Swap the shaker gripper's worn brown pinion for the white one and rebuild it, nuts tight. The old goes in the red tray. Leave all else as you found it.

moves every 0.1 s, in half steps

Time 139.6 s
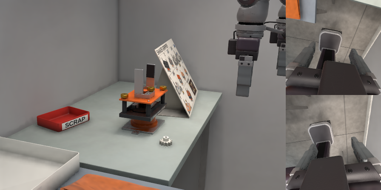C515 R612552509500600500534500594094e657452477 L568553454501600500533500594094e609461410

R502498499 L502498499
R502494499 L502494499
R500484497e500484500 L502484499e500484500
R502468496e500468500 L500468497e500468500
R503456498e502458499 L500456497e500458500
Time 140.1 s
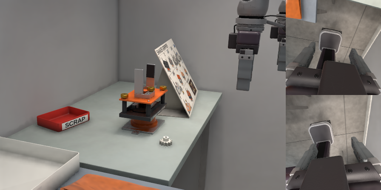C515 R612547509500600500534500594094e657448477 L568548455501600500533500594094e609458410

R502446499e505458496 L503446498e503456498
R502450499e503458498 L503450498e503456498
R500454497e502458499 L502454499e502458499
R500458497e500458500 L500458497e500460500
R502458499e500458500 L500460497e500460500
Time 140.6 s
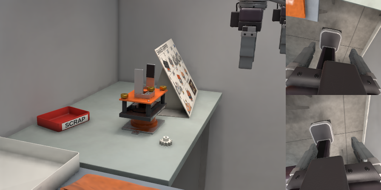C515 R611535509500600500534500594094e657437477 L568535454501600500533500594094e609446409

R502458499e500458500 L500458497e500460500
R502458499e500458500 L502458499e500458500
R502458496e500458500 L503458498e500460500
R502458496e500458500 L503460498e500460500
R502466499e495460504 L502466499e498460501
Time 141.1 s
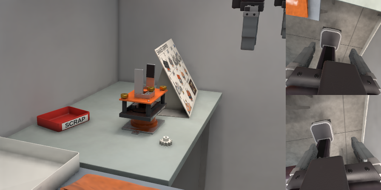C515 R612524509500600500534500594094e657426477 L568525454501600500533500594094e609435409

R502480499e492470506 L502478499e497470502
hold
hold
hold
L500496497
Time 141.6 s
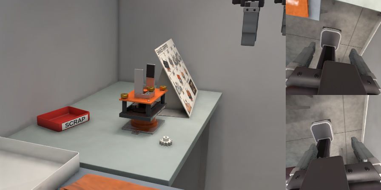C515 R611522509500600500534500594094e656422477 L568523455501600500533500594094e609432410

hold
B502499500
B508496500
B517491500
B527485500
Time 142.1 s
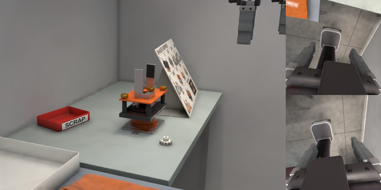C515 R609522512500600500534500594094e654422480 L565523457500600500533500594094e606432412

B536481500
B544477499
B550474499
B554471500
B558469500
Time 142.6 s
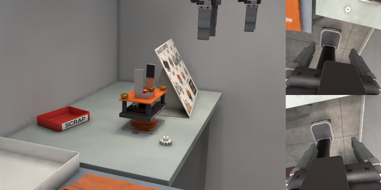C515 R588522535500600500534500594094e635422500 L544523480501600500533500594094e587432433

B559468499
B559469499
B557470500
B554472500
B549474499
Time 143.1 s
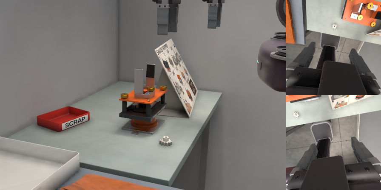C515 R564522561500600500534500594094e612422526 L520523506501600500534500594094e563432459

B542478499
B533482500
B525487500
B515492500
hold
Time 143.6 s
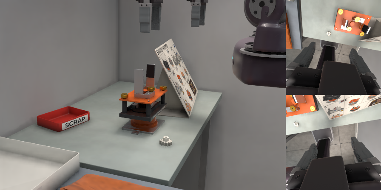C515 R554522573500600500534500594094e600422540 L510523518501600500534500594094e551431472

hold
R504496495
hold
hold
hold
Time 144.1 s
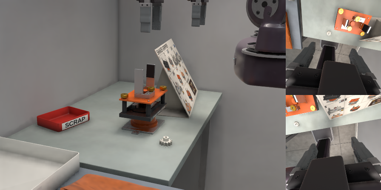C515 R554522572500600500534500594094e599422540 L510523518501600500534500594094e551432473

hold
hold
hold
E503510
E510536
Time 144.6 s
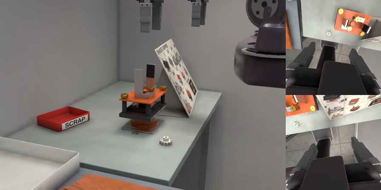C515 R554522572500600500534500594094e599422540 L510523517501600500534500594094e551432473

E518568
E525595
E528604
E524591
E516560
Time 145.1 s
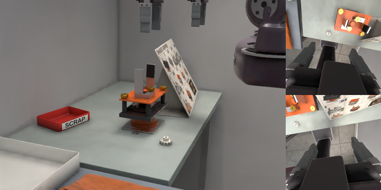C515 R554522572500600500534500594094e599422540 L510523518501600500534500594094e551432473

hold
hold
hold
hold
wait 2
L502512508500534500460
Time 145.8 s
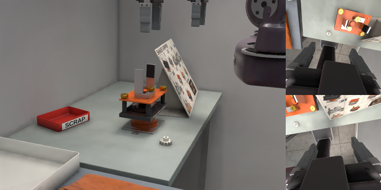C515 R554522572500600500534500594094e599422540 L510523518501600500534500594094e551432473

L502526517500570500460
L503534523500592500460
L505538527500604500478
L504540529501610502500
L505540527501610502500
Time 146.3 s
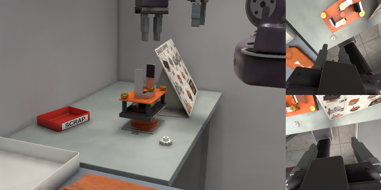C515 R554522572500600500534500594094e599422540 L511533524501600499593500537033e548437479

L505540527501610502500
L503538528500610500500
L504540529500612500500
L506540529501610502500
L505540527503610501500
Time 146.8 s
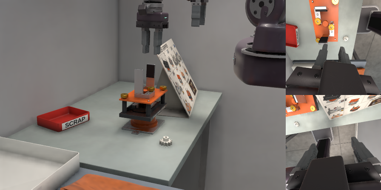C515 R554522572500600500534500594094e599422540 L512544533500600499579500439033e545444488

L505538527502610499500
L503540528500608500500
L504544525501600502500
L504562516503568501500
L501578506503534501500
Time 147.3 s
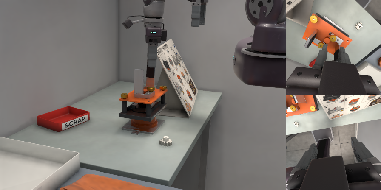C515 R554522572500600500534500594094e599422540 L512557539500600500501500400033e542454496

L500574500
L501556497501502502500
L503530496
hold
hold
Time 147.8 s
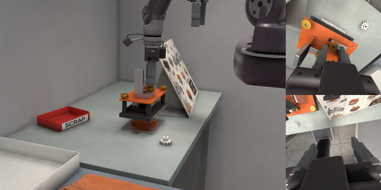C515 R554522572500600500534500594094e599422540 L512570540500600500495500400033e539462499

hold
hold
hold
hold
L501496497
hold
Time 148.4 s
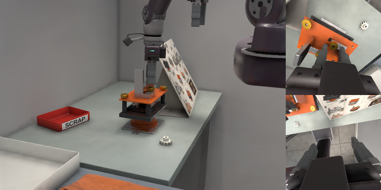C515 R554522572500600500534500594094e599422540 L512570540500600500495500400033e539462499

hold
hold
L501512497
L500524496
L500526496
L501522497
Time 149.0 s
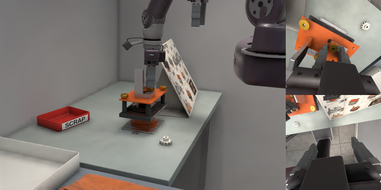C515 R554522572500600500534500594094e599422540 L512574539500600500496500400033e538464500

L504516498
L502508499
L501502497
hold
hold
hold
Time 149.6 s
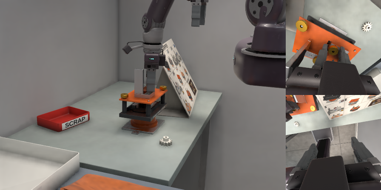C515 R554522572500600500534500594094e599422540 L512577539500600500496500400033e538466501

L501500497500500500483
hold
hold
hold
L501498497502474499500
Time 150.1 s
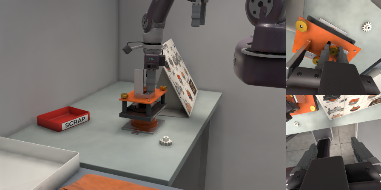C515 R554522572500600500534500594094e599422540 L512577539500600500498500400024e538466501

L501498497502430499500
L502498499502398499500
L502498499500388500500
L502498499502386499500
L502498499503386501500
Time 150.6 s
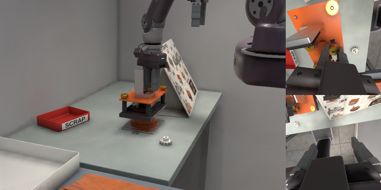C515 R554522572500600500534500594094e599422540 L512577539500600500581499441024e538466501

L502498499503386501500
L500498500502386499500
L499498498502386499500
L499498498501386502500
L499498498501386502500
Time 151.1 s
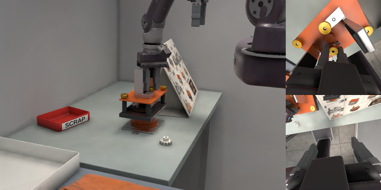C515 R554522572500600500534500594094e599422540 L513577539500600499591500542024e538467501

L499498498503386501500
L499498498503386501500
L499498498502386499500
L499498498502386499500
L499498498501386502500
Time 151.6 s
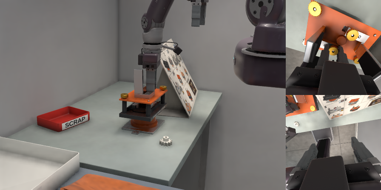C515 R554522572500600500534500594094e599422540 L513577539501600500506500600024e538467501

L499498498501386502500
L499498498503386501500
L499498498503386501500
L499498498501388502500
L500498500501388502500
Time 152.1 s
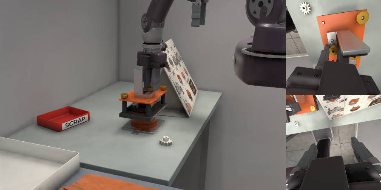C515 R554522572500600500534500594094e599422540 L513576539501600499416501554024e538467501

L500498500501386502500
L499498498501386502500
L499498498502386504500
L499498498502412504500
L499498498501456502500
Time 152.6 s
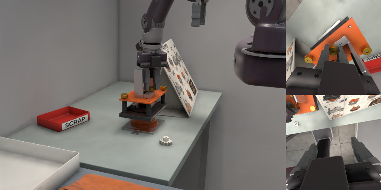C515 R554522572500600500534500594094e599422540 L513577539501600500406501465024e538467501

hold
hold
L501498497501500502510
L501498497501500502508
hold
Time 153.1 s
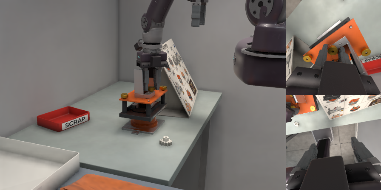C515 R554522572500600500534500594094e599422540 L512576539501600500407501463032e538467501

hold
L501498497501510502500
L501498497500550500500
L501498497500594500500
L501498497500616500500
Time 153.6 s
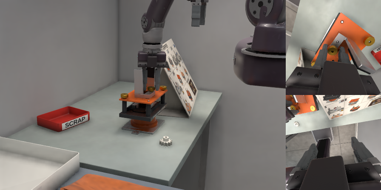C515 R554522572500600500534500594094e599422540 L512576539500600500400500510032e538466501

L501498497500620500500
L502498499500620500500
L504498498501620502500
L503498496501620502500
L501498497500620500500
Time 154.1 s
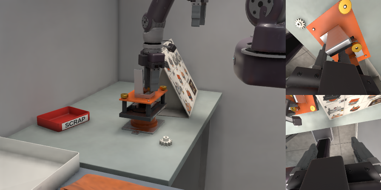C515 R554522572500600500534500594094e599422540 L512576539500600501466499594032e538466500

L501500497498620501500
L501500497498618501500
L501498497500618500500
L501498497500618500500
L501498497500620500500
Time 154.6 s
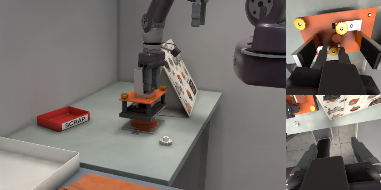C515 R554522572500600500534500594094e599422540 L512577539500600500570500572032e538466500

L501498497498620501500
L501498497498620501500
L502498499500620500500
L502498499500620500500
L501498497500620500500
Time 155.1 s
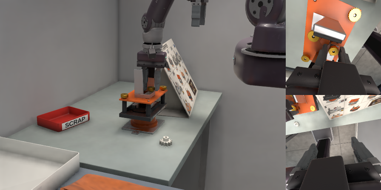C515 R554522572500600500534500594094e599422540 L512576540500600500595500468032e538467501

L501498497500620500500
L501498497501618502500
L501498497501618502500
L501498497500620500500
L501498497500620500500
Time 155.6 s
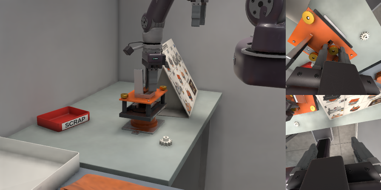C515 R554522572500600500534500594094e599422540 L512576539501600500512500401032e538467501

L501498497500618500500
L501498497501618502500
L501498497501612502500
L503498496500570500500
L503498496500524500500
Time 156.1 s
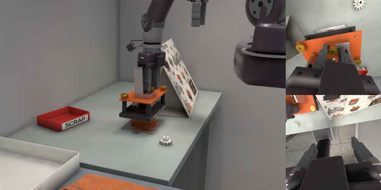C515 R554522572500600500534500594094e599422540 L512576539500600500432500427032e538467500

hold
hold
L502498499500500500490
hold
L501500497500500500496
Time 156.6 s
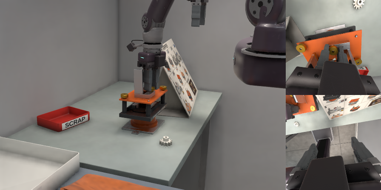C515 R554522572500600500534500594094e599422540 L512576539500600500431500427025e538467501

hold
L501498497500472500500
L499498498500424500500
Re500502500 L501500497500392500500e497496506
L501500497501382502500
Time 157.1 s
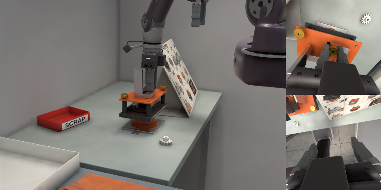C515 R554522572500600500534500594094e599422540 L512576539500600500484500401025e538466501

L502500499503382501500
L502498499502382499500
L501498497502380499500
L499498498502380499500
L500498500502380499500
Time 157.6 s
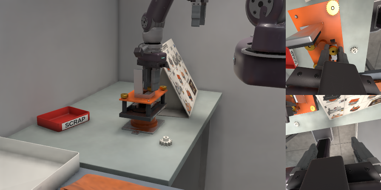C515 R554522572500600500534500594094e599422540 L512576539501600500582499443025e538466501

L500500500501380502500
L500498500501382502500
L499498498503380501500
L499498498503380501500
L499498498501380502500
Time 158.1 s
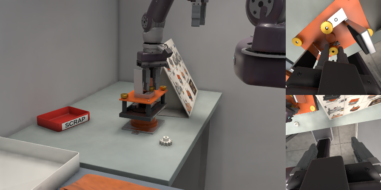C515 R554522572500600500534500594094e599422540 L512576539500600500587500549025e538466501

L499498498501380502500
L499498498503382501500
L499498498503380501500
L499498498502380499500
L500498500502380499500
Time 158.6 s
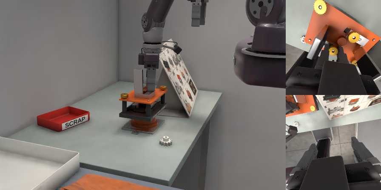C515 R554522572500600500534500594094e599422540 L512576539501600499494501600025e538466501

L500498500503380501500
L500498500503380501500
L499498498503382501500
L499498498503382501500
L500498500501380502500
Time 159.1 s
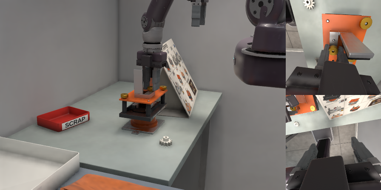C515 R554522572500600500534500594094e599422540 L512576539501600500407501538025e538466501

L500498500501380502500
L499498498503380501500
L499498498503406501500
L501498497501454502500
hold
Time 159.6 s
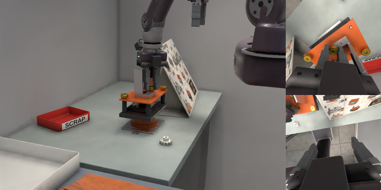C515 R554522572500600500534500594094e599422540 L512576539500600500407500463025e538466501

hold
hold
L499498498501500502510
L499498498501500502508
hold
hold
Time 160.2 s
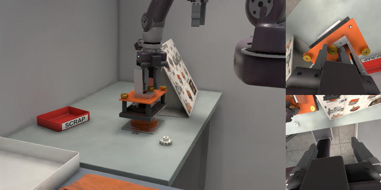C515 R554522572500600500534500594094e599422540 L512576540500600500407500463033e538466501

L504498498500528500500
L504498498500576500500
L501500497498608501500
L501500497498618501500
L501498497500620500500
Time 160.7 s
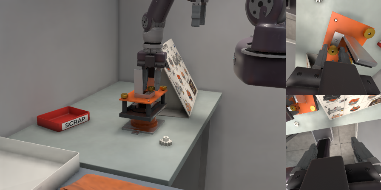C515 R554522572500600500534500594094e599422540 L512576540500600500405500532033e538466501

L501498497500620500500
L501498497500620500500
L501498497500620500500
L501498497500618500500
L501498497498618501500
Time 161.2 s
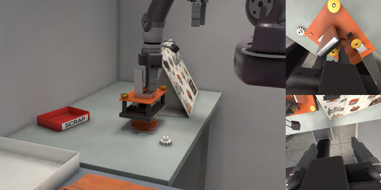C515 R554522572500600500534500594094e599422540 L512576539500600500487500599033e538466501

L501498497498620501500
L501498497500620500500
L501498497500620500500
L501498497498620501500
L502498499498618501500
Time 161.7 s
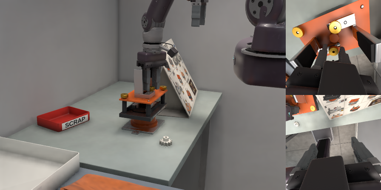C515 R554522572500600500534500594094e599422540 L512576539500600500584500554033e538466501

L502498499500620500500
L501498497500620500500
L501498497500620500500
L501498497500620500500
L501498497499618503500
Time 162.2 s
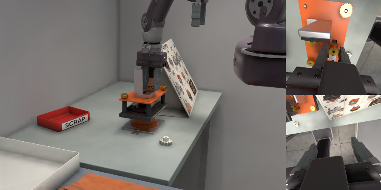C515 R554522572500600500534500594094e599422540 L512576540501600500585500447033e538466501

L501498497499618503500
L501498497500620500500
L501498497500620500500
L501498497500620500500
L503498496500620500500
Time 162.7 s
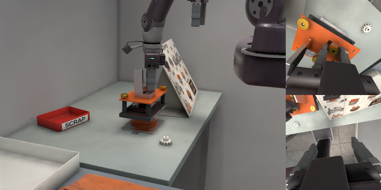C515 R554522572500600500534500594094e599422540 L512576540500600500489500401033e538466501

L501498497500618500500
L502498499501592502500
L502498499501546502500
hold
hold
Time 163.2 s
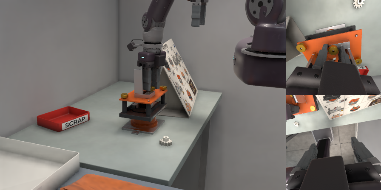C515 R554522572500600500534500594094e599422540 L512576540500600500431500427033e538466501

L501500497500498500489
hold
L501498497
hold
L501498497500492500500
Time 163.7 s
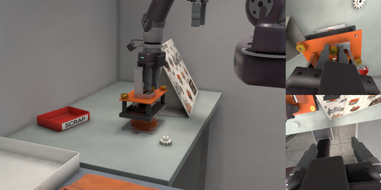C515 R554522572500600500534500594094e599422540 L512576540500600500432500427025e538466501

L501498497500450500495
L501498497500406500500
L501498497502384499500
L501498497502380499500
L501498497502380499500
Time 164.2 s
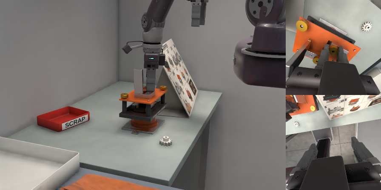C515 R554522572500600500534500594094e599422540 L512576539500600500506500400025e538466501

L502498499500382500500
L502498499500380500500
L502498499503380501500
L502498499503380501500
L500498500502380499500
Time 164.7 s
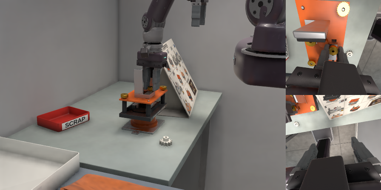C515 R554522572500600500534500594094e599422540 L512576539500600500593500462025e538466501

L499498498502380499500
L499498498501380502500
L499498498501380502500
L499498498503382501500
L499498498502382499500
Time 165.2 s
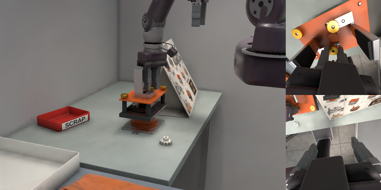C515 R554522572500600500534500594094e599422540 L513576539500600500574500567025e538466501

L499498498502380499500
L499498498501380502500
L499498498501380502500
Re500502500 L499498498503380501500e495494503
L499498498503380501500
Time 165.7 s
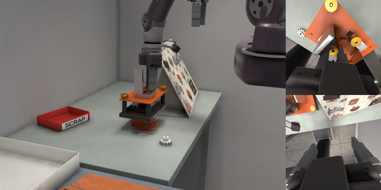C515 R554522572500600500534500594094e599422540 L513576539500600499471501596025e538466501

L499498498503380501500
L499498498503382501500
L499498498503382501500
L499498498503380501500
L499498498501380502500
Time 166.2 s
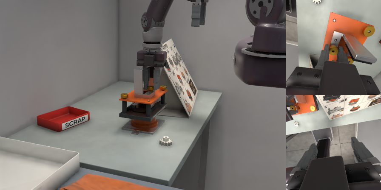C515 R554522572500600500534500594094e599422540 L512576539501600500401501516025e538466501

L499498498501388502500
L499498498501430502500
L499498498501476502500
L499498498501496502500
hold
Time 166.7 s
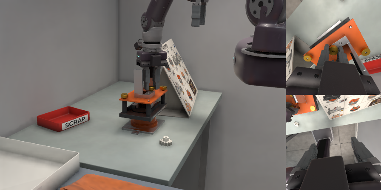C515 R554522572500600500534500594094e599422540 L512576539501600500407501463025e538466501

L501498497501500502510
L501498497501502502508
hold
hold
L502498499501508502500
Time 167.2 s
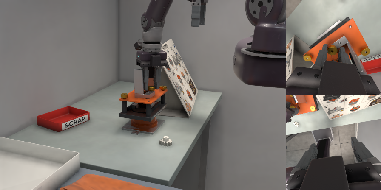C515 R554522572500600500534500594094e599422540 L512576539501600500407501463033e538466501

L502498499501546502500
L501500497498586501500
L501500497498606501500
L501498497500610500500
L501498497500610500500
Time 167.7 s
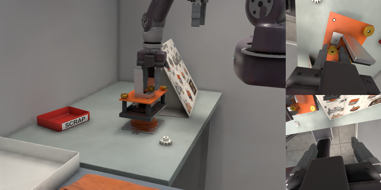C515 R554522572500600500534500594094e599422540 L512576540500600500407500536033e538466501

L501498497500610500500
L501498497500610500500
L501498497500610500500
L501498497500610500500
L501498497498610501500
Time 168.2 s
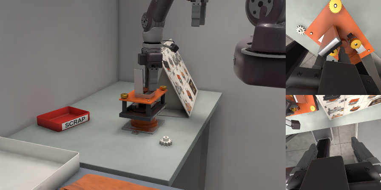C515 R554522572500600500534500594094e599422540 L512576540500600500483500599033e538466501

L503498496498610501500
L504498498500610500500
L502498499500610500500
L501498497500604500500
L501498497500564500500
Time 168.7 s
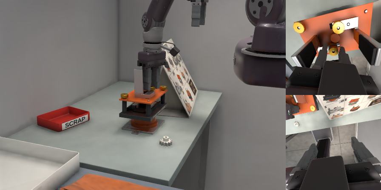C515 R554522572500600500534500594094e599422540 L512576540500600500575500566033e538466501

L501498497500522500500
hold
hold
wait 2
L501498497500500500489
hold
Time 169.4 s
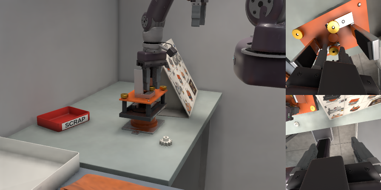C515 R554522572500600500534500594094e599422540 L512576540500600500581500559027e538466501

hold
hold
L501498497500476500500
L501500497500432500495
L501500497501402502500
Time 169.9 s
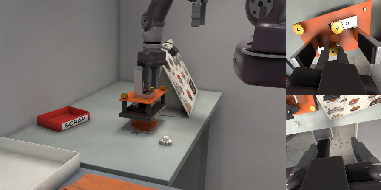C515 R554522572500600500534500594094e599422540 L512576540500600500565500576025e538466501

L501498497501392502500
L501498497502390499500
L501498497502392499500
L502498499503392501500
L502498499503392501500
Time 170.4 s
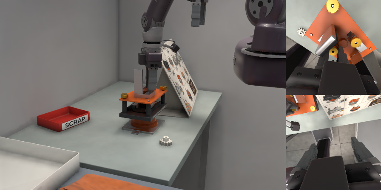C515 R554522572500600500534500594094e599422540 L512576539500600499470501595025e538466501

L502498499503392501500
L499498498503390501500
L499498498503390501500
L500498500503392501500
L500498500501392502500
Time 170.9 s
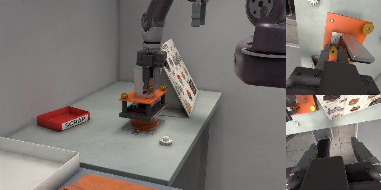C515 R554522572500600500534500594094e599422540 L512576539500600500403500524025e538466501

L501498497500390500500
L501496497501414502500
L502494499501458502500
L502492499
hold
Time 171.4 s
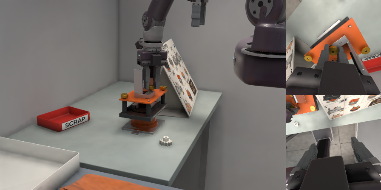C515 R554522572500600500534500594094e599422540 L512575540500600500406500465025e539465500

hold
L501498497
hold
L501486497
L501462497
L502432495
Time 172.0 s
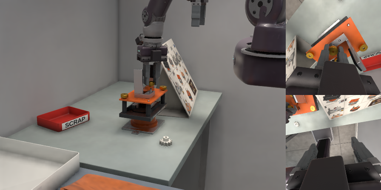C515 R554522572500600500534500594094e599422540 L512570539500600500406500466025e539463499

L501404493
R491504491500518500460 L504406473
R468514483500548500460 L508428442
R447524476500574500460 L508470417
R433528472501594502478 L507516401
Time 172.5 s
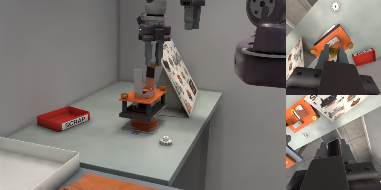C515 R546526569501600500568500573032e594423542 L513553527499600501406500466025e544447488

R427532468501604502500 L508546399
R426534467501606502500 L509556401
R427534468499606503500 L510558402
R429532467499608503500e466512504 L512560403e467512481
R429532467500608504500e437528501 L512566410
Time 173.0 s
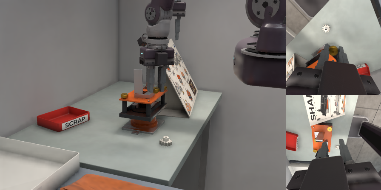C515 R527536561500600500598500482032e577430544 L515569501500600501406500466025e538447481

R427532468501606502500e431530498 L508576421
R424536467501606502500e432536495 L506590438
R425540469499606503500e435544493 L504600460500500500500
R428550470499604503500e435550493 L504604478
R436566473499596503500e431558493 L503606489
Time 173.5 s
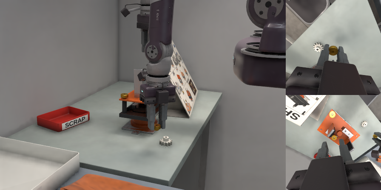C515 R507548552501600500540500408032e559441543 L516595489501600500406500466025e525466482

R448580478502578504500e434560494 L501596497e484594508
R465590485501552502500e464534496 L501574502e500576500
R482586491499528503500e453560504 L503546501e504550498
R494568497499512503500e466550504 L503522501e502526499
R500544500e481532503 L503510501
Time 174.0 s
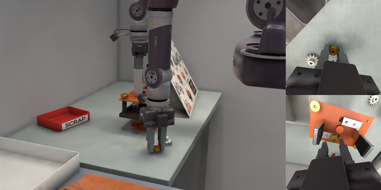C515 R500569550501600500507500400032e544456543 L516610489500600500406500466025e523483483

R502516499e494514501 L502506499e498506501
R502502499e498504501 L502506499e500508500
Re497502499
hold
hold
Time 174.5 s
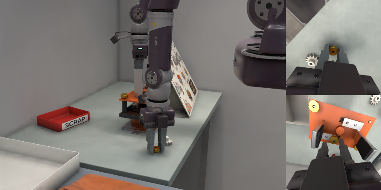C515 R500570550500600500507500400032e544458543 L516611489500600500406500466025e523484483

hold
hold
hold
R502496499
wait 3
R504512495
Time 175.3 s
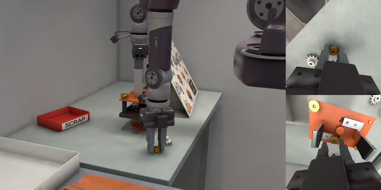C515 R500570550500600500507500400032e544457543 L516611489500600500406500466025e523484483

R506524495
R505528497
R502524499
R502516499
R502508499
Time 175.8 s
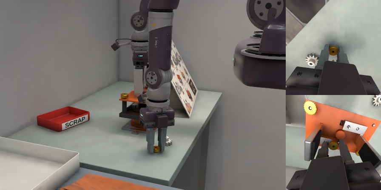C515 R501576549500600500507500400032e541462543 L516611489500600500406500466025e523484483

hold
hold
hold
L502498499
hold
hold
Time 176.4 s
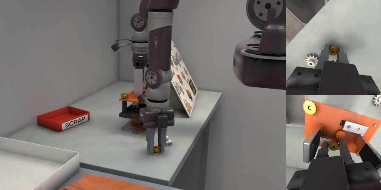C515 R501577549500600500507500400032e541462543 L516611489500600500406500466025e523484483

R502498499
R502498499500500500483 L502498499500500500510
L502498499500500500507
hold
hold
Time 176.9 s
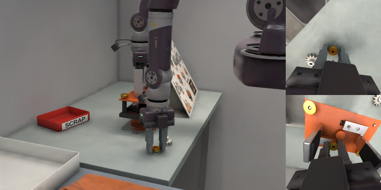C515 R501577549500600500507500400024e541462543 L516611489500600500406500466032e523483483

R502498499500482500500 L502488499
R502498499500440500500 L502460499
R501498497500404500500 L502428499e524434481
R501498497500392500500 L502406499e536418474
R502498499500392500500 L504394498
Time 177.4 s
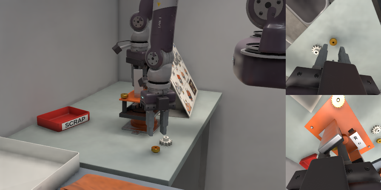C515 R501577549500600501570500429024e541462543 L516594489499600501406500466032e528471479

R502498499498390501500 L502390499
R502498499500390500500 L502396499499504498500
R504498498500390500500 L500406500499512498500
R504498498500390500500 L497424504497530499500
R502498499499390498500 L493450513497564499500
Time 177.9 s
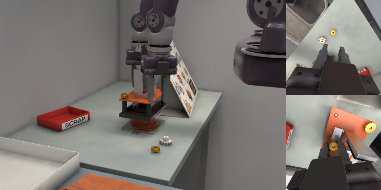C515 R501577549499600501597500524024e541461543 L515570489499600500402500482032e539450472

R503498501499390498500 L490472519499592498500
R503498501499390498500 L488482520500606500500
R504498498500390500500 L488484520500608500500
R504498498500390500500 L489484522498608501500
R504498498502390499500 L489486522498608501500
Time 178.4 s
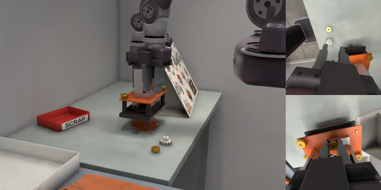C515 R501577549500600500529500596024e541461543 L512566495500600500431500572032e540447473

R502498499501392497500 L487486523500608500500
R502498499499390498500 L488486520500608500500
R504498498500390500500 L488486520500606500500
R504498498500390500500 L491486518500598500500
R504498498499390498500 L493490513500578500500
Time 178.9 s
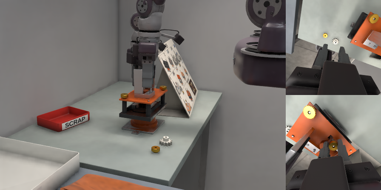C515 R501577549500600500433500574024e541462543 L508562501500600500519500598032e539447475

R502498499499408498500 L494492510500550500500
R504498498500450500500 L499496503500524500500
R504498498500484500500 L502498499
hold
hold
hold
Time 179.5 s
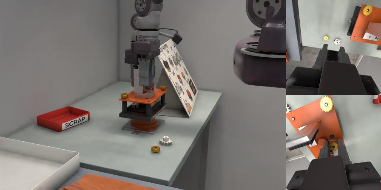C515 R501577549500600501413499549024e541462543 L508562502500600500535500594032e539447475

hold
L504498500
hold
L504498500
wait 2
R504498498499500498510
R504498498499500498508
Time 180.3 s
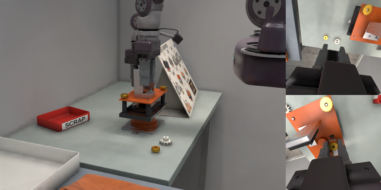C515 R501577549500600500413500549027e541462543 L508562502500600500535500594032e539447475

hold
hold
R500498500500504500500
R500500500500538500500
R503500501500580500500
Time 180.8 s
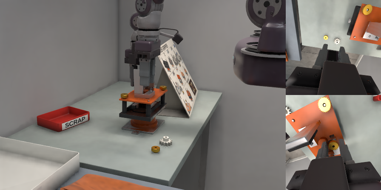C515 R501577549501600500419500558032e541462543 L508562502500600500535500594032e539447475

R504498500501604502500
R502496499501610502500
R502498499500610500500
R502498499500610500500
R502500499498610501500
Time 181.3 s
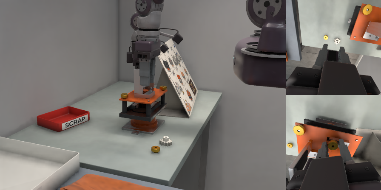C515 R501577549500600501506499600032e541462543 L508562502500600500535500594032e539447475

R502498499498610501500
R502498499500610500500
R502498499500610500500
R502498499500608500500
R502498499500610500500
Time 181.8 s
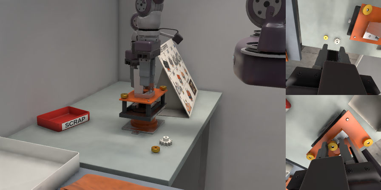C515 R501577549500600500589500546032e542462543 L508562502500600500535500594032e539447475

R502498499500610500500
R502498499501608502500
R502498499501610502500
R502498499500610500500
R502498499500610500500
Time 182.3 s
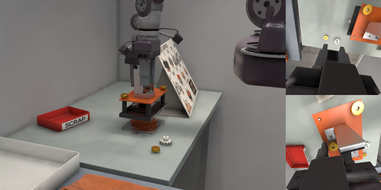C515 R501577549500600500585500447032e542462543 L508562502500600500535500594032e539447475

R502498499500610500500
R502498499500610500500
R502498499501606502500
R502498499501572502500
R502498499500530500500
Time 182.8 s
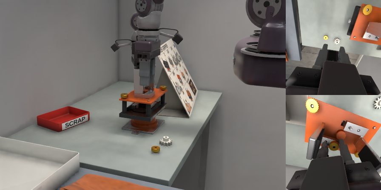C515 R501577549500600500510500400032e542462543 L508562502500600500535500594032e539447475

hold
hold
R502498499500498500489
hold
hold
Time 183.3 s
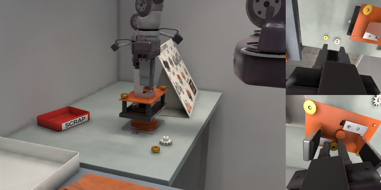C515 R501577549500600500507500400025e542462543 L508562502500600500535500594032e539447475

hold
R504498498500484500495
R504498498500442500500
R502498499500406500500
R502498499500392500500
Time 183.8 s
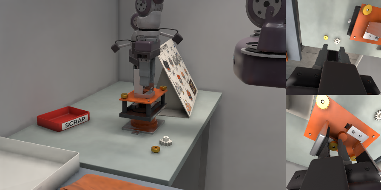C515 R501577549500600501545500411025e542462543 L508562502500600500535500594032e539447475

R504498498500390500500
R504498498500390500500
R504498498499390498500
R504498498499390498500
R504498498499390498500
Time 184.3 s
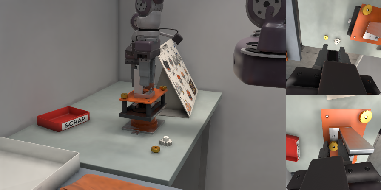C515 R501577549499600500600501493025e542462543 L508562502500600500535500594032e539447475

R504498498499390498500
R504498498499390498500
R504498498500390500500
R504498498502390499500
R504498500502390499500
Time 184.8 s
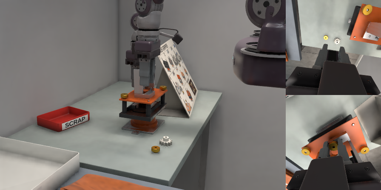C515 R501577549499600500557500582025e542462543 L508562502500600500535500594032e539447475

R504498500499390498500
R504498500499390498500
R504498500502390499500
R504498498502390499500
R504498498500392500500
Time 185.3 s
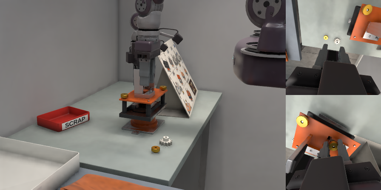C515 R501576549500600500459499591025e542462543 L508562502500600500535500594032e539447475

R504498498500392500500
R504498500500406500500
R504498500499448498500
hold
hold
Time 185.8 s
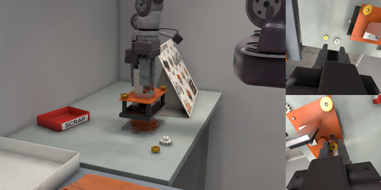C515 R501576549500600500413500549025e542462543 L508562502500600500535500594032e539447475

R504498498500502500510
R504498498500502500507
hold
R500498500
R500500500500502500500
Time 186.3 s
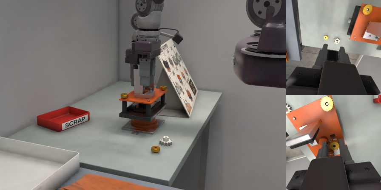C515 R501576549500600500413500549032e542462543 L508562502500600500535500594032e539447475

R502498499500536500500
R502498499500580500500
R502498499500604500500
R502498499500610500500
R502498499500610500500
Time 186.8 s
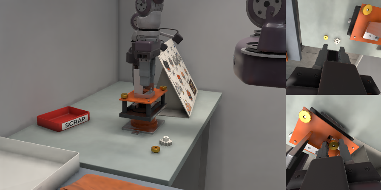C515 R501576549500600500465500594032e542462543 L508562502500600500535500594032e539447475

R502498499500610500500
R502498499500610500500
R502498499500610500500
R502498499498610501500
R502498499498610501500
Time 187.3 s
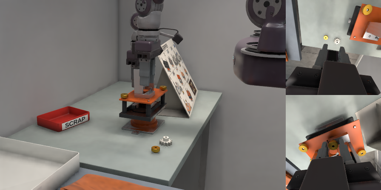C515 R501576549500600500563500578032e542462543 L508562502500600500535500594032e539447475

R502498499500608500500
R502498499500608500500
R502498499500610500500
R502498499500610500500
R502500499500610500500
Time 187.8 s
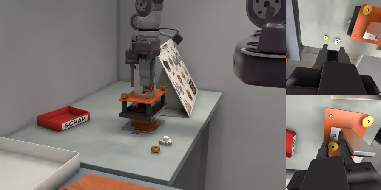C515 R501576549500600500599500486032e542462543 L508562502500600500535500594032e539447475

R502498499501610502500
R502498499501610502500
R502498499500608500500
R502498499500608500500
R502498499500606500500
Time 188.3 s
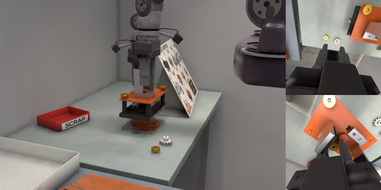C515 R501576549500600500539500408032e542462543 L508562502500600500535500594032e539447475

R502498499500572500500
R502498499500530500500
hold
hold
R502498499501498502490
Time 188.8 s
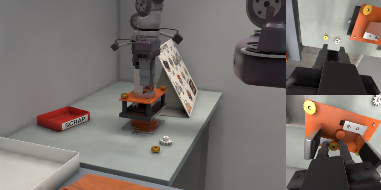C515 R501576549500600500507500400032e542463543 L508562502500600500535500594032e539447475

hold
R502498499500500500500
R502498499500500500495
R502498499500498500500
R502498499500462500500
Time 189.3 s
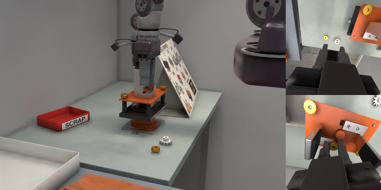C515 R501576549500600500511500401025e543462543 L508562502500600500535500594032e539447475

R503498501500418500500
R504498500500396500500
R504498498500392500500
R504498498500390500500
R504498498500390500500
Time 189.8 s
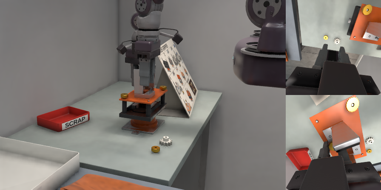C515 R501576549499600500589501454025e543462543 L508562502500600500535500594032e539447475

R504498498499390498500
R504498498501390497500
R504498498502390499500
R504498498500392500500
R504498498499392498500
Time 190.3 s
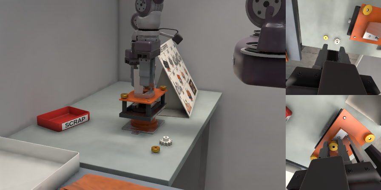C515 R501576549499600500585501552025e543462543 L508562502500600500535500594032e539447475

R504498498501390497500
R504498500502390499500
R504498500502390499500
R504498500501390497500
R504498500501390497500
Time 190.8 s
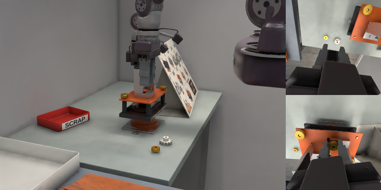C515 R501576549500600500499500600025e543462543 L508562502500600500535500594032e539447475

R504498500500390500500
R504500500500390500500
R504500500500390500500
R504500500502392499500
R504500500501428497500
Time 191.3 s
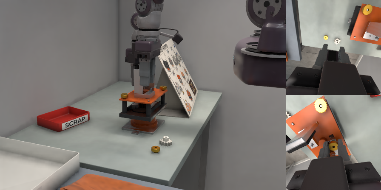C515 R501576549499600500416499554025e543462543 L508562502500600500535500594032e539447475

R504500498499470498500
hold
hold
R504500500500502500510
R504500500500502500507
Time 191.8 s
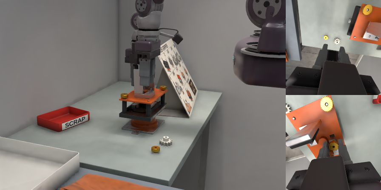C515 R501576549500600500413499549034e543462543 L508562502500600500535500594032e539447475

hold
hold
R500498500500502500500
R499498498500536500500
R502496499500580500500
R502496499500604500500
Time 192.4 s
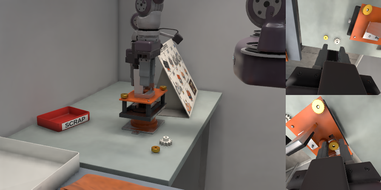C515 R501576549500600500431500572032e543462543 L508562502500600500535500594032e539447475

R502498499500610500500
R502500499500610500500
R502498499500610500500
R502498499498610501500
R502498499498610501500
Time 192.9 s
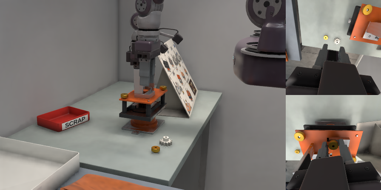C515 R501576549500600500526500597032e543462543 L508562502500600500535500594032e539447475

R502498499500610500500
R502498499500610500500
R502498499500608500500
R502498499500610500500
R502498499500610500500
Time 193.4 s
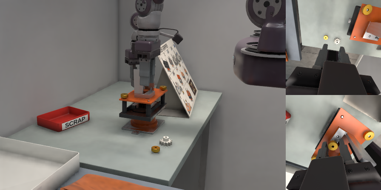C515 R501576549500600500596500527032e543463543 L508562502500600500535500594032e539447475

R502498499501610502500
R502498499501610502500
R502498499498610501500e494496501 Le500502500
R502498499498610501500
R502500499500610500500
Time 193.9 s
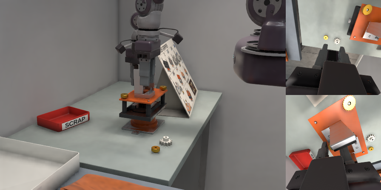C515 R501576549500600500573500431032e542462543 L508562502500600500535500594032e539447475

R502500499500608500500
R502498499500606500500
R504498498500572500500
R502498499500530500500
R502498499
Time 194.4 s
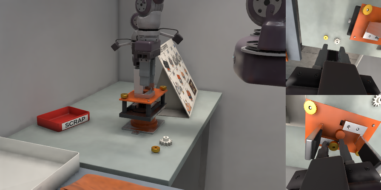C515 R501576549500600500507500400032e542462543 L508562502500600500535500594032e539447475

hold
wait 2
R502498499500500500490
hold
R502498499500500500495
hold
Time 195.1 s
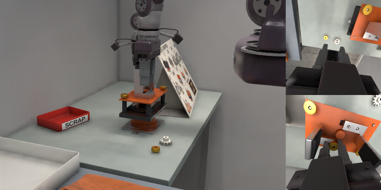C515 R501576549500600500507500400025e542462543 L508562502500600500535500594032e539447475

R502498499501482502500
R502498499501440502500
R502498499502406499500
R502498499502392499500
R502498499500390500500
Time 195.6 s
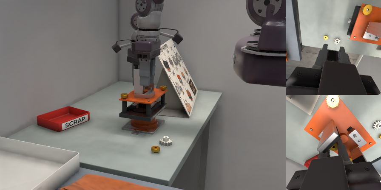C515 R501576549500600501563500422025e542462543 L508562502500600500535500594032e539447475

R502498499500390500500
R502498499500390500500
R504498498499390498500
R504498498499390498500
R504498498499390498500
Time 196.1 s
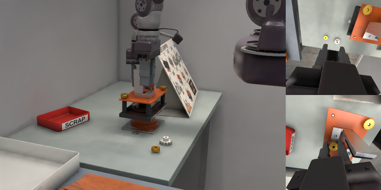C515 R501576549500600500599500514025e543462543 L508562502500600500535500594032e539447475

R504498498500390500500
R504498498500392500500
R504498500501390497500
R504498500501390497500
R504498500500390500500
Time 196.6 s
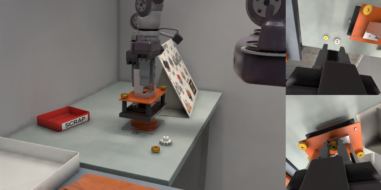C515 R501576549500600500539500592025e543462543 L508562502500600500535500594032e540447475

R504498500500390500500
R504498500502390499500
R504498500502390499500
R504498498500390500500
R504498498499390498500
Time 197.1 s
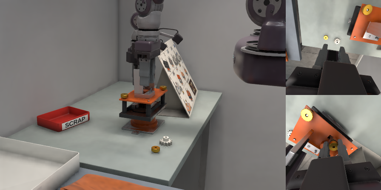C515 R501576549499600500441499581025e543462543 L508562502500600500535500594032e540447475

R504500500502408499500
R504500500500450500500
hold
R504500498499498498500
hold
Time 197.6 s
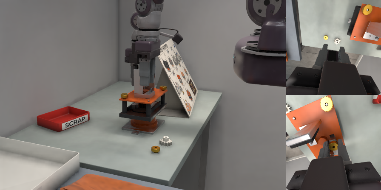C515 R501576549500600500413500549025e543462543 L508562502500600500535500594032e539447475

hold
R504498500500500500510
R504498500500500500507
R500498500
hold
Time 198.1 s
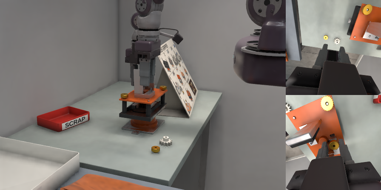C515 R501576549500600500413500548032e543462543 L508562502500600500535500594032e540447475

R502498499500518500500
R502498499500558500500
R502498499500590500500
R502498499500604500500
R502498499500606500500
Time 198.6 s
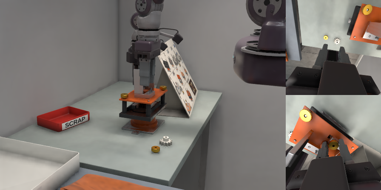C515 R501576549500600500463500593032e543462543 L508562502500600500535500594032e539447475

R502498499500606500500
R502498499498606501500
R502498499498606501500
R502498499500606500500
R502498499500606500500
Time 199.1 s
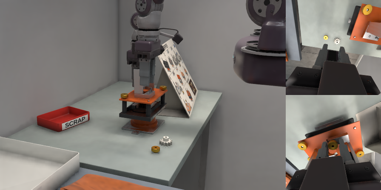C515 R501576549500600500558500582032e543462543 L508562502500600500535500594032e539447475

R502498499500606500500
R502498499500604500500
R502498499500604500500
R502498499500606500500
R502498499501606502500
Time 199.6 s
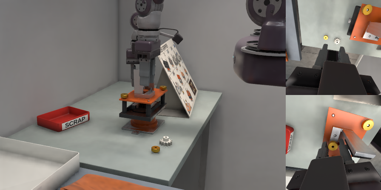C515 R501576549500600500600500497032e543462543 L508562502500600500535500594032e539447475

R502498499501606502500
R502498499500588500500
R502498499500548500500
hold
hold
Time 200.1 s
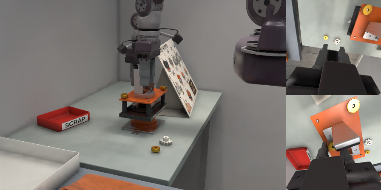C515 R501576549500600500585500448032e543462543 L508562502500600500535500594032e539447475

R502498499500500500490
hold
R502500499500496500500
R502500499500458500500
R502500499500412500495
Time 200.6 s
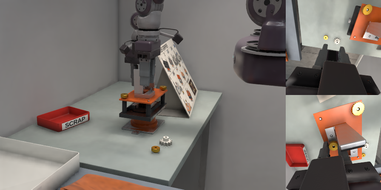C515 R501576549500600500595500468025e543462543 L508562502500600500535500594032e539447475

R502500499500386500500
R502500499500380500500
R504500498500382500500
R504500498500382500500
R504500498499380498500
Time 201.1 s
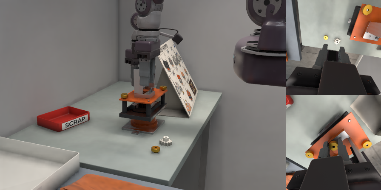C515 R501576549499600500571500570025e543462543 L508562502500600500535500594032e539447475

R504498498499380498500
R504498500500380500500
R504498500500380500500
R504500500500380500500
R504500498500380500500
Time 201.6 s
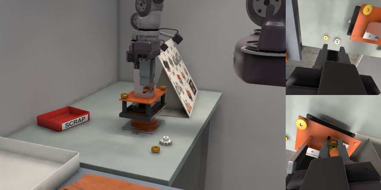C515 R501576549500600500467500594025e543462543 L508562502500600500535500594032e540447475

R504500498500382500500
R503500501502384499500
R503496501502420499500
R502494499500468500500
R502494499
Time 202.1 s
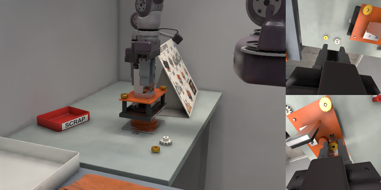C515 R501575549500600500414500551025e543462543 L508562502500600500535500594032e539447475

hold
hold
R502474499
R502446499
R504418500
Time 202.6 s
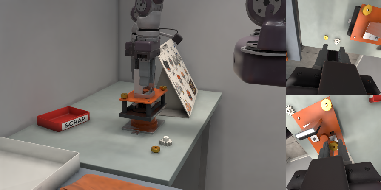C515 R501568549500600500414500552025e546458543 L508562502500600500535500594032e539447475

R509400500
R524398503
R548414509 L501496502
R573454518 L497486524
R592496529 L490474550
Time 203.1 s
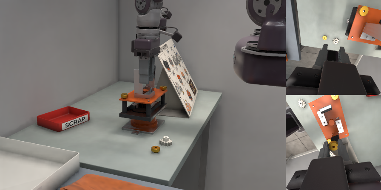C515 R513549552499600500414499552025e560441542 L507560505500600500535500594032e540447476

R596524538 L485462571
R596536545 L482456582
R593542548 L481458584
R590542552 L482468582
R586540557 L487502570
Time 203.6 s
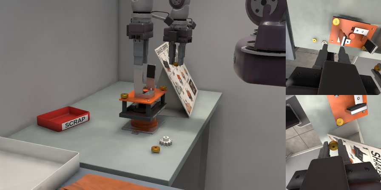C515 R537559565499600499414500552025e568439550 L502551527500600500535500594032e539450485

R580540562 L489538553
R578540567 L495550530501500502500
R574538572 L497544508
R571536576 L501530497
R568536577 L503514496
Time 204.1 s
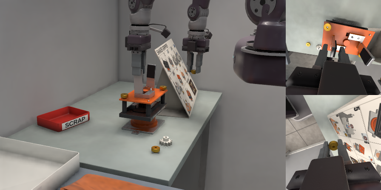C515 R557570584499600499414500552025e573445566 L501561533500600500535500594032e536459492

R565536581 L501504497
R560538584
R555546584
R548556579
R537572566
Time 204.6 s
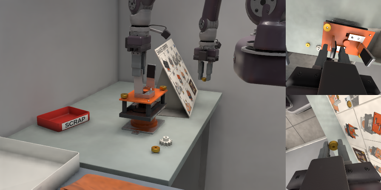C515 R570583606500600498414500552025e581457585 L501562533500600500535500594032e536459492

R527586551
R518596529
R509598513
R504580503
R502558499
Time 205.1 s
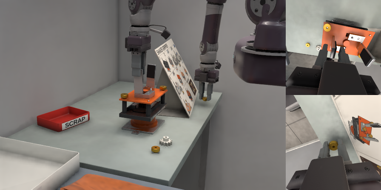C515 R573607611500600499414501552025e581480596 L501562533500600500535500594032e536459492

R501532497
R501514497
R501508497
R501506497
hold
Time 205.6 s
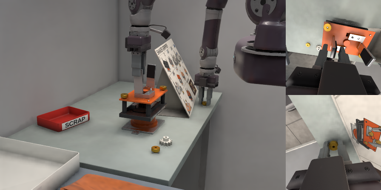C515 R573611611500600500414500552025e580485597 L501562533500600500535500594032e536459492

R502502499
hold
hold
hold
L500498500
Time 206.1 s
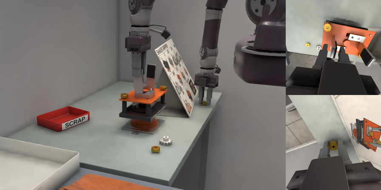C515 R573611611500600500414500552025e580485597 L501562533500600500535500594032e536459492

L498496501500502500500
L498498501
L500498500
hold
hold
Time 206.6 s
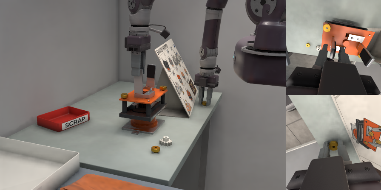C515 R573611611500600500414500552025e580485597 L501562533500600500536500593032e536460492

R502498499
hold
hold
R501498497
R501498497500500500510 L501498497500500500468
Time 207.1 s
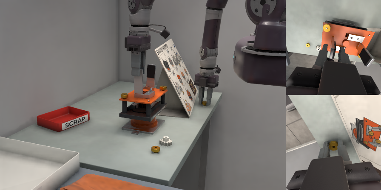C515 R573611611500600500414500552025e580485597 L501562534500600500536500593029e536460492

R501498497500500500507
hold
hold
R501496497
R501472497 L503486496
R501442497 L503468496
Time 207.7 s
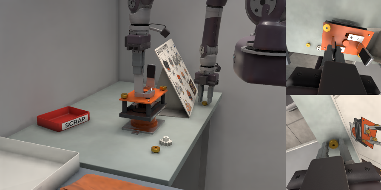C515 R573607612500600500414500552032e581483597 L501560534500600500536500593011e536459492

R503414496 L500456496
R503396496 L497452495500494500500
R498390492 L483464489501468502500
R493390486500502500500 L461478482501438502500
R476408463500510500500 L444492475501412502500
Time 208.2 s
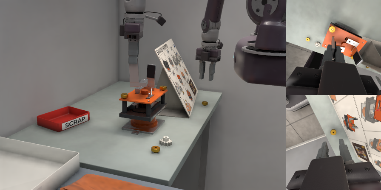C515 R572580610499600501415499553032e584459588 L495551531499600500504500600011e536455489

R458428436497520499500 L434500474502398504500
R446450418497528499500 L431506471500390504500
R440466412497530499500 L431508471498390505500
R437472411498532501500 L435530471497394504500
R436472412498534501500 L440556472497402504500
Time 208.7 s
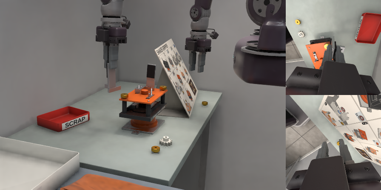C515 R557569588500600501433499574032e576446571 L477557524499600496418501557011e525463487

R433472411498536501500 L458582481499430503500
R431472412498540501500 L479600491501464502500
R430468415496542502500 L493608495
R430466417496544502500 L501608497502498504500
R426462424496548502500 L504590500
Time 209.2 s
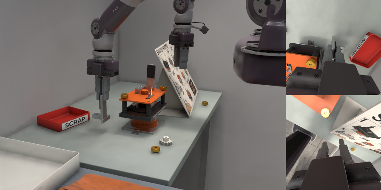C515 R538561566500600501465499594032e568441553 L472584522499600495406501534011e518484490

R422460428496554502500 L503566501501502502500
R416454438496562502500 L503540501
R413452451498568501500 L502520499
R422478471498566501500 L504508498
R434514490498560501500 L502504499
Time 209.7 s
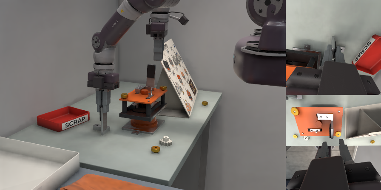C515 R516553555501600501523499597032e562441544 L472592522498600495406500535011e517492491

R459540499498540501500 L503504501
R483550502499518503500
R497538499
R501520497
hold
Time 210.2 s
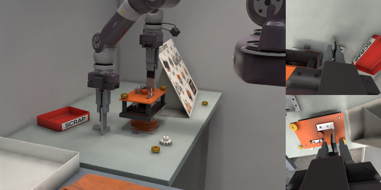C515 R512562555500600500535500594032e554448545 L472592522498600494406500535011e517493491

hold
hold
R501500502
R499500503
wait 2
R502498499
hold
L502498499500500500500
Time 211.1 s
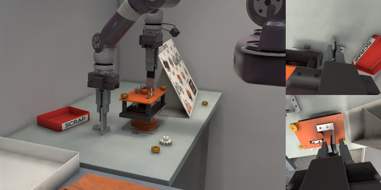C515 R512562555500600500535500594032e554449546 L472592522498600494406500535011e517493491

hold
hold
hold
R502498499500500500468 L504498498500500500519
hold
R502498499
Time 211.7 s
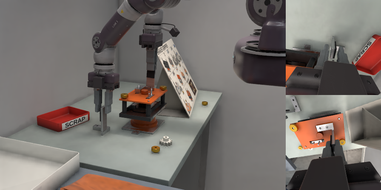C515 R512562555500600500535500594011e554449546 L472592523498600494406501535030e517493491

hold
L501496497
R504486498 L502472499503508501500
R504470498 L504444500503522501500
R504458498 L510436502500554500500
R504454498 L515444503499588498500
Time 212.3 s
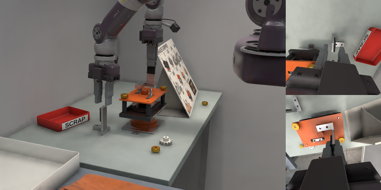C515 R512557555500600500535500594011e557446545 L473584523497600496415500553030e518484490

R518454495 L516458505499604498500
R539456489 L516470505499610498500
R562478481 L517478507499610498500
R583504477 L517480507499610498500
R591526475 L517482507499610498500
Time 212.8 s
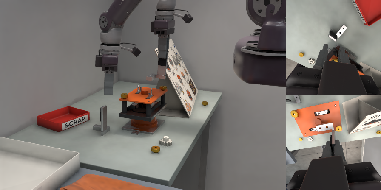C515 R524550552499600500535500594011e567437542 L477576525496600500500500600030e522475490

R591536475 L516484505499610498500
R579554479 L518486504499608498500
R565572482 L518488504499610498500
R543586487 L516490505497610499500
R523594492 L516490505497608499500
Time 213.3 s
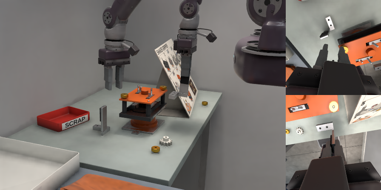C515 R543567547500600500535500594011e565443543 L481572527498600503586500552030e523471489

R510596497 L516490505497608499500
R504594498 L516490505497610499500
R502578499 L518490504497610499500
R499556498 L518490504498608501500
R499532498 L518490504498606501500
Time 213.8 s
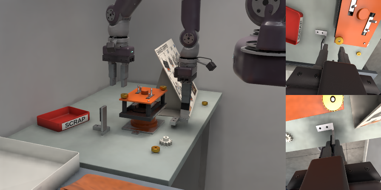C515 R544590547500600500535500594011e551463546 L485570528501600501589500454030e525469490

R502516499 L517494502498608501500
R502506499 L516498505498610501500
R502508499 L516504505498608501500
L513516504500590500500
L508528503500566500500
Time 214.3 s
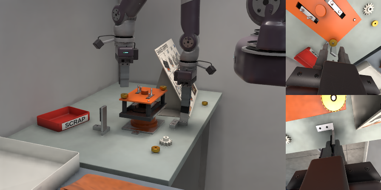C515 R544592547500600500535500594011e550465546 L489571530501600500512500401030e527469492

L505522502501538502500
L503508501501514502500
R502508499
L502498499500500500500
hold
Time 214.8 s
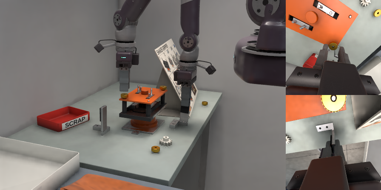C515 R544592547500600500535500594011e550465546 L490574530500600500495500400030e527471493

R500498500500500500500
hold
hold
hold
R504498498500500500519
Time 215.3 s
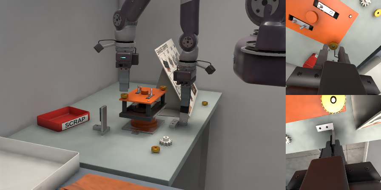C515 R544592547500600500535500594011e550465546 L490574530500600500495500400030e527471493

hold
hold
hold
hold
R501482497501500502500 L502494499
R501454497e510458497 L502486499e500502500
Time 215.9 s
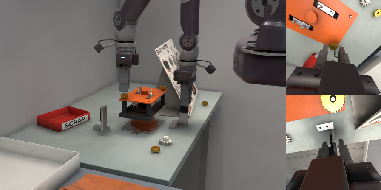C515 R544591547500600500535500594030e551463546 L490574530500600500495500400030e527470493

R502424499e535432493 L502490499
R504404498e565420486 L502504499
R504396498e573416484 L501508497e498512501
R504398498 L501502497
R496422502499518498500
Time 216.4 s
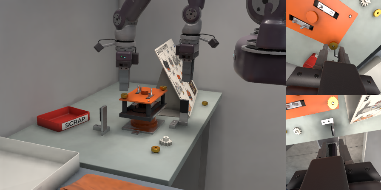C515 R544566547499600500535500594030e567442542 L490574530500600500495500400030e527472492

R489454506499546498500
R482480509499572498500 L500498500
R477500512499588498500e496500502 Le496494505
R475512513500598500500
R475516513500604500500
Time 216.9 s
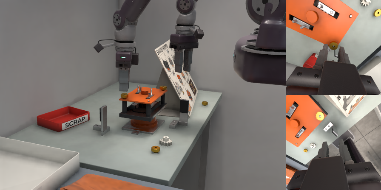C515 R539562550500600500586500551030e568441543 L490574530500600500495500400030e527471493

R475514513500608500500
R473514514501610502500
R473514514501608502500
R473516514501608502500
R474516516500608500500
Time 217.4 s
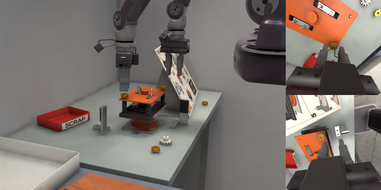C515 R532567554500600500589500454030e562446546 L490574530500600500495500400030e527471493

R476514515500610500500
R475514513501606502500
R477514512501598502500
R479518511501586502500
R482524509501574502500
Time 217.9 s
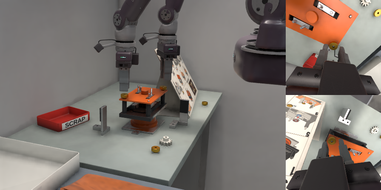C515 R525572558500600500515500401030e556452549 L490574530500600500495500400030e527471493

R489520506500550500500
R496508502500522500500
R501500497
hold
hold
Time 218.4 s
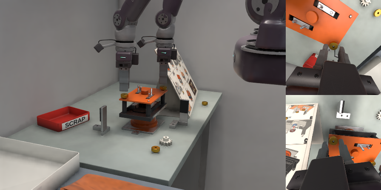C515 R523575559500600500492500400030e554454550 L490574530500600500495500400030e527471493

R502498499
R502502499 L502502499
R502512499 L502512499
R504520498 L502520499
R502522499 L501522497
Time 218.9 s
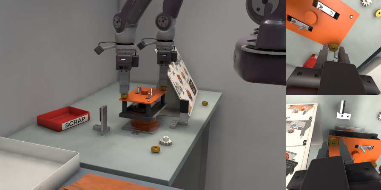C515 R524577559500600500493500400030e553456550 L490577530500600500495500400030e527473493

R502520499 L501522497
R501512497 L502514499
R501506497 L502508499
hold
hold
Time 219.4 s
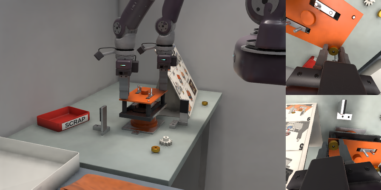C515 R524581559500600500493500400030e552459551 L490581530500600500495500400030e526475494

hold
hold
hold
L503496496
hold
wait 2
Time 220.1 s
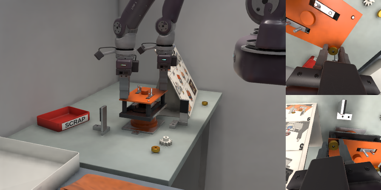C515 R524581559500600500493500400030e552459551 L490580530500600500495500400030e526475494

R502500499502500499485 L502500499500500500485
hold
R502498499501500502500
hold
R502498499500474500500 L502498499500474500500
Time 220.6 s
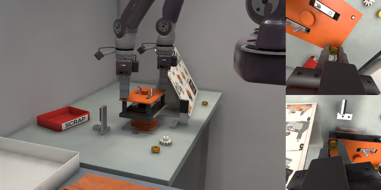C515 R524581559500600500495500400024e552459550 L490581530500600500497500400024e526475494

R502498499500426500500 L502500499500426500500
R502498499500392500500 L501500497500394500500
R502498499502384499500 L501500497502384499500
R502498499502382499500 L501500497503382501500
R502498499500382500500 L501500497501382502500
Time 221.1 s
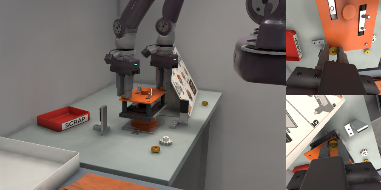C515 R524581559500600500582500442024e551459550 L490581530500600500582500443024e526475494

R502498499500382500500 L501498497500382500500
R502498499500382500500 L502498499500382500500
R502498499500382500500 L502498499500382500500
R502498499500382500500 L501498497502382499500
R502498499500382500500 L501498497502382499500
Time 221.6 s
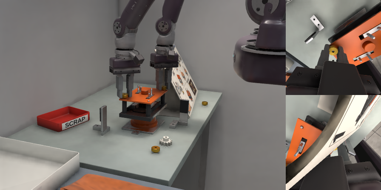C515 R524581559500600500588500547024e552459551 L490581530500600500588500548024e526475494

R502498499502382499500 L501498497500382500500
R502498499502382499500 L502498499500382500500
R502498499500382500500 L502498499502382499500
R502498499500382500500 L502498499503382501500
R502498499500382500500 L502498499503382501500
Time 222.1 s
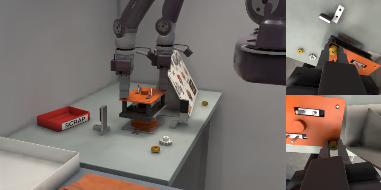C515 R524581559500600500498500600024e551459551 L490580530500600500496500600024e526475494

R502498499500382500500 L502498499502382499500
R502498499501382502500 L502498499502382499500
R502498499501382502500 L502498499503382501500
R502498499502382499500 L502498499501382502500
R502498499502408499500 L502498499501408502500
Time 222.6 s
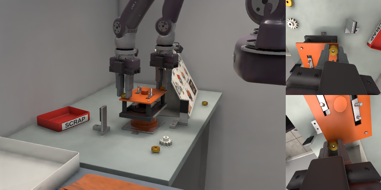C515 R524581559500600500411500545024e551459551 L490580530500600500410500543024e526475494

R502498499500456500500 L502498499501456502500
R502498499500488500500
hold
L502498499501500502500
R502498499501500502510 L502498499501500502510
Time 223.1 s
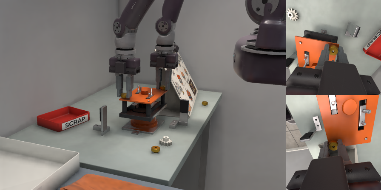C515 R524581559500600500406500534024e551459551 L490580530500600500406500533024e526475494

R502498499501500502508 L502498499501500502508
hold
hold
R501498497500528500500 L501500497500526500500
R501498497500574500500 L501500497500574500500
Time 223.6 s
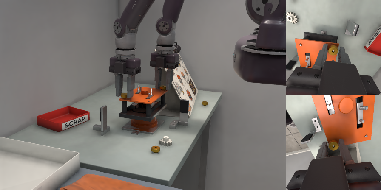C515 R524580559500600500413500548032e552459550 L490581530500600500412500547032e526475494

R502498499500606500500 L501498497500606500500
R504498498500616500500 L501498497500616500500
R504498498500618500500 L502498499500618500500
R501498497498618501500 L502498499498618501500
R499498498498620501500 L502498499498618501500
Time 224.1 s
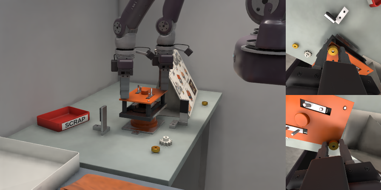C515 R524580559500600500502500600032e552459550 L490580530500600500500500600032e526475494

R502498499500618500500 L501498497500618500500
R502498499500618500500 L501498497500618500500
R501498497500618500500 L503498496498618501500
R501498497500618500500 L504498498498618501500
R502498499500618500500 L502498499500620500500
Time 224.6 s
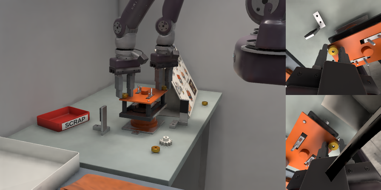C515 R524580559500600500591500542032e551459550 L490580530500600500590500544032e526475494

R502498499501618502500 L502498499500618500500
R501500497501618502500 L501498497498616501500
R503498496498618501500 L501498497498618501500
R502498499498618501500 L502498499500618500500
R502498499500618500500 L502498499500618500500
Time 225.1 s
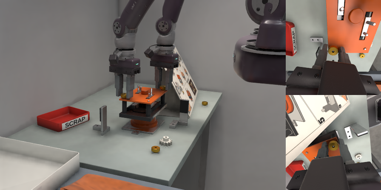C515 R524581559500600500578500438032e552459551 L490580530500600500580500440032e526475494

R502498499500618500500 L502498499501618502500
R501498497500618500500 L502498499501618502500
R501498497501618502500 L501498497498618501500
R502498499501590502500 L501498497498592501500
R502498499500544500500 L502498499500544500500
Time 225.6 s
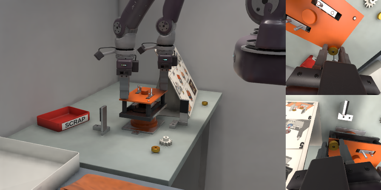C515 R524580559500600500495500400032e552459551 L490581530500600500496500400032e526475494

hold
hold
R501498497500500500490 L501498497500500500490
hold
hold
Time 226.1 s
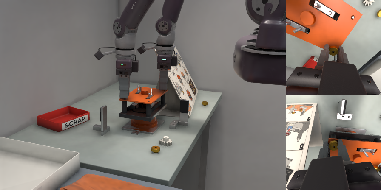C515 R524581559500600500493500400025e552459551 L490581530500600500494500400025e526475494

R502498499500500500495 L501498497501500502495
R502498499500492500500 L502498499501492502500
R502498499500450500500 L501498497500450500500
R502498499502406499500 L501498497502406499500
R502498499502386499500 L501498497502386499500
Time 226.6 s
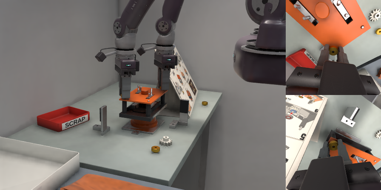C515 R524580559500600500539500408025e551459550 L490581530500600500540500408025e526475494

R502498499500382500500 L501498497502382499500
R502498499500382500500 L501498497500382500500
R502498499500382500500 L501498497500382500500
R504498498500382500500 L501498497500382500500
R504498498500382500500 L501498497500382500500
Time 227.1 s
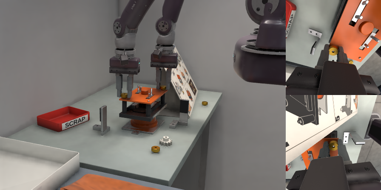C515 R524580559500600500600500494025e551459551 L490580530500600500600500495025e526475494

R504498498500382500500 L501498497502382499500
R504498498502382499500 L501498497502382499500
R504498498502382499500 L501498497500382500500
R504498498500382500500 L501498497500382500500
R504498498500382500500 L501498497500382500500
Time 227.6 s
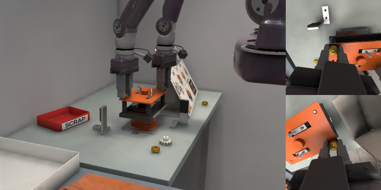C515 R524580559500600500550500587025e551458550 L490580530500600500548500587025e526475494

R504498498502382499500 L501498497501382502500
R504498498502384499500 L501498497503384501500
R504498498502382499500 L501498497502384499500
R504498498502382499500 L502498499502382499500
R504498498502382499500 L502498499501380502500
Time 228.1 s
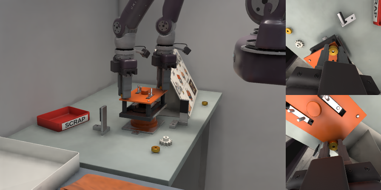C515 R524580559500600500446500584025e551458551 L490580530500600500444500583025e526474494

R504498498502382499500 L502496499501382502500
R504498498502390499500 L502496499502390499500
R504498498502430499500 L502498499502432499500
L502498499501476502500
R502498499500496500500 L501498497501496502500
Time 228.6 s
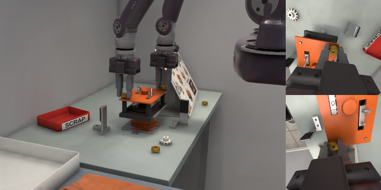C515 R524580559500600500406500535025e551458550 L490580530500600500406500533025e526474494

hold
hold
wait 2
R504498498500502500510 L502498499500500500510
R504498498500502500507 L502498499500500500507
hold
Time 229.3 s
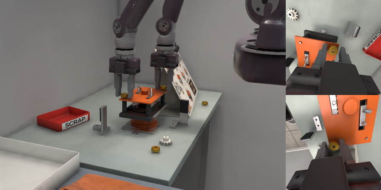C515 R524580559500600500406500534032e551458550 L490580530500600500406500533032e526474494

hold
R499498498500526500500 L501498497500526500500
R499498498500574500500 L501498497500574500500
R502498499500606500500 L501498497500608500500
R502498499500616500500 L502498499499616503500
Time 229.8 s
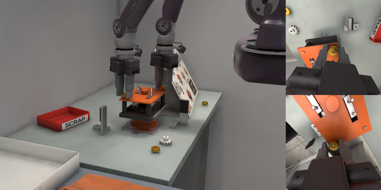C515 R524580559500600500432500573032e551458551 L490580530500600500431500572032e526474494

R502498499501618502500 L502498499499618503500
R501498497501618502500 L502498499500618500500
R501498497500618500500 L501498497499618498500
R501498497500620500500 L501498497498618501500
R502498499500618500500 L502498499498618501500
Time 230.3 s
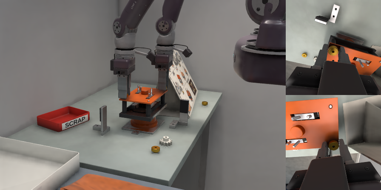C515 R524580559500600501535499594032e551458550 L489580530500600500533500594032e526474494

R502498499498618501500 L504498498500618500500
R502498499498618501500 L501498497500618500500
R504498498500618500500 L501498497498618501500
R503498496500618500500 L502498499498618501500
R501498497501618502500 L502498499500618500500
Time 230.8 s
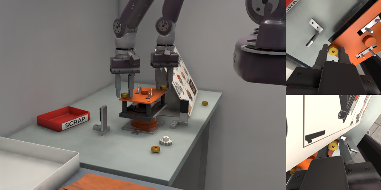C515 R524580559500600500599500510032e551458550 L490580530500600500599500512032e526474494

R502498499501616502500 L501498497500616500500
R502498499500618500500 L503498496500618500500
R501498497500618500500 L504498498498618501500
R501498497500618500500 L502498499499618503500
R502498499501618502500 L502498499501618502500
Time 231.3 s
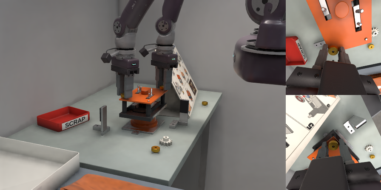C515 R524580559500600500554500416032e551458550 L490580530500600500555500417032e526474494

R502498499501618502500 L501498497500618500500
R502498499500590500500 L501498497500592500500
R501498497500544500500 L501498497500544500500
hold
L502498499
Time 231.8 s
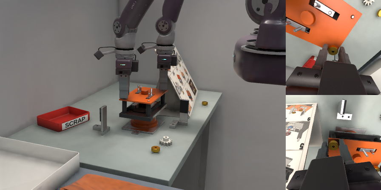C515 R524580559500600500492500400032e551458550 L490580530500600500494500400032e526474494

hold
R502498499500500500490 L502498499500500500490
hold
hold
R504500498500498500496
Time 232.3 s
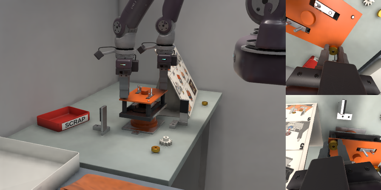C515 R524580559500600500492500400025e551458550 L490580530500600500494500400025e526474494

R504500498500472500500 L502498499500472500495
R504500498500426500500 L502498499500426500500
R504500498500394500500 L502498499500394500500
R504500498500384500500 L502498499501384502500
R504500498500382500500 L502498499503382501500
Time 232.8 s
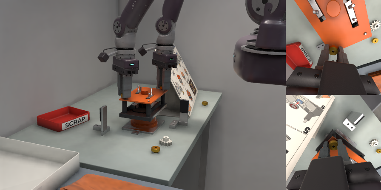C515 R524580559500600500558500419024e552458550 L490580530500600500560500420025e526474494

R504500498500384500500 L502498499502382499500
R504500498500382500500 L502498499502382499500
R504500498500382500500 L502498499500382500500
R504500498500382500500 L502498499500382500500
R504500498500382500500 L502498499502382499500
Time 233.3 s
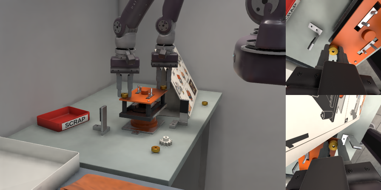C515 R524580559500600500599500516024e552458551 L490580530500600500598500518025e526474494

R504500498502382499500 L502498499503384501500
R504500498502382499500 L502498499502382499500
R504500498500382500500 L502498499502382499500
R504498498500384500500 L502498499502382499500
R504498498502384499500 L502498499503382501500
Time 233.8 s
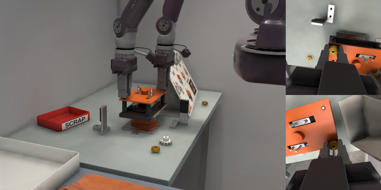C515 R524580559500600500530500595024e552458551 L490580530500600500529500596025e526474494

R504498498502382499500 L502498499503382501500
R504498498502380499500 L502498499502382499500
R504498498502382499500 L502498499502382499500
R504498498502382499500 L502498499503382501500
R504498498502382499500 L502498499501384502500
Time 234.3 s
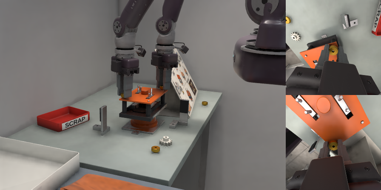C515 R524580559500600500428500570024e552458550 L490580530500600500427500568025e526474494

R504498498500408500500 L501498497500408500500
R504498498500456500500 L501498497500456500500
hold
hold
R502498499500500500500
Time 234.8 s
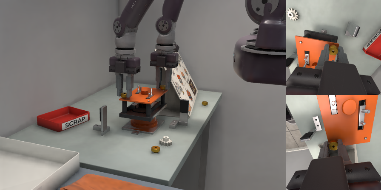C515 R524580559500600500406500534024e551458551 L490580530500600500406500533025e526474494

hold
hold
hold
R502498499500502500510 L502498499500500500510
R502498499500502500508 L502498499500500500508
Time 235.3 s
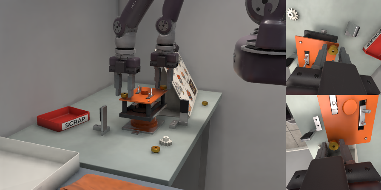C515 R524580559500600500406500534034e551458551 L490580530500600500406500533034e526474494

R501498497500504500500 L501498497500502500500
R501498497500540500500 L501498497501540502500
R502498499500588500500 L502498499500586500500
R502498499500612500500 L504498498500612500500
R500498500500618500500 L502500499500618500500
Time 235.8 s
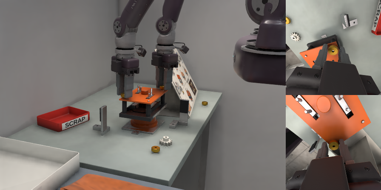C515 R524580559500600500446500584032e551458551 L490580530500600500444499583033e526474494

R499498498500618500500 L501498497500618500500
R501498497500618500500 L501498497498618501500
R501498497500618500500 L501498497498616501500
R502498499500618500500 L504498498500618500500
R502498499500616500500 L504498498500618500500
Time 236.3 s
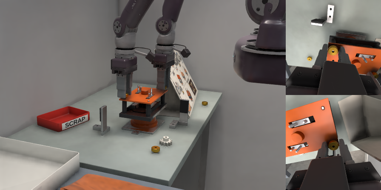C515 R524580559500600500551500586032e551458551 L490580530500600501549499587033e526474494

R502498499500616500500 L501498497498616501500
R501498497500618500500 L501498497498618501500
R501498497500620500500 L502498499500618500500
R504498498500618500500 L502498499500618500500
R504498498500618500500 L502498499498618501500
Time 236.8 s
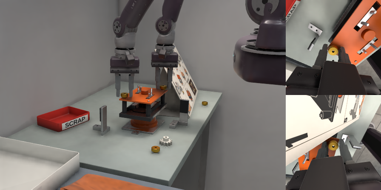C515 R524580559500600500600500493032e551458551 L490580530500600500600500495033e526474494

R502498499501618502500 L502498499498618501500
R501498497501618502500 L501498497500618500500
R501498497500618500500 L501498497501618502500
R501498497500616500500 L501498497501616502500
R502498499500616500500 L502498499498618501500
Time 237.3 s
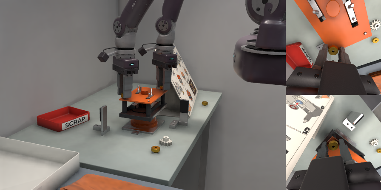C515 R524580559500600500539500408032e551458550 L490580530500600500540500408033e526474494

R502498499501614502500 L502498499498614501500
R502498499501580502500 L502498499500578500500
R501498497500532500500 L501498497500532500500
hold
hold
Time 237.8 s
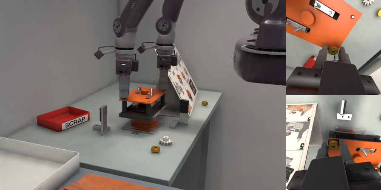C515 R524580559500600500493500400032e551458550 L490580530500600500494500400033e526474494

R502498499500498500489 L502500499500498500489
hold
hold
hold
R502500499500498500500 L504498498501496502495
R502500499500460500495 L504498498503460501500
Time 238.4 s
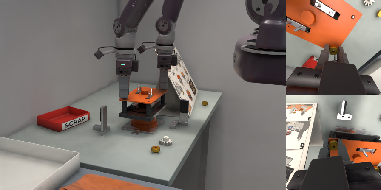C515 R524580559500600500494500400025e551458551 L490580530499600500496500400025e526474494

R502500499500414500500 L504498498502414499500
R502500499500388500500 L504498498501388497500
R502500499501382502500 L502498499502382499500
R501500497500380500500 L502498499502382499500
R501500497500380500500 L502498499502382499500
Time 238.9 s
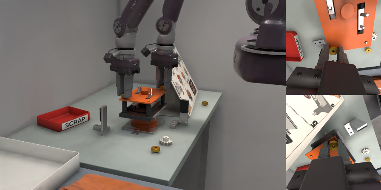C515 R524580559500600500579500439025e551458551 L490580530500600500580500440025e526474494

R501500497500382500500 L502498499502382499500
R503500496500382500500 L502498499502382499500
R503500496500382500500 L502498499502382499500
R504500498500382500500 L502498499502382499500
R504500498500382500500 L502498499502382499500
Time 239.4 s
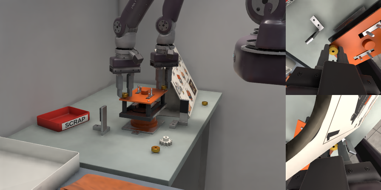C515 R524580559500600500590500543025e551458551 L490580530500600500589500545025e526474494

R504500498502382499500 L502498499502382499500
R504498498502382499500 L500498500502382499500
R504498498502382499500 L500498500502382499500
R504498498502382499500 L500498500503382501500
R504498498502382499500 L500498500501382502500
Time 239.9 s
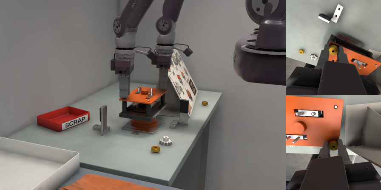C515 R524580559499600500502500600025e551458551 L490580530500600500500500600025e526474494

R504498498502382499500 L499498498503382501500
R504498498502382499500 L501498497503382501500
R504498498502382499500 L501498497502382499500
R504498498502384499500 L501498497500386500500
R504498498502422499500 L501498497500422500500
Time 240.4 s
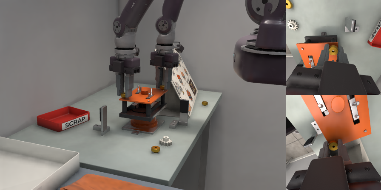C515 R524580559500600500412500547025e551458551 L490580530500600500411500546025e526474494

R504498498500468500500 L501498497501468502500
hold
L501498497500500500500
hold
hold
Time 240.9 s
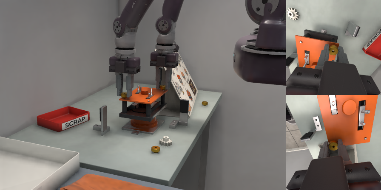C515 R524580559500600500406500534025e551458551 L490580530500600500405500532025e526474494

R502498499502502499510 L501498497500500500510
R502498499502502499507 L501498497500500500507
R502498499
hold
R502500499500502500500 L502498499501504502500
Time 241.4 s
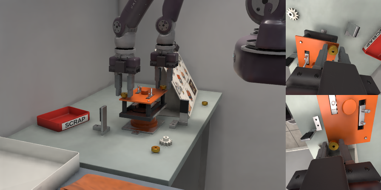C515 R524580559500600500406500535032e551458550 L490580530500600500405500533032e526474494

R502498499500534500500 L502498499501536502500
R502498499500578500500 L502498499498578501500
R501498497501600502500 L502498499498600501500
R501498497501604502500 L502498499500606500500
R501498497498606501500 L503498496500606500500
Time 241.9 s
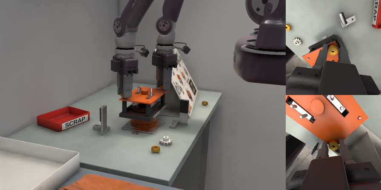C515 R524580559500600500457499590032e551458550 L490580530500600501456499590032e526474494

R502498499498606501500 L503498496500606500500
R502498499500604500500 L501498497498606501500
R502498499500604500500 L502498499498606501500
R501498497500604500500 L502498499500606500500
R501498497500602500500 L502498499500604500500
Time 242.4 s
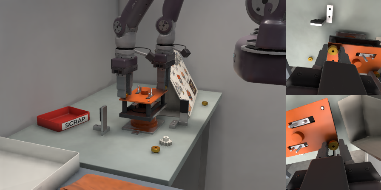C515 R524580559500600500551500586032e551458550 L490580530500600501551499586032e526474494

R501498497500570500500 L501498497498570501500
R502498499500528500500 L501498497498528501500
hold
hold
R501498497500498500490 L502500499500498500490
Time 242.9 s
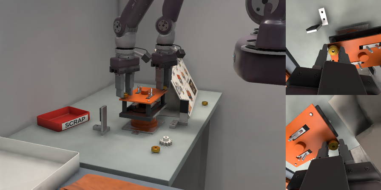C515 R524580559500600500568500573032e551458550 L490580530500600500569500572027e526474494

hold
hold
hold
R502498499500498500500 L502498499502498499496
R502500499500466500496 L502498499502464499500
R502500499500424500500 L502500499500422500500
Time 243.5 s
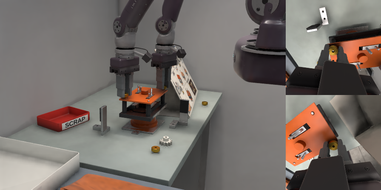C515 R524580559500600500561500580025e551458551 L490580530500600500561500580025e526474494

R502500499500402500500 L502500499500402500500
R502500499500396500500 L502500499502396499500
R502500499500396500500 L502500499502396499500
R504500498500398500500 L502500499503396501500
R504498498500398500500 L502498499503396501500
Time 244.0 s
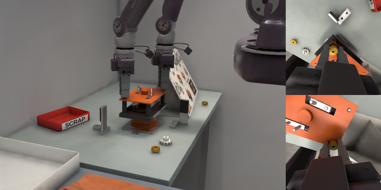C515 R524580559500600500470500596024e551458551 L490580530500600500470500595025e526474494

R502498499500396500500 L502498499502396499500
R502498499500396500500 L502498499502396499500
R501498497501400502500 L502498499500398500500
R501496497501432502500 L502496499500430500500
R502492499500472500500 L502492499501472502500
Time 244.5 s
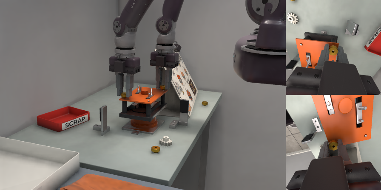C515 R524580559500600500408500539024e551458551 L490580530501600500407501538025e526474494

hold
hold
hold
R504474498 L501478497
R509450500 L498462492
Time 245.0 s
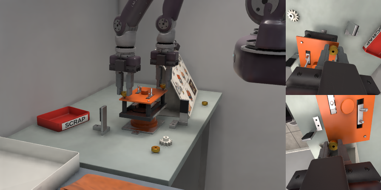C515 R524577559500600500407500537024e553456550 L490578530500600500407500536025e526472494

R534436509e550454496 L487472475
R562438519e564450502 L472498456
R583466533e557464518 L459522438
R588498547e540484533 L449540429
R586522557e529506546 L445550425
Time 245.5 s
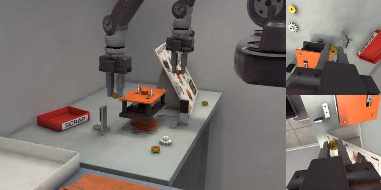C515 R540567566499600499407499537024e567445554 L481579518500600501407500536025e521473487

R582532566e523514556 L444550423
R575538574 L446548422
R567538580 L448548421
R556538586 L448548421
R549540589 L447550424
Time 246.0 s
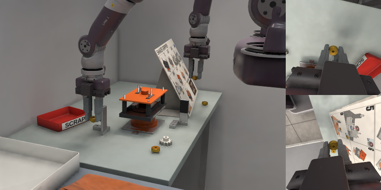C515 R558576586499600498407500537024e573452571 L466593498500600501407500536025e510485476

R542542593 L453558432
R539540597 L461564443
R538540598 L477560465
R537540596 L490548485
R541542591 L500530496
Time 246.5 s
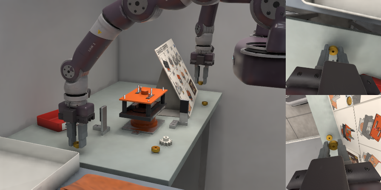C515 R568588612500600498407500537024e581465589 L457608486500600500407500536025e504502469

R544548588 L501514497
R540564572 L502508499
R531576551 L502506499
R519570528 L501504497
R510556511
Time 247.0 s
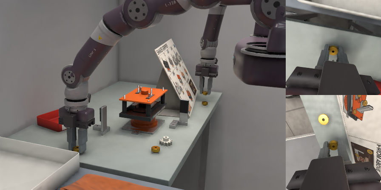C515 R576605628500600498407501537024e587484601 L457611486500600500407500536025e504505469

R503534501
R501516497
R501506497
R502506499
hold
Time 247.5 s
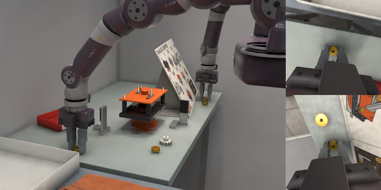C515 R577611629500600499407500537024e586489602 L457611486500600500407499536025e504505469

hold
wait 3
R500498496
hold
hold
hold
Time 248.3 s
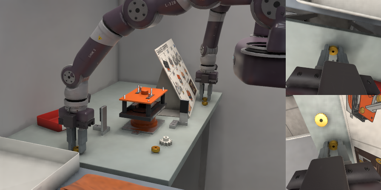C515 R577611629500600500407500537024e586489602 L457611486500600500407499536025e504505469

R501498497500500500510 L504500498500500500510
R501498497500500500508 L504500498500500500508
hold
hold
R501480497 L501480497
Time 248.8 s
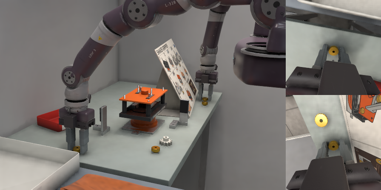C515 R577611628500600499407500537032e586489602 L457611486500600500407500536033e504505469

R500448496500502500500 L501448497
R494422485500510500497 L505418502500504500500
R486408469500522500500 L513402511500510500500
R474412450500536500500 L526402527500522500503
R463424434500550500500 L542416546499536498500
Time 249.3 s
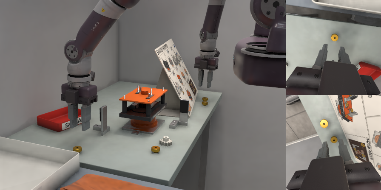C515 R573592623500600501414499551029e585471595 L460591489499600501410499543035e507485470

R456440419498562501500 L555434562499548498500
R450454413498568501500 L564454575499556498500
R448460410498570501500 L569466579499562498500
R447462408496572502500 L571470580501564497500
R449462407496572502500 L571472580501562497500
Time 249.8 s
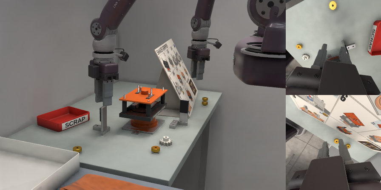C515 R560579601500600501460499592029e576456579 L476579508499600500443499582036e518471481

R449462407497570499500 L570472581499562498500
R449462407497570499500 L570472583500564500500
R448462410498570501500 L570472583502564499500
R456466419496562502500 L571474580501562497500
R467474436496548502500 L570474581499562498500
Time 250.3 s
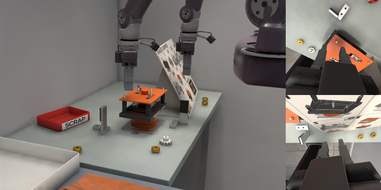C515 R546569578500600501522499598029e569447561 L495572530500600500497500600036e530467493

R479484459498530501500 L564488575500558500500
R491492482 L557516565502550499500
L540538547502534499500
L518550522502516499500
L505542506502506499500
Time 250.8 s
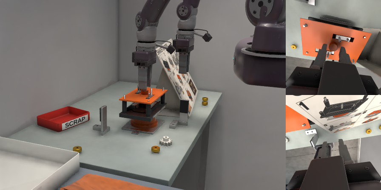C515 R544568573500600500535500594029e568446558 L507577545500600500534500594036e536473502

R502498495 L502524499
R502498495 L503508496
L503502496
hold
hold
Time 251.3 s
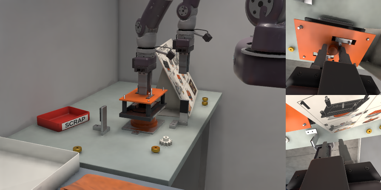C515 R544568573500600500535500594029e568446558 L507581545500600500535500594036e536475503

hold
hold
hold
L500496496
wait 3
L501498497500500500481
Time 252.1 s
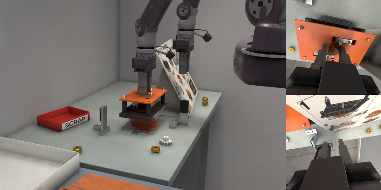C515 R544568573500600500535500594029e568446558 L507581545500600500535500594036e536475503

hold
hold
hold
L502490499
L502474499
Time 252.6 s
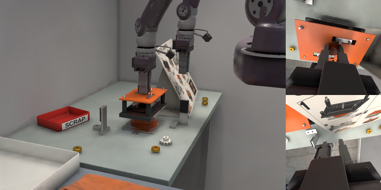C515 R543568573500600500535500594029e568446558 L507580545500600500535500594025e536475503

L501460497
L501456497
L500450491
L496440479
L488450459
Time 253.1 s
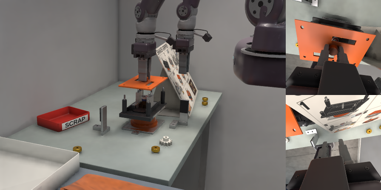C515 R544568573500600500535500594029e568446558 L506567542500600501535499594025e537466499

L478476432
L471498411
L469508401
L467512398
L467514398
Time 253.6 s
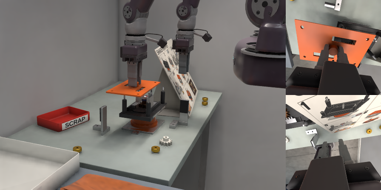C515 R543568573500600500535500594029e568446558 L497568518501600501535499594025e532459487

L467516398
L467520398
L470534405
L474554416
L478574437
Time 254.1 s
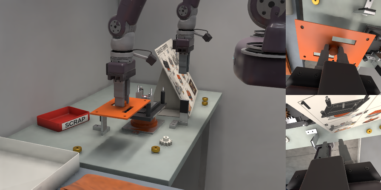C515 R544567573500600500535500594029e568446558 L489579494501600501535499594025e523461475

L488592464
L495602482
L499602494
L502590499
L503568501
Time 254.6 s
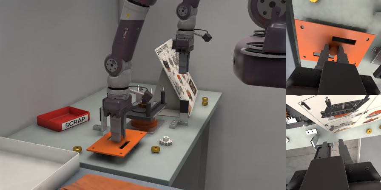C515 R543568573500600500535500594029e568446558 L488605491501600500535500594025e514482476

L502544499
L502520499
L502508499
L502506499
L502504499
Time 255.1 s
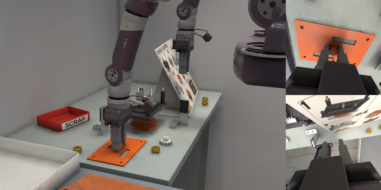C515 R544567573500600500535500594029e568446558 L488610491500600500535500594026e513489477

hold
hold
L502496499
hold
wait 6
L502498499500500500510
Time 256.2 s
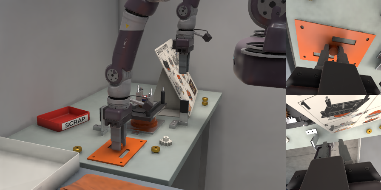C515 R543568573500600500535500594029e568446558 L488610491500600500535500594025e513488477

hold
hold
hold
L502492499
L504466503
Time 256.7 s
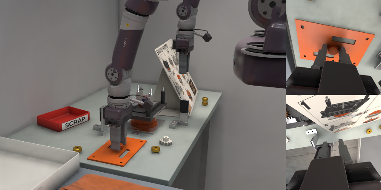C515 R543568573500600500535500594029e568446558 L488609491500600500535500594035e513488477

L507436514
L514420536
L523418556
L529426573
L531438585
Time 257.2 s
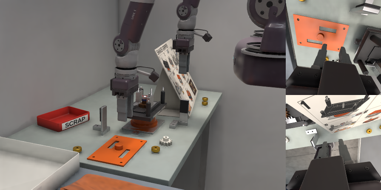C515 R544568573500600500535500594029e568446558 L493589504500600500535500594035e521472482

L534444591
L535442592
L536442590
L534444591
L533450593
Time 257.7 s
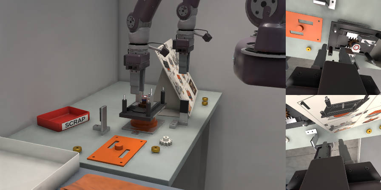C515 R544568573500600500535500594029e568446558 L502574529500600500535500594035e532465492

L534468591
L529514577
L521554557
L511564530
L505552509503500501500
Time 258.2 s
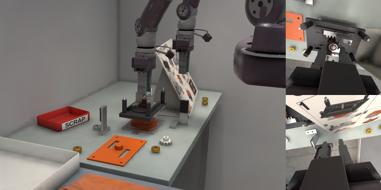C515 R543568573500600500535500594029e568446558 L507582545501600499535501594035e536475503

L504532498
L503516496
hold
hold
R502498499500502500500 L500498500500500500486
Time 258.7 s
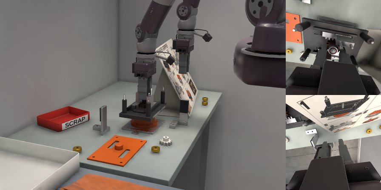C515 R544568573500600500535500594029e568446558 L507586545500600500535500594035e535479504

R501498497
L501498497
L501498497501500502494
hold
L501488497
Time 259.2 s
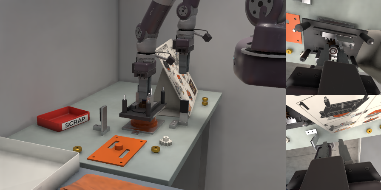C515 R544568573500600500535500594029e568446558 L507585545500600500535500594025e535479504

L501470497
R496484493 L495446491
R489460488 L484426479
R473460474 L465434460
R450482456 L446464440
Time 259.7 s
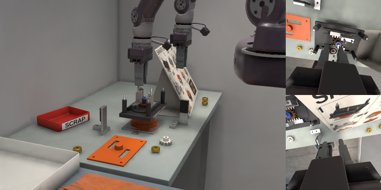C515 R539562569500600501535499593029e570442554 L502571539499600501535500594025e535468498

R429500442 L432494430
R422510437 L426514428
R418512434 L426520428
R420514434 L430522426
R425526435 L431522428
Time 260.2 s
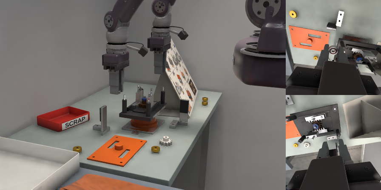C515 R518565553501600501535499593029e558448545 L482576520500600500535499594025e523470488

R430542440 L431524428
R444562453 L433530432
R460580467 L437544436
R479580482 L448562448
R492564493 L460580462
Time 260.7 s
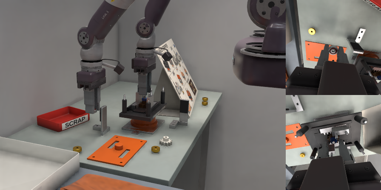C515 R506583544501600501535499593029e544465540 L465588504501600500535499594025e512482479

R500540500 L476590476
R503522501 L492594489
R503508501499500503500 L501584497
L503564501
L503540501500500500500
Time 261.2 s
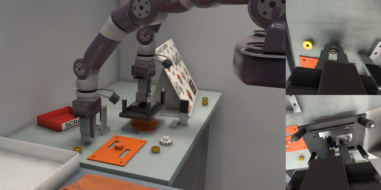C515 R506588544500600500535500594029e542469540 L463610502500600500535500594025e508503478

L503520501
L503508501
L503506501
L503504501
hold
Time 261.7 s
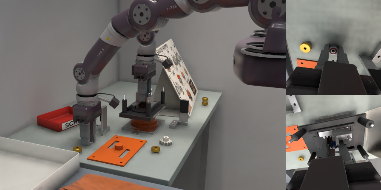C515 R506588544500600500535500594029e542469540 L463612502501600500535500594025e508507478

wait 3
R503498501
hold
hold
R503500501500500500487 L503500501501500502510
L503502501501500502509
L502500499500500500500
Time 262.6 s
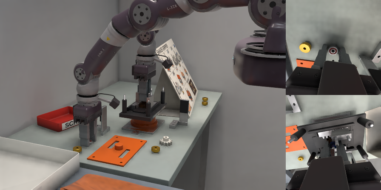C515 R507588544500600500535500594020e542469540 L463612502500600500535500594034e508507478

R502498499500500500494 L502498499
hold
R502488499 L503480501
R502474499 L504450498
R503456501 L504420500
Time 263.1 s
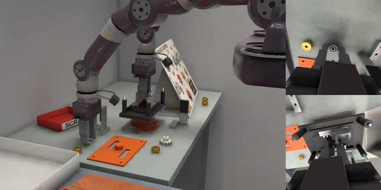C515 R506585544500600500535500594020e543467540 L463608502500600500535500594034e508502478

R503440505 L505402502500500500493
R498430522 L515398512
R491426543 L529404525
R487436566 L544418540
R481452584 L557436553
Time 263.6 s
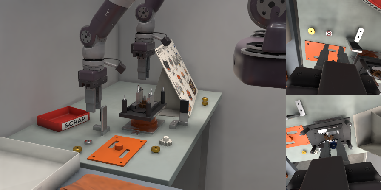C515 R504568553500600500535500593020e549456545 L468584507499600501535500594027e514479481

R478466593 L567452564
R478472593 L574466567
R480482587 L575472569
R482494577 L575472569
R488512554 L575472569
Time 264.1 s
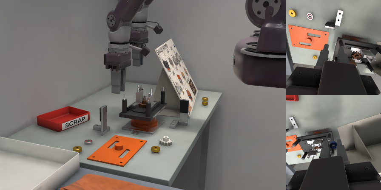C515 R498562576500600499536501593020e549459557 L487574525499600500535500594027e526469490

R494532528 L576476568
R498530510 L574490568
L571512567
R501502497 L556542552
L536572533
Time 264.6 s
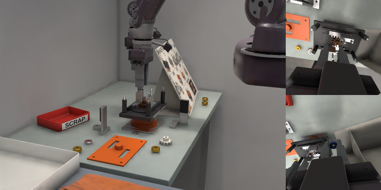C515 R498567580500600500535500594020e547464560 L505576542500600499535501594027e536471501

L517578516
L506564503
L502540499
L502520499
L502506499
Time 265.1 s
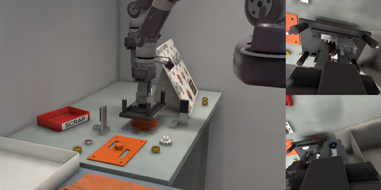C515 R497568580500600500535500594020e547464560 L507590545500600499535500594027e535482504

hold
L501500497
hold
hold
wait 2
R502496495
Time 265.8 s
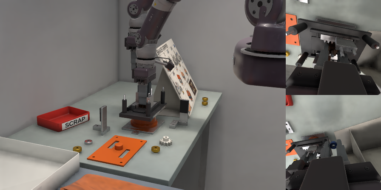C515 R497568580500600500535500594020e547464560 L507591545500600500535500594027e535483504

hold
hold
L501498497500500500485
hold
hold
hold
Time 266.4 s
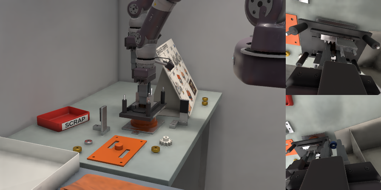C515 R497567580500600500535500594020e547464559 L507591545500600499535501594018e535483504

hold
hold
L502498499503500501493
L502488499
L502472499500500500500
L502462499
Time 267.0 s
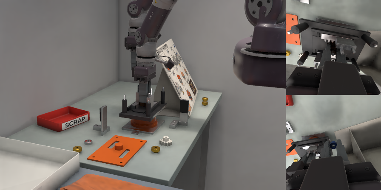C515 R497567580500600500535500594020e547464559 L507588545500600500535500594017e535480504

L504460498
L503456496
L501452497
L489450488
L473448474
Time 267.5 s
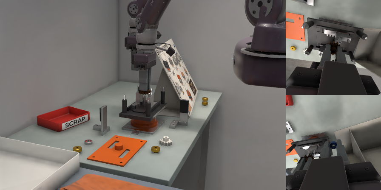C515 R498567580500600500535500594020e547464559 L506576544500600500535500594017e536471501

L450460456
L433480445
L422496437
L420500434
L419498432
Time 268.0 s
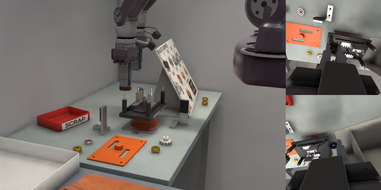C515 R497567580500600500535500594020e547464559 L488571530501600501535499594017e527469492

L420498434
L425504438
L433518445
L452530460
L475540479
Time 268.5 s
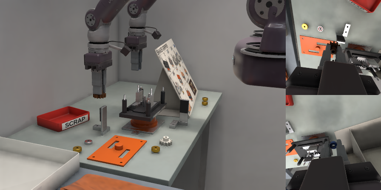C515 R497567580500600500535500594020e547464559 L469575516501600501535499594017e516476484

L494532492
hold
hold
hold
L502500499
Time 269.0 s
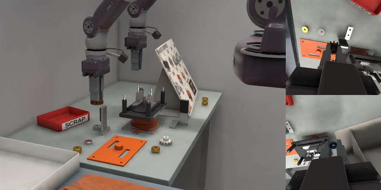C515 R497567580500600500535500594020e547464559 L468579515500600500535500594017e515479484

hold
B501500500
B508497500
B519491500
B531486500
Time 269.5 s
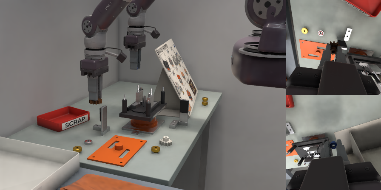C515 R495567582500600501535500594020e544464562 L466579517500600501535499594017e512480487

B541482501
B548479501
B552477500
B552477500
B548479501
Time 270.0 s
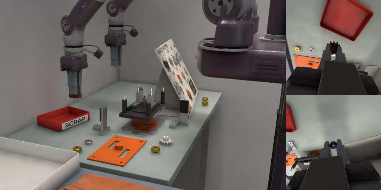C515 R474568602500600500535500594020e523464581 L444580537500600500535500594017e491480506

B541482501
B532486500
B521491500
hold
hold
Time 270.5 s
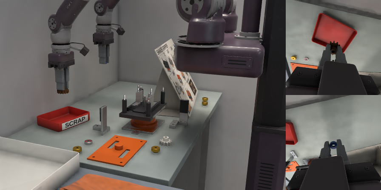C515 R462568613500600500535500594020e512463592 L432580548500600500535500594017e480479516

hold
hold
hold
hold
hold
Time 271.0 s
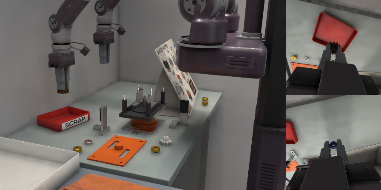C515 R462568612500600500535500594020e512464592 L433580547500600500535500594017e480480516

hold
L503500496
L502518499
L500538500
L501550502
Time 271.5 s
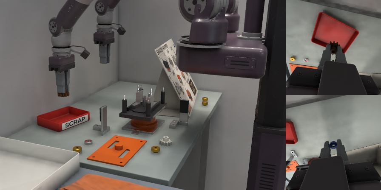C515 R462567612500600500535500594020e512464592 L433584547500600500535500594017e479483517

L501554502
L503552501
L502552499
L502550499
L501548497
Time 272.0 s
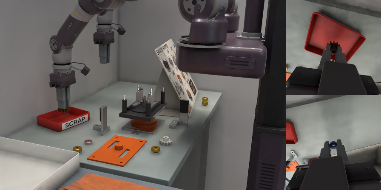C515 R462567612500600500535500594020e512464592 L433599548500600500535500594017e478496518

L502542499
L502536499
L502522499
L501512497500502500500
L501506497
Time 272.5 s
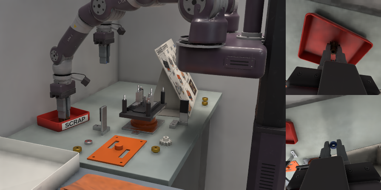C515 R462567612500600500535500594020e512464592 L433607548500600500535500594017e477504518

L502506499
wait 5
L504498498
hold
hold
hold
L502500499
L502502499
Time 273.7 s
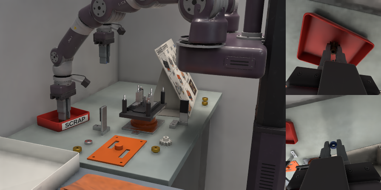C515 R462567612500600500535500594020e512464592 L433608548500600500535500593017e477505518

hold
hold
L502498499
hold
hold
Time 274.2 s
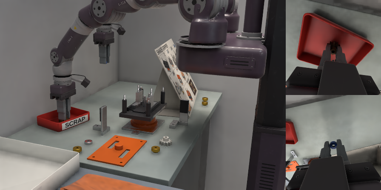C515 R462567612500600500535500594020e512464592 L433608548500600500535500593017e477505518

hold
L501498497500500500510
hold
hold
hold
L504496498
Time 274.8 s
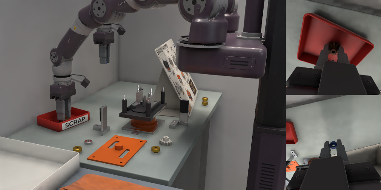C515 R462567612500600500535500594020e512464592 L433608548500600500535500593027e477505518

L510484497
L521466496
L545452492
L572450487
L590448483
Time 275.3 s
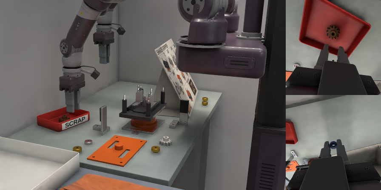C515 R462567612500600500535500594020e512464592 L444598546500600500535500594027e481490519

L596446482
L598446481
L598448481499502498500
L596448482
L596446482
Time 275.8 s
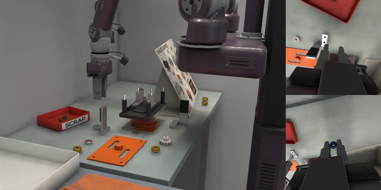C515 R462567612500600500535500594020e512464592 L470584541499600500536500593027e494467518

L596448482
L595450482
L580458485
L559468487
L534482491
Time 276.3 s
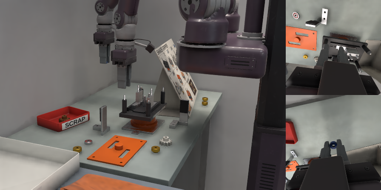C515 R462567612500600500535500594020e512464592 L489573537499600500536500593027e508452515

hold
hold
hold
L502498499
B495502500
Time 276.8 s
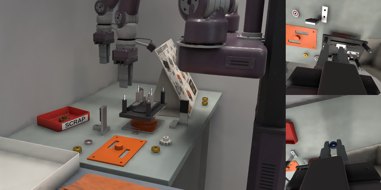C515 R462567612500600500535500594020e512464592 L490573537500600500536500593027e509451515

B483507500
R504496495 B470513499
B459518499
B450522499
B445524499
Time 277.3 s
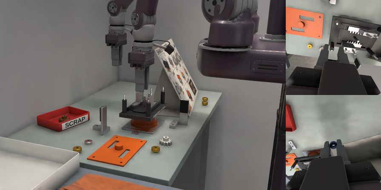C515 R479567597500600500535500594020e526463579 L507573522500600500536500593027e523451502

B446523499
B450522500
B457519500
B468514499
B481508499
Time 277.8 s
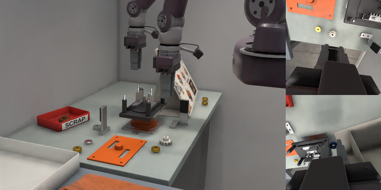C515 R498567580500600500536500593020e545464561 L525573505500600500537500593027e542451485

hold
hold
hold
hold
hold
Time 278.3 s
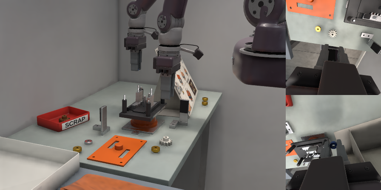C515 R497568581500600500536500593020e547464560 L525573505500600500537500593027e543451483

hold
hold
hold
hold
hold
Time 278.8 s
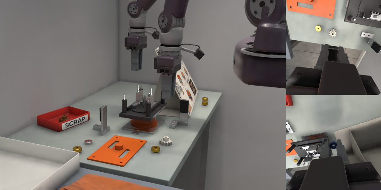C515 R497568580500600500536500593020e547464560 L525573505500600500537500593027e544451483

L503524496
L503550496
L501572497
L499582498
L498584496
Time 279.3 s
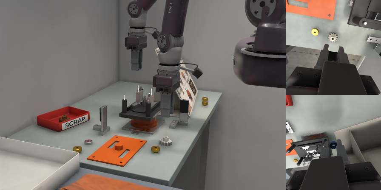C515 R498568580500600500536500593020e547464560 L525590505500600499537501593027e538463489

L500578496
L502562495
L501542497
L502520499
hold
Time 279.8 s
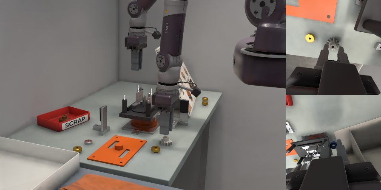C515 R498567580500600500536500593020e547464560 L525602505500600500537500593027e535476493

hold
hold
L503510496
L502522495500498500500
L502524495
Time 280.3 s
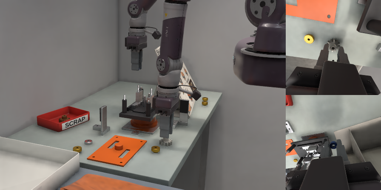C515 R498567580500600500536500593020e547464560 L525605504500600499536500593027e534478493

L501520497
L500514500
L502510499
hold
hold
hold
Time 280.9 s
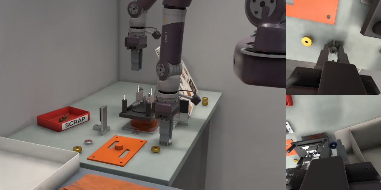C515 R498567580500600500536500593020e547464560 L525609504500600500536500593027e533482494

L502498499502500499485
hold
hold
hold
L501484497500500500493
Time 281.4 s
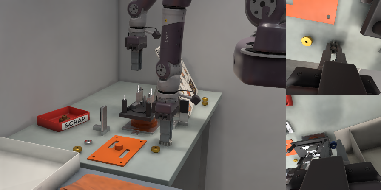C515 R498567580500600500536500593020e547464560 L525608504500600500536500593017e533482494

L501460497
L502434499
L501412502
L497402508
L490402523
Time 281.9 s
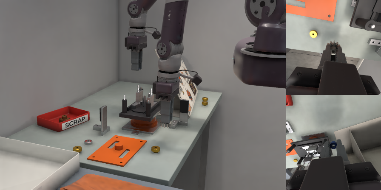C515 R498567580500600500536500593020e547464560 L524590505500600501536499593017e537465489

L481412542
L473422560498500501500
L468436573
L464448582
L462456586500498500500
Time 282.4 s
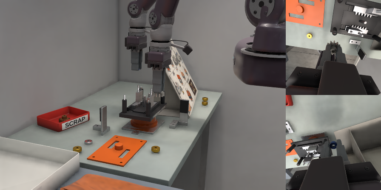C515 R498567580500600500536500593020e547464560 L517571522500600499536501593017e541456490

L462458588
L466464581
L468476573
L474500554
L486526530
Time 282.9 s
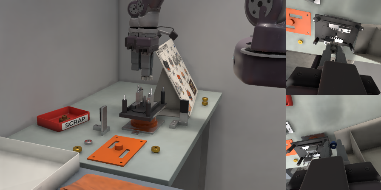C515 R498567580500600500536500593020e547464560 L508564543500600499535501594017e539463498

L495530512
hold
L503502496
hold
hold
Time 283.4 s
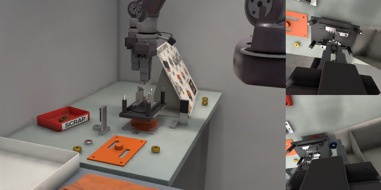C515 R498567580500600500536500593020e547464560 L507569545500600500535500594017e538466500

L501514497500498500500
L499528498
L499532498
L501528497
L503520496
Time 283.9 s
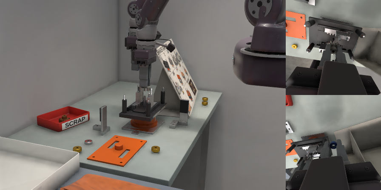C515 R498568580500600500536500593020e547464560 L507575545500600499534501594017e537471502

L501508497
L503502496
hold
hold
L501498497
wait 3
L500498496
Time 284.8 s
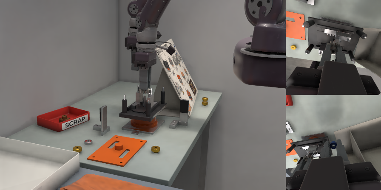C515 R498568580500600500536500593020e547464560 L507577545500600500534500594017e537472502

hold
L501498497
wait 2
L502500499
L502504499
L502508499
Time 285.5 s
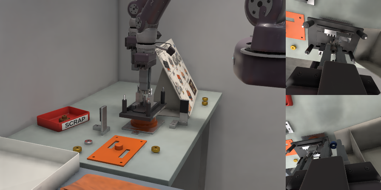C515 R498567580500600500536500593020e547464560 L507578545500600500534500594017e537472502

L502510499
L501510497
L501510497
L501508497
L501508497
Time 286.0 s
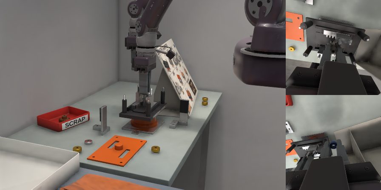C515 R498567580500600500536500593020e547464560 L507581545500600500534500594017e536475503

L501510497
L501510497
L501510497
L501510497
L501510497
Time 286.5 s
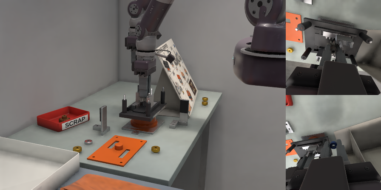C515 R498567580500600500536500593020e547464560 L507584545500600500534500594017e536477503

L501508497
L501508497
L501510497
L501510497
L501510497
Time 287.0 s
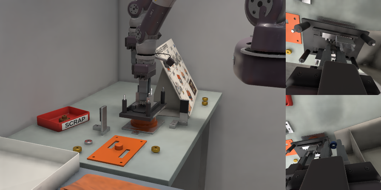C515 R498567580500600500536500593020e547464560 L507587545500600500534501594017e535480504

L501510497
L502508499
L502508499
L501510497
L501508497
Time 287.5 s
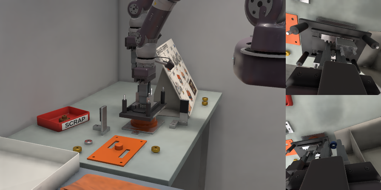C515 R498567580500600500536500593020e547464560 L507590545500600500534500594017e535482504

hold
hold
L501498497
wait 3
L501498497500500500510
hold
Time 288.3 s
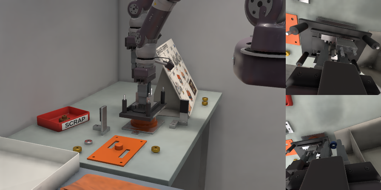C515 R498567580500600500536500593020e547464560 L507590545500600500534500594027e535482504

hold
hold
L502486499
L503454496
L498424492
L488406481
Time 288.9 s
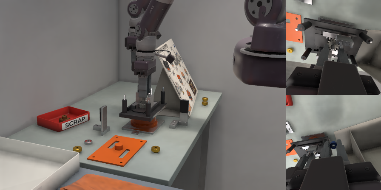C515 R498568581500600500536500593020e547464560 L507582544500600500534500594027e536475503

R503488492 L471414466500500500507
R506468481 L448448444
R511460460 L430484426
R516480433 L422512421
R522504409 L422526421
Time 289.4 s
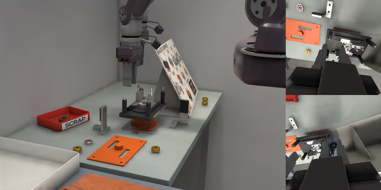C515 R500562572500600500536500593020e549458555 L492571530500600500534500594034e529467492

R526516398 L423530423
R528520395 L425532422
R527522400 L425534422
R522528418 L428542427
R513538448 L434558435
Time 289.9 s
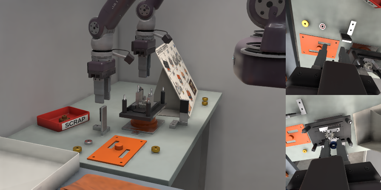C515 R506568547500600501536499593020e550455541 L471581510501600500534499594034e515477482

R508538476 L447578447
R503520492 L464592467499502503500
R504504498 L482594482
L494576492
L501552497
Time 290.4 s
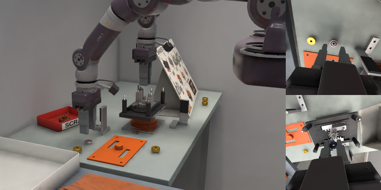C515 R507573544500600500536500593020e548458540 L462603502501600500535500594034e508498478

L502524499501500502500
hold
hold
L503498501
hold
L503498501
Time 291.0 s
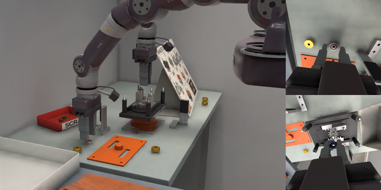C515 R507573544500600500536500593020e548458540 L462607502500600500535500594034e508501478

R503500501 L502498504
hold
R501498502
hold
hold
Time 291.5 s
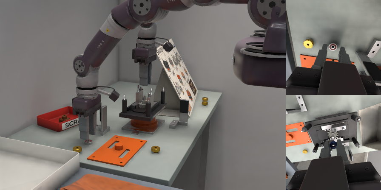C515 R507573544500600500536500593020e548458540 L462607502500600500535500594034e508502479

R502512499 L504508498
R500528500 L504518498
R500532500 L503522496
R502528499 L502518499
R502518499 L502512499
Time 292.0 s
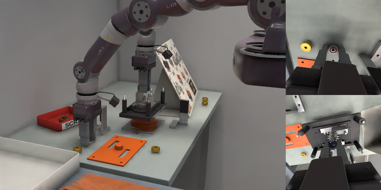C515 R506580544500600500536500593020e545463540 L463612502500600500535500594034e508506479

R502508499 L502506499
hold
hold
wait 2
R502500499
R504504498
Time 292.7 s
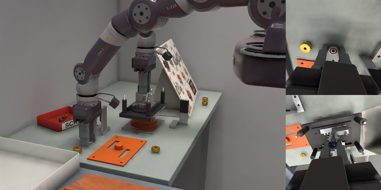C515 R506581544500600500536500593020e545464540 L463612502500600500535500594034e508507478

R504506498
R502508499
R502510499
R503510501
R502508499
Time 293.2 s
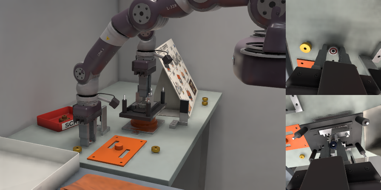C515 R507584544500600500536500593020e544466540 L463612502500600500535500594034e508507478

R502508499
R502508499
R503508501
R503508501
R502508499
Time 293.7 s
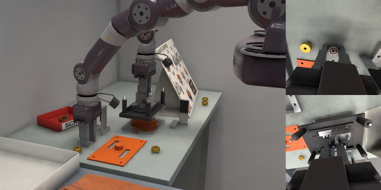C515 R507587544500600500536500593020e543468540 L463612502500600500535500594034e508507478

R502508499
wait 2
R502500499
hold
R502500499500500500510 L503498501500500500487
R502500499500500500509
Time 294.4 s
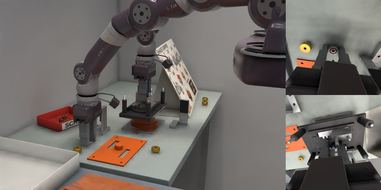C515 R507588544500600500536500593030e542470540 L463612502500600500535500594025e508507479

L502498499
hold
R503492501 L502494499500500500494
R503466501 L502470499
R504436500500498500500 L504442498
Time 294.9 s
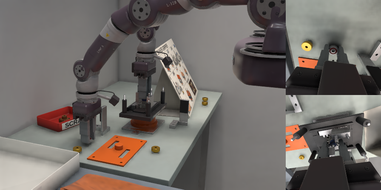C515 R506583544500600500535500594029e543467540 L462608502500600500535500594025e508505479

R519414506500494500500 L504412500
R539410514500490500503 L509394504
R561426526500480500500 L522390516
R581452539500472500500 L536400531
R591478549501468497500 L553422549
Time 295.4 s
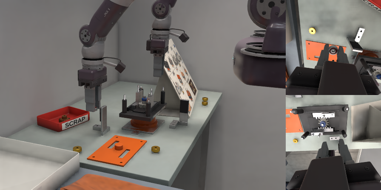C515 R521565551498600500519500598032e557449543 L468582507499600500535500594025e512480480

R592498558501464497500 L566440565
R588508564501460497500 L576458571
R582512570501458497500 L579470573
R577512577502458499500 L580476575
R574514581502456499500 L581476577
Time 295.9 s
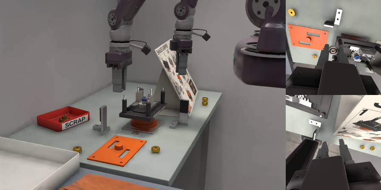C515 R542568569499600499482501598032e567446555 L488573526500600500535501594025e525469490

R567512584502454499500 L583476576
R561512590504454498500 L582480574502500499500
R556514593504454498500 L574506567
R554514594504454498500 L560534559
R549512597504454498500 L537550535
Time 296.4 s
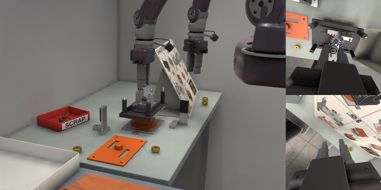C515 R557572594499600499442500582032e575449571 L507575544500600499535501594025e536470500

R547512597504452498500 L516548514
R549512594504452498500 L505530502
R551514593502454499500
R554522589502456499500 L503500496
R554534582504458498500
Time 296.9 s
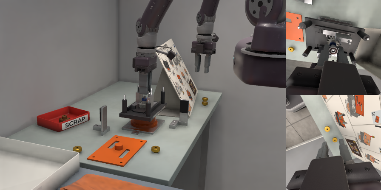C515 R570577619500600499414500550032e584457587 L508581545500600500535500594025e536475503

R547556568504464498500
R536578551502472499500
R522592529503484501500
R511596512
R505580502
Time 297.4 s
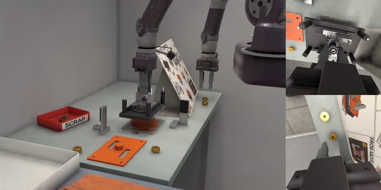C515 R576599629500600499406500535032e587477599 L507581545500600500535500594025e536475503

R504556498
R501528497
R501508497
hold
hold
hold
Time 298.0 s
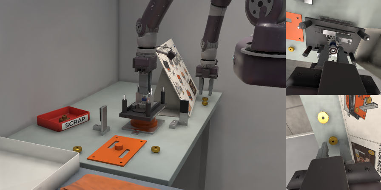C515 R577605629500600500406500535032e587483601 L508581545500600500535500594025e536475503

R501498497 L501498497
R500498496 L500498496
hold
L500498496
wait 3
R501502497 L501502497
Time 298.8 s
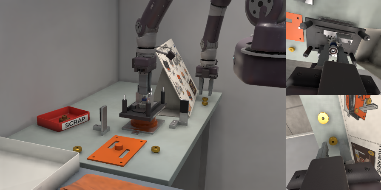C515 R576605629500600500406500535032e586483601 L507581544500600500535500594025e536475503

R501506497 L501506497
R501506497 L502508499
R503506496 L502508499
R503508496 L501508497
R501508497 L501510497
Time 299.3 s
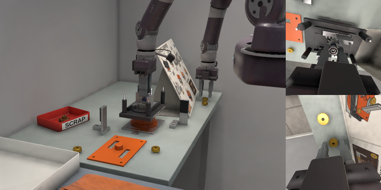C515 R577608628500600500406500535032e586486601 L507584545500600500535500594025e535477503

R502506499 L501510497
R502506499 L501508497
R501508497
R501508497
R501506497
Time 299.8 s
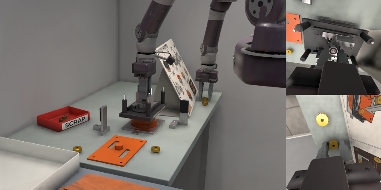C515 R577610628500600500406500535032e586488602 L507586544500600500535500594025e535478503

R501506497
hold
hold
hold
R502498499500498500486 L501498497500500500510
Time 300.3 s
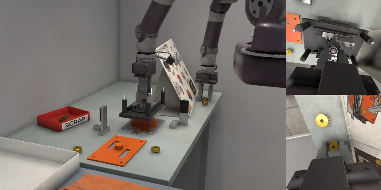C515 R577611628500600500406500535032e586489602 L507586544500600500535500594025e535478503

L501498497500500500509
hold
hold
R501484497 L503482496
R500460496502502499490 L502452495
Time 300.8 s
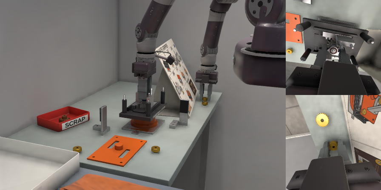C515 R577610628500600500406500534024e586488602 L507584544500600500535500594034e535477503

R494436485 L495432478
R485418467500500500500 L486432451
R473416449 L477458426
R463428434 L471500411
R455440424 L469530406
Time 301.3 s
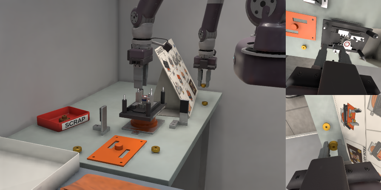C515 R571591619500600502406499535024e583469593 L502573531500600501535499594034e533465494

R454446420 L468540409
R454448418 L469544408
R454446418 L471544407
R454446418 L471544407
R453448416 L469544408
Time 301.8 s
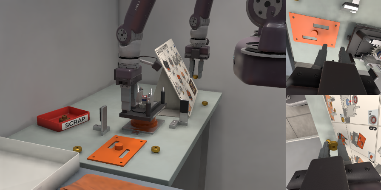C515 R558577598500600502406500535024e575454577 L493585507501600501535499594034e524468483

R453448416 L470552414
R454448418 L475566427
R456452421 L485570449
R461458430 L493560474
R471478445 L498538492
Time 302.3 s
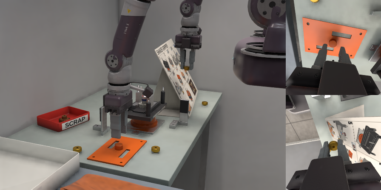C515 R546564578500600502406500535024e572444559 L488601491501600500535499594034e515481476

R481508465 L501516497
R491520482
R496512493
hold
hold
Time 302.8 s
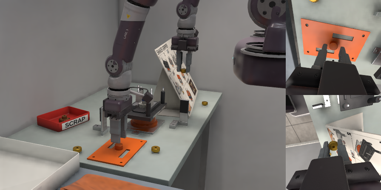C515 R543567573500600500406500535024e569445558 L488604491500600500535500594034e515483476

hold
L502512499
L501524502
L503528501
L502522499
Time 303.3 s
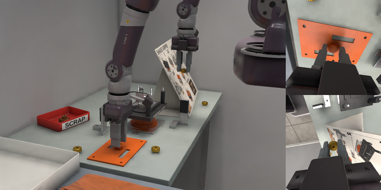C515 R543566573500600501406500535024e569445558 L488608491500600500535500594034e514487477

L501516497
L501508497
L502502499
hold
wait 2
L500498500500500500482
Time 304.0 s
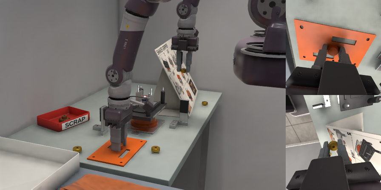C515 R543566573500600500406500535024e569445558 L488610491500600500535500594034e513489477

hold
hold
hold
L501484497
L501458497
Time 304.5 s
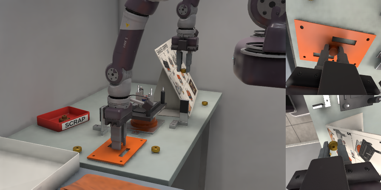C515 R543567573500600500406500535024e569445558 L488608491500600500535500594025e514488477

L502428499
R504496498 L504402498
L506390503
L508390511
L511400533
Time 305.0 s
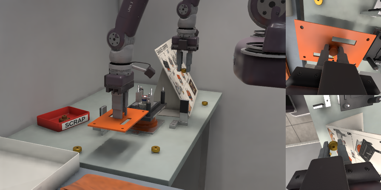C515 R544566573500600500406500535024e569445557 L489582493500600500535500594025e520467475

L516414557
L524434580
L528456596
L531472601
L532478603
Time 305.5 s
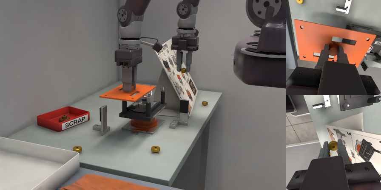C515 R543566573500600501406500535024e569445557 L495570516500600499535501594025e529459484

L530478604
L532480603
L530482600
L528488592
L521504570
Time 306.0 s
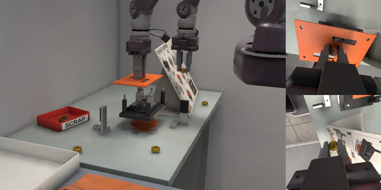C515 R544566573500600501406500535024e569445557 L503566542500600499535501594025e535465497

L512526541
L507528517
L505514504
hold
hold
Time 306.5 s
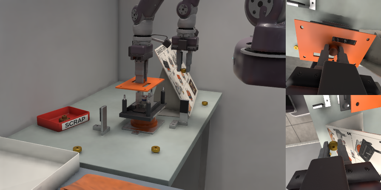C515 R543566573500600500406500535024e569445557 L504571546500600500535500594025e536470501

hold
L511500494
L519506490501500502500
L519510490
L511514492
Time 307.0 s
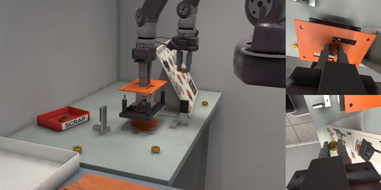C515 R544566573500600500406500535024e569445557 L507573545499600500535500594025e537469501

L504514495
L501510497
hold
hold
hold
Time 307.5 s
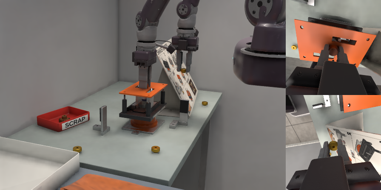C515 R543566573500600500406500535024e569445557 L507576545500600500535500594025e537471502

hold
L502500499
L502504499
L501506497
L503506496
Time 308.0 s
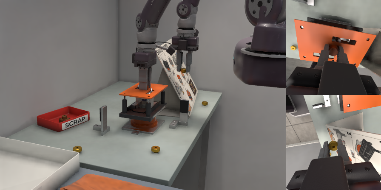C515 R543566573500600500406500535024e569445557 L507577545500600500535500594025e537472502

L503506496
L501506497
L501508497
L501506497
L501506497
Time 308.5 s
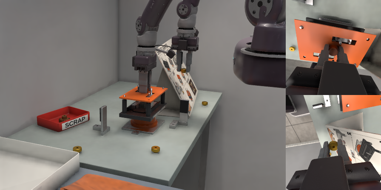C515 R543566573500600500406500535024e569445557 L507580545500600500535500594025e536474502

L501506497
L501504497
hold
hold
L504498498500500500510
hold
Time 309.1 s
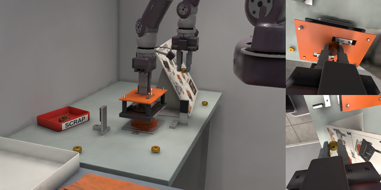C515 R544566573500600500406500535024e569445557 L507581545500600500535500594031e536475503

L501498497
hold
L501494497
L499468494500498500500
R500494496 L495442487500492500497
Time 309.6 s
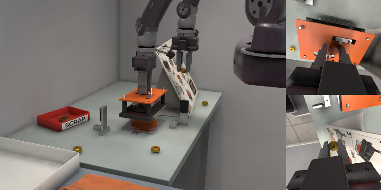C515 R543566573500600500406500535024e569445557 L507579544500600500535500594035e536473502

R492480489 L479436468500478500500
R480468479 L460446446500462500500
R454476461 L446478431500450500500
R434494447498500501500 L439510423499444498500
R427510443 L437530423499442498500
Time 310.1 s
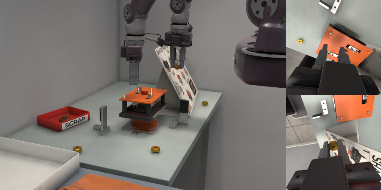C515 R534562566500600501406500535024e566444552 L496570531500600500499500600032e531465493

R435518449 L436534425500442500500
R456528464 L439534426501442502500
R481536481 L442532424499442503500
R496526493 L442534424498444501500
L440534425500444500500
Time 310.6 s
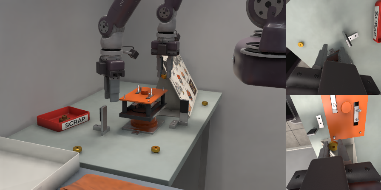C515 R524570558500600500406500535024e558451549 L478580511501600500448500585032e519472483

R502500499 L438534424501442502500
L439536426499442503500
L441538427499444503500
L443544431499448503500
L452558444501456502500
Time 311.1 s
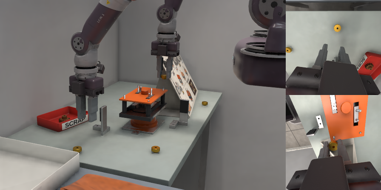C515 R524570558500600500406500535024e558451549 L462590492501600500412500548032e508484472

L466572457501468502500
L481566476499482503500
L494550492499492503500
L499526498
hold
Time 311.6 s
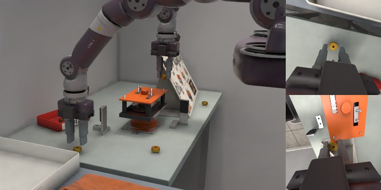C515 R524570558500600500406500535024e558451549 L457605486501600500405500533032e504499469

hold
L503498501
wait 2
L503498501
R503498501
L503498501
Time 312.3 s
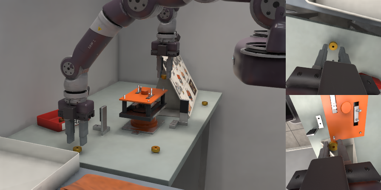C515 R524570558500600500406500535024e557451549 L457605486500600500406500533032e505499469

hold
hold
hold
R498512501 L504510498
R496524502 L504520498
R498530501 L501524497
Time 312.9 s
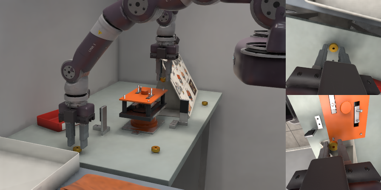C515 R523573559500600500406500535024e556453549 L457608486500600500406500533032e504501469

R502528499 L499520498
R502516499 L502512499
L504508500
hold
hold
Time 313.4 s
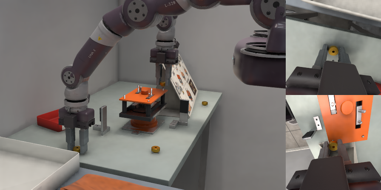C515 R523577559500600500406500535024e554456550 L457611486500600500406500533032e504505469

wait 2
R503500501
R504504500
R504508498
R502510499
R500510500
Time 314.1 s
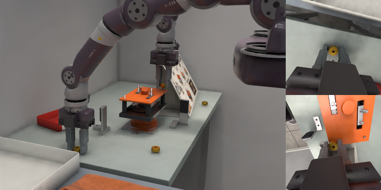C515 R524578559500600500406500535024e553457550 L457611486500600500406500533032e504505469

R500510500
R502506499 L502498499
hold
hold
L502498499500500500486
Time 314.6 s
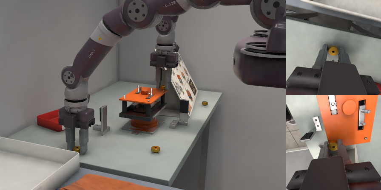C515 R524580559500600500406500535024e552459550 L457611486500600500406500533032e504505469

hold
hold
hold
L504488503
L505468506
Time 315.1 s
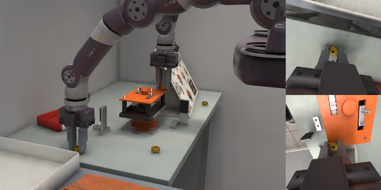C515 R524580559500600500406500535024e552459550 L457610486500600500406500533024e504504469

L516452518500500500490
L531446538
L542444555
L549442562
L551440566
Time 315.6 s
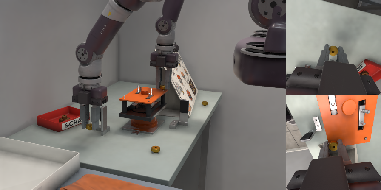C515 R524580559500600500406500535024e552459550 L466595499499600500406499533024e509488476

L553438567
L552438568
L552440568
L552440568
L553438567
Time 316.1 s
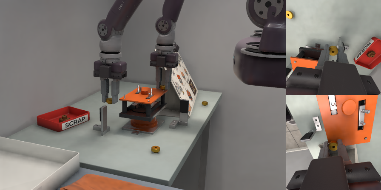C515 R524580559500600500406500535024e552459550 L480579517499600500406499533024e519474485

L550440564
L547444559
L539458548
L527480533
L515496519
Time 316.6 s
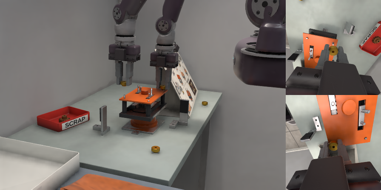C515 R524580559500600500406500535024e552459550 L490570529500600500406500533024e528467491

hold
L503498501
hold
hold
L502512499
L500526500501500502500
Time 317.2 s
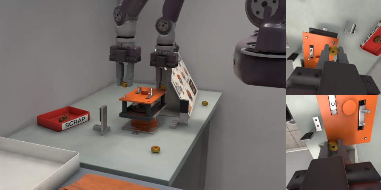C515 R524580559500600500406500535024e552459550 L490572530500600500406500533024e528468492

L500530500
L500526500
L502516499
hold
hold
hold
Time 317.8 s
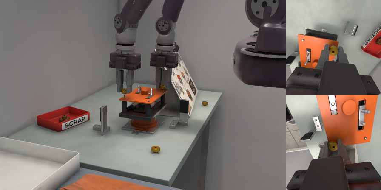C515 R524580559500600500406500535024e552459550 L490576530499600500406499533024e527472493

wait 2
L502500499
L502506499
L502508499
L501508497
L502510499
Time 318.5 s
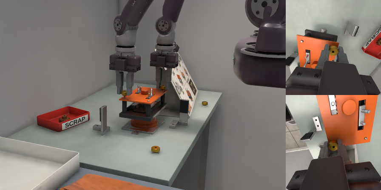C515 R524580559500600500406500535024e552459550 L490579530499600500406499533024e526473494

L502510499
L502506499
hold
hold
L502500499
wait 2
R502500499500548500500 L502500499500550500500
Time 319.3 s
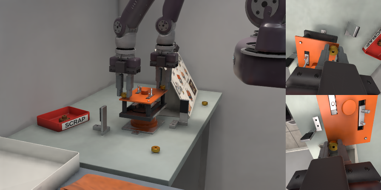C515 R524580559500600500406500535024e552459550 L490580530499600500406499533024e526474494

R503500501500598500500 L502500499500600500500
R503500501500616500500 L502500499500616500500
R503500501500618500500 L502500499498616501500
R502500499500618500500 L502500499498618501500
R502500499500618500500 L502500499498618501500
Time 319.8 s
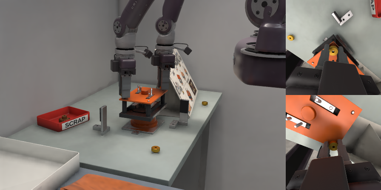C515 R524580559500600500480500598024e552459550 L490580530500600501479499598024e526474494

R502500499500618500500 L502500499498618501500
R502500499500618500500 L502500499498618501500
R502500499500618500500 L502500499498618501500
R502500499500618500500 L502500499498618501500
R502500499500618500500 L502500499498618501500
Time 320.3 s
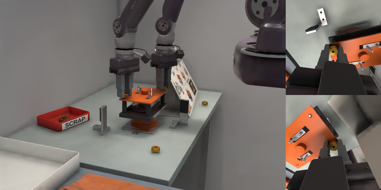C515 R524580559500600500579500561024e552459550 L490580530500600501578499562024e526474494

R502500499500618500500 L502500499498618501500
R502500499500618500500 L502500499499618503500
R502500499501618502500 L502500499499618503500
R502500499501618502500 L502500499499618503500
R501500497500618500500 L502500499499618503500
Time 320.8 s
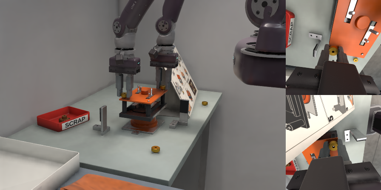C515 R524580559500600500590500457024e552459550 L490580530501600500591500458024e526475494

R501500497500618500500 L502500499499618503500
R501500497501618502500 L502500499499618503500
R500500500501618502500 L502500499500618500500
R500500500501610502500 L502500499500610500500
R500500500501570502500 L502500499501570502500
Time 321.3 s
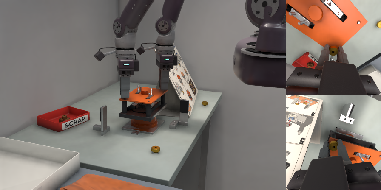C515 R524580559500600500504500400024e552459550 L490580530500600500505500400024e526475494

hold
L502500499500504500500
hold
hold
R500500500500500500510 L502500499500498500510
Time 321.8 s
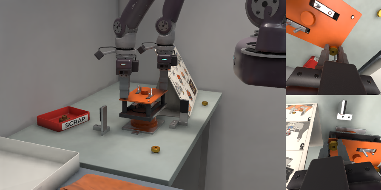C515 R524580559500600500493500400024e552459550 L490580530500600500494500400024e526474494

R500500500500500500508 L502500499500498500508
R502500499501492502500 L500498500500492500500
R503498496501450502500 L502498499500452500500
R503498496500406500500 L503498496501406502500
R502498499500386500500 L501498497501386502500
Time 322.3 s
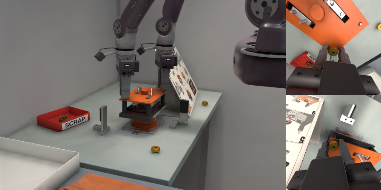C515 R524581559500600500528500404032e552459550 L490581530500600500530500405032e526475494

R502498499500382500500 L502498499502382499500
R502498499500382500500 L502498499502382499500
R501498497500382500500 L501498497500382500500
R501498497500382500500 L501498497500382500500
R502498499500382500500 L502498499502382499500
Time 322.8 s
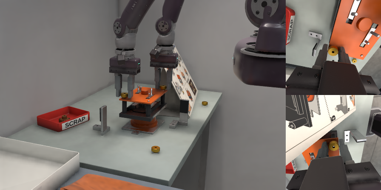C515 R524580559500600500598500483032e552459550 L490581530500600500599500484032e526475494

R502498499500382500500 L502498499502382499500
R502500499500382500500 L502498499500382500500
R502500499500382500500 L502498499500382500500
R502498499500382500500 L502498499502382499500
R501498497500382500500 L501498497502382499500
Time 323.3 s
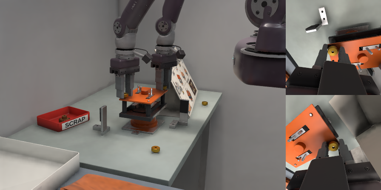C515 R524581559500600500560500580032e552459551 L490580530500600500558500581032e526475494

R501498497502382499500 L501498497500384500500
R502498499503382501500 L501498497500382500500
R502498499500382500500 L502498499501382502500
R504498498500382500500 L504498498501382502500
R502498499500382500500 L504498498502382499500
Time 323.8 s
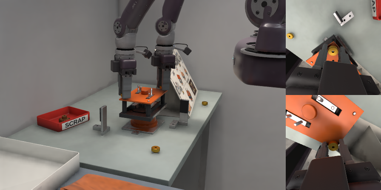C515 R524581559500600500455500589032e552459551 L490580530500600500453500588032e526475494

R501498497500382500500 L502498499502382499500
R501498497500390500500 L499500498500390500500
R502498499501432502500 L501500497501432502500
R502498499501476502500 L502498499501476502500
hold
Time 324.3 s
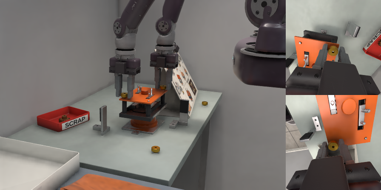C515 R524581559500600500406500534032e552459551 L490581530500600500405500533032e526475494

hold
L501498497
hold
L502498495
R501498497 L502498495
hold
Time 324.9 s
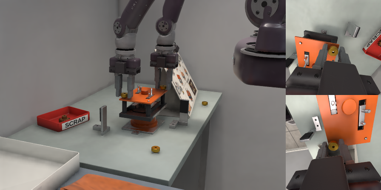C515 R524580559500600500406500534032e552459550 L490580530500600500406500533032e526474494

hold
hold
R501498497500500500490 L502498499500500500490
hold
L501498497500500500495
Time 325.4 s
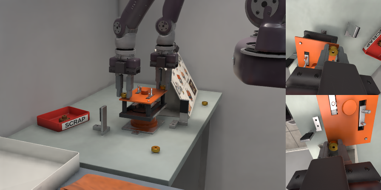C515 R524580559500600500406500534025e552459550 L490580530500600500406500533025e526474494

R502498499500500500495
R502498499500526500500 L502498499500526500500
R502498499502574499500 L502498499500574500500
R502500499500608500500 L502498499500608500500
R502500499500616500500 L502498499500616500500
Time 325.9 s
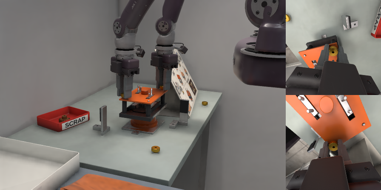C515 R524581559500600500440500580025e552459550 L489581530500600500439500580025e526474494

R501500497500616500500 L504498498500616500500
R501500497500618500500 L504498498500618500500
R501500497500618500500 L504498498498618501500
R501500497500618500500 L504498498498618501500
R501500497501618502500 L503498496497618499500
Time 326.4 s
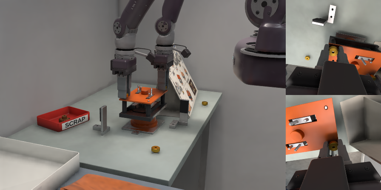C515 R524581559501600500545500589025e552459550 L489581530500600501544500590025e526474494

R501500497501618502500 L503498496497618499500
R501500497498618501500 L503498496498618501500
R501500497498620501500 L503498496498618501500
R501500497501618502500 L503498496498618501500
R501500497501618502500 L502498495498618501500
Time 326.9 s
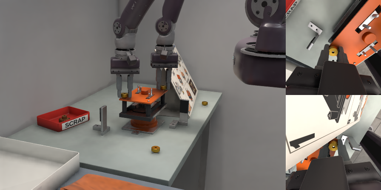C515 R524581559500600500600500500025e552459550 L490581530500600500600500501025e526475494

R501500497500618500500 L502498495498618501500
R501500497500618500500 L502498495498618501500
R501500497501618502500 L500498496498618501500
R501500497501618502500 L500498496500618500500
R501500497500618500500 L500500496500618500500
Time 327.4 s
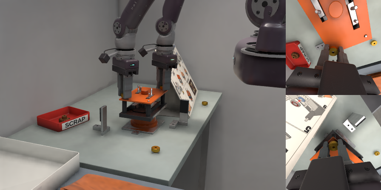C515 R524581559500600500544500410025e552459550 L490581530501600500545500411025e526475494

R499500498500618500500 L500500496499616503500
R499500498500592500500 L500500496499590503500
R499500498500544500500 L498498496500544500500
R499500498501512502500 L498498496500512500500
hold
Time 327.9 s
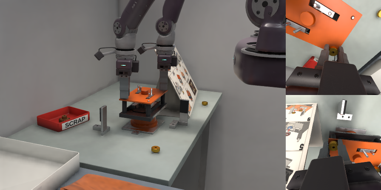C515 R524581559500600500493500400025e552459550 L490581530500600500494500400025e526475494

hold
R499500498500500500510 L499498498500500500510
R499500498500500500507 L499498498500500500507
R501498497
L501498497
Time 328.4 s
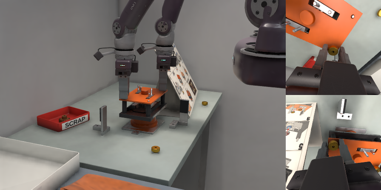C515 R523581559500600500492500400032e552459550 L489581530501600500494500400032e526475494

R504498498500472500500 L503498496501472502500
R504498498500426500500 L504498498500426500500
R502498499500394500500 L502498499500394500500
R501498497500382500500 L502498499500384500500
R501498497500382500500 L501498497500382500500
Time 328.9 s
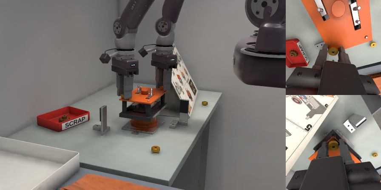C515 R523581559500600500567500426032e552459550 L490581530500600500567500426032e526475494

R502498499500382500500 L501498497500382500500
R502498499500382500500 L502498499500382500500
R502498499500382500500 L502498499502382499500
R502498499500384500500 L502498499502382499500
R501498497500382500500 L501498497500382500500
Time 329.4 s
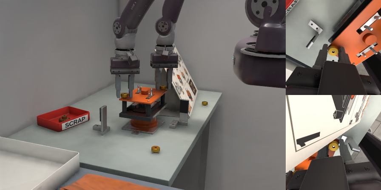C515 R524581559500600500597500526032e552459550 L490581530500600500596500528032e526475494

R501498497500382500500 L501498497500382500500
R502500499500382500500 L502498499500382500500
R502500499500382500500 L502498499500382500500
R502498499500382500500 L502498499503382501500
R502498499500382500500 L501498497503384501500
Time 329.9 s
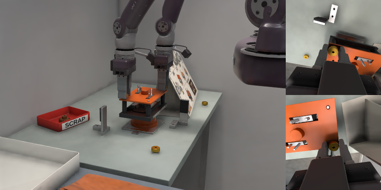C515 R523581559500600500520500598032e552459550 L490581530500600500518500598032e526475494

R501498497500382500500 L503498496500382500500
R501498497500382500500 L504500498500382500500
R502498499501382502500 L502500499502382499500
R502498499501382502500 L502498499502382499500
R502498499502382499500 L501496497500382500500
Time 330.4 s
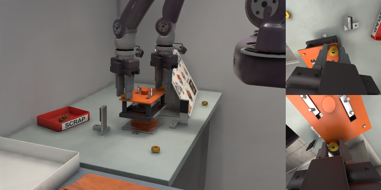C515 R523581559500600500421500562032e552459551 L490581530500600500420500560032e526475494

R502498499502408499500 L501498497501408502500
R501498497500456500500 L502498499501456502500
L502498499500490500500
hold
hold
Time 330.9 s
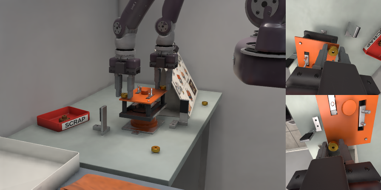C515 R523581559500600500406500535032e552459550 L490581530500600500406500533032e526475494

R502498499500500500490 L502498499500500500490
hold
R502498499501500502500
R502498499501500502496 L501498497500500500496
R502498499500526500500 L502498499500526500500
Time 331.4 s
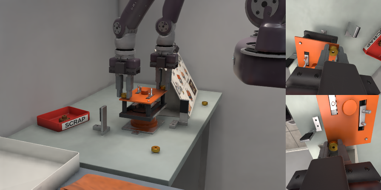C515 R524581559500600500407500537024e552459550 L490581530500600500406500535025e526475494

R502498499500574500500 L502498499500574500500
R502498499500606500500 L502498499500606500500
R502498499500616500500 L502498499500616500500
R502498499500618500500 L502498499500618500500
R502498499500618500500 L502498499500618500500
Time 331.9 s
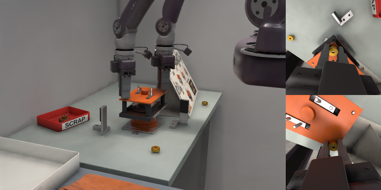C515 R524581559500600500480500598024e552459550 L490581530500600500479500598025e526475494

R502498499500618500500 L503498496500618500500
R502498499500618500500 L503498496500618500500
R501498497500618500500 L503498496500618500500
R501498497500618500500 L503498496498618501500
R501498497500618500500 L503498496498618501500
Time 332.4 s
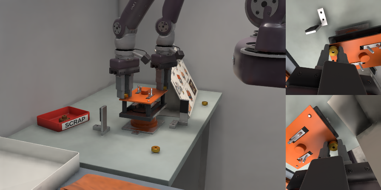C515 R524581559500600500579500561024e552459550 L490581530500600500578500562025e526475494

R501498497500618500500 L503498496498618501500
R501498497500618500500 L503498496498618501500
R501498497500620500500 L503498496498618501500
R501498497501618502500 L501498497500618500500
R501498497501618502500 L501498497500618500500
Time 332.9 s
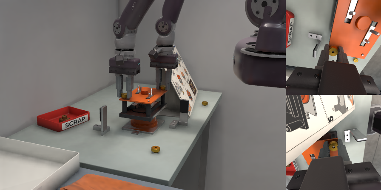C515 R524581559500600500590500456024e552459550 L490581530501600500591500458025e526475494

R501498497501618502500 L501498497501618502500
R501498497501618502500 L501498497501618502500
R501498497501618502500 L501498497499618503500
R501498497501618502500 L501498497499618503500
R499498498500590500500 L501498497500590500500
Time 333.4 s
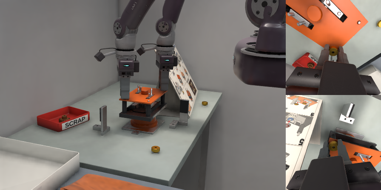C515 R524581559500600500504500400024e552459550 L490581530500600500505500400025e526475494

R499498498500544500500 L501498497500544500500
hold
hold
R499498498501500502510 L501498497500500500510
R499498498501500502508 L501498497500500500508
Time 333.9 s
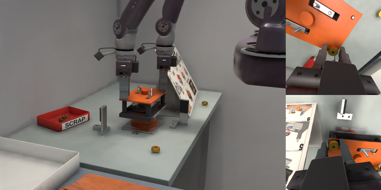C515 R523581559500600500492500400034e552459550 L490581530500600500494500400034e526475494

R503498496500498500500
R504498498
R504498498500492500500 L502498499500492500500
R502500499500452500500 L502498499500450500500
R502500499500406500500 L501498497500406500500
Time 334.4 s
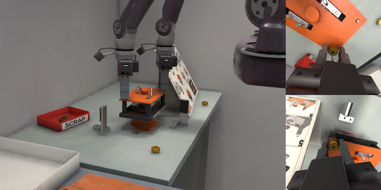C515 R524581559500600500517500402032e552459550 L490581530500600500520500402033e526475494

R501498497500386500500 L501498497501386502500
R501498497500382500500 L502498499501382502500
R502498499500380500500 L502498499500382500500
R502498499500382500500 L502498499502382499500
R502498499500384500500 L501498497502382499500
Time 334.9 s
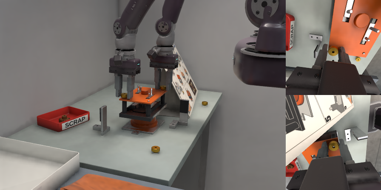C515 R524581559500600500596500471032e552460550 L490581530500600500596500473033e526475494

R501498497500382500500 L501498497502382499500
R501498497500382500500 L502498499500382500500
R502498499500382500500 L504498498500382500500
R502498499500382500500 L502498499502382499500
R504498498500382500500 L501498497502382499500
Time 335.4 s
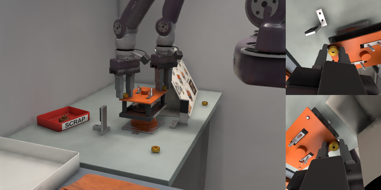C515 R524581559500600500568500573032e552459550 L490581530500600500567500574033e526475494

R504498498500382500500 L501498497502382499500
R502498499502382499500 L502498499500382500500
R501498497502382499500 L502498499500382500500
R501498497500382500500 L502498499502384499500
R502498499500382500500 L501498497502382499500
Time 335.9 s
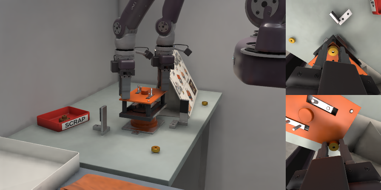C515 R524581559500600500465500594032e552459550 L490581530500600500464500593033e526475494

R502498499500382500500 L501498497500382500500
R502498499500382500500 L502498499501382502500
R502498499501392502500 L502498499501390502500
R501498497501432502500 L504498498502432499500
R501498497500476500500 L501498497500476500500
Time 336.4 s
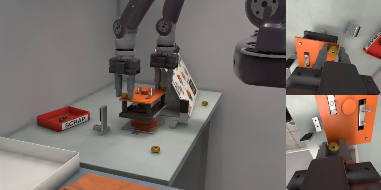C515 R524581559500600500406500535032e552459550 L490581530500600500406500533033e526475494

L501498497
hold
R502498499500500500489 L502498499500502500489
hold
hold
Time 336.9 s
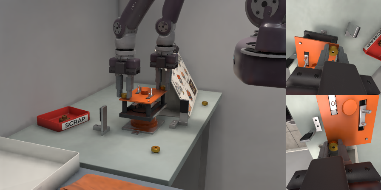C515 R524581559500600500406500535025e552459551 L490581530500600500406500533025e526475494

hold
R502498499503508501495 L502498499503508501500
R502498499502550499500 L502498499501548502495
R502498499500594500500 L502498499500592500500
R502498499498614501500 L502498499500614500500
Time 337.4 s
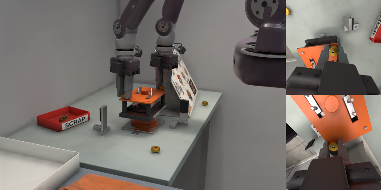C515 R524581559500600500432500574025e552459550 L490581530500600500430500572025e526475494

R502498499500616500500 L502498499498618501500
R502498499500618500500 L502498499498618501500
R502498499500618500500 L502498499500618500500
R502498499501618502500 L502498499500618500500
R502498499501618502500 L501498497498618501500
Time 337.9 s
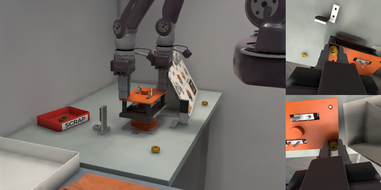C515 R524581559500600500535500594025e552459550 L490581530500600501533499594025e526475494

R501498497500618500500 L501498497498618501500
R501498497500618500500 L501498497498618501500
R501498497500618500500 L501498497498618501500
R501498497501618502500 L501498497498618501500
R501498497501618502500 L501498497498618501500
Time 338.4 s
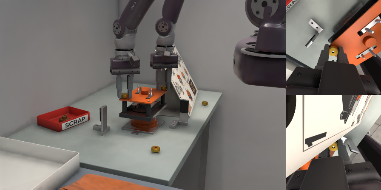C515 R524581559500600501599500510025e552460550 L490581530501600500599499512025e525475494

R501498497499618503500 L501500497499618503500
R501498497499618503500 L501500497501618502500
R501498497500618500500 L501500497501618502500
R501498497500618500500 L501500497498618501500
R501498497500618500500 L501500497498618501500
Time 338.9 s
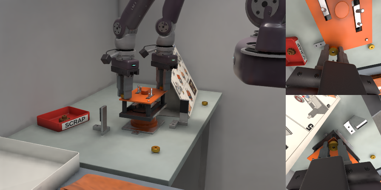C515 R524581559500600500554500416025e552460550 L490581530500600500555500417025e526475494

R501498497501618502500 L501500497501618502500
R499498498501610502500 L501500497500610500500
R499498498500568500500 L501498497500568500500
R499498498500524500500 L501498497500524500500
hold
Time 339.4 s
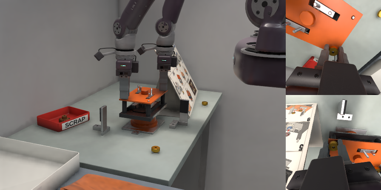C515 R524581559500600500492500400025e552460550 L490581530500600500494500400025e526475494

hold
R499498498501500502510 L501498497500500500510
R499498498501500502507 L501498497500500500507
hold
R504498498500498500500
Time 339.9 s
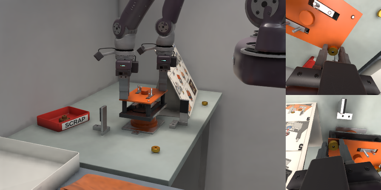C515 R523581559500600500492500400032e552460550 L490581530500600500494500400032e526475494

R504498498500492500500 L502498499501492502500
R502498499500456500500 L502498499501456502500
R502498499500416500500 L502498499500418500500
R502498499500398500500 L502498499500400500500
R501498497500396500500 L501498497500396500500
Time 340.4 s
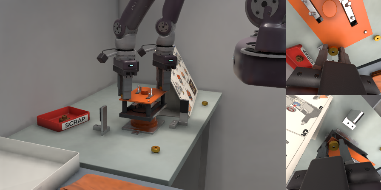C515 R523581559500600500552500414032e552460550 L490581530500600500553500415032e526475494

R501498497500396500500 L501498497502394499500
R504498498500396500500 L502498499502396499500
R504498498500394500500 L502498499500396500500
R502500499500394500500 L502498499500396500500
R502500499502394499500 L502498499500396500500
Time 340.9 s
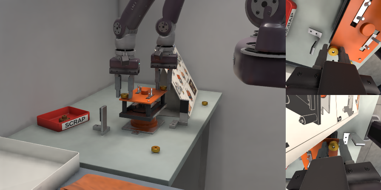C515 R524581559500600500600500496032e552460550 L490581530500600500600500497032e526475494

R501498497502396499500 L501498497502396499500
R501498497500396500500 L501498497502396499500
R502498499500394500500 L503498496500394500500
R502498499500394500500 L504498498500394500500
R502498499500402500500 L502498499500402500500
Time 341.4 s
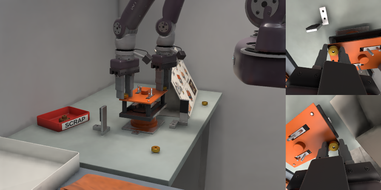C515 R524581559500600500559500581032e552460550 L490581530500600500558500581032e526475494

R502498499500440500500 L502498499500440500500
R501498497502478499500 L502498499501480502500
hold
L501498497502500499500
hold
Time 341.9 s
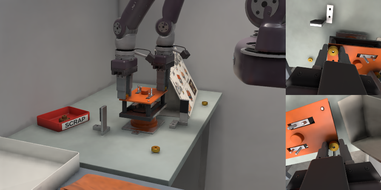C515 R523581559500600501543499590032e552460550 L490581530500600500543500590032e526475494

L501498497500500500500
hold
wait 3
R502498499500500500483 L502500499500500500483
hold
hold
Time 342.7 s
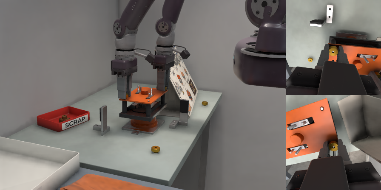C515 R524581559500600501543500590025e552460550 L490581530500600500543500590025e526475494

hold
R501498497500524500500 L501498497500524500500
R501498497498566501500 L501498497500564500500
R501498497498594501500 L501498497498592501500
R501498497500602500500 L501498497498602501500
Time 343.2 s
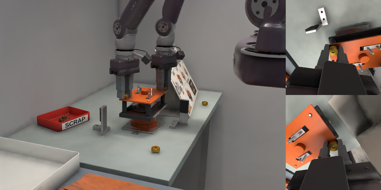C515 R524581559500600500576500565025e552460550 L490581530500600500575500566025e526475494

R501498497500604500500 L501498497498604501500
R501498497499604503500 L501498497498604501500
R501498497501604502500 L501498497498602501500
R501498497500606500500 L501498497499604503500
R501498497500598500500 L501498497499596503500
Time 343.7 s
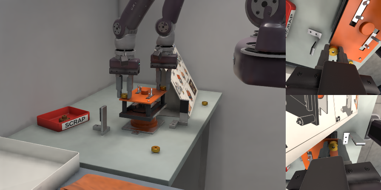C515 R524581559500600500596500473025e552460550 L490581530500600500597500475025e526475494

R501498497501582502500 L501498497501580502500
R501498497501566502500 L501498497500566500500
R501498497500552500500 L501498497500552500500
R502498499500534500500 L502498499500534500500
R502498499 L502498499501516502500
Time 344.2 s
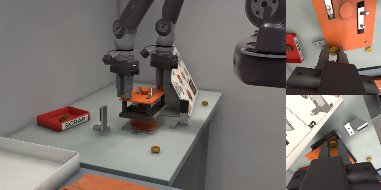C515 R524581559500600500568500427024e552460550 L490581530501600500570500428024e525475494

hold
hold
R502498499500502500500
hold
hold
L503498501
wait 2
R502498499500528500500 L503498501500536500500
R502498499500550500500 L503498501500566500500
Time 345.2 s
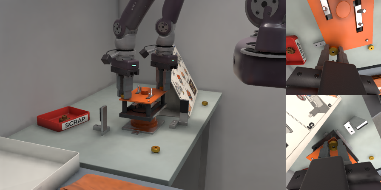C515 R524581559500600500562500421024e552460550 L490581530500600500561500421024e526475494

R502498499500538500500 L503498501500550500500
R502498499501516502500 L502498499500520500500
hold
hold
R501498497500502500510 L502498499501502502510
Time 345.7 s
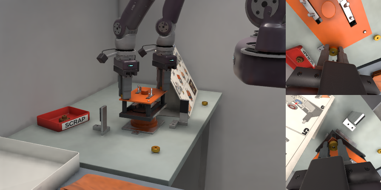C515 R524581559500600500548500412024e552460550 L490581530500600500542500409025e526475494

R501498497500502500508 L502498499501502502508
hold
R502498499
R504494498500498500500 L501494497500498500500
R509470495500478500500 L498472496500484500500
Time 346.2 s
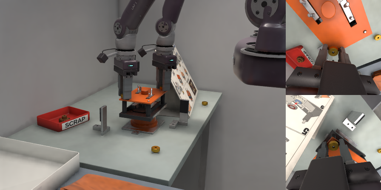C515 R524581559500600500548500412032e552459550 L490581530500600500542500409033e526475494

R517446489500452500500 L495450496500462500497
R526446484500424500497 L494454492500432500500
R533460481500402500500 L488470490500408500500
R534474478500392500500 L484486491502398499500
R532480479501388497500 L483494493502394499500
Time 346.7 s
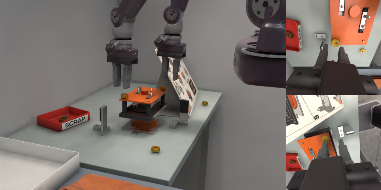C515 R530570555499600500594501467029e560449547 L487572529500600500589501455030e526469492

R533482481501390497500 L485498492500394500500
R534480480500390500500 L486500491500394500500
R536480479500388500500 L486504491502394499500
R536482479499390498500 L486506491502394499500
R533484481501402497500 L486506491500394500500
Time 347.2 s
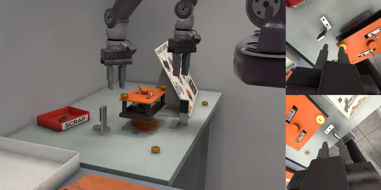C515 R539565550499600500576500565029e567443543 L482573527500600500586500551030e523472491

R527488483502416499500 L485508492500394500500
R519504488499438498500 L485508492501394502500
R511524492499460498500 L485508492501394502500
R505560497500480500500 L485508492502394499500
R504586498 L485508492502394499500
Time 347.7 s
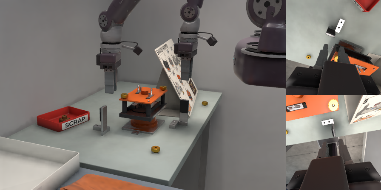C515 R543570547500600500534500594029e565446543 L478575525500600500504500600030e520475490

R502582499 L484510490501394502500
R502560499 L485510492501396502500
R502530499 L486512491503396501500
L488518490500398500500
L490526494500418500500
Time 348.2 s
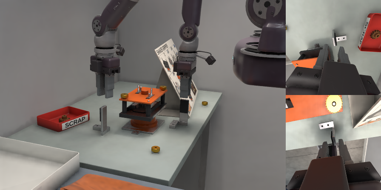C515 R543584547500600500534500594029e556457545 L473579523500600500419500559030e518480489

L493532495501444502500
L496522497501470502500
hold
hold
hold
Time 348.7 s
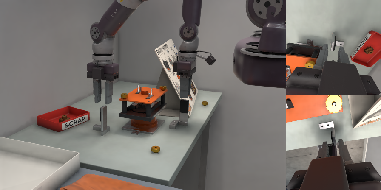C515 R543584547500600500535500594029e556457545 L472584523500600500406500535030e517484489

hold
R500514500 L501516497
R498530501500498500500e495532503 L499532498e496514502
R498534501 L499536498
R500530500 L502530499
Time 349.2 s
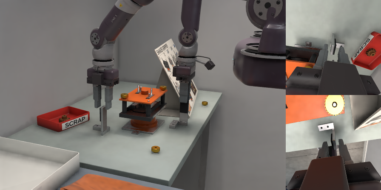C515 R543589548500600500534500594029e555462545 L472590523500600500407500536030e515488490

R502520499 L502520499
R502510499 L502510499
R504502498
hold
L502498499
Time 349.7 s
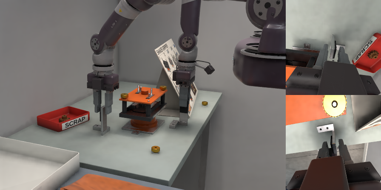C515 R543592548500600500534500594029e554465545 L472593523500600500407500536030e515490490

hold
L502498499500500500471
hold
hold
hold
L502494499
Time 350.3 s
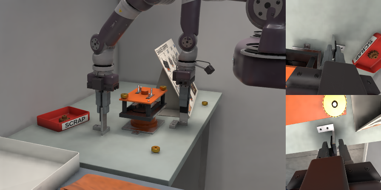C515 R543592548500600500534500594029e554465545 L472593523500600500407500536011e515490490

L502472499
L502446499
L503420496
L504400495
L505392497500502500500
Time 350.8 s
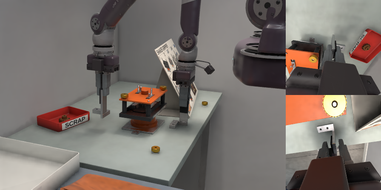C515 R543592548500600500534500594029e554465545 L472574523499600500407499536011e517478489

L507394501499510498500
L523402508499538498500
L542414516500566500500
L557436522500588500500
L562460524497598499500
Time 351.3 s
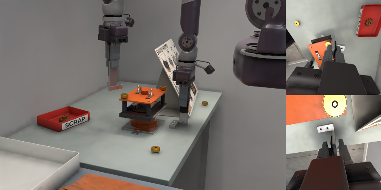C515 R543592548500600500534500594029e554465545 L481553527499600501438499579011e526460487

L563478526497604499500
L563486526499604498500
L560488525499598498500
L554490521500588500500
L542500516500568500500
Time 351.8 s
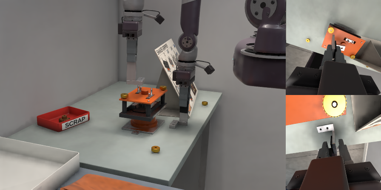C515 R543592548500600500534500594029e554465545 L496550533499600501521500598011e535453490

L528508510500544500500
L515506503499522498500
hold
hold
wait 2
L502498499
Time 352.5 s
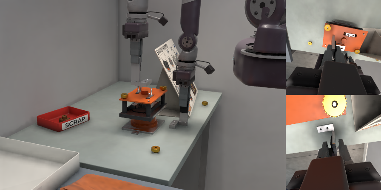C515 R543592548500600500534500594029e554465545 L499552534500600500535500594011e536453491

L507498496
L517498493
L520500492
L517504493
L512508493
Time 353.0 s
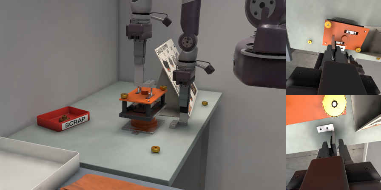C515 R543592548500600500534500594029e554465545 L502552533500600500535500594011e538452490

L505508497
L502506499
hold
hold
hold
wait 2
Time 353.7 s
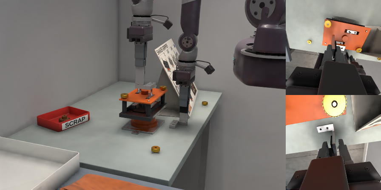C515 R543592548500600500534500594029e554465545 L503554533500600500535500594011e538453491

L501502497
L503506496
L504508498
L502508499
L502508499
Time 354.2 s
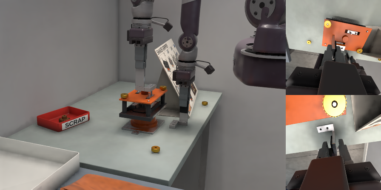C515 R543592548500600500534500594029e554465545 L503556533500600500535500594011e537454491

L501508497
L501508497
L502508499
L502508499
L502508499
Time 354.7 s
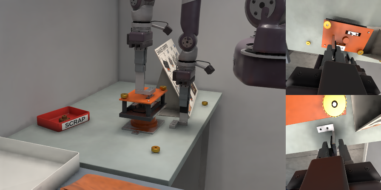C515 R543592548500600500534500594029e554465545 L503559533500600500535500594011e537455492

L501508497
L501506497
L502506499
L502506499
hold
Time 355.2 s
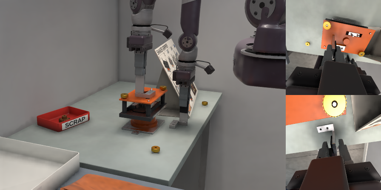C515 R543592548500600500534500594029e554465545 L503562533500600500535500594011e536457493

hold
hold
R502498499500500500471 L504500498501500502519
hold
L501498497
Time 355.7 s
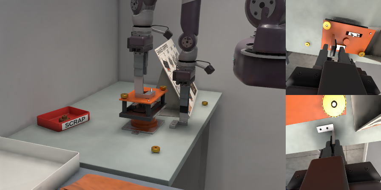C515 R543592548500600500534500594011e553465546 L503562533499600500535500594030e536457493

hold
R501486497 L502482495500494500500
R501464497e524468494 L506452486500484500500
R504436498e545450490 L512444467500456500500
R504412498 L520460444502420499500
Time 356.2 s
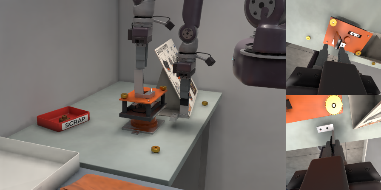C515 R543583548500600500534500594011e559459544 L504554529499600501512500599030e539451489

R501400497 L524486429502398499500
R493398499 L523508424499392498500
R480402504 L522518425499390498500
R460410510 L523520427500390500500
R440424516 L524520426500390500500
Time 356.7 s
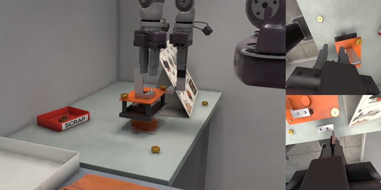C515 R537557549500600500534500594011e573441541 L510557509499600500421499562030e541444479

R424440519500502500500 L526520425501390497500
R414454521 L524524426502392499500
R408464523501502502500 L523532427500392500500
R413474523 L519554438499408498500
R423484520 L514580459499436498500
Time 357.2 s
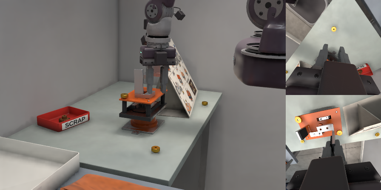C515 R514548555501600500535500594011e565442543 L515568491501600501404501473030e539444473

R440500516 L508600477498464501500
R466522509501502502500 L504606491
R487526505 L502608499
R498512501 L503606501
R504500498 L503594501
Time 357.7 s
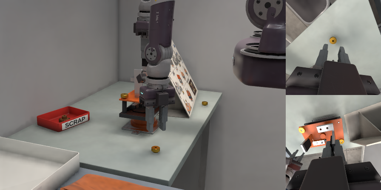C515 R507552557500600500536500593011e558448545 L516597488501600499407500463030e526467481

L503572501
L501544502
L501518502
hold
L502498499501500502500
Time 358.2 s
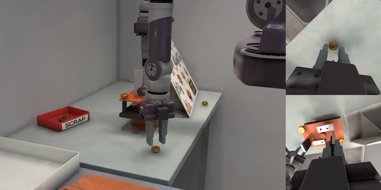C515 R507552557500600500536500593011e558448545 L516605489500600500407500463030e523478483

hold
hold
R510498497e498504501 L500510500e487510509
R517500493e508496498 L500520500e483520511
R517504493 L501524502500500500500e487524509
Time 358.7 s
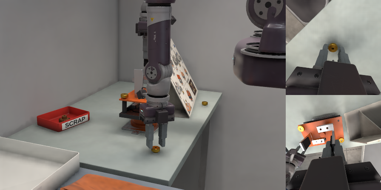C515 R509552556500600500536500593011e559447545 L516608489500600500407500463030e521480484

R515508494 L503520501e493522508
R508508498 L502514499e493516504
R502506499 L500508500
R502504499
hold
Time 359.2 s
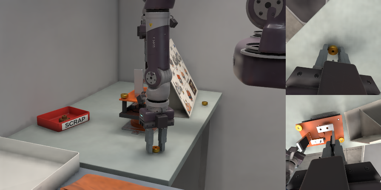C515 R510555556500600500536500593011e559448545 L516611489500600500407500463030e520483485

hold
hold
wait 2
R501502497
R501506497
R502508499
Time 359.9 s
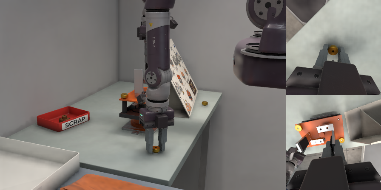C515 R510556556500600500536500593011e559448545 L516611489500600500407500463030e520483485

R502508499
R502508499
R502508499
R502508499
R502506499
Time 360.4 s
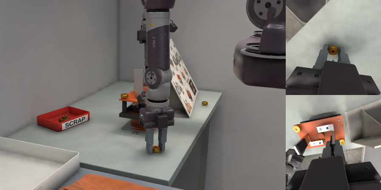C515 R510559556500600500536500593011e558450545 L516611489500600500407500463030e520483485

R502506499
R502508499
R502508499
R502508499
R502508499
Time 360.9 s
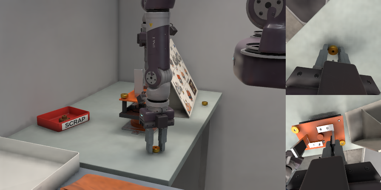C515 R510561556500600500536500593011e556451545 L516611489500600500407500463030e520483485

R502506499
R501502497
hold
hold
R502498499
hold
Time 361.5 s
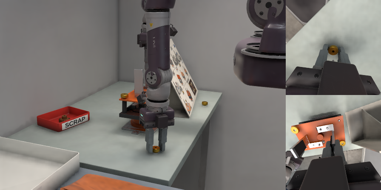C515 R510562556500600500536500593011e556452546 L516611489500600500407500463030e520483485

hold
hold
hold
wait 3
R502498499500500500519 L501498497500500500488
hold
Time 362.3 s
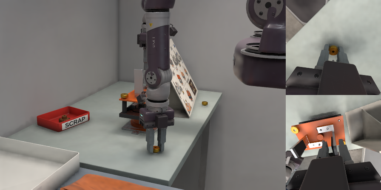C515 R510562556500600500536500593030e556452545 L516611489500600500407500463025e520483485

hold
hold
hold
R509482500500498500500 L502484499500500500490
R517458502500494500500 L502458499
R540454508500488500500 L504430498
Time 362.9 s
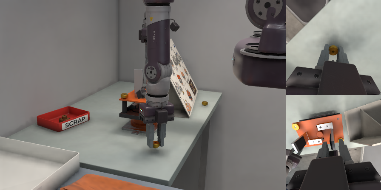C515 R512556557500600500533500595030e559449545 L516605489500600500407500463025e521479485

R572468516500478500500 L504408498
R590490525500470500500 L504398503
R594512532500466500500 L502396512
R592528542500462500500 L500400530
R587534549501458497500 L497408547
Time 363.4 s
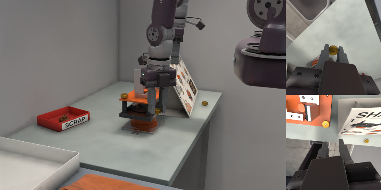C515 R536558565499600499503501600030e572442549 L516578493499600501407500463025e531456480

R583536558501456497500 L496418561
R576540564502452499500 L496428574
R570542569502450499500 L496436583
R563542577502448499500 L496438588
R556542581504448498500 L495440589
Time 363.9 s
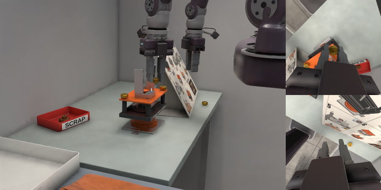C515 R554569584499600498458501591030e576447562 L515560514500600500407500463025e541446483

R553542583504448498500 L494442587
R553542583503446501500 L493450590
R554542582503446501500 L495464593
R556540577504450498500 L497502581
R556536568504454498500 L498550556
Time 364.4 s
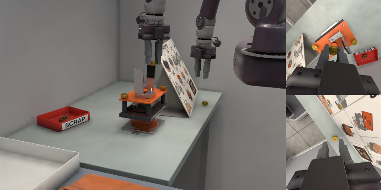C515 R568580606500600499421501561030e582457580 L513554538500600499407500463025e543449493

R547540550504464500500 L497570529
R531548529504478500500 L499560507
R515564512502490499500 L501538497
R506584503502496499500
R503584501 L503502496501500502500
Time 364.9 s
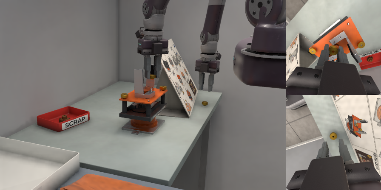C515 R573598611500600499413501549030e584471590 L513565540500600500407500463025e540459498

R502566499
R502538499
R501514497
hold
hold
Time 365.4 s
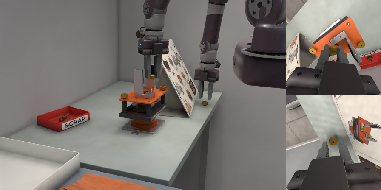C515 R573605612500600500413500549030e582480593 L513566540500600500407500463025e541458498

hold
hold
R504510498 L500512496
R504522498 L499526494
R502524499 L498532496
R501520497 L499526498
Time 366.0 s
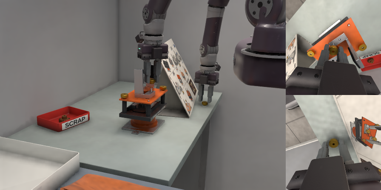C515 R574609612500600500413500549030e582484594 L513570540500600500407500463025e539462500

R501514497 L501516497
R501506497
R501502497
hold
hold
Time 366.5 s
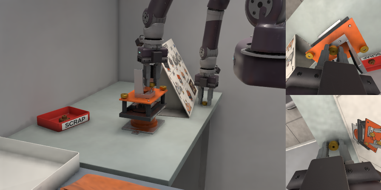C515 R573611612500600500413500549030e582486594 L513573540500600500407500463025e539463500

hold
L502500499
L502504499
L501508497
L501508497
L501508497
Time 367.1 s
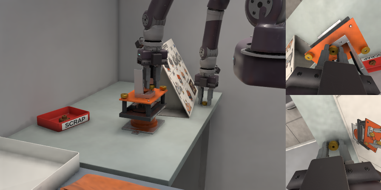C515 R573611612500600500413500549030e582486594 L513575540500600500407500463025e539464501

L503508496
L503506496
L501502497
hold
hold
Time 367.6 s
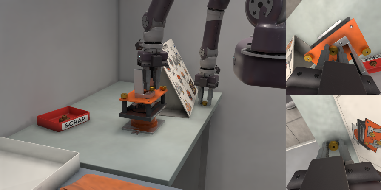C515 R574611612500600500413500549030e582486594 L513576540500600500407500463025e538465501

R502498499500500500488
hold
hold
hold
R501486497 L501500497500526500500
R500464496500500500490 L501500497500574500500
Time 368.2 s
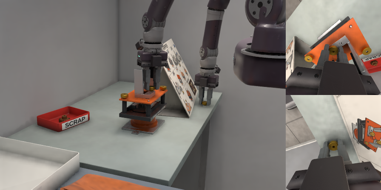C515 R574610612500600500413500549025e582485594 L513576540500600500404500470025e538465501

R494440489 L501500497498608501500
R486420482 L501500497499620503500
R478412471 L501500497501620502500
R467416459 L501500497500620500500
R455426449 L501500497500620500500
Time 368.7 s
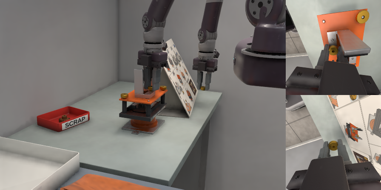C515 R569591606500600501413500549024e580467585 L513576540500600500428500570025e538466501

R448434444 L501500497500620500500
R446440440 L501500497501620502500
R445442439 L502500499501618502500
R445442439 L500500500501620502500
R446442440 L500500500500620500500
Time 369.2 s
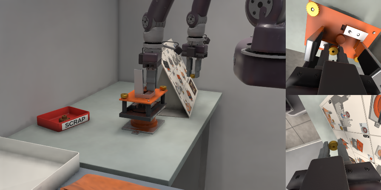C515 R554574591500600501413500549024e574453570 L513576540500600500532500595025e538466501

R454450447 L500500500501618502500
R465462460 L500500500501618502500
R480478474 L502500499501620502500
R490488489 L502500499501620502500
L500500500498620501500
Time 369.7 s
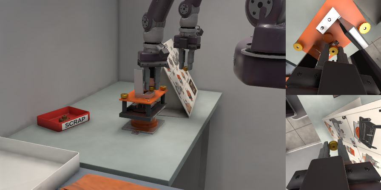C515 R546566583500600500413500549024e573447562 L513576540500600500599500512025e538466501

L500500500498620501500
L502500499501618502500
L501500497501618502500
L501500497501620502500
L501500497501620502500
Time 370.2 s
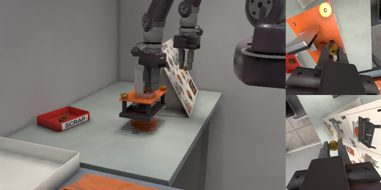C515 R546566583500600500413500549024e573447562 L513576540500600500554500416025e538466501

L501500497501620502500
L501500497500620500500
L501500497500620500500
L501500497501618502500
L501500497501592502500
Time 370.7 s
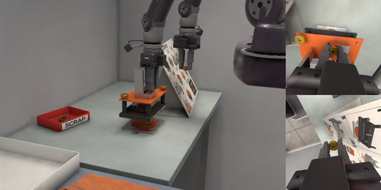C515 R546566583500600500413500549024e573447562 L513576540500600500448500415025e538466501

L501500497500546500500
hold
hold
L501500497501498502510
L501500497501498502508
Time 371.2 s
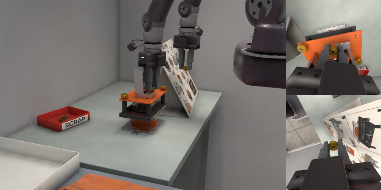C515 R546566583500600500413500549024e573447562 L513576540500600500431500427030e538466501

hold
hold
L501498497500492500500
R503498496 L501498497500450500500
L501498497502406499500
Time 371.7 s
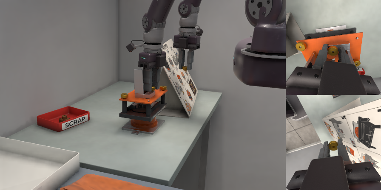C515 R546566583500600500413500549024e573447562 L513577540500600500444500417033e538466501

R501498497 L501498497502386499500
L501498497500380500500
L502498499500380500500
L502498499500380500500
L501498497500380500500
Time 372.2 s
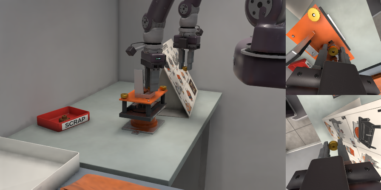C515 R546566583500600500413500549024e573447562 L513576540500600500549500413033e538466501

L501498497502380499500
L501498497502380499500
L501498497500382500500
L503498496500382500500
L504498498500380500500
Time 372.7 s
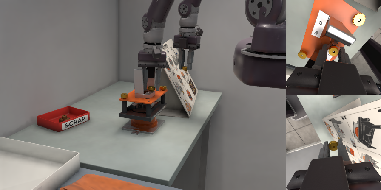C515 R546566583500600500413500549024e573447562 L513576540500600500600500506033e538466501

L501498497502380499500
L501500497502380499500
L501500497500380500500
L503498496500380500500
L501498497502382499500
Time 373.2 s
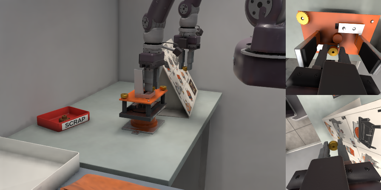C515 R546566583500600500413500549024e573447562 L513576540500600500537500593033e539466501

L501498497502382499500
L501498497502380499500
L502498499500380500500
L501498497500380500500
L501498497502380499500
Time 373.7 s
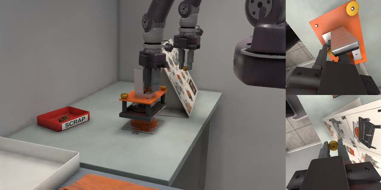C515 R546566583500600500413500549024e573447562 L513576540500600500433500574033e538467501

L501498497503380501500
L503498496500380500500
L504498498500380500500
L502498499500390500500
L501498497500432500500
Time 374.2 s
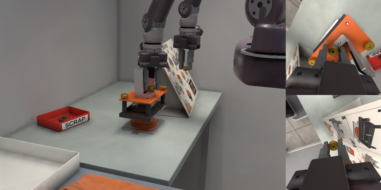C515 R546566583500600500413500549024e573447562 L513576540500600500403500474033e539466501

L501498497501474502500
hold
hold
hold
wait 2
L498498496
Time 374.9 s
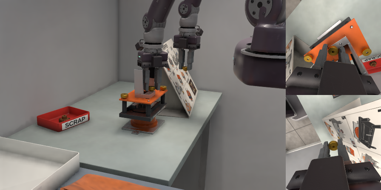C515 R546566583500600500413500549024e573447562 L513576540500600500407500463033e539466501

hold
hold
hold
L503500496500500500489
hold
L501498497
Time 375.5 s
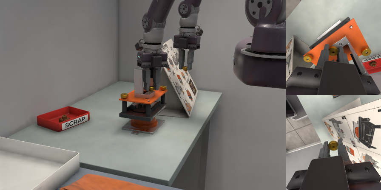C515 R546566583500600500413500549024e573447562 L513576540500600500407500463025e539466501

hold
L501498497500528500500
L502498499500574500495
L504498498500608500500
L504498498500618500500
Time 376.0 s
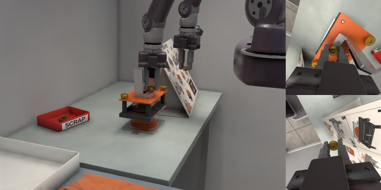C515 R546566583500600500413500549024e573447562 L513577540500600500400500510025e539466501

L501498497500620500500
L501498497500620500500
L501498497498620501500
L503498496498620501500
L503498496498618501500
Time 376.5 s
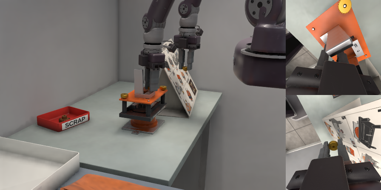C515 R546566583500600500413500549024e573447562 L513577540500600501466499594025e539466501

L501498497498618501500
L501498497497620499500
L501498497497620499500
L501498497500620500500
L501498497501620502500
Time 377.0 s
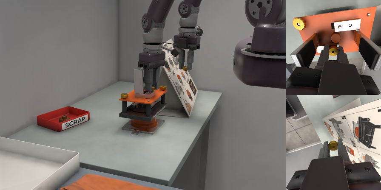C515 R546566583500600500413500549024e573447562 L513577540501600500570499571025e538467501

L501498497499620503500
L501500497499620503500
Re502500499 L501498497498618501500e497496506
L501498497498618501500
L501500497501620502500
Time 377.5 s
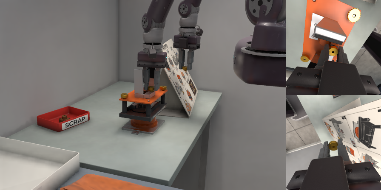C515 R546566583500600500413500549024e573447562 L513577540501600500595499468025e538466501

L501500497501620502500
L501498497501620502500
L501498497501620502500
L499500498500620500500
L499500498501620502500
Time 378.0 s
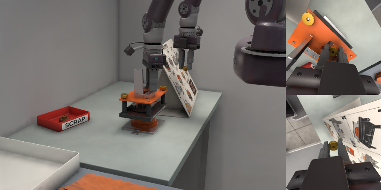C515 R546566583500600500413500549024e573447562 L513577540501600500512500401025e538466501

L501500497501618502500
L501500497501620502500
L501500497500592500500
L501498497500546500500
hold
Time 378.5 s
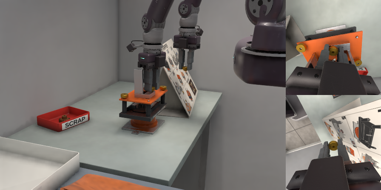C515 R546566583500600500413500549024e573447562 L513577540501600500432501427025e538466501

hold
hold
L501498497498500501510
L501498497498500501507
hold
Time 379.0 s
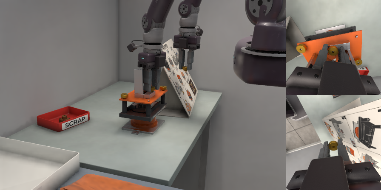C515 R546566583500600500413500549024e573447562 L513577540500600500431500427032e538466501

hold
L501500497501472502500
L502498499503424501500
L502498499502392499500
L501498497500382500500
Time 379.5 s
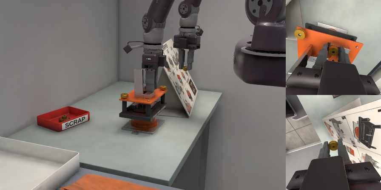C515 R546566583500600500413500549024e573447562 L513577540500600500484500401032e538466501

L501498497500382500500
L501498497502380499500
L501498497502380499500
L503498496500380500500
L503498496500380500500
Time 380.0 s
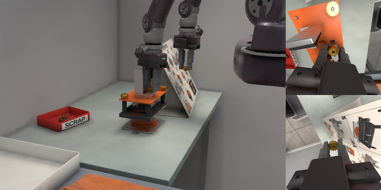C515 R546566583500600500413500549024e573447562 L513577540500600500582500443032e538466501

L501498497500380500500
L501498497502382499500
L501498497502382499500
L501498497502380499500
L502498499500380500500
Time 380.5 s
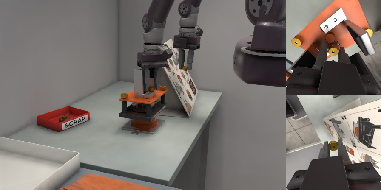C515 R546566583500600500413500549024e573447562 L513577540500600500587500549032e538466501

L502498499500380500500
L501498497502380499500
L501498497502380499500
L501498497502380499500
L501498497502382499500
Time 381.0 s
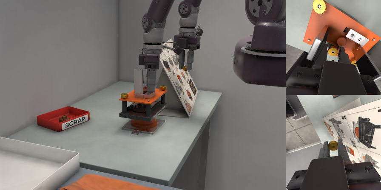C515 R546566583500600500413500549024e573447562 L513577540500600500494500600032e538466501

L501498497502380499500
L502498499500380500500
L502498499500382500500
L501498497501380502500
L501498497501380502500
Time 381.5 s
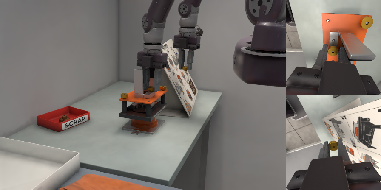C515 R546566583500600500413500549024e573447562 L513577540500600500407500537032e538466501

L501498497502380499500
L501498497502380499500
L501498497500408500500
L504498498500456500500
L504498498501488502500
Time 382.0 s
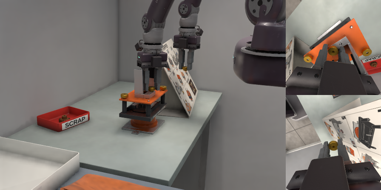C515 R546566583500600500413500549024e573447562 L513577540500600500407500463032e538466501

L501498497
hold
L501500497500502500490
hold
hold
hold
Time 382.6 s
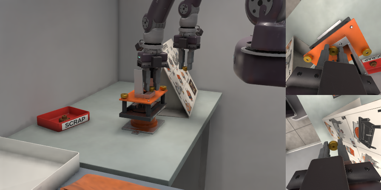C515 R546566583500600500413500549024e573447562 L513577540500600500407500463025e538466501

L501498497500526500495
L501498497500574500500
L501498497500608500500
L501498497498618501500
L501498497498620501500
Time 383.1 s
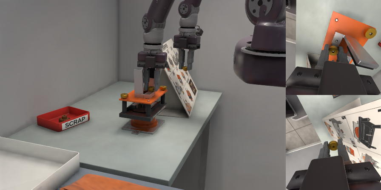C515 R546566583500600500413500549024e573447562 L513577540500600500405500531025e538466501

L501498497500620500500
L501498497500618500500
L501498497500620500500
L501498497498620501500
L501498497498620501500
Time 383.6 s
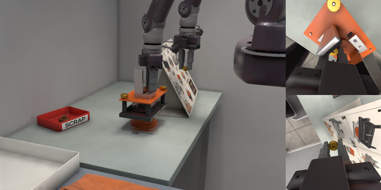C515 R546566583500600500413500549024e573447562 L513577540500600500488500599025e538466501

L501498497500620500500
L501498497500620500500
L501498497499618503500
L501498497499620503500
L501498497498620501500
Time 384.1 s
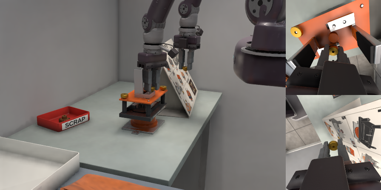C515 R546566583500600500413500549024e573447562 L513577540500600501584499554025e538466501

L501500497498620501500
L501498497499620503500
L502498499501620502500
L502498499500620500500
L501498497500620500500
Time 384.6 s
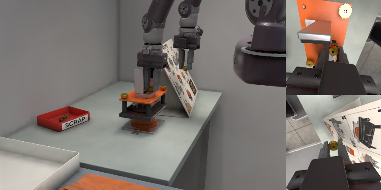C515 R546566583500600500413500549024e573447562 L513577540501600500585500448025e538467501

L501498497501620502500
L501498497501618502500
L501498497499618503500
L501498497498620501500
L501498497500620500500
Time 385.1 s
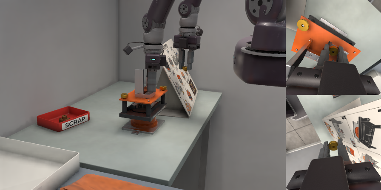C515 R546566583500600500413500549024e573447562 L513577540500600500490500401025e538467501

L501500497500620500500
L501500497501592502500
L503498496500546500500
L501498497500512500500
hold
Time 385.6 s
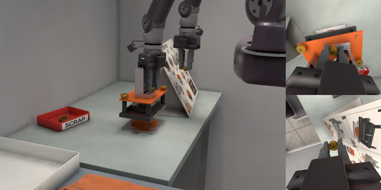C515 R546566583500600500413500549024e573447562 L513577540500600500431500427025e538467501

hold
hold
L501498497500500500510
L501498497500500500508
hold
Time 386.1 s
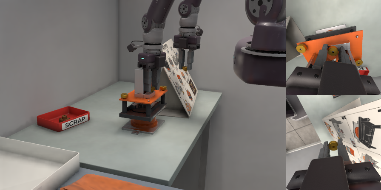C515 R546566583500600500413500549024e573447562 L513577540500600500432500427033e538467501

hold
L503498496500474500500
L503498496500430500500
L501498497500398500500
L501498497501388502500
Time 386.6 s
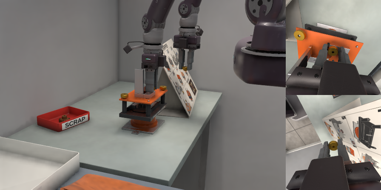C515 R546566583500600500413500549024e573447562 L513577540500600500480500402033e538467501

L501500497501388502500
L501498497500388500500
L501498497502388499500
L501498497502388499500
L501498497500386500500
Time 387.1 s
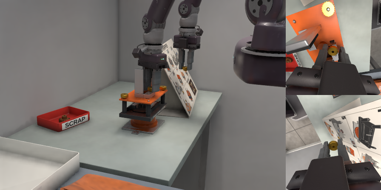C515 R546566583500600500413500549024e573447562 L513577540500600500576500435033e538467501

L501498497500386500500
L502498499502388499500
L501498497502388499500
L501498497500388500500
L501498497500388500500
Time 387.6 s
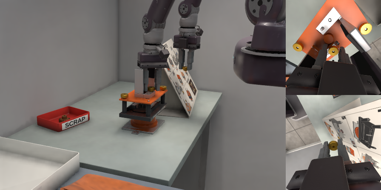C515 R546566583500600500413500549024e573447562 L513577540500600500594500534033e538467501

L502498499502412499500
L501498497502458499500
L501498497500490500500
hold
hold
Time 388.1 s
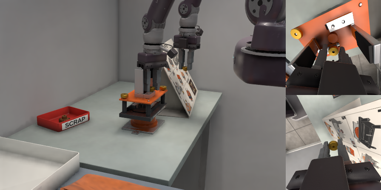C515 R546566583500600500413500549024e573447562 L513577540500600500580500560033e538467501

L503498496500500500483
hold
L501498497
hold
L501498497500526500500
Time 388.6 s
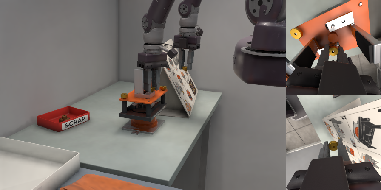C515 R546566583500600500413500549024e573447562 L513577540500600500581500558025e538467501

L501498497500574500500
L501498497500606500500
L501498497501616502500
L501498497499618503500
L502498499498618501500
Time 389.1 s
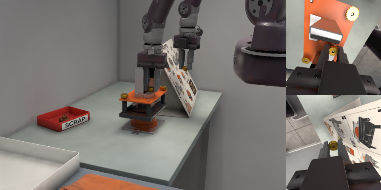C515 R546566583500600500413500549024e573447562 L513577540500600500593500463025e538467501

L502498499498616501500
L501498497500616500500
L503500496501606502500
L503498496499588503500
L501498497498568501500
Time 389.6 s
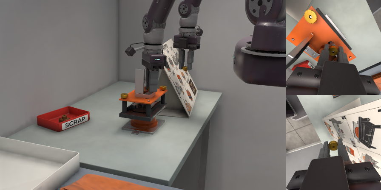C515 R546566583500600500413500549024e573447562 L513577540500600500525500403025e539467501

L501498497500552500500
L501498497500534500500
L501498497500518500500
hold
hold
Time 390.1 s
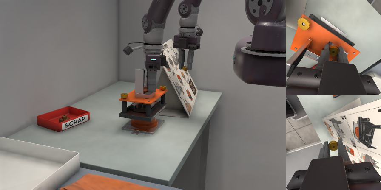C515 R546566583500600500413500549024e573447562 L513577540500600500506500400024e538467501

L501498497500502500510
L501498497500502500508
hold
hold
L503494496
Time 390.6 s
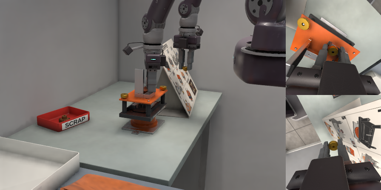C515 R546566583500600500413500549024e573447562 L513577540500600500505500400032e538467501

L503470496
L501442497
L501418497
R501496493 L502406495
R497486465 L501404481
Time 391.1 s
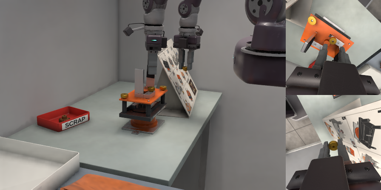C515 R546566582500600500413500549024e573447561 L513559539500600500505500400032e542456496

R490474438 L497412465500500500540
R473464419 L494438437500500500540
R453458412 L491470414499498498540
R435460419 L491500405499500498532
R421462431 L488518405
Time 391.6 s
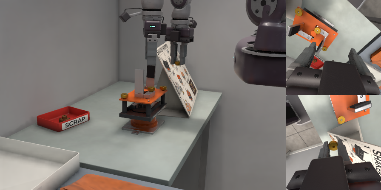C515 R534556562501600501413500549024e572441548 L510549520500600501505501400094e544443483

R409466444 L490526408
R404472451 L492526412
R400484460 L494520429
R398500465 L498514449
R409530473 L499506473
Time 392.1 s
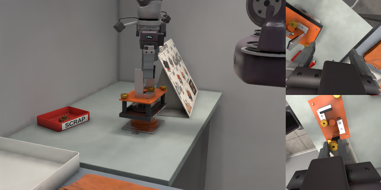C515 R508553551501600500413501549024e560446542 L508555502500600501505501400094e541442474

R427556482
R457562491 L502500499
R482552496
R499530498
hold
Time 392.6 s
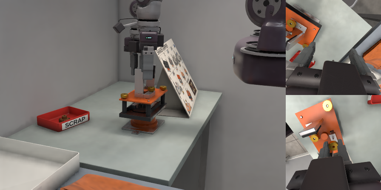C515 R500566549500600500413500549024e549458542 L508555502500600500505500400094e541442474

R502498499
hold
R500500500
hold
hold
R503498501 L503498501
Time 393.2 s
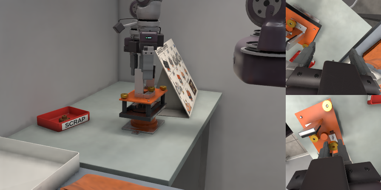C515 R500566549500600500413500549024e549458542 L508555502500600500505500400094e541442474

hold
hold
hold
R502512499
R504524498
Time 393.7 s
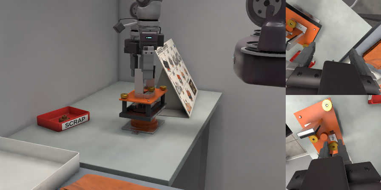C515 R500568549500600500413500549024e548459542 L508555502500600500505500400094e541442474

R504528498
R502526499
R502516499
hold
hold
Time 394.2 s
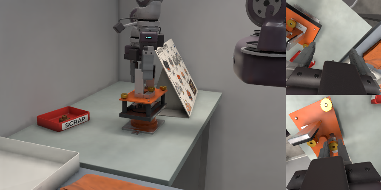C515 R500573549500600500413500549024e546463543 L508555502500600500505500400094e541442474

hold
hold
hold
R502496499
R504496498
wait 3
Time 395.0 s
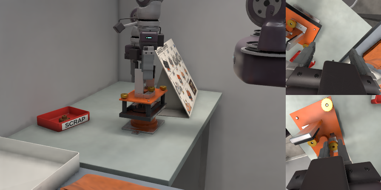C515 R501573549500600500413500549024e547462542 L508555502500600500505500400094e541442474

R502500499
R502504499
R500508500
R500510500
R502510499
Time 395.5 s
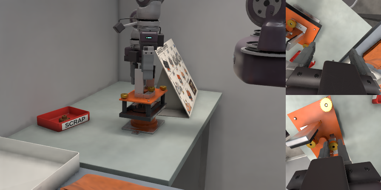C515 R501575549500600500413500549024e546464543 L508555502500600500505500400094e541442474

R502508499
R502506499501500502500
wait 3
R502500499
hold
hold
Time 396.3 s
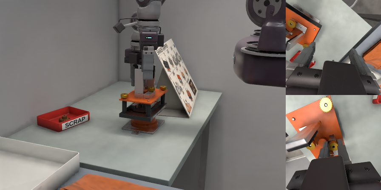C515 R501576549500600500413500549024e546465543 L508555502500600500505500400094e541442474

R502500499500546500500
R502500499500592500500
R502500499500610500500
R502500499498610501500
R502500499498610501500
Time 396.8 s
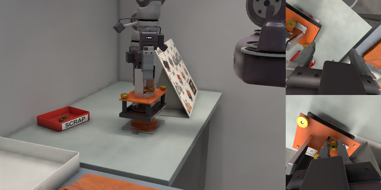C515 R501576549500600500479500598024e545465543 L508555502500600500505500400094e541442474

R502500499500610500500
R502500499500610500500
R502500499498610501500
R502500499498610501500
R502500499500610500500
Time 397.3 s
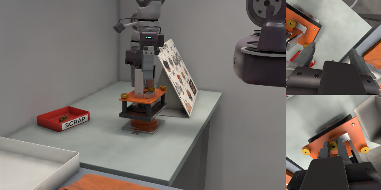C515 R501576549500600500573500568024e545465543 L508555502500600500505500400094e541442474

R502500499500610500500
R502500499498610501500
R502500499498610501500
R502500499500610500500
R502500499500610500500
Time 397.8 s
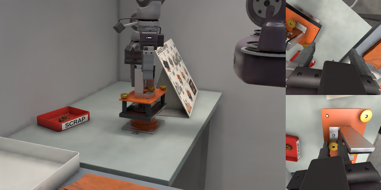C515 R501576549500600500596500472024e545465543 L508555502500600500505500400094e541442474

R502500499500610500500
R502500499501610502500
R502500499501610502500
R502500499498610501500
R502500499500602500500
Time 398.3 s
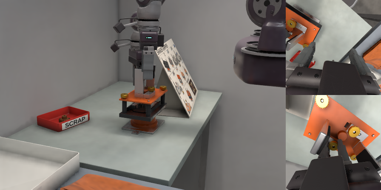C515 R501576549500600500526500403024e545465543 L508555502500600500505500400094e541442474

R502500499500564500500
hold
hold
R502500499500500500500
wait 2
R502500499500500500510
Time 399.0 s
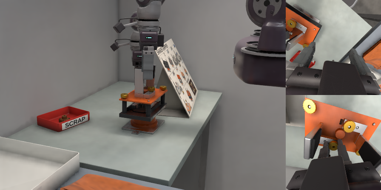C515 R501576549500600500507500400024e545465543 L508555502500600500505500400094e541442474

R502500499500500500508
hold
hold
R502498499501492502500
R503498501501454502500
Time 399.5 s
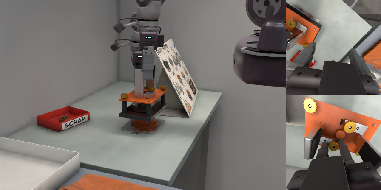C515 R501577549500600500513500401032e545465543 L508555502500600500505500400094e541442474

R502498499500412500500
R502498499500392500500
R502498499500390500500
R502498499500392500500
R502498499500390500500
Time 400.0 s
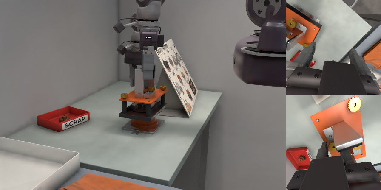C515 R501577549500600500590500457032e545465543 L508555502500600500505500400094e541442474

R502498499500390500500
R502498499500390500500
R502498499500390500500
R502498499500390500500
R502498499500390500500
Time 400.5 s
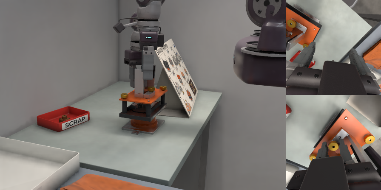C515 R501577549500600500583500556032e545465543 L508555502500600500505500400094e541442474

R503498501500392500500
R503498501501392502500
R502498499501390502500
R502498499500390500500
R502498499502390499500
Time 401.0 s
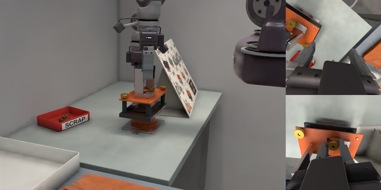C515 R501577549500600500496500600032e545465543 L508555502500600500505500400094e541442474

R502500499502390499500
R502500499500390500500
R502498499500390500500
R502498499501398502500
R502498499501436502500
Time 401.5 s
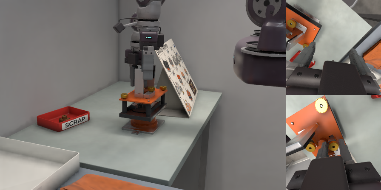C515 R501577549500600500415500553032e545465543 L508555502500600500505500400094e541442474

hold
hold
R502498499500500500500
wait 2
R502498499500500500489
hold
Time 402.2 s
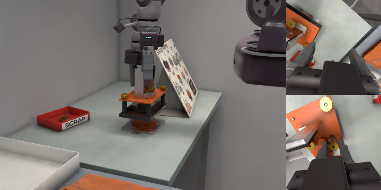C515 R501577549500600500413500549025e545465543 L508555502500600500505500400094e541442474

hold
hold
R502498499500508500495
R502498499500546500500
R502498499500588500500
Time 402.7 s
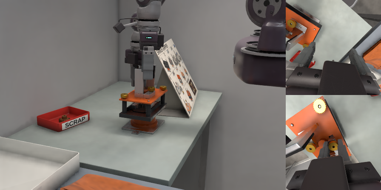C515 R501577549500600500427500568025e545465543 L508555502500600500505500400094e541442474

R502498499500606500500
R502498499500608500500
R502498499500610500500
R502498499500610500500
R502498499500610500500
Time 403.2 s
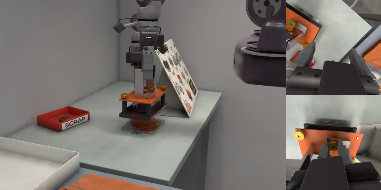C515 R501577549500600500520500598025e545465543 L508555502500600500505500400094e541442474

R502498499500610500500
R502498499500610500500
R502498499500610500500
R502498499500610500500
R503498501501610502500
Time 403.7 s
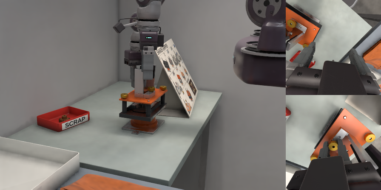C515 R501577549500600500594500533025e545465543 L508555502500600500505500400094e541442474

R503498501501610502500
R502498499498610501500
R502498499498610501500
R502498499500610500500
R502498499500610500500
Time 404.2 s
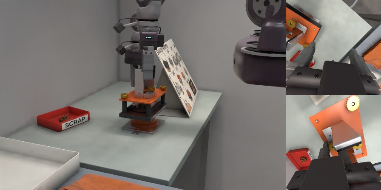C515 R501577549500600500577500436025e545465543 L508555502500600500505500400094e541442474

R502498499500610500500
R502498499500610500500
R502498499500602500500
R504498498500564500500
R504498498500524500500
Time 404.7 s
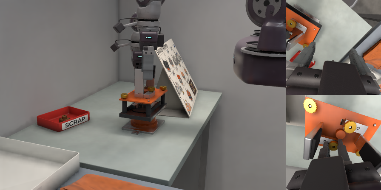C515 R501577549500600500507500400025e545465543 L508555502500600500505500400094e541442474

hold
hold
R502498499500500500510
R502498499500500500507
hold
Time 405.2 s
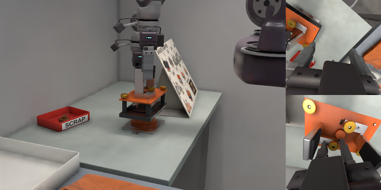C515 R501577549500600500507500400032e545465543 L508555502500600500505500400094e541442474

hold
R502498499500492500500
R502498499500454500500
R502498499500414500500
R502498499500394500500
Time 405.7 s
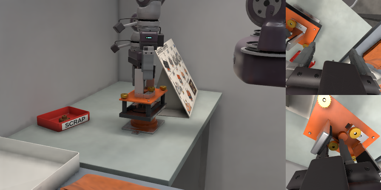C515 R501577549500600500548500412032e545465543 L508555502500600500505500400094e541442474

R502498499500390500500
R502498499500390500500
R502498499500390500500
R502498499500390500500
R502498499500390500500
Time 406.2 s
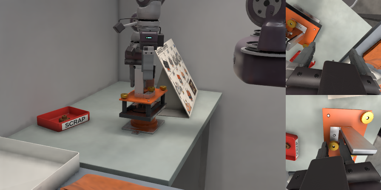C515 R501577549500600500600500496032e545465543 L508555502500600500505500400094e541442474

R502498499500390500500
R503500501500390500500
R503500501500390500500
R502498499500390500500
R502498499500390500500
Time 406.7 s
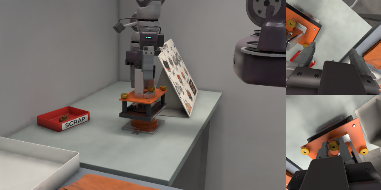C515 R501577549500600500554500584032e545465543 L508555502500600500505500400094e541442474

R502498499500392500500
R502498499500390500500
R502498499501390502500
R502498499501390502500
R502498499502390499500
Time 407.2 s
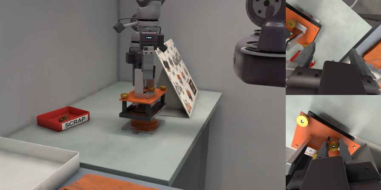C515 R501577549500600500456500590032e545465543 L508555502500600500505500400094e541442474

R504498498502390499500
R502498499500398500500
R502498499500436500500
hold
R502498499501496502500
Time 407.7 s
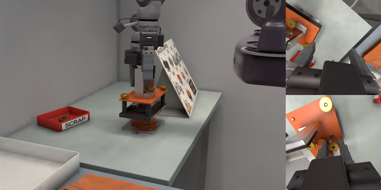C515 R501577549500600500413500549032e544465543 L508555502500600500505500400094e541442474

hold
hold
R502498499500502500490
hold
hold
hold
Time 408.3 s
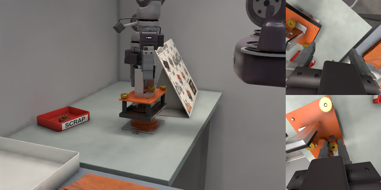C515 R501577549500600500413500549025e545465543 L508555502500600500505500400094e541442474

R502498499500508500495
R502498499500546500500
R502498499500586500500e504508500 Le496502502
R502498499500606500500
R502498499500610500500
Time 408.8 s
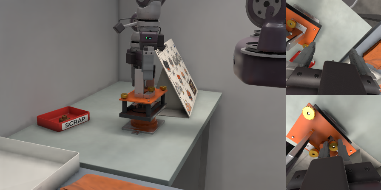C515 R501577549500600500451500587025e545465542 L508555502500600500505500400094e540442474

R502498499498610501500
R502498499498608501500
R502498499500610500500
R504498498500610500500
R504498498498610501500
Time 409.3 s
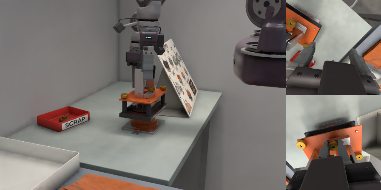C515 R501577549500600501549500587025e545465542 L508555502500600500505500400094e541442474

R502498499498610501500
R502498499499610498500
R502498499500610500500
R502498499500610500500
R502498499500608500500
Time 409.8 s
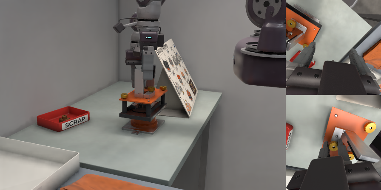C515 R501577549500600500600500503025e545466543 L508555502500600500505500400094e541442474

R502498499500610500500
R502498499501610502500
R502498499501610502500
R502498499500610500500
R502498499500610500500
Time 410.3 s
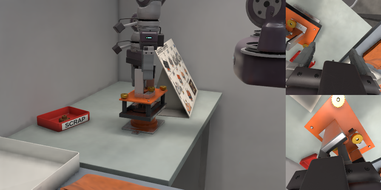C515 R501577549500600500553500415025e545465543 L508555502500600500505500400094e541442474

R502498499500602500500
R502498499500564500500
R502498499500524500500
hold
hold
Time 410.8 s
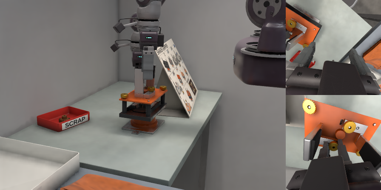C515 R501577549500600500507500400025e545465543 L508555502500600500505500400094e541442474

R502498499501500502510
R502498499501500502507
R502498499500492500500
R502498499500454500500
R502500499500412500500
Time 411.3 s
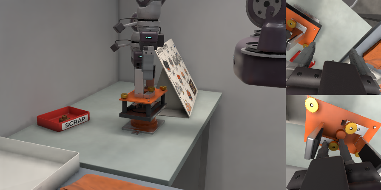C515 R501577549500600500521500402032e545465543 L508555502500600500505500400094e541442474

R502500499500394500500
R502498499500390500500
R502498499500390500500
R502498499500390500500
R502498499500390500500
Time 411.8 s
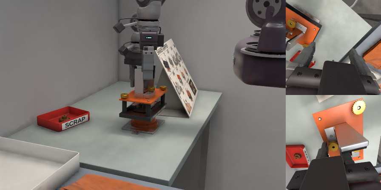C515 R501577549500600500594500466032e545465543 L508555502500600500505500400094e541442474

R502498499500390500500
R502498499500390500500
R502498499500390500500
R503498501500392500500
R503498501500390500500
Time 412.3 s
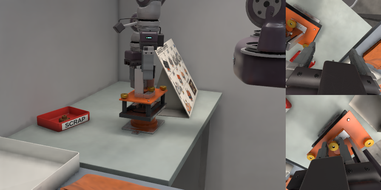C515 R501577549500600500577500563032e545465543 L508555502500600500505500400094e541442474

R502498499500390500500
R502498499500390500500
R502498499500390500500
R502498499501390502500
R502498499501390502500
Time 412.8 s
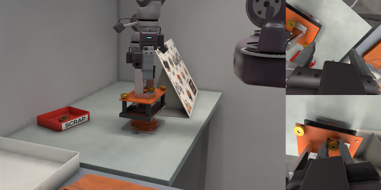C515 R501577549500600500485500599032e545465543 L508555502500600500505500400094e541442474

R502498499500390500500
R502498499500390500500
R502498499500398500500
R502498499503436501500
hold
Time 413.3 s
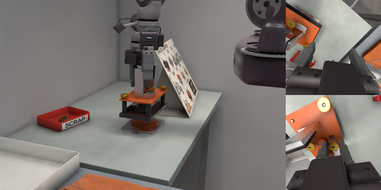C515 R501577549500600500414500550032e545465543 L508555502500600500505500400094e541442474

R502498499500498500500
hold
hold
R502498499500500500490
hold
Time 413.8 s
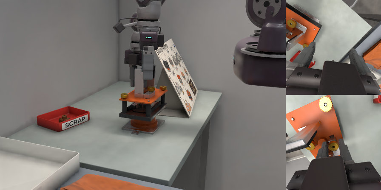C515 R501577549500600500413500549025e545465543 L508555502500600500505500400094e541442474

hold
R502498499500500500495
R502498499500508500500
R502498499500546500500
R502498499500586500500
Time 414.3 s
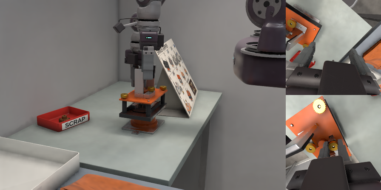C515 R501577549500600500427500568025e545465543 L508555502500600500505500400094e541442474

R502498499500606500500
R502498499500610500500
R502498499500610500500
R502498499500610500500
R502498499500610500500
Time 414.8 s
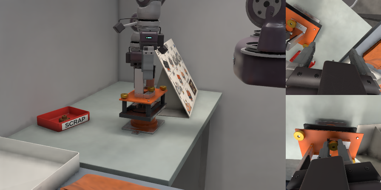C515 R501577549500600500521500598025e545465543 L508555502500600500505500400094e541442474

R502498499500610500500
R502498499500610500500
R502498499500610500500
R502498499500610500500
R503498501500608500500
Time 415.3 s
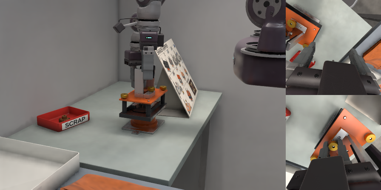C515 R501577549500600500594500533025e545465543 L508555502500600500505500400094e541442474

R503500501500610500500
R502500499500610500500
R502500499500610500500
R502500499500610500500
R502500499500610500500
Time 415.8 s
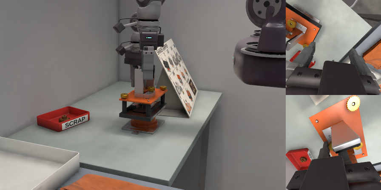C515 R501577549500600500577500436025e545465543 L508555502500600500505500400094e540442474

R502500499500610500500
R502500499500610500500
R502500499500602500500
R502500499500564500500
hold
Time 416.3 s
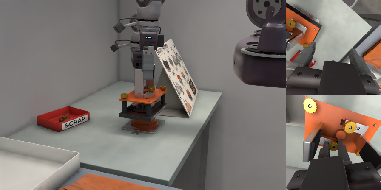C515 R501577549500600500507500400025e545465543 L508555502500600500505500400094e540442474

hold
hold
R502500499500500500510
R502500499500500500507
hold
hold
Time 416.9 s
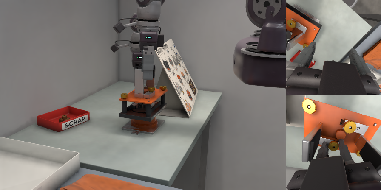C515 R501578549500600500507500400032e544466543 L508555502500600500505500400094e540442474

R502496499501472502500
R504496498501426502500
R504498498500394500500
R502498499499384498500
R500498500500382500500
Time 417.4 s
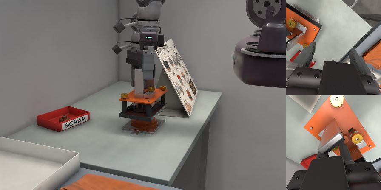C515 R501577549500600500569500427032e545465543 L508555502500600500505500400094e541442474

R502498499500384500500
R502498499500384500500
R502498499500382500500
R503500501500382500500
R503500501500382500500
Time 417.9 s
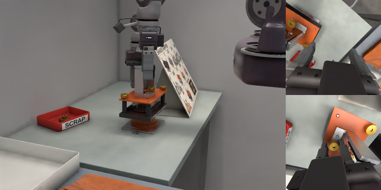C515 R501577549500600500596500529032e545465543 L508555502500600500505500400094e541442474

R502498499500384500500
R502498499500384500500
R502498499500382500500
R502498499500382500500
R502498499501382502500
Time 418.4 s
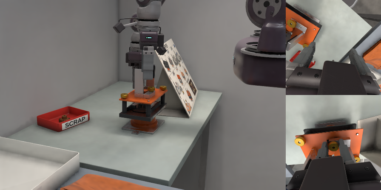C515 R501577549500600500518500598032e545465543 L508555502500600500505500400094e541442474

R502498499501384502500
R502498499502384499500
R502498499502382499500
R502498499500408500500
R502498499500456500500
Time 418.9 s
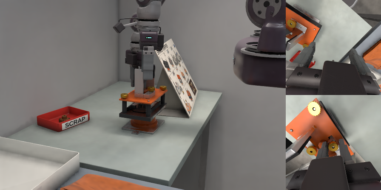C515 R501577549500600500425500566032e544465543 L508555502500600500505500400094e541442474

hold
hold
R502498499501502502483
hold
R502498499500500500500
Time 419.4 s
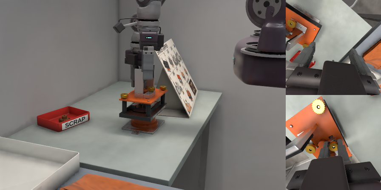C515 R501577549500600500422499563024e545465543 L508555502500600500505500400094e541442474

hold
R502498499500508500500
R502498499500544500500
R504498498500584500500
R504498498498602501500
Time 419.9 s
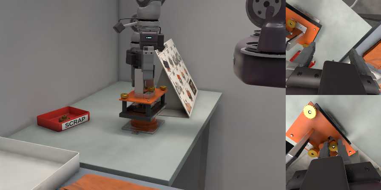C515 R501577549500600501446499584024e545465543 L508555502500600500505500400094e541442474

R502498499498604501500
R502498499497604499500
R502498499497604499500
R502498499498606501500
R504498498500606500500
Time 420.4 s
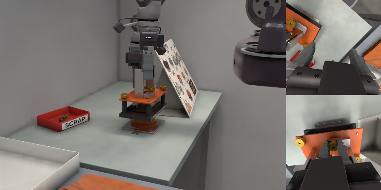C515 R501577549500600500540500592024e545465543 L508555502500600500505500400094e541442474

R502498499500604500500
R502498499498606501500
R502498499498606501500
R502498499498604501500
R502498499500604500500
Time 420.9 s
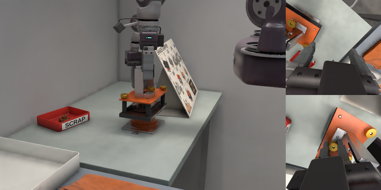C515 R501577549500600500599500517024e544465543 L508555502500600500505500400094e541442474

R501498497500602500500
R502498499501590502500
R502498499501574502500
R502498499500560500500
R502498499500546500500
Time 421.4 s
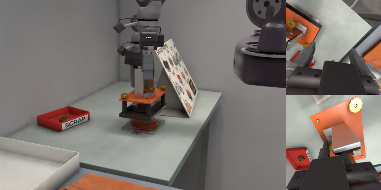C515 R501577549500600500583500445025e544465543 L508555502500600500505500400094e541442474

R502498499500526500500
hold
hold
R502498499500520500500
R502498499500534500500
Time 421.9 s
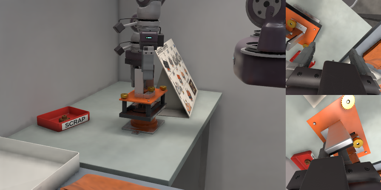C515 R501577549500600500574500432025e544465543 L508555502500600500505500400094e541442474

R502498499500524500500
hold
R502498499501502502500
hold
hold
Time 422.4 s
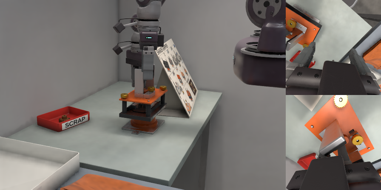C515 R501577549500600500566501425024e544465543 L508555502500600500505500400094e541442474

R502498499500516500500
R502498499500534500500
R502498499500540500500
R502498499500498500500
hold
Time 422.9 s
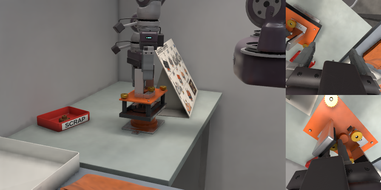C515 R501577549500600500555500416024e544465543 L508555502500600500505500400094e541442474

hold
hold
hold
R502498499500524500500
R502498499498544501500
R502496499498536501500
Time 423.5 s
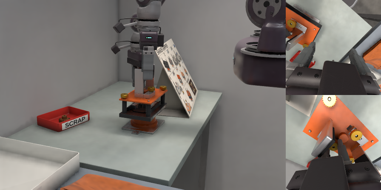C515 R501577549500600500544500410025e544465543 L508555502500600500505500400094e541442474

R502496499500516500500
hold
hold
hold
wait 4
R502494499500530500500
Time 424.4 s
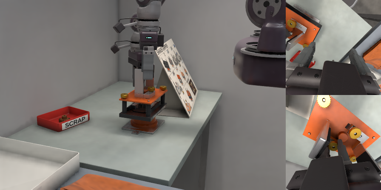C515 R501577549500600500536500407025e544465543 L508555502500600500505500400094e541442474

R502494499500552500500
R502496499500540500500
hold
hold
hold
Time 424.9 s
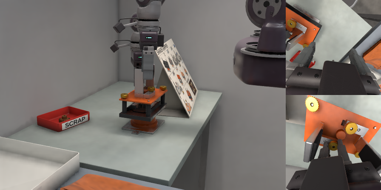C515 R501577549500600500514500401024e544465543 L508555502500600500505500400094e541442474

R502496499500500500510
R502496499500500500508
hold
hold
R504500498500476500500
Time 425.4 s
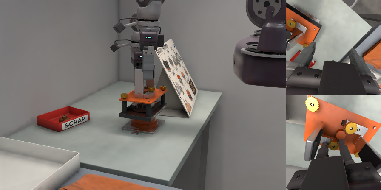C515 R501577549500600500517500401032e544465543 L508555502500600500505500400094e541442474

R502498499500432500500
R502498499501400502500
R502498499501390502500
R504498498500388500500
R502498499500388500500
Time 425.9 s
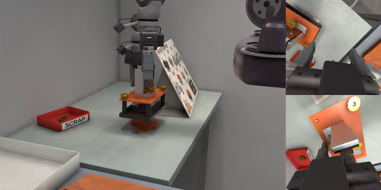C515 R501577549500600500590500455032e545465543 L508555502500600500505500400094e541442474

R502498499500388500500
R502498499500388500500
R502498499500390500500
R503498501502388499500
R503498501502388499500
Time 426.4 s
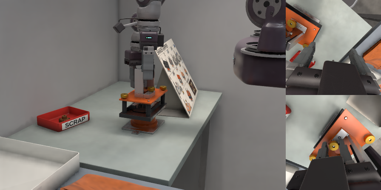C515 R501577549500600500583500556032e545465543 L508555502500600500505500400094e541442474

R502498499500388500500
R502498499500390500500
R502498499500388500500
R502498499500414500500
R502500499500458500500
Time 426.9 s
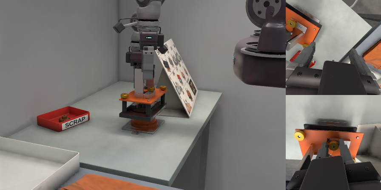C515 R501577549500600500508500600032e545465543 L508555502500600500505500400094e541442474

hold
R502498499
hold
R502498499500502500483
hold
R502498499
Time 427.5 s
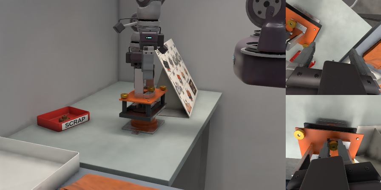C515 R501577549500600500507500600024e544465543 L508555502500600500505500400094e541442474

hold
R502498499501508502500
R502498499501524502500
R502498499500500500500
hold
hold
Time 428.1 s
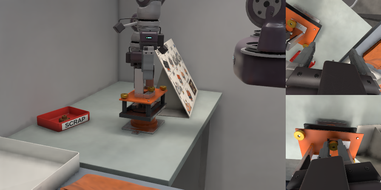C515 R501577549500600500509500600025e544465543 L508555502500600500505500400094e541442474

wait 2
R502498499500502500500
R502500499500524500500
R504500500500544500500
R504500500500534500500
R503500501500514500500
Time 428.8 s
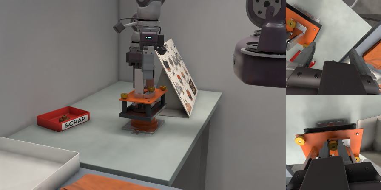C515 R501577549500600500529500596025e544465543 L508555502500600500505500400094e541442474

hold
hold
R502500499500536500500
R502500499500566500500
R502500499500550500500
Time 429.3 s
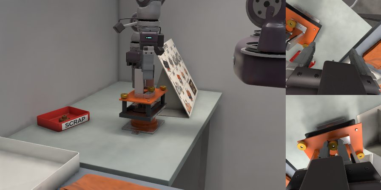C515 R501577549500600500551500586025e544465543 L508555502500600500505500400094e540442474

hold
hold
hold
R503500501500504500510
R503500501500504500508
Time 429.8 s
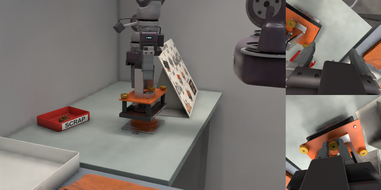C515 R501577549500600500558500581035e544465543 L508555502500600500505500400094e540442474

hold
R502496499501500502500
R502480499
R502454499
R504428498
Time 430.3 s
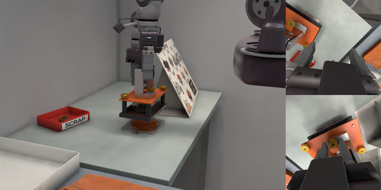C515 R501573549499600500559500581033e546462542 L508555502500600500505500400094e541442474

R504410498
R506402503
R511400512
R521410532499500498540
R532428553499500498540
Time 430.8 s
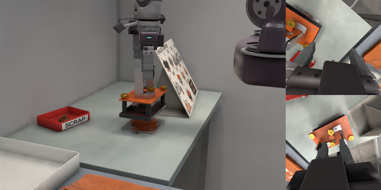C515 R503548552499600500559500581035e557446543 L508555502500600500505500400094e540442474

R542452571499500498540
R549472580501500497528
R549486585
R549492585
R545496573
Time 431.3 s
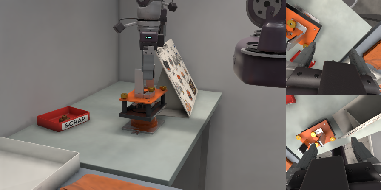C515 R514541573500600500559501581094e566441552 L508555502500600500505500400094e540442474

R536496556
R522496534
R509498513
hold
R502498499
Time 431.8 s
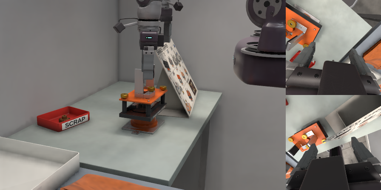C515 R519541582500600500559500581094e568440555 L508555502500600500505500400094e540442474

hold
hold
hold
hold
hold
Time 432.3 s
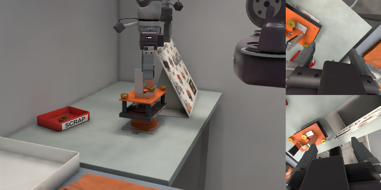C515 R520541582500600500559500581094e568440555 L508555502500600500505500400094e540442474

hold
hold
hold
hold
hold
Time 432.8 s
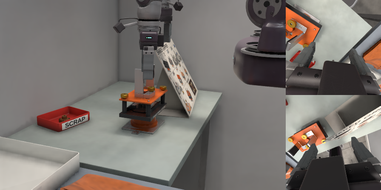C515 R519541582500600500559500581094e568440555 L508555502500600500505500400094e540442474

done
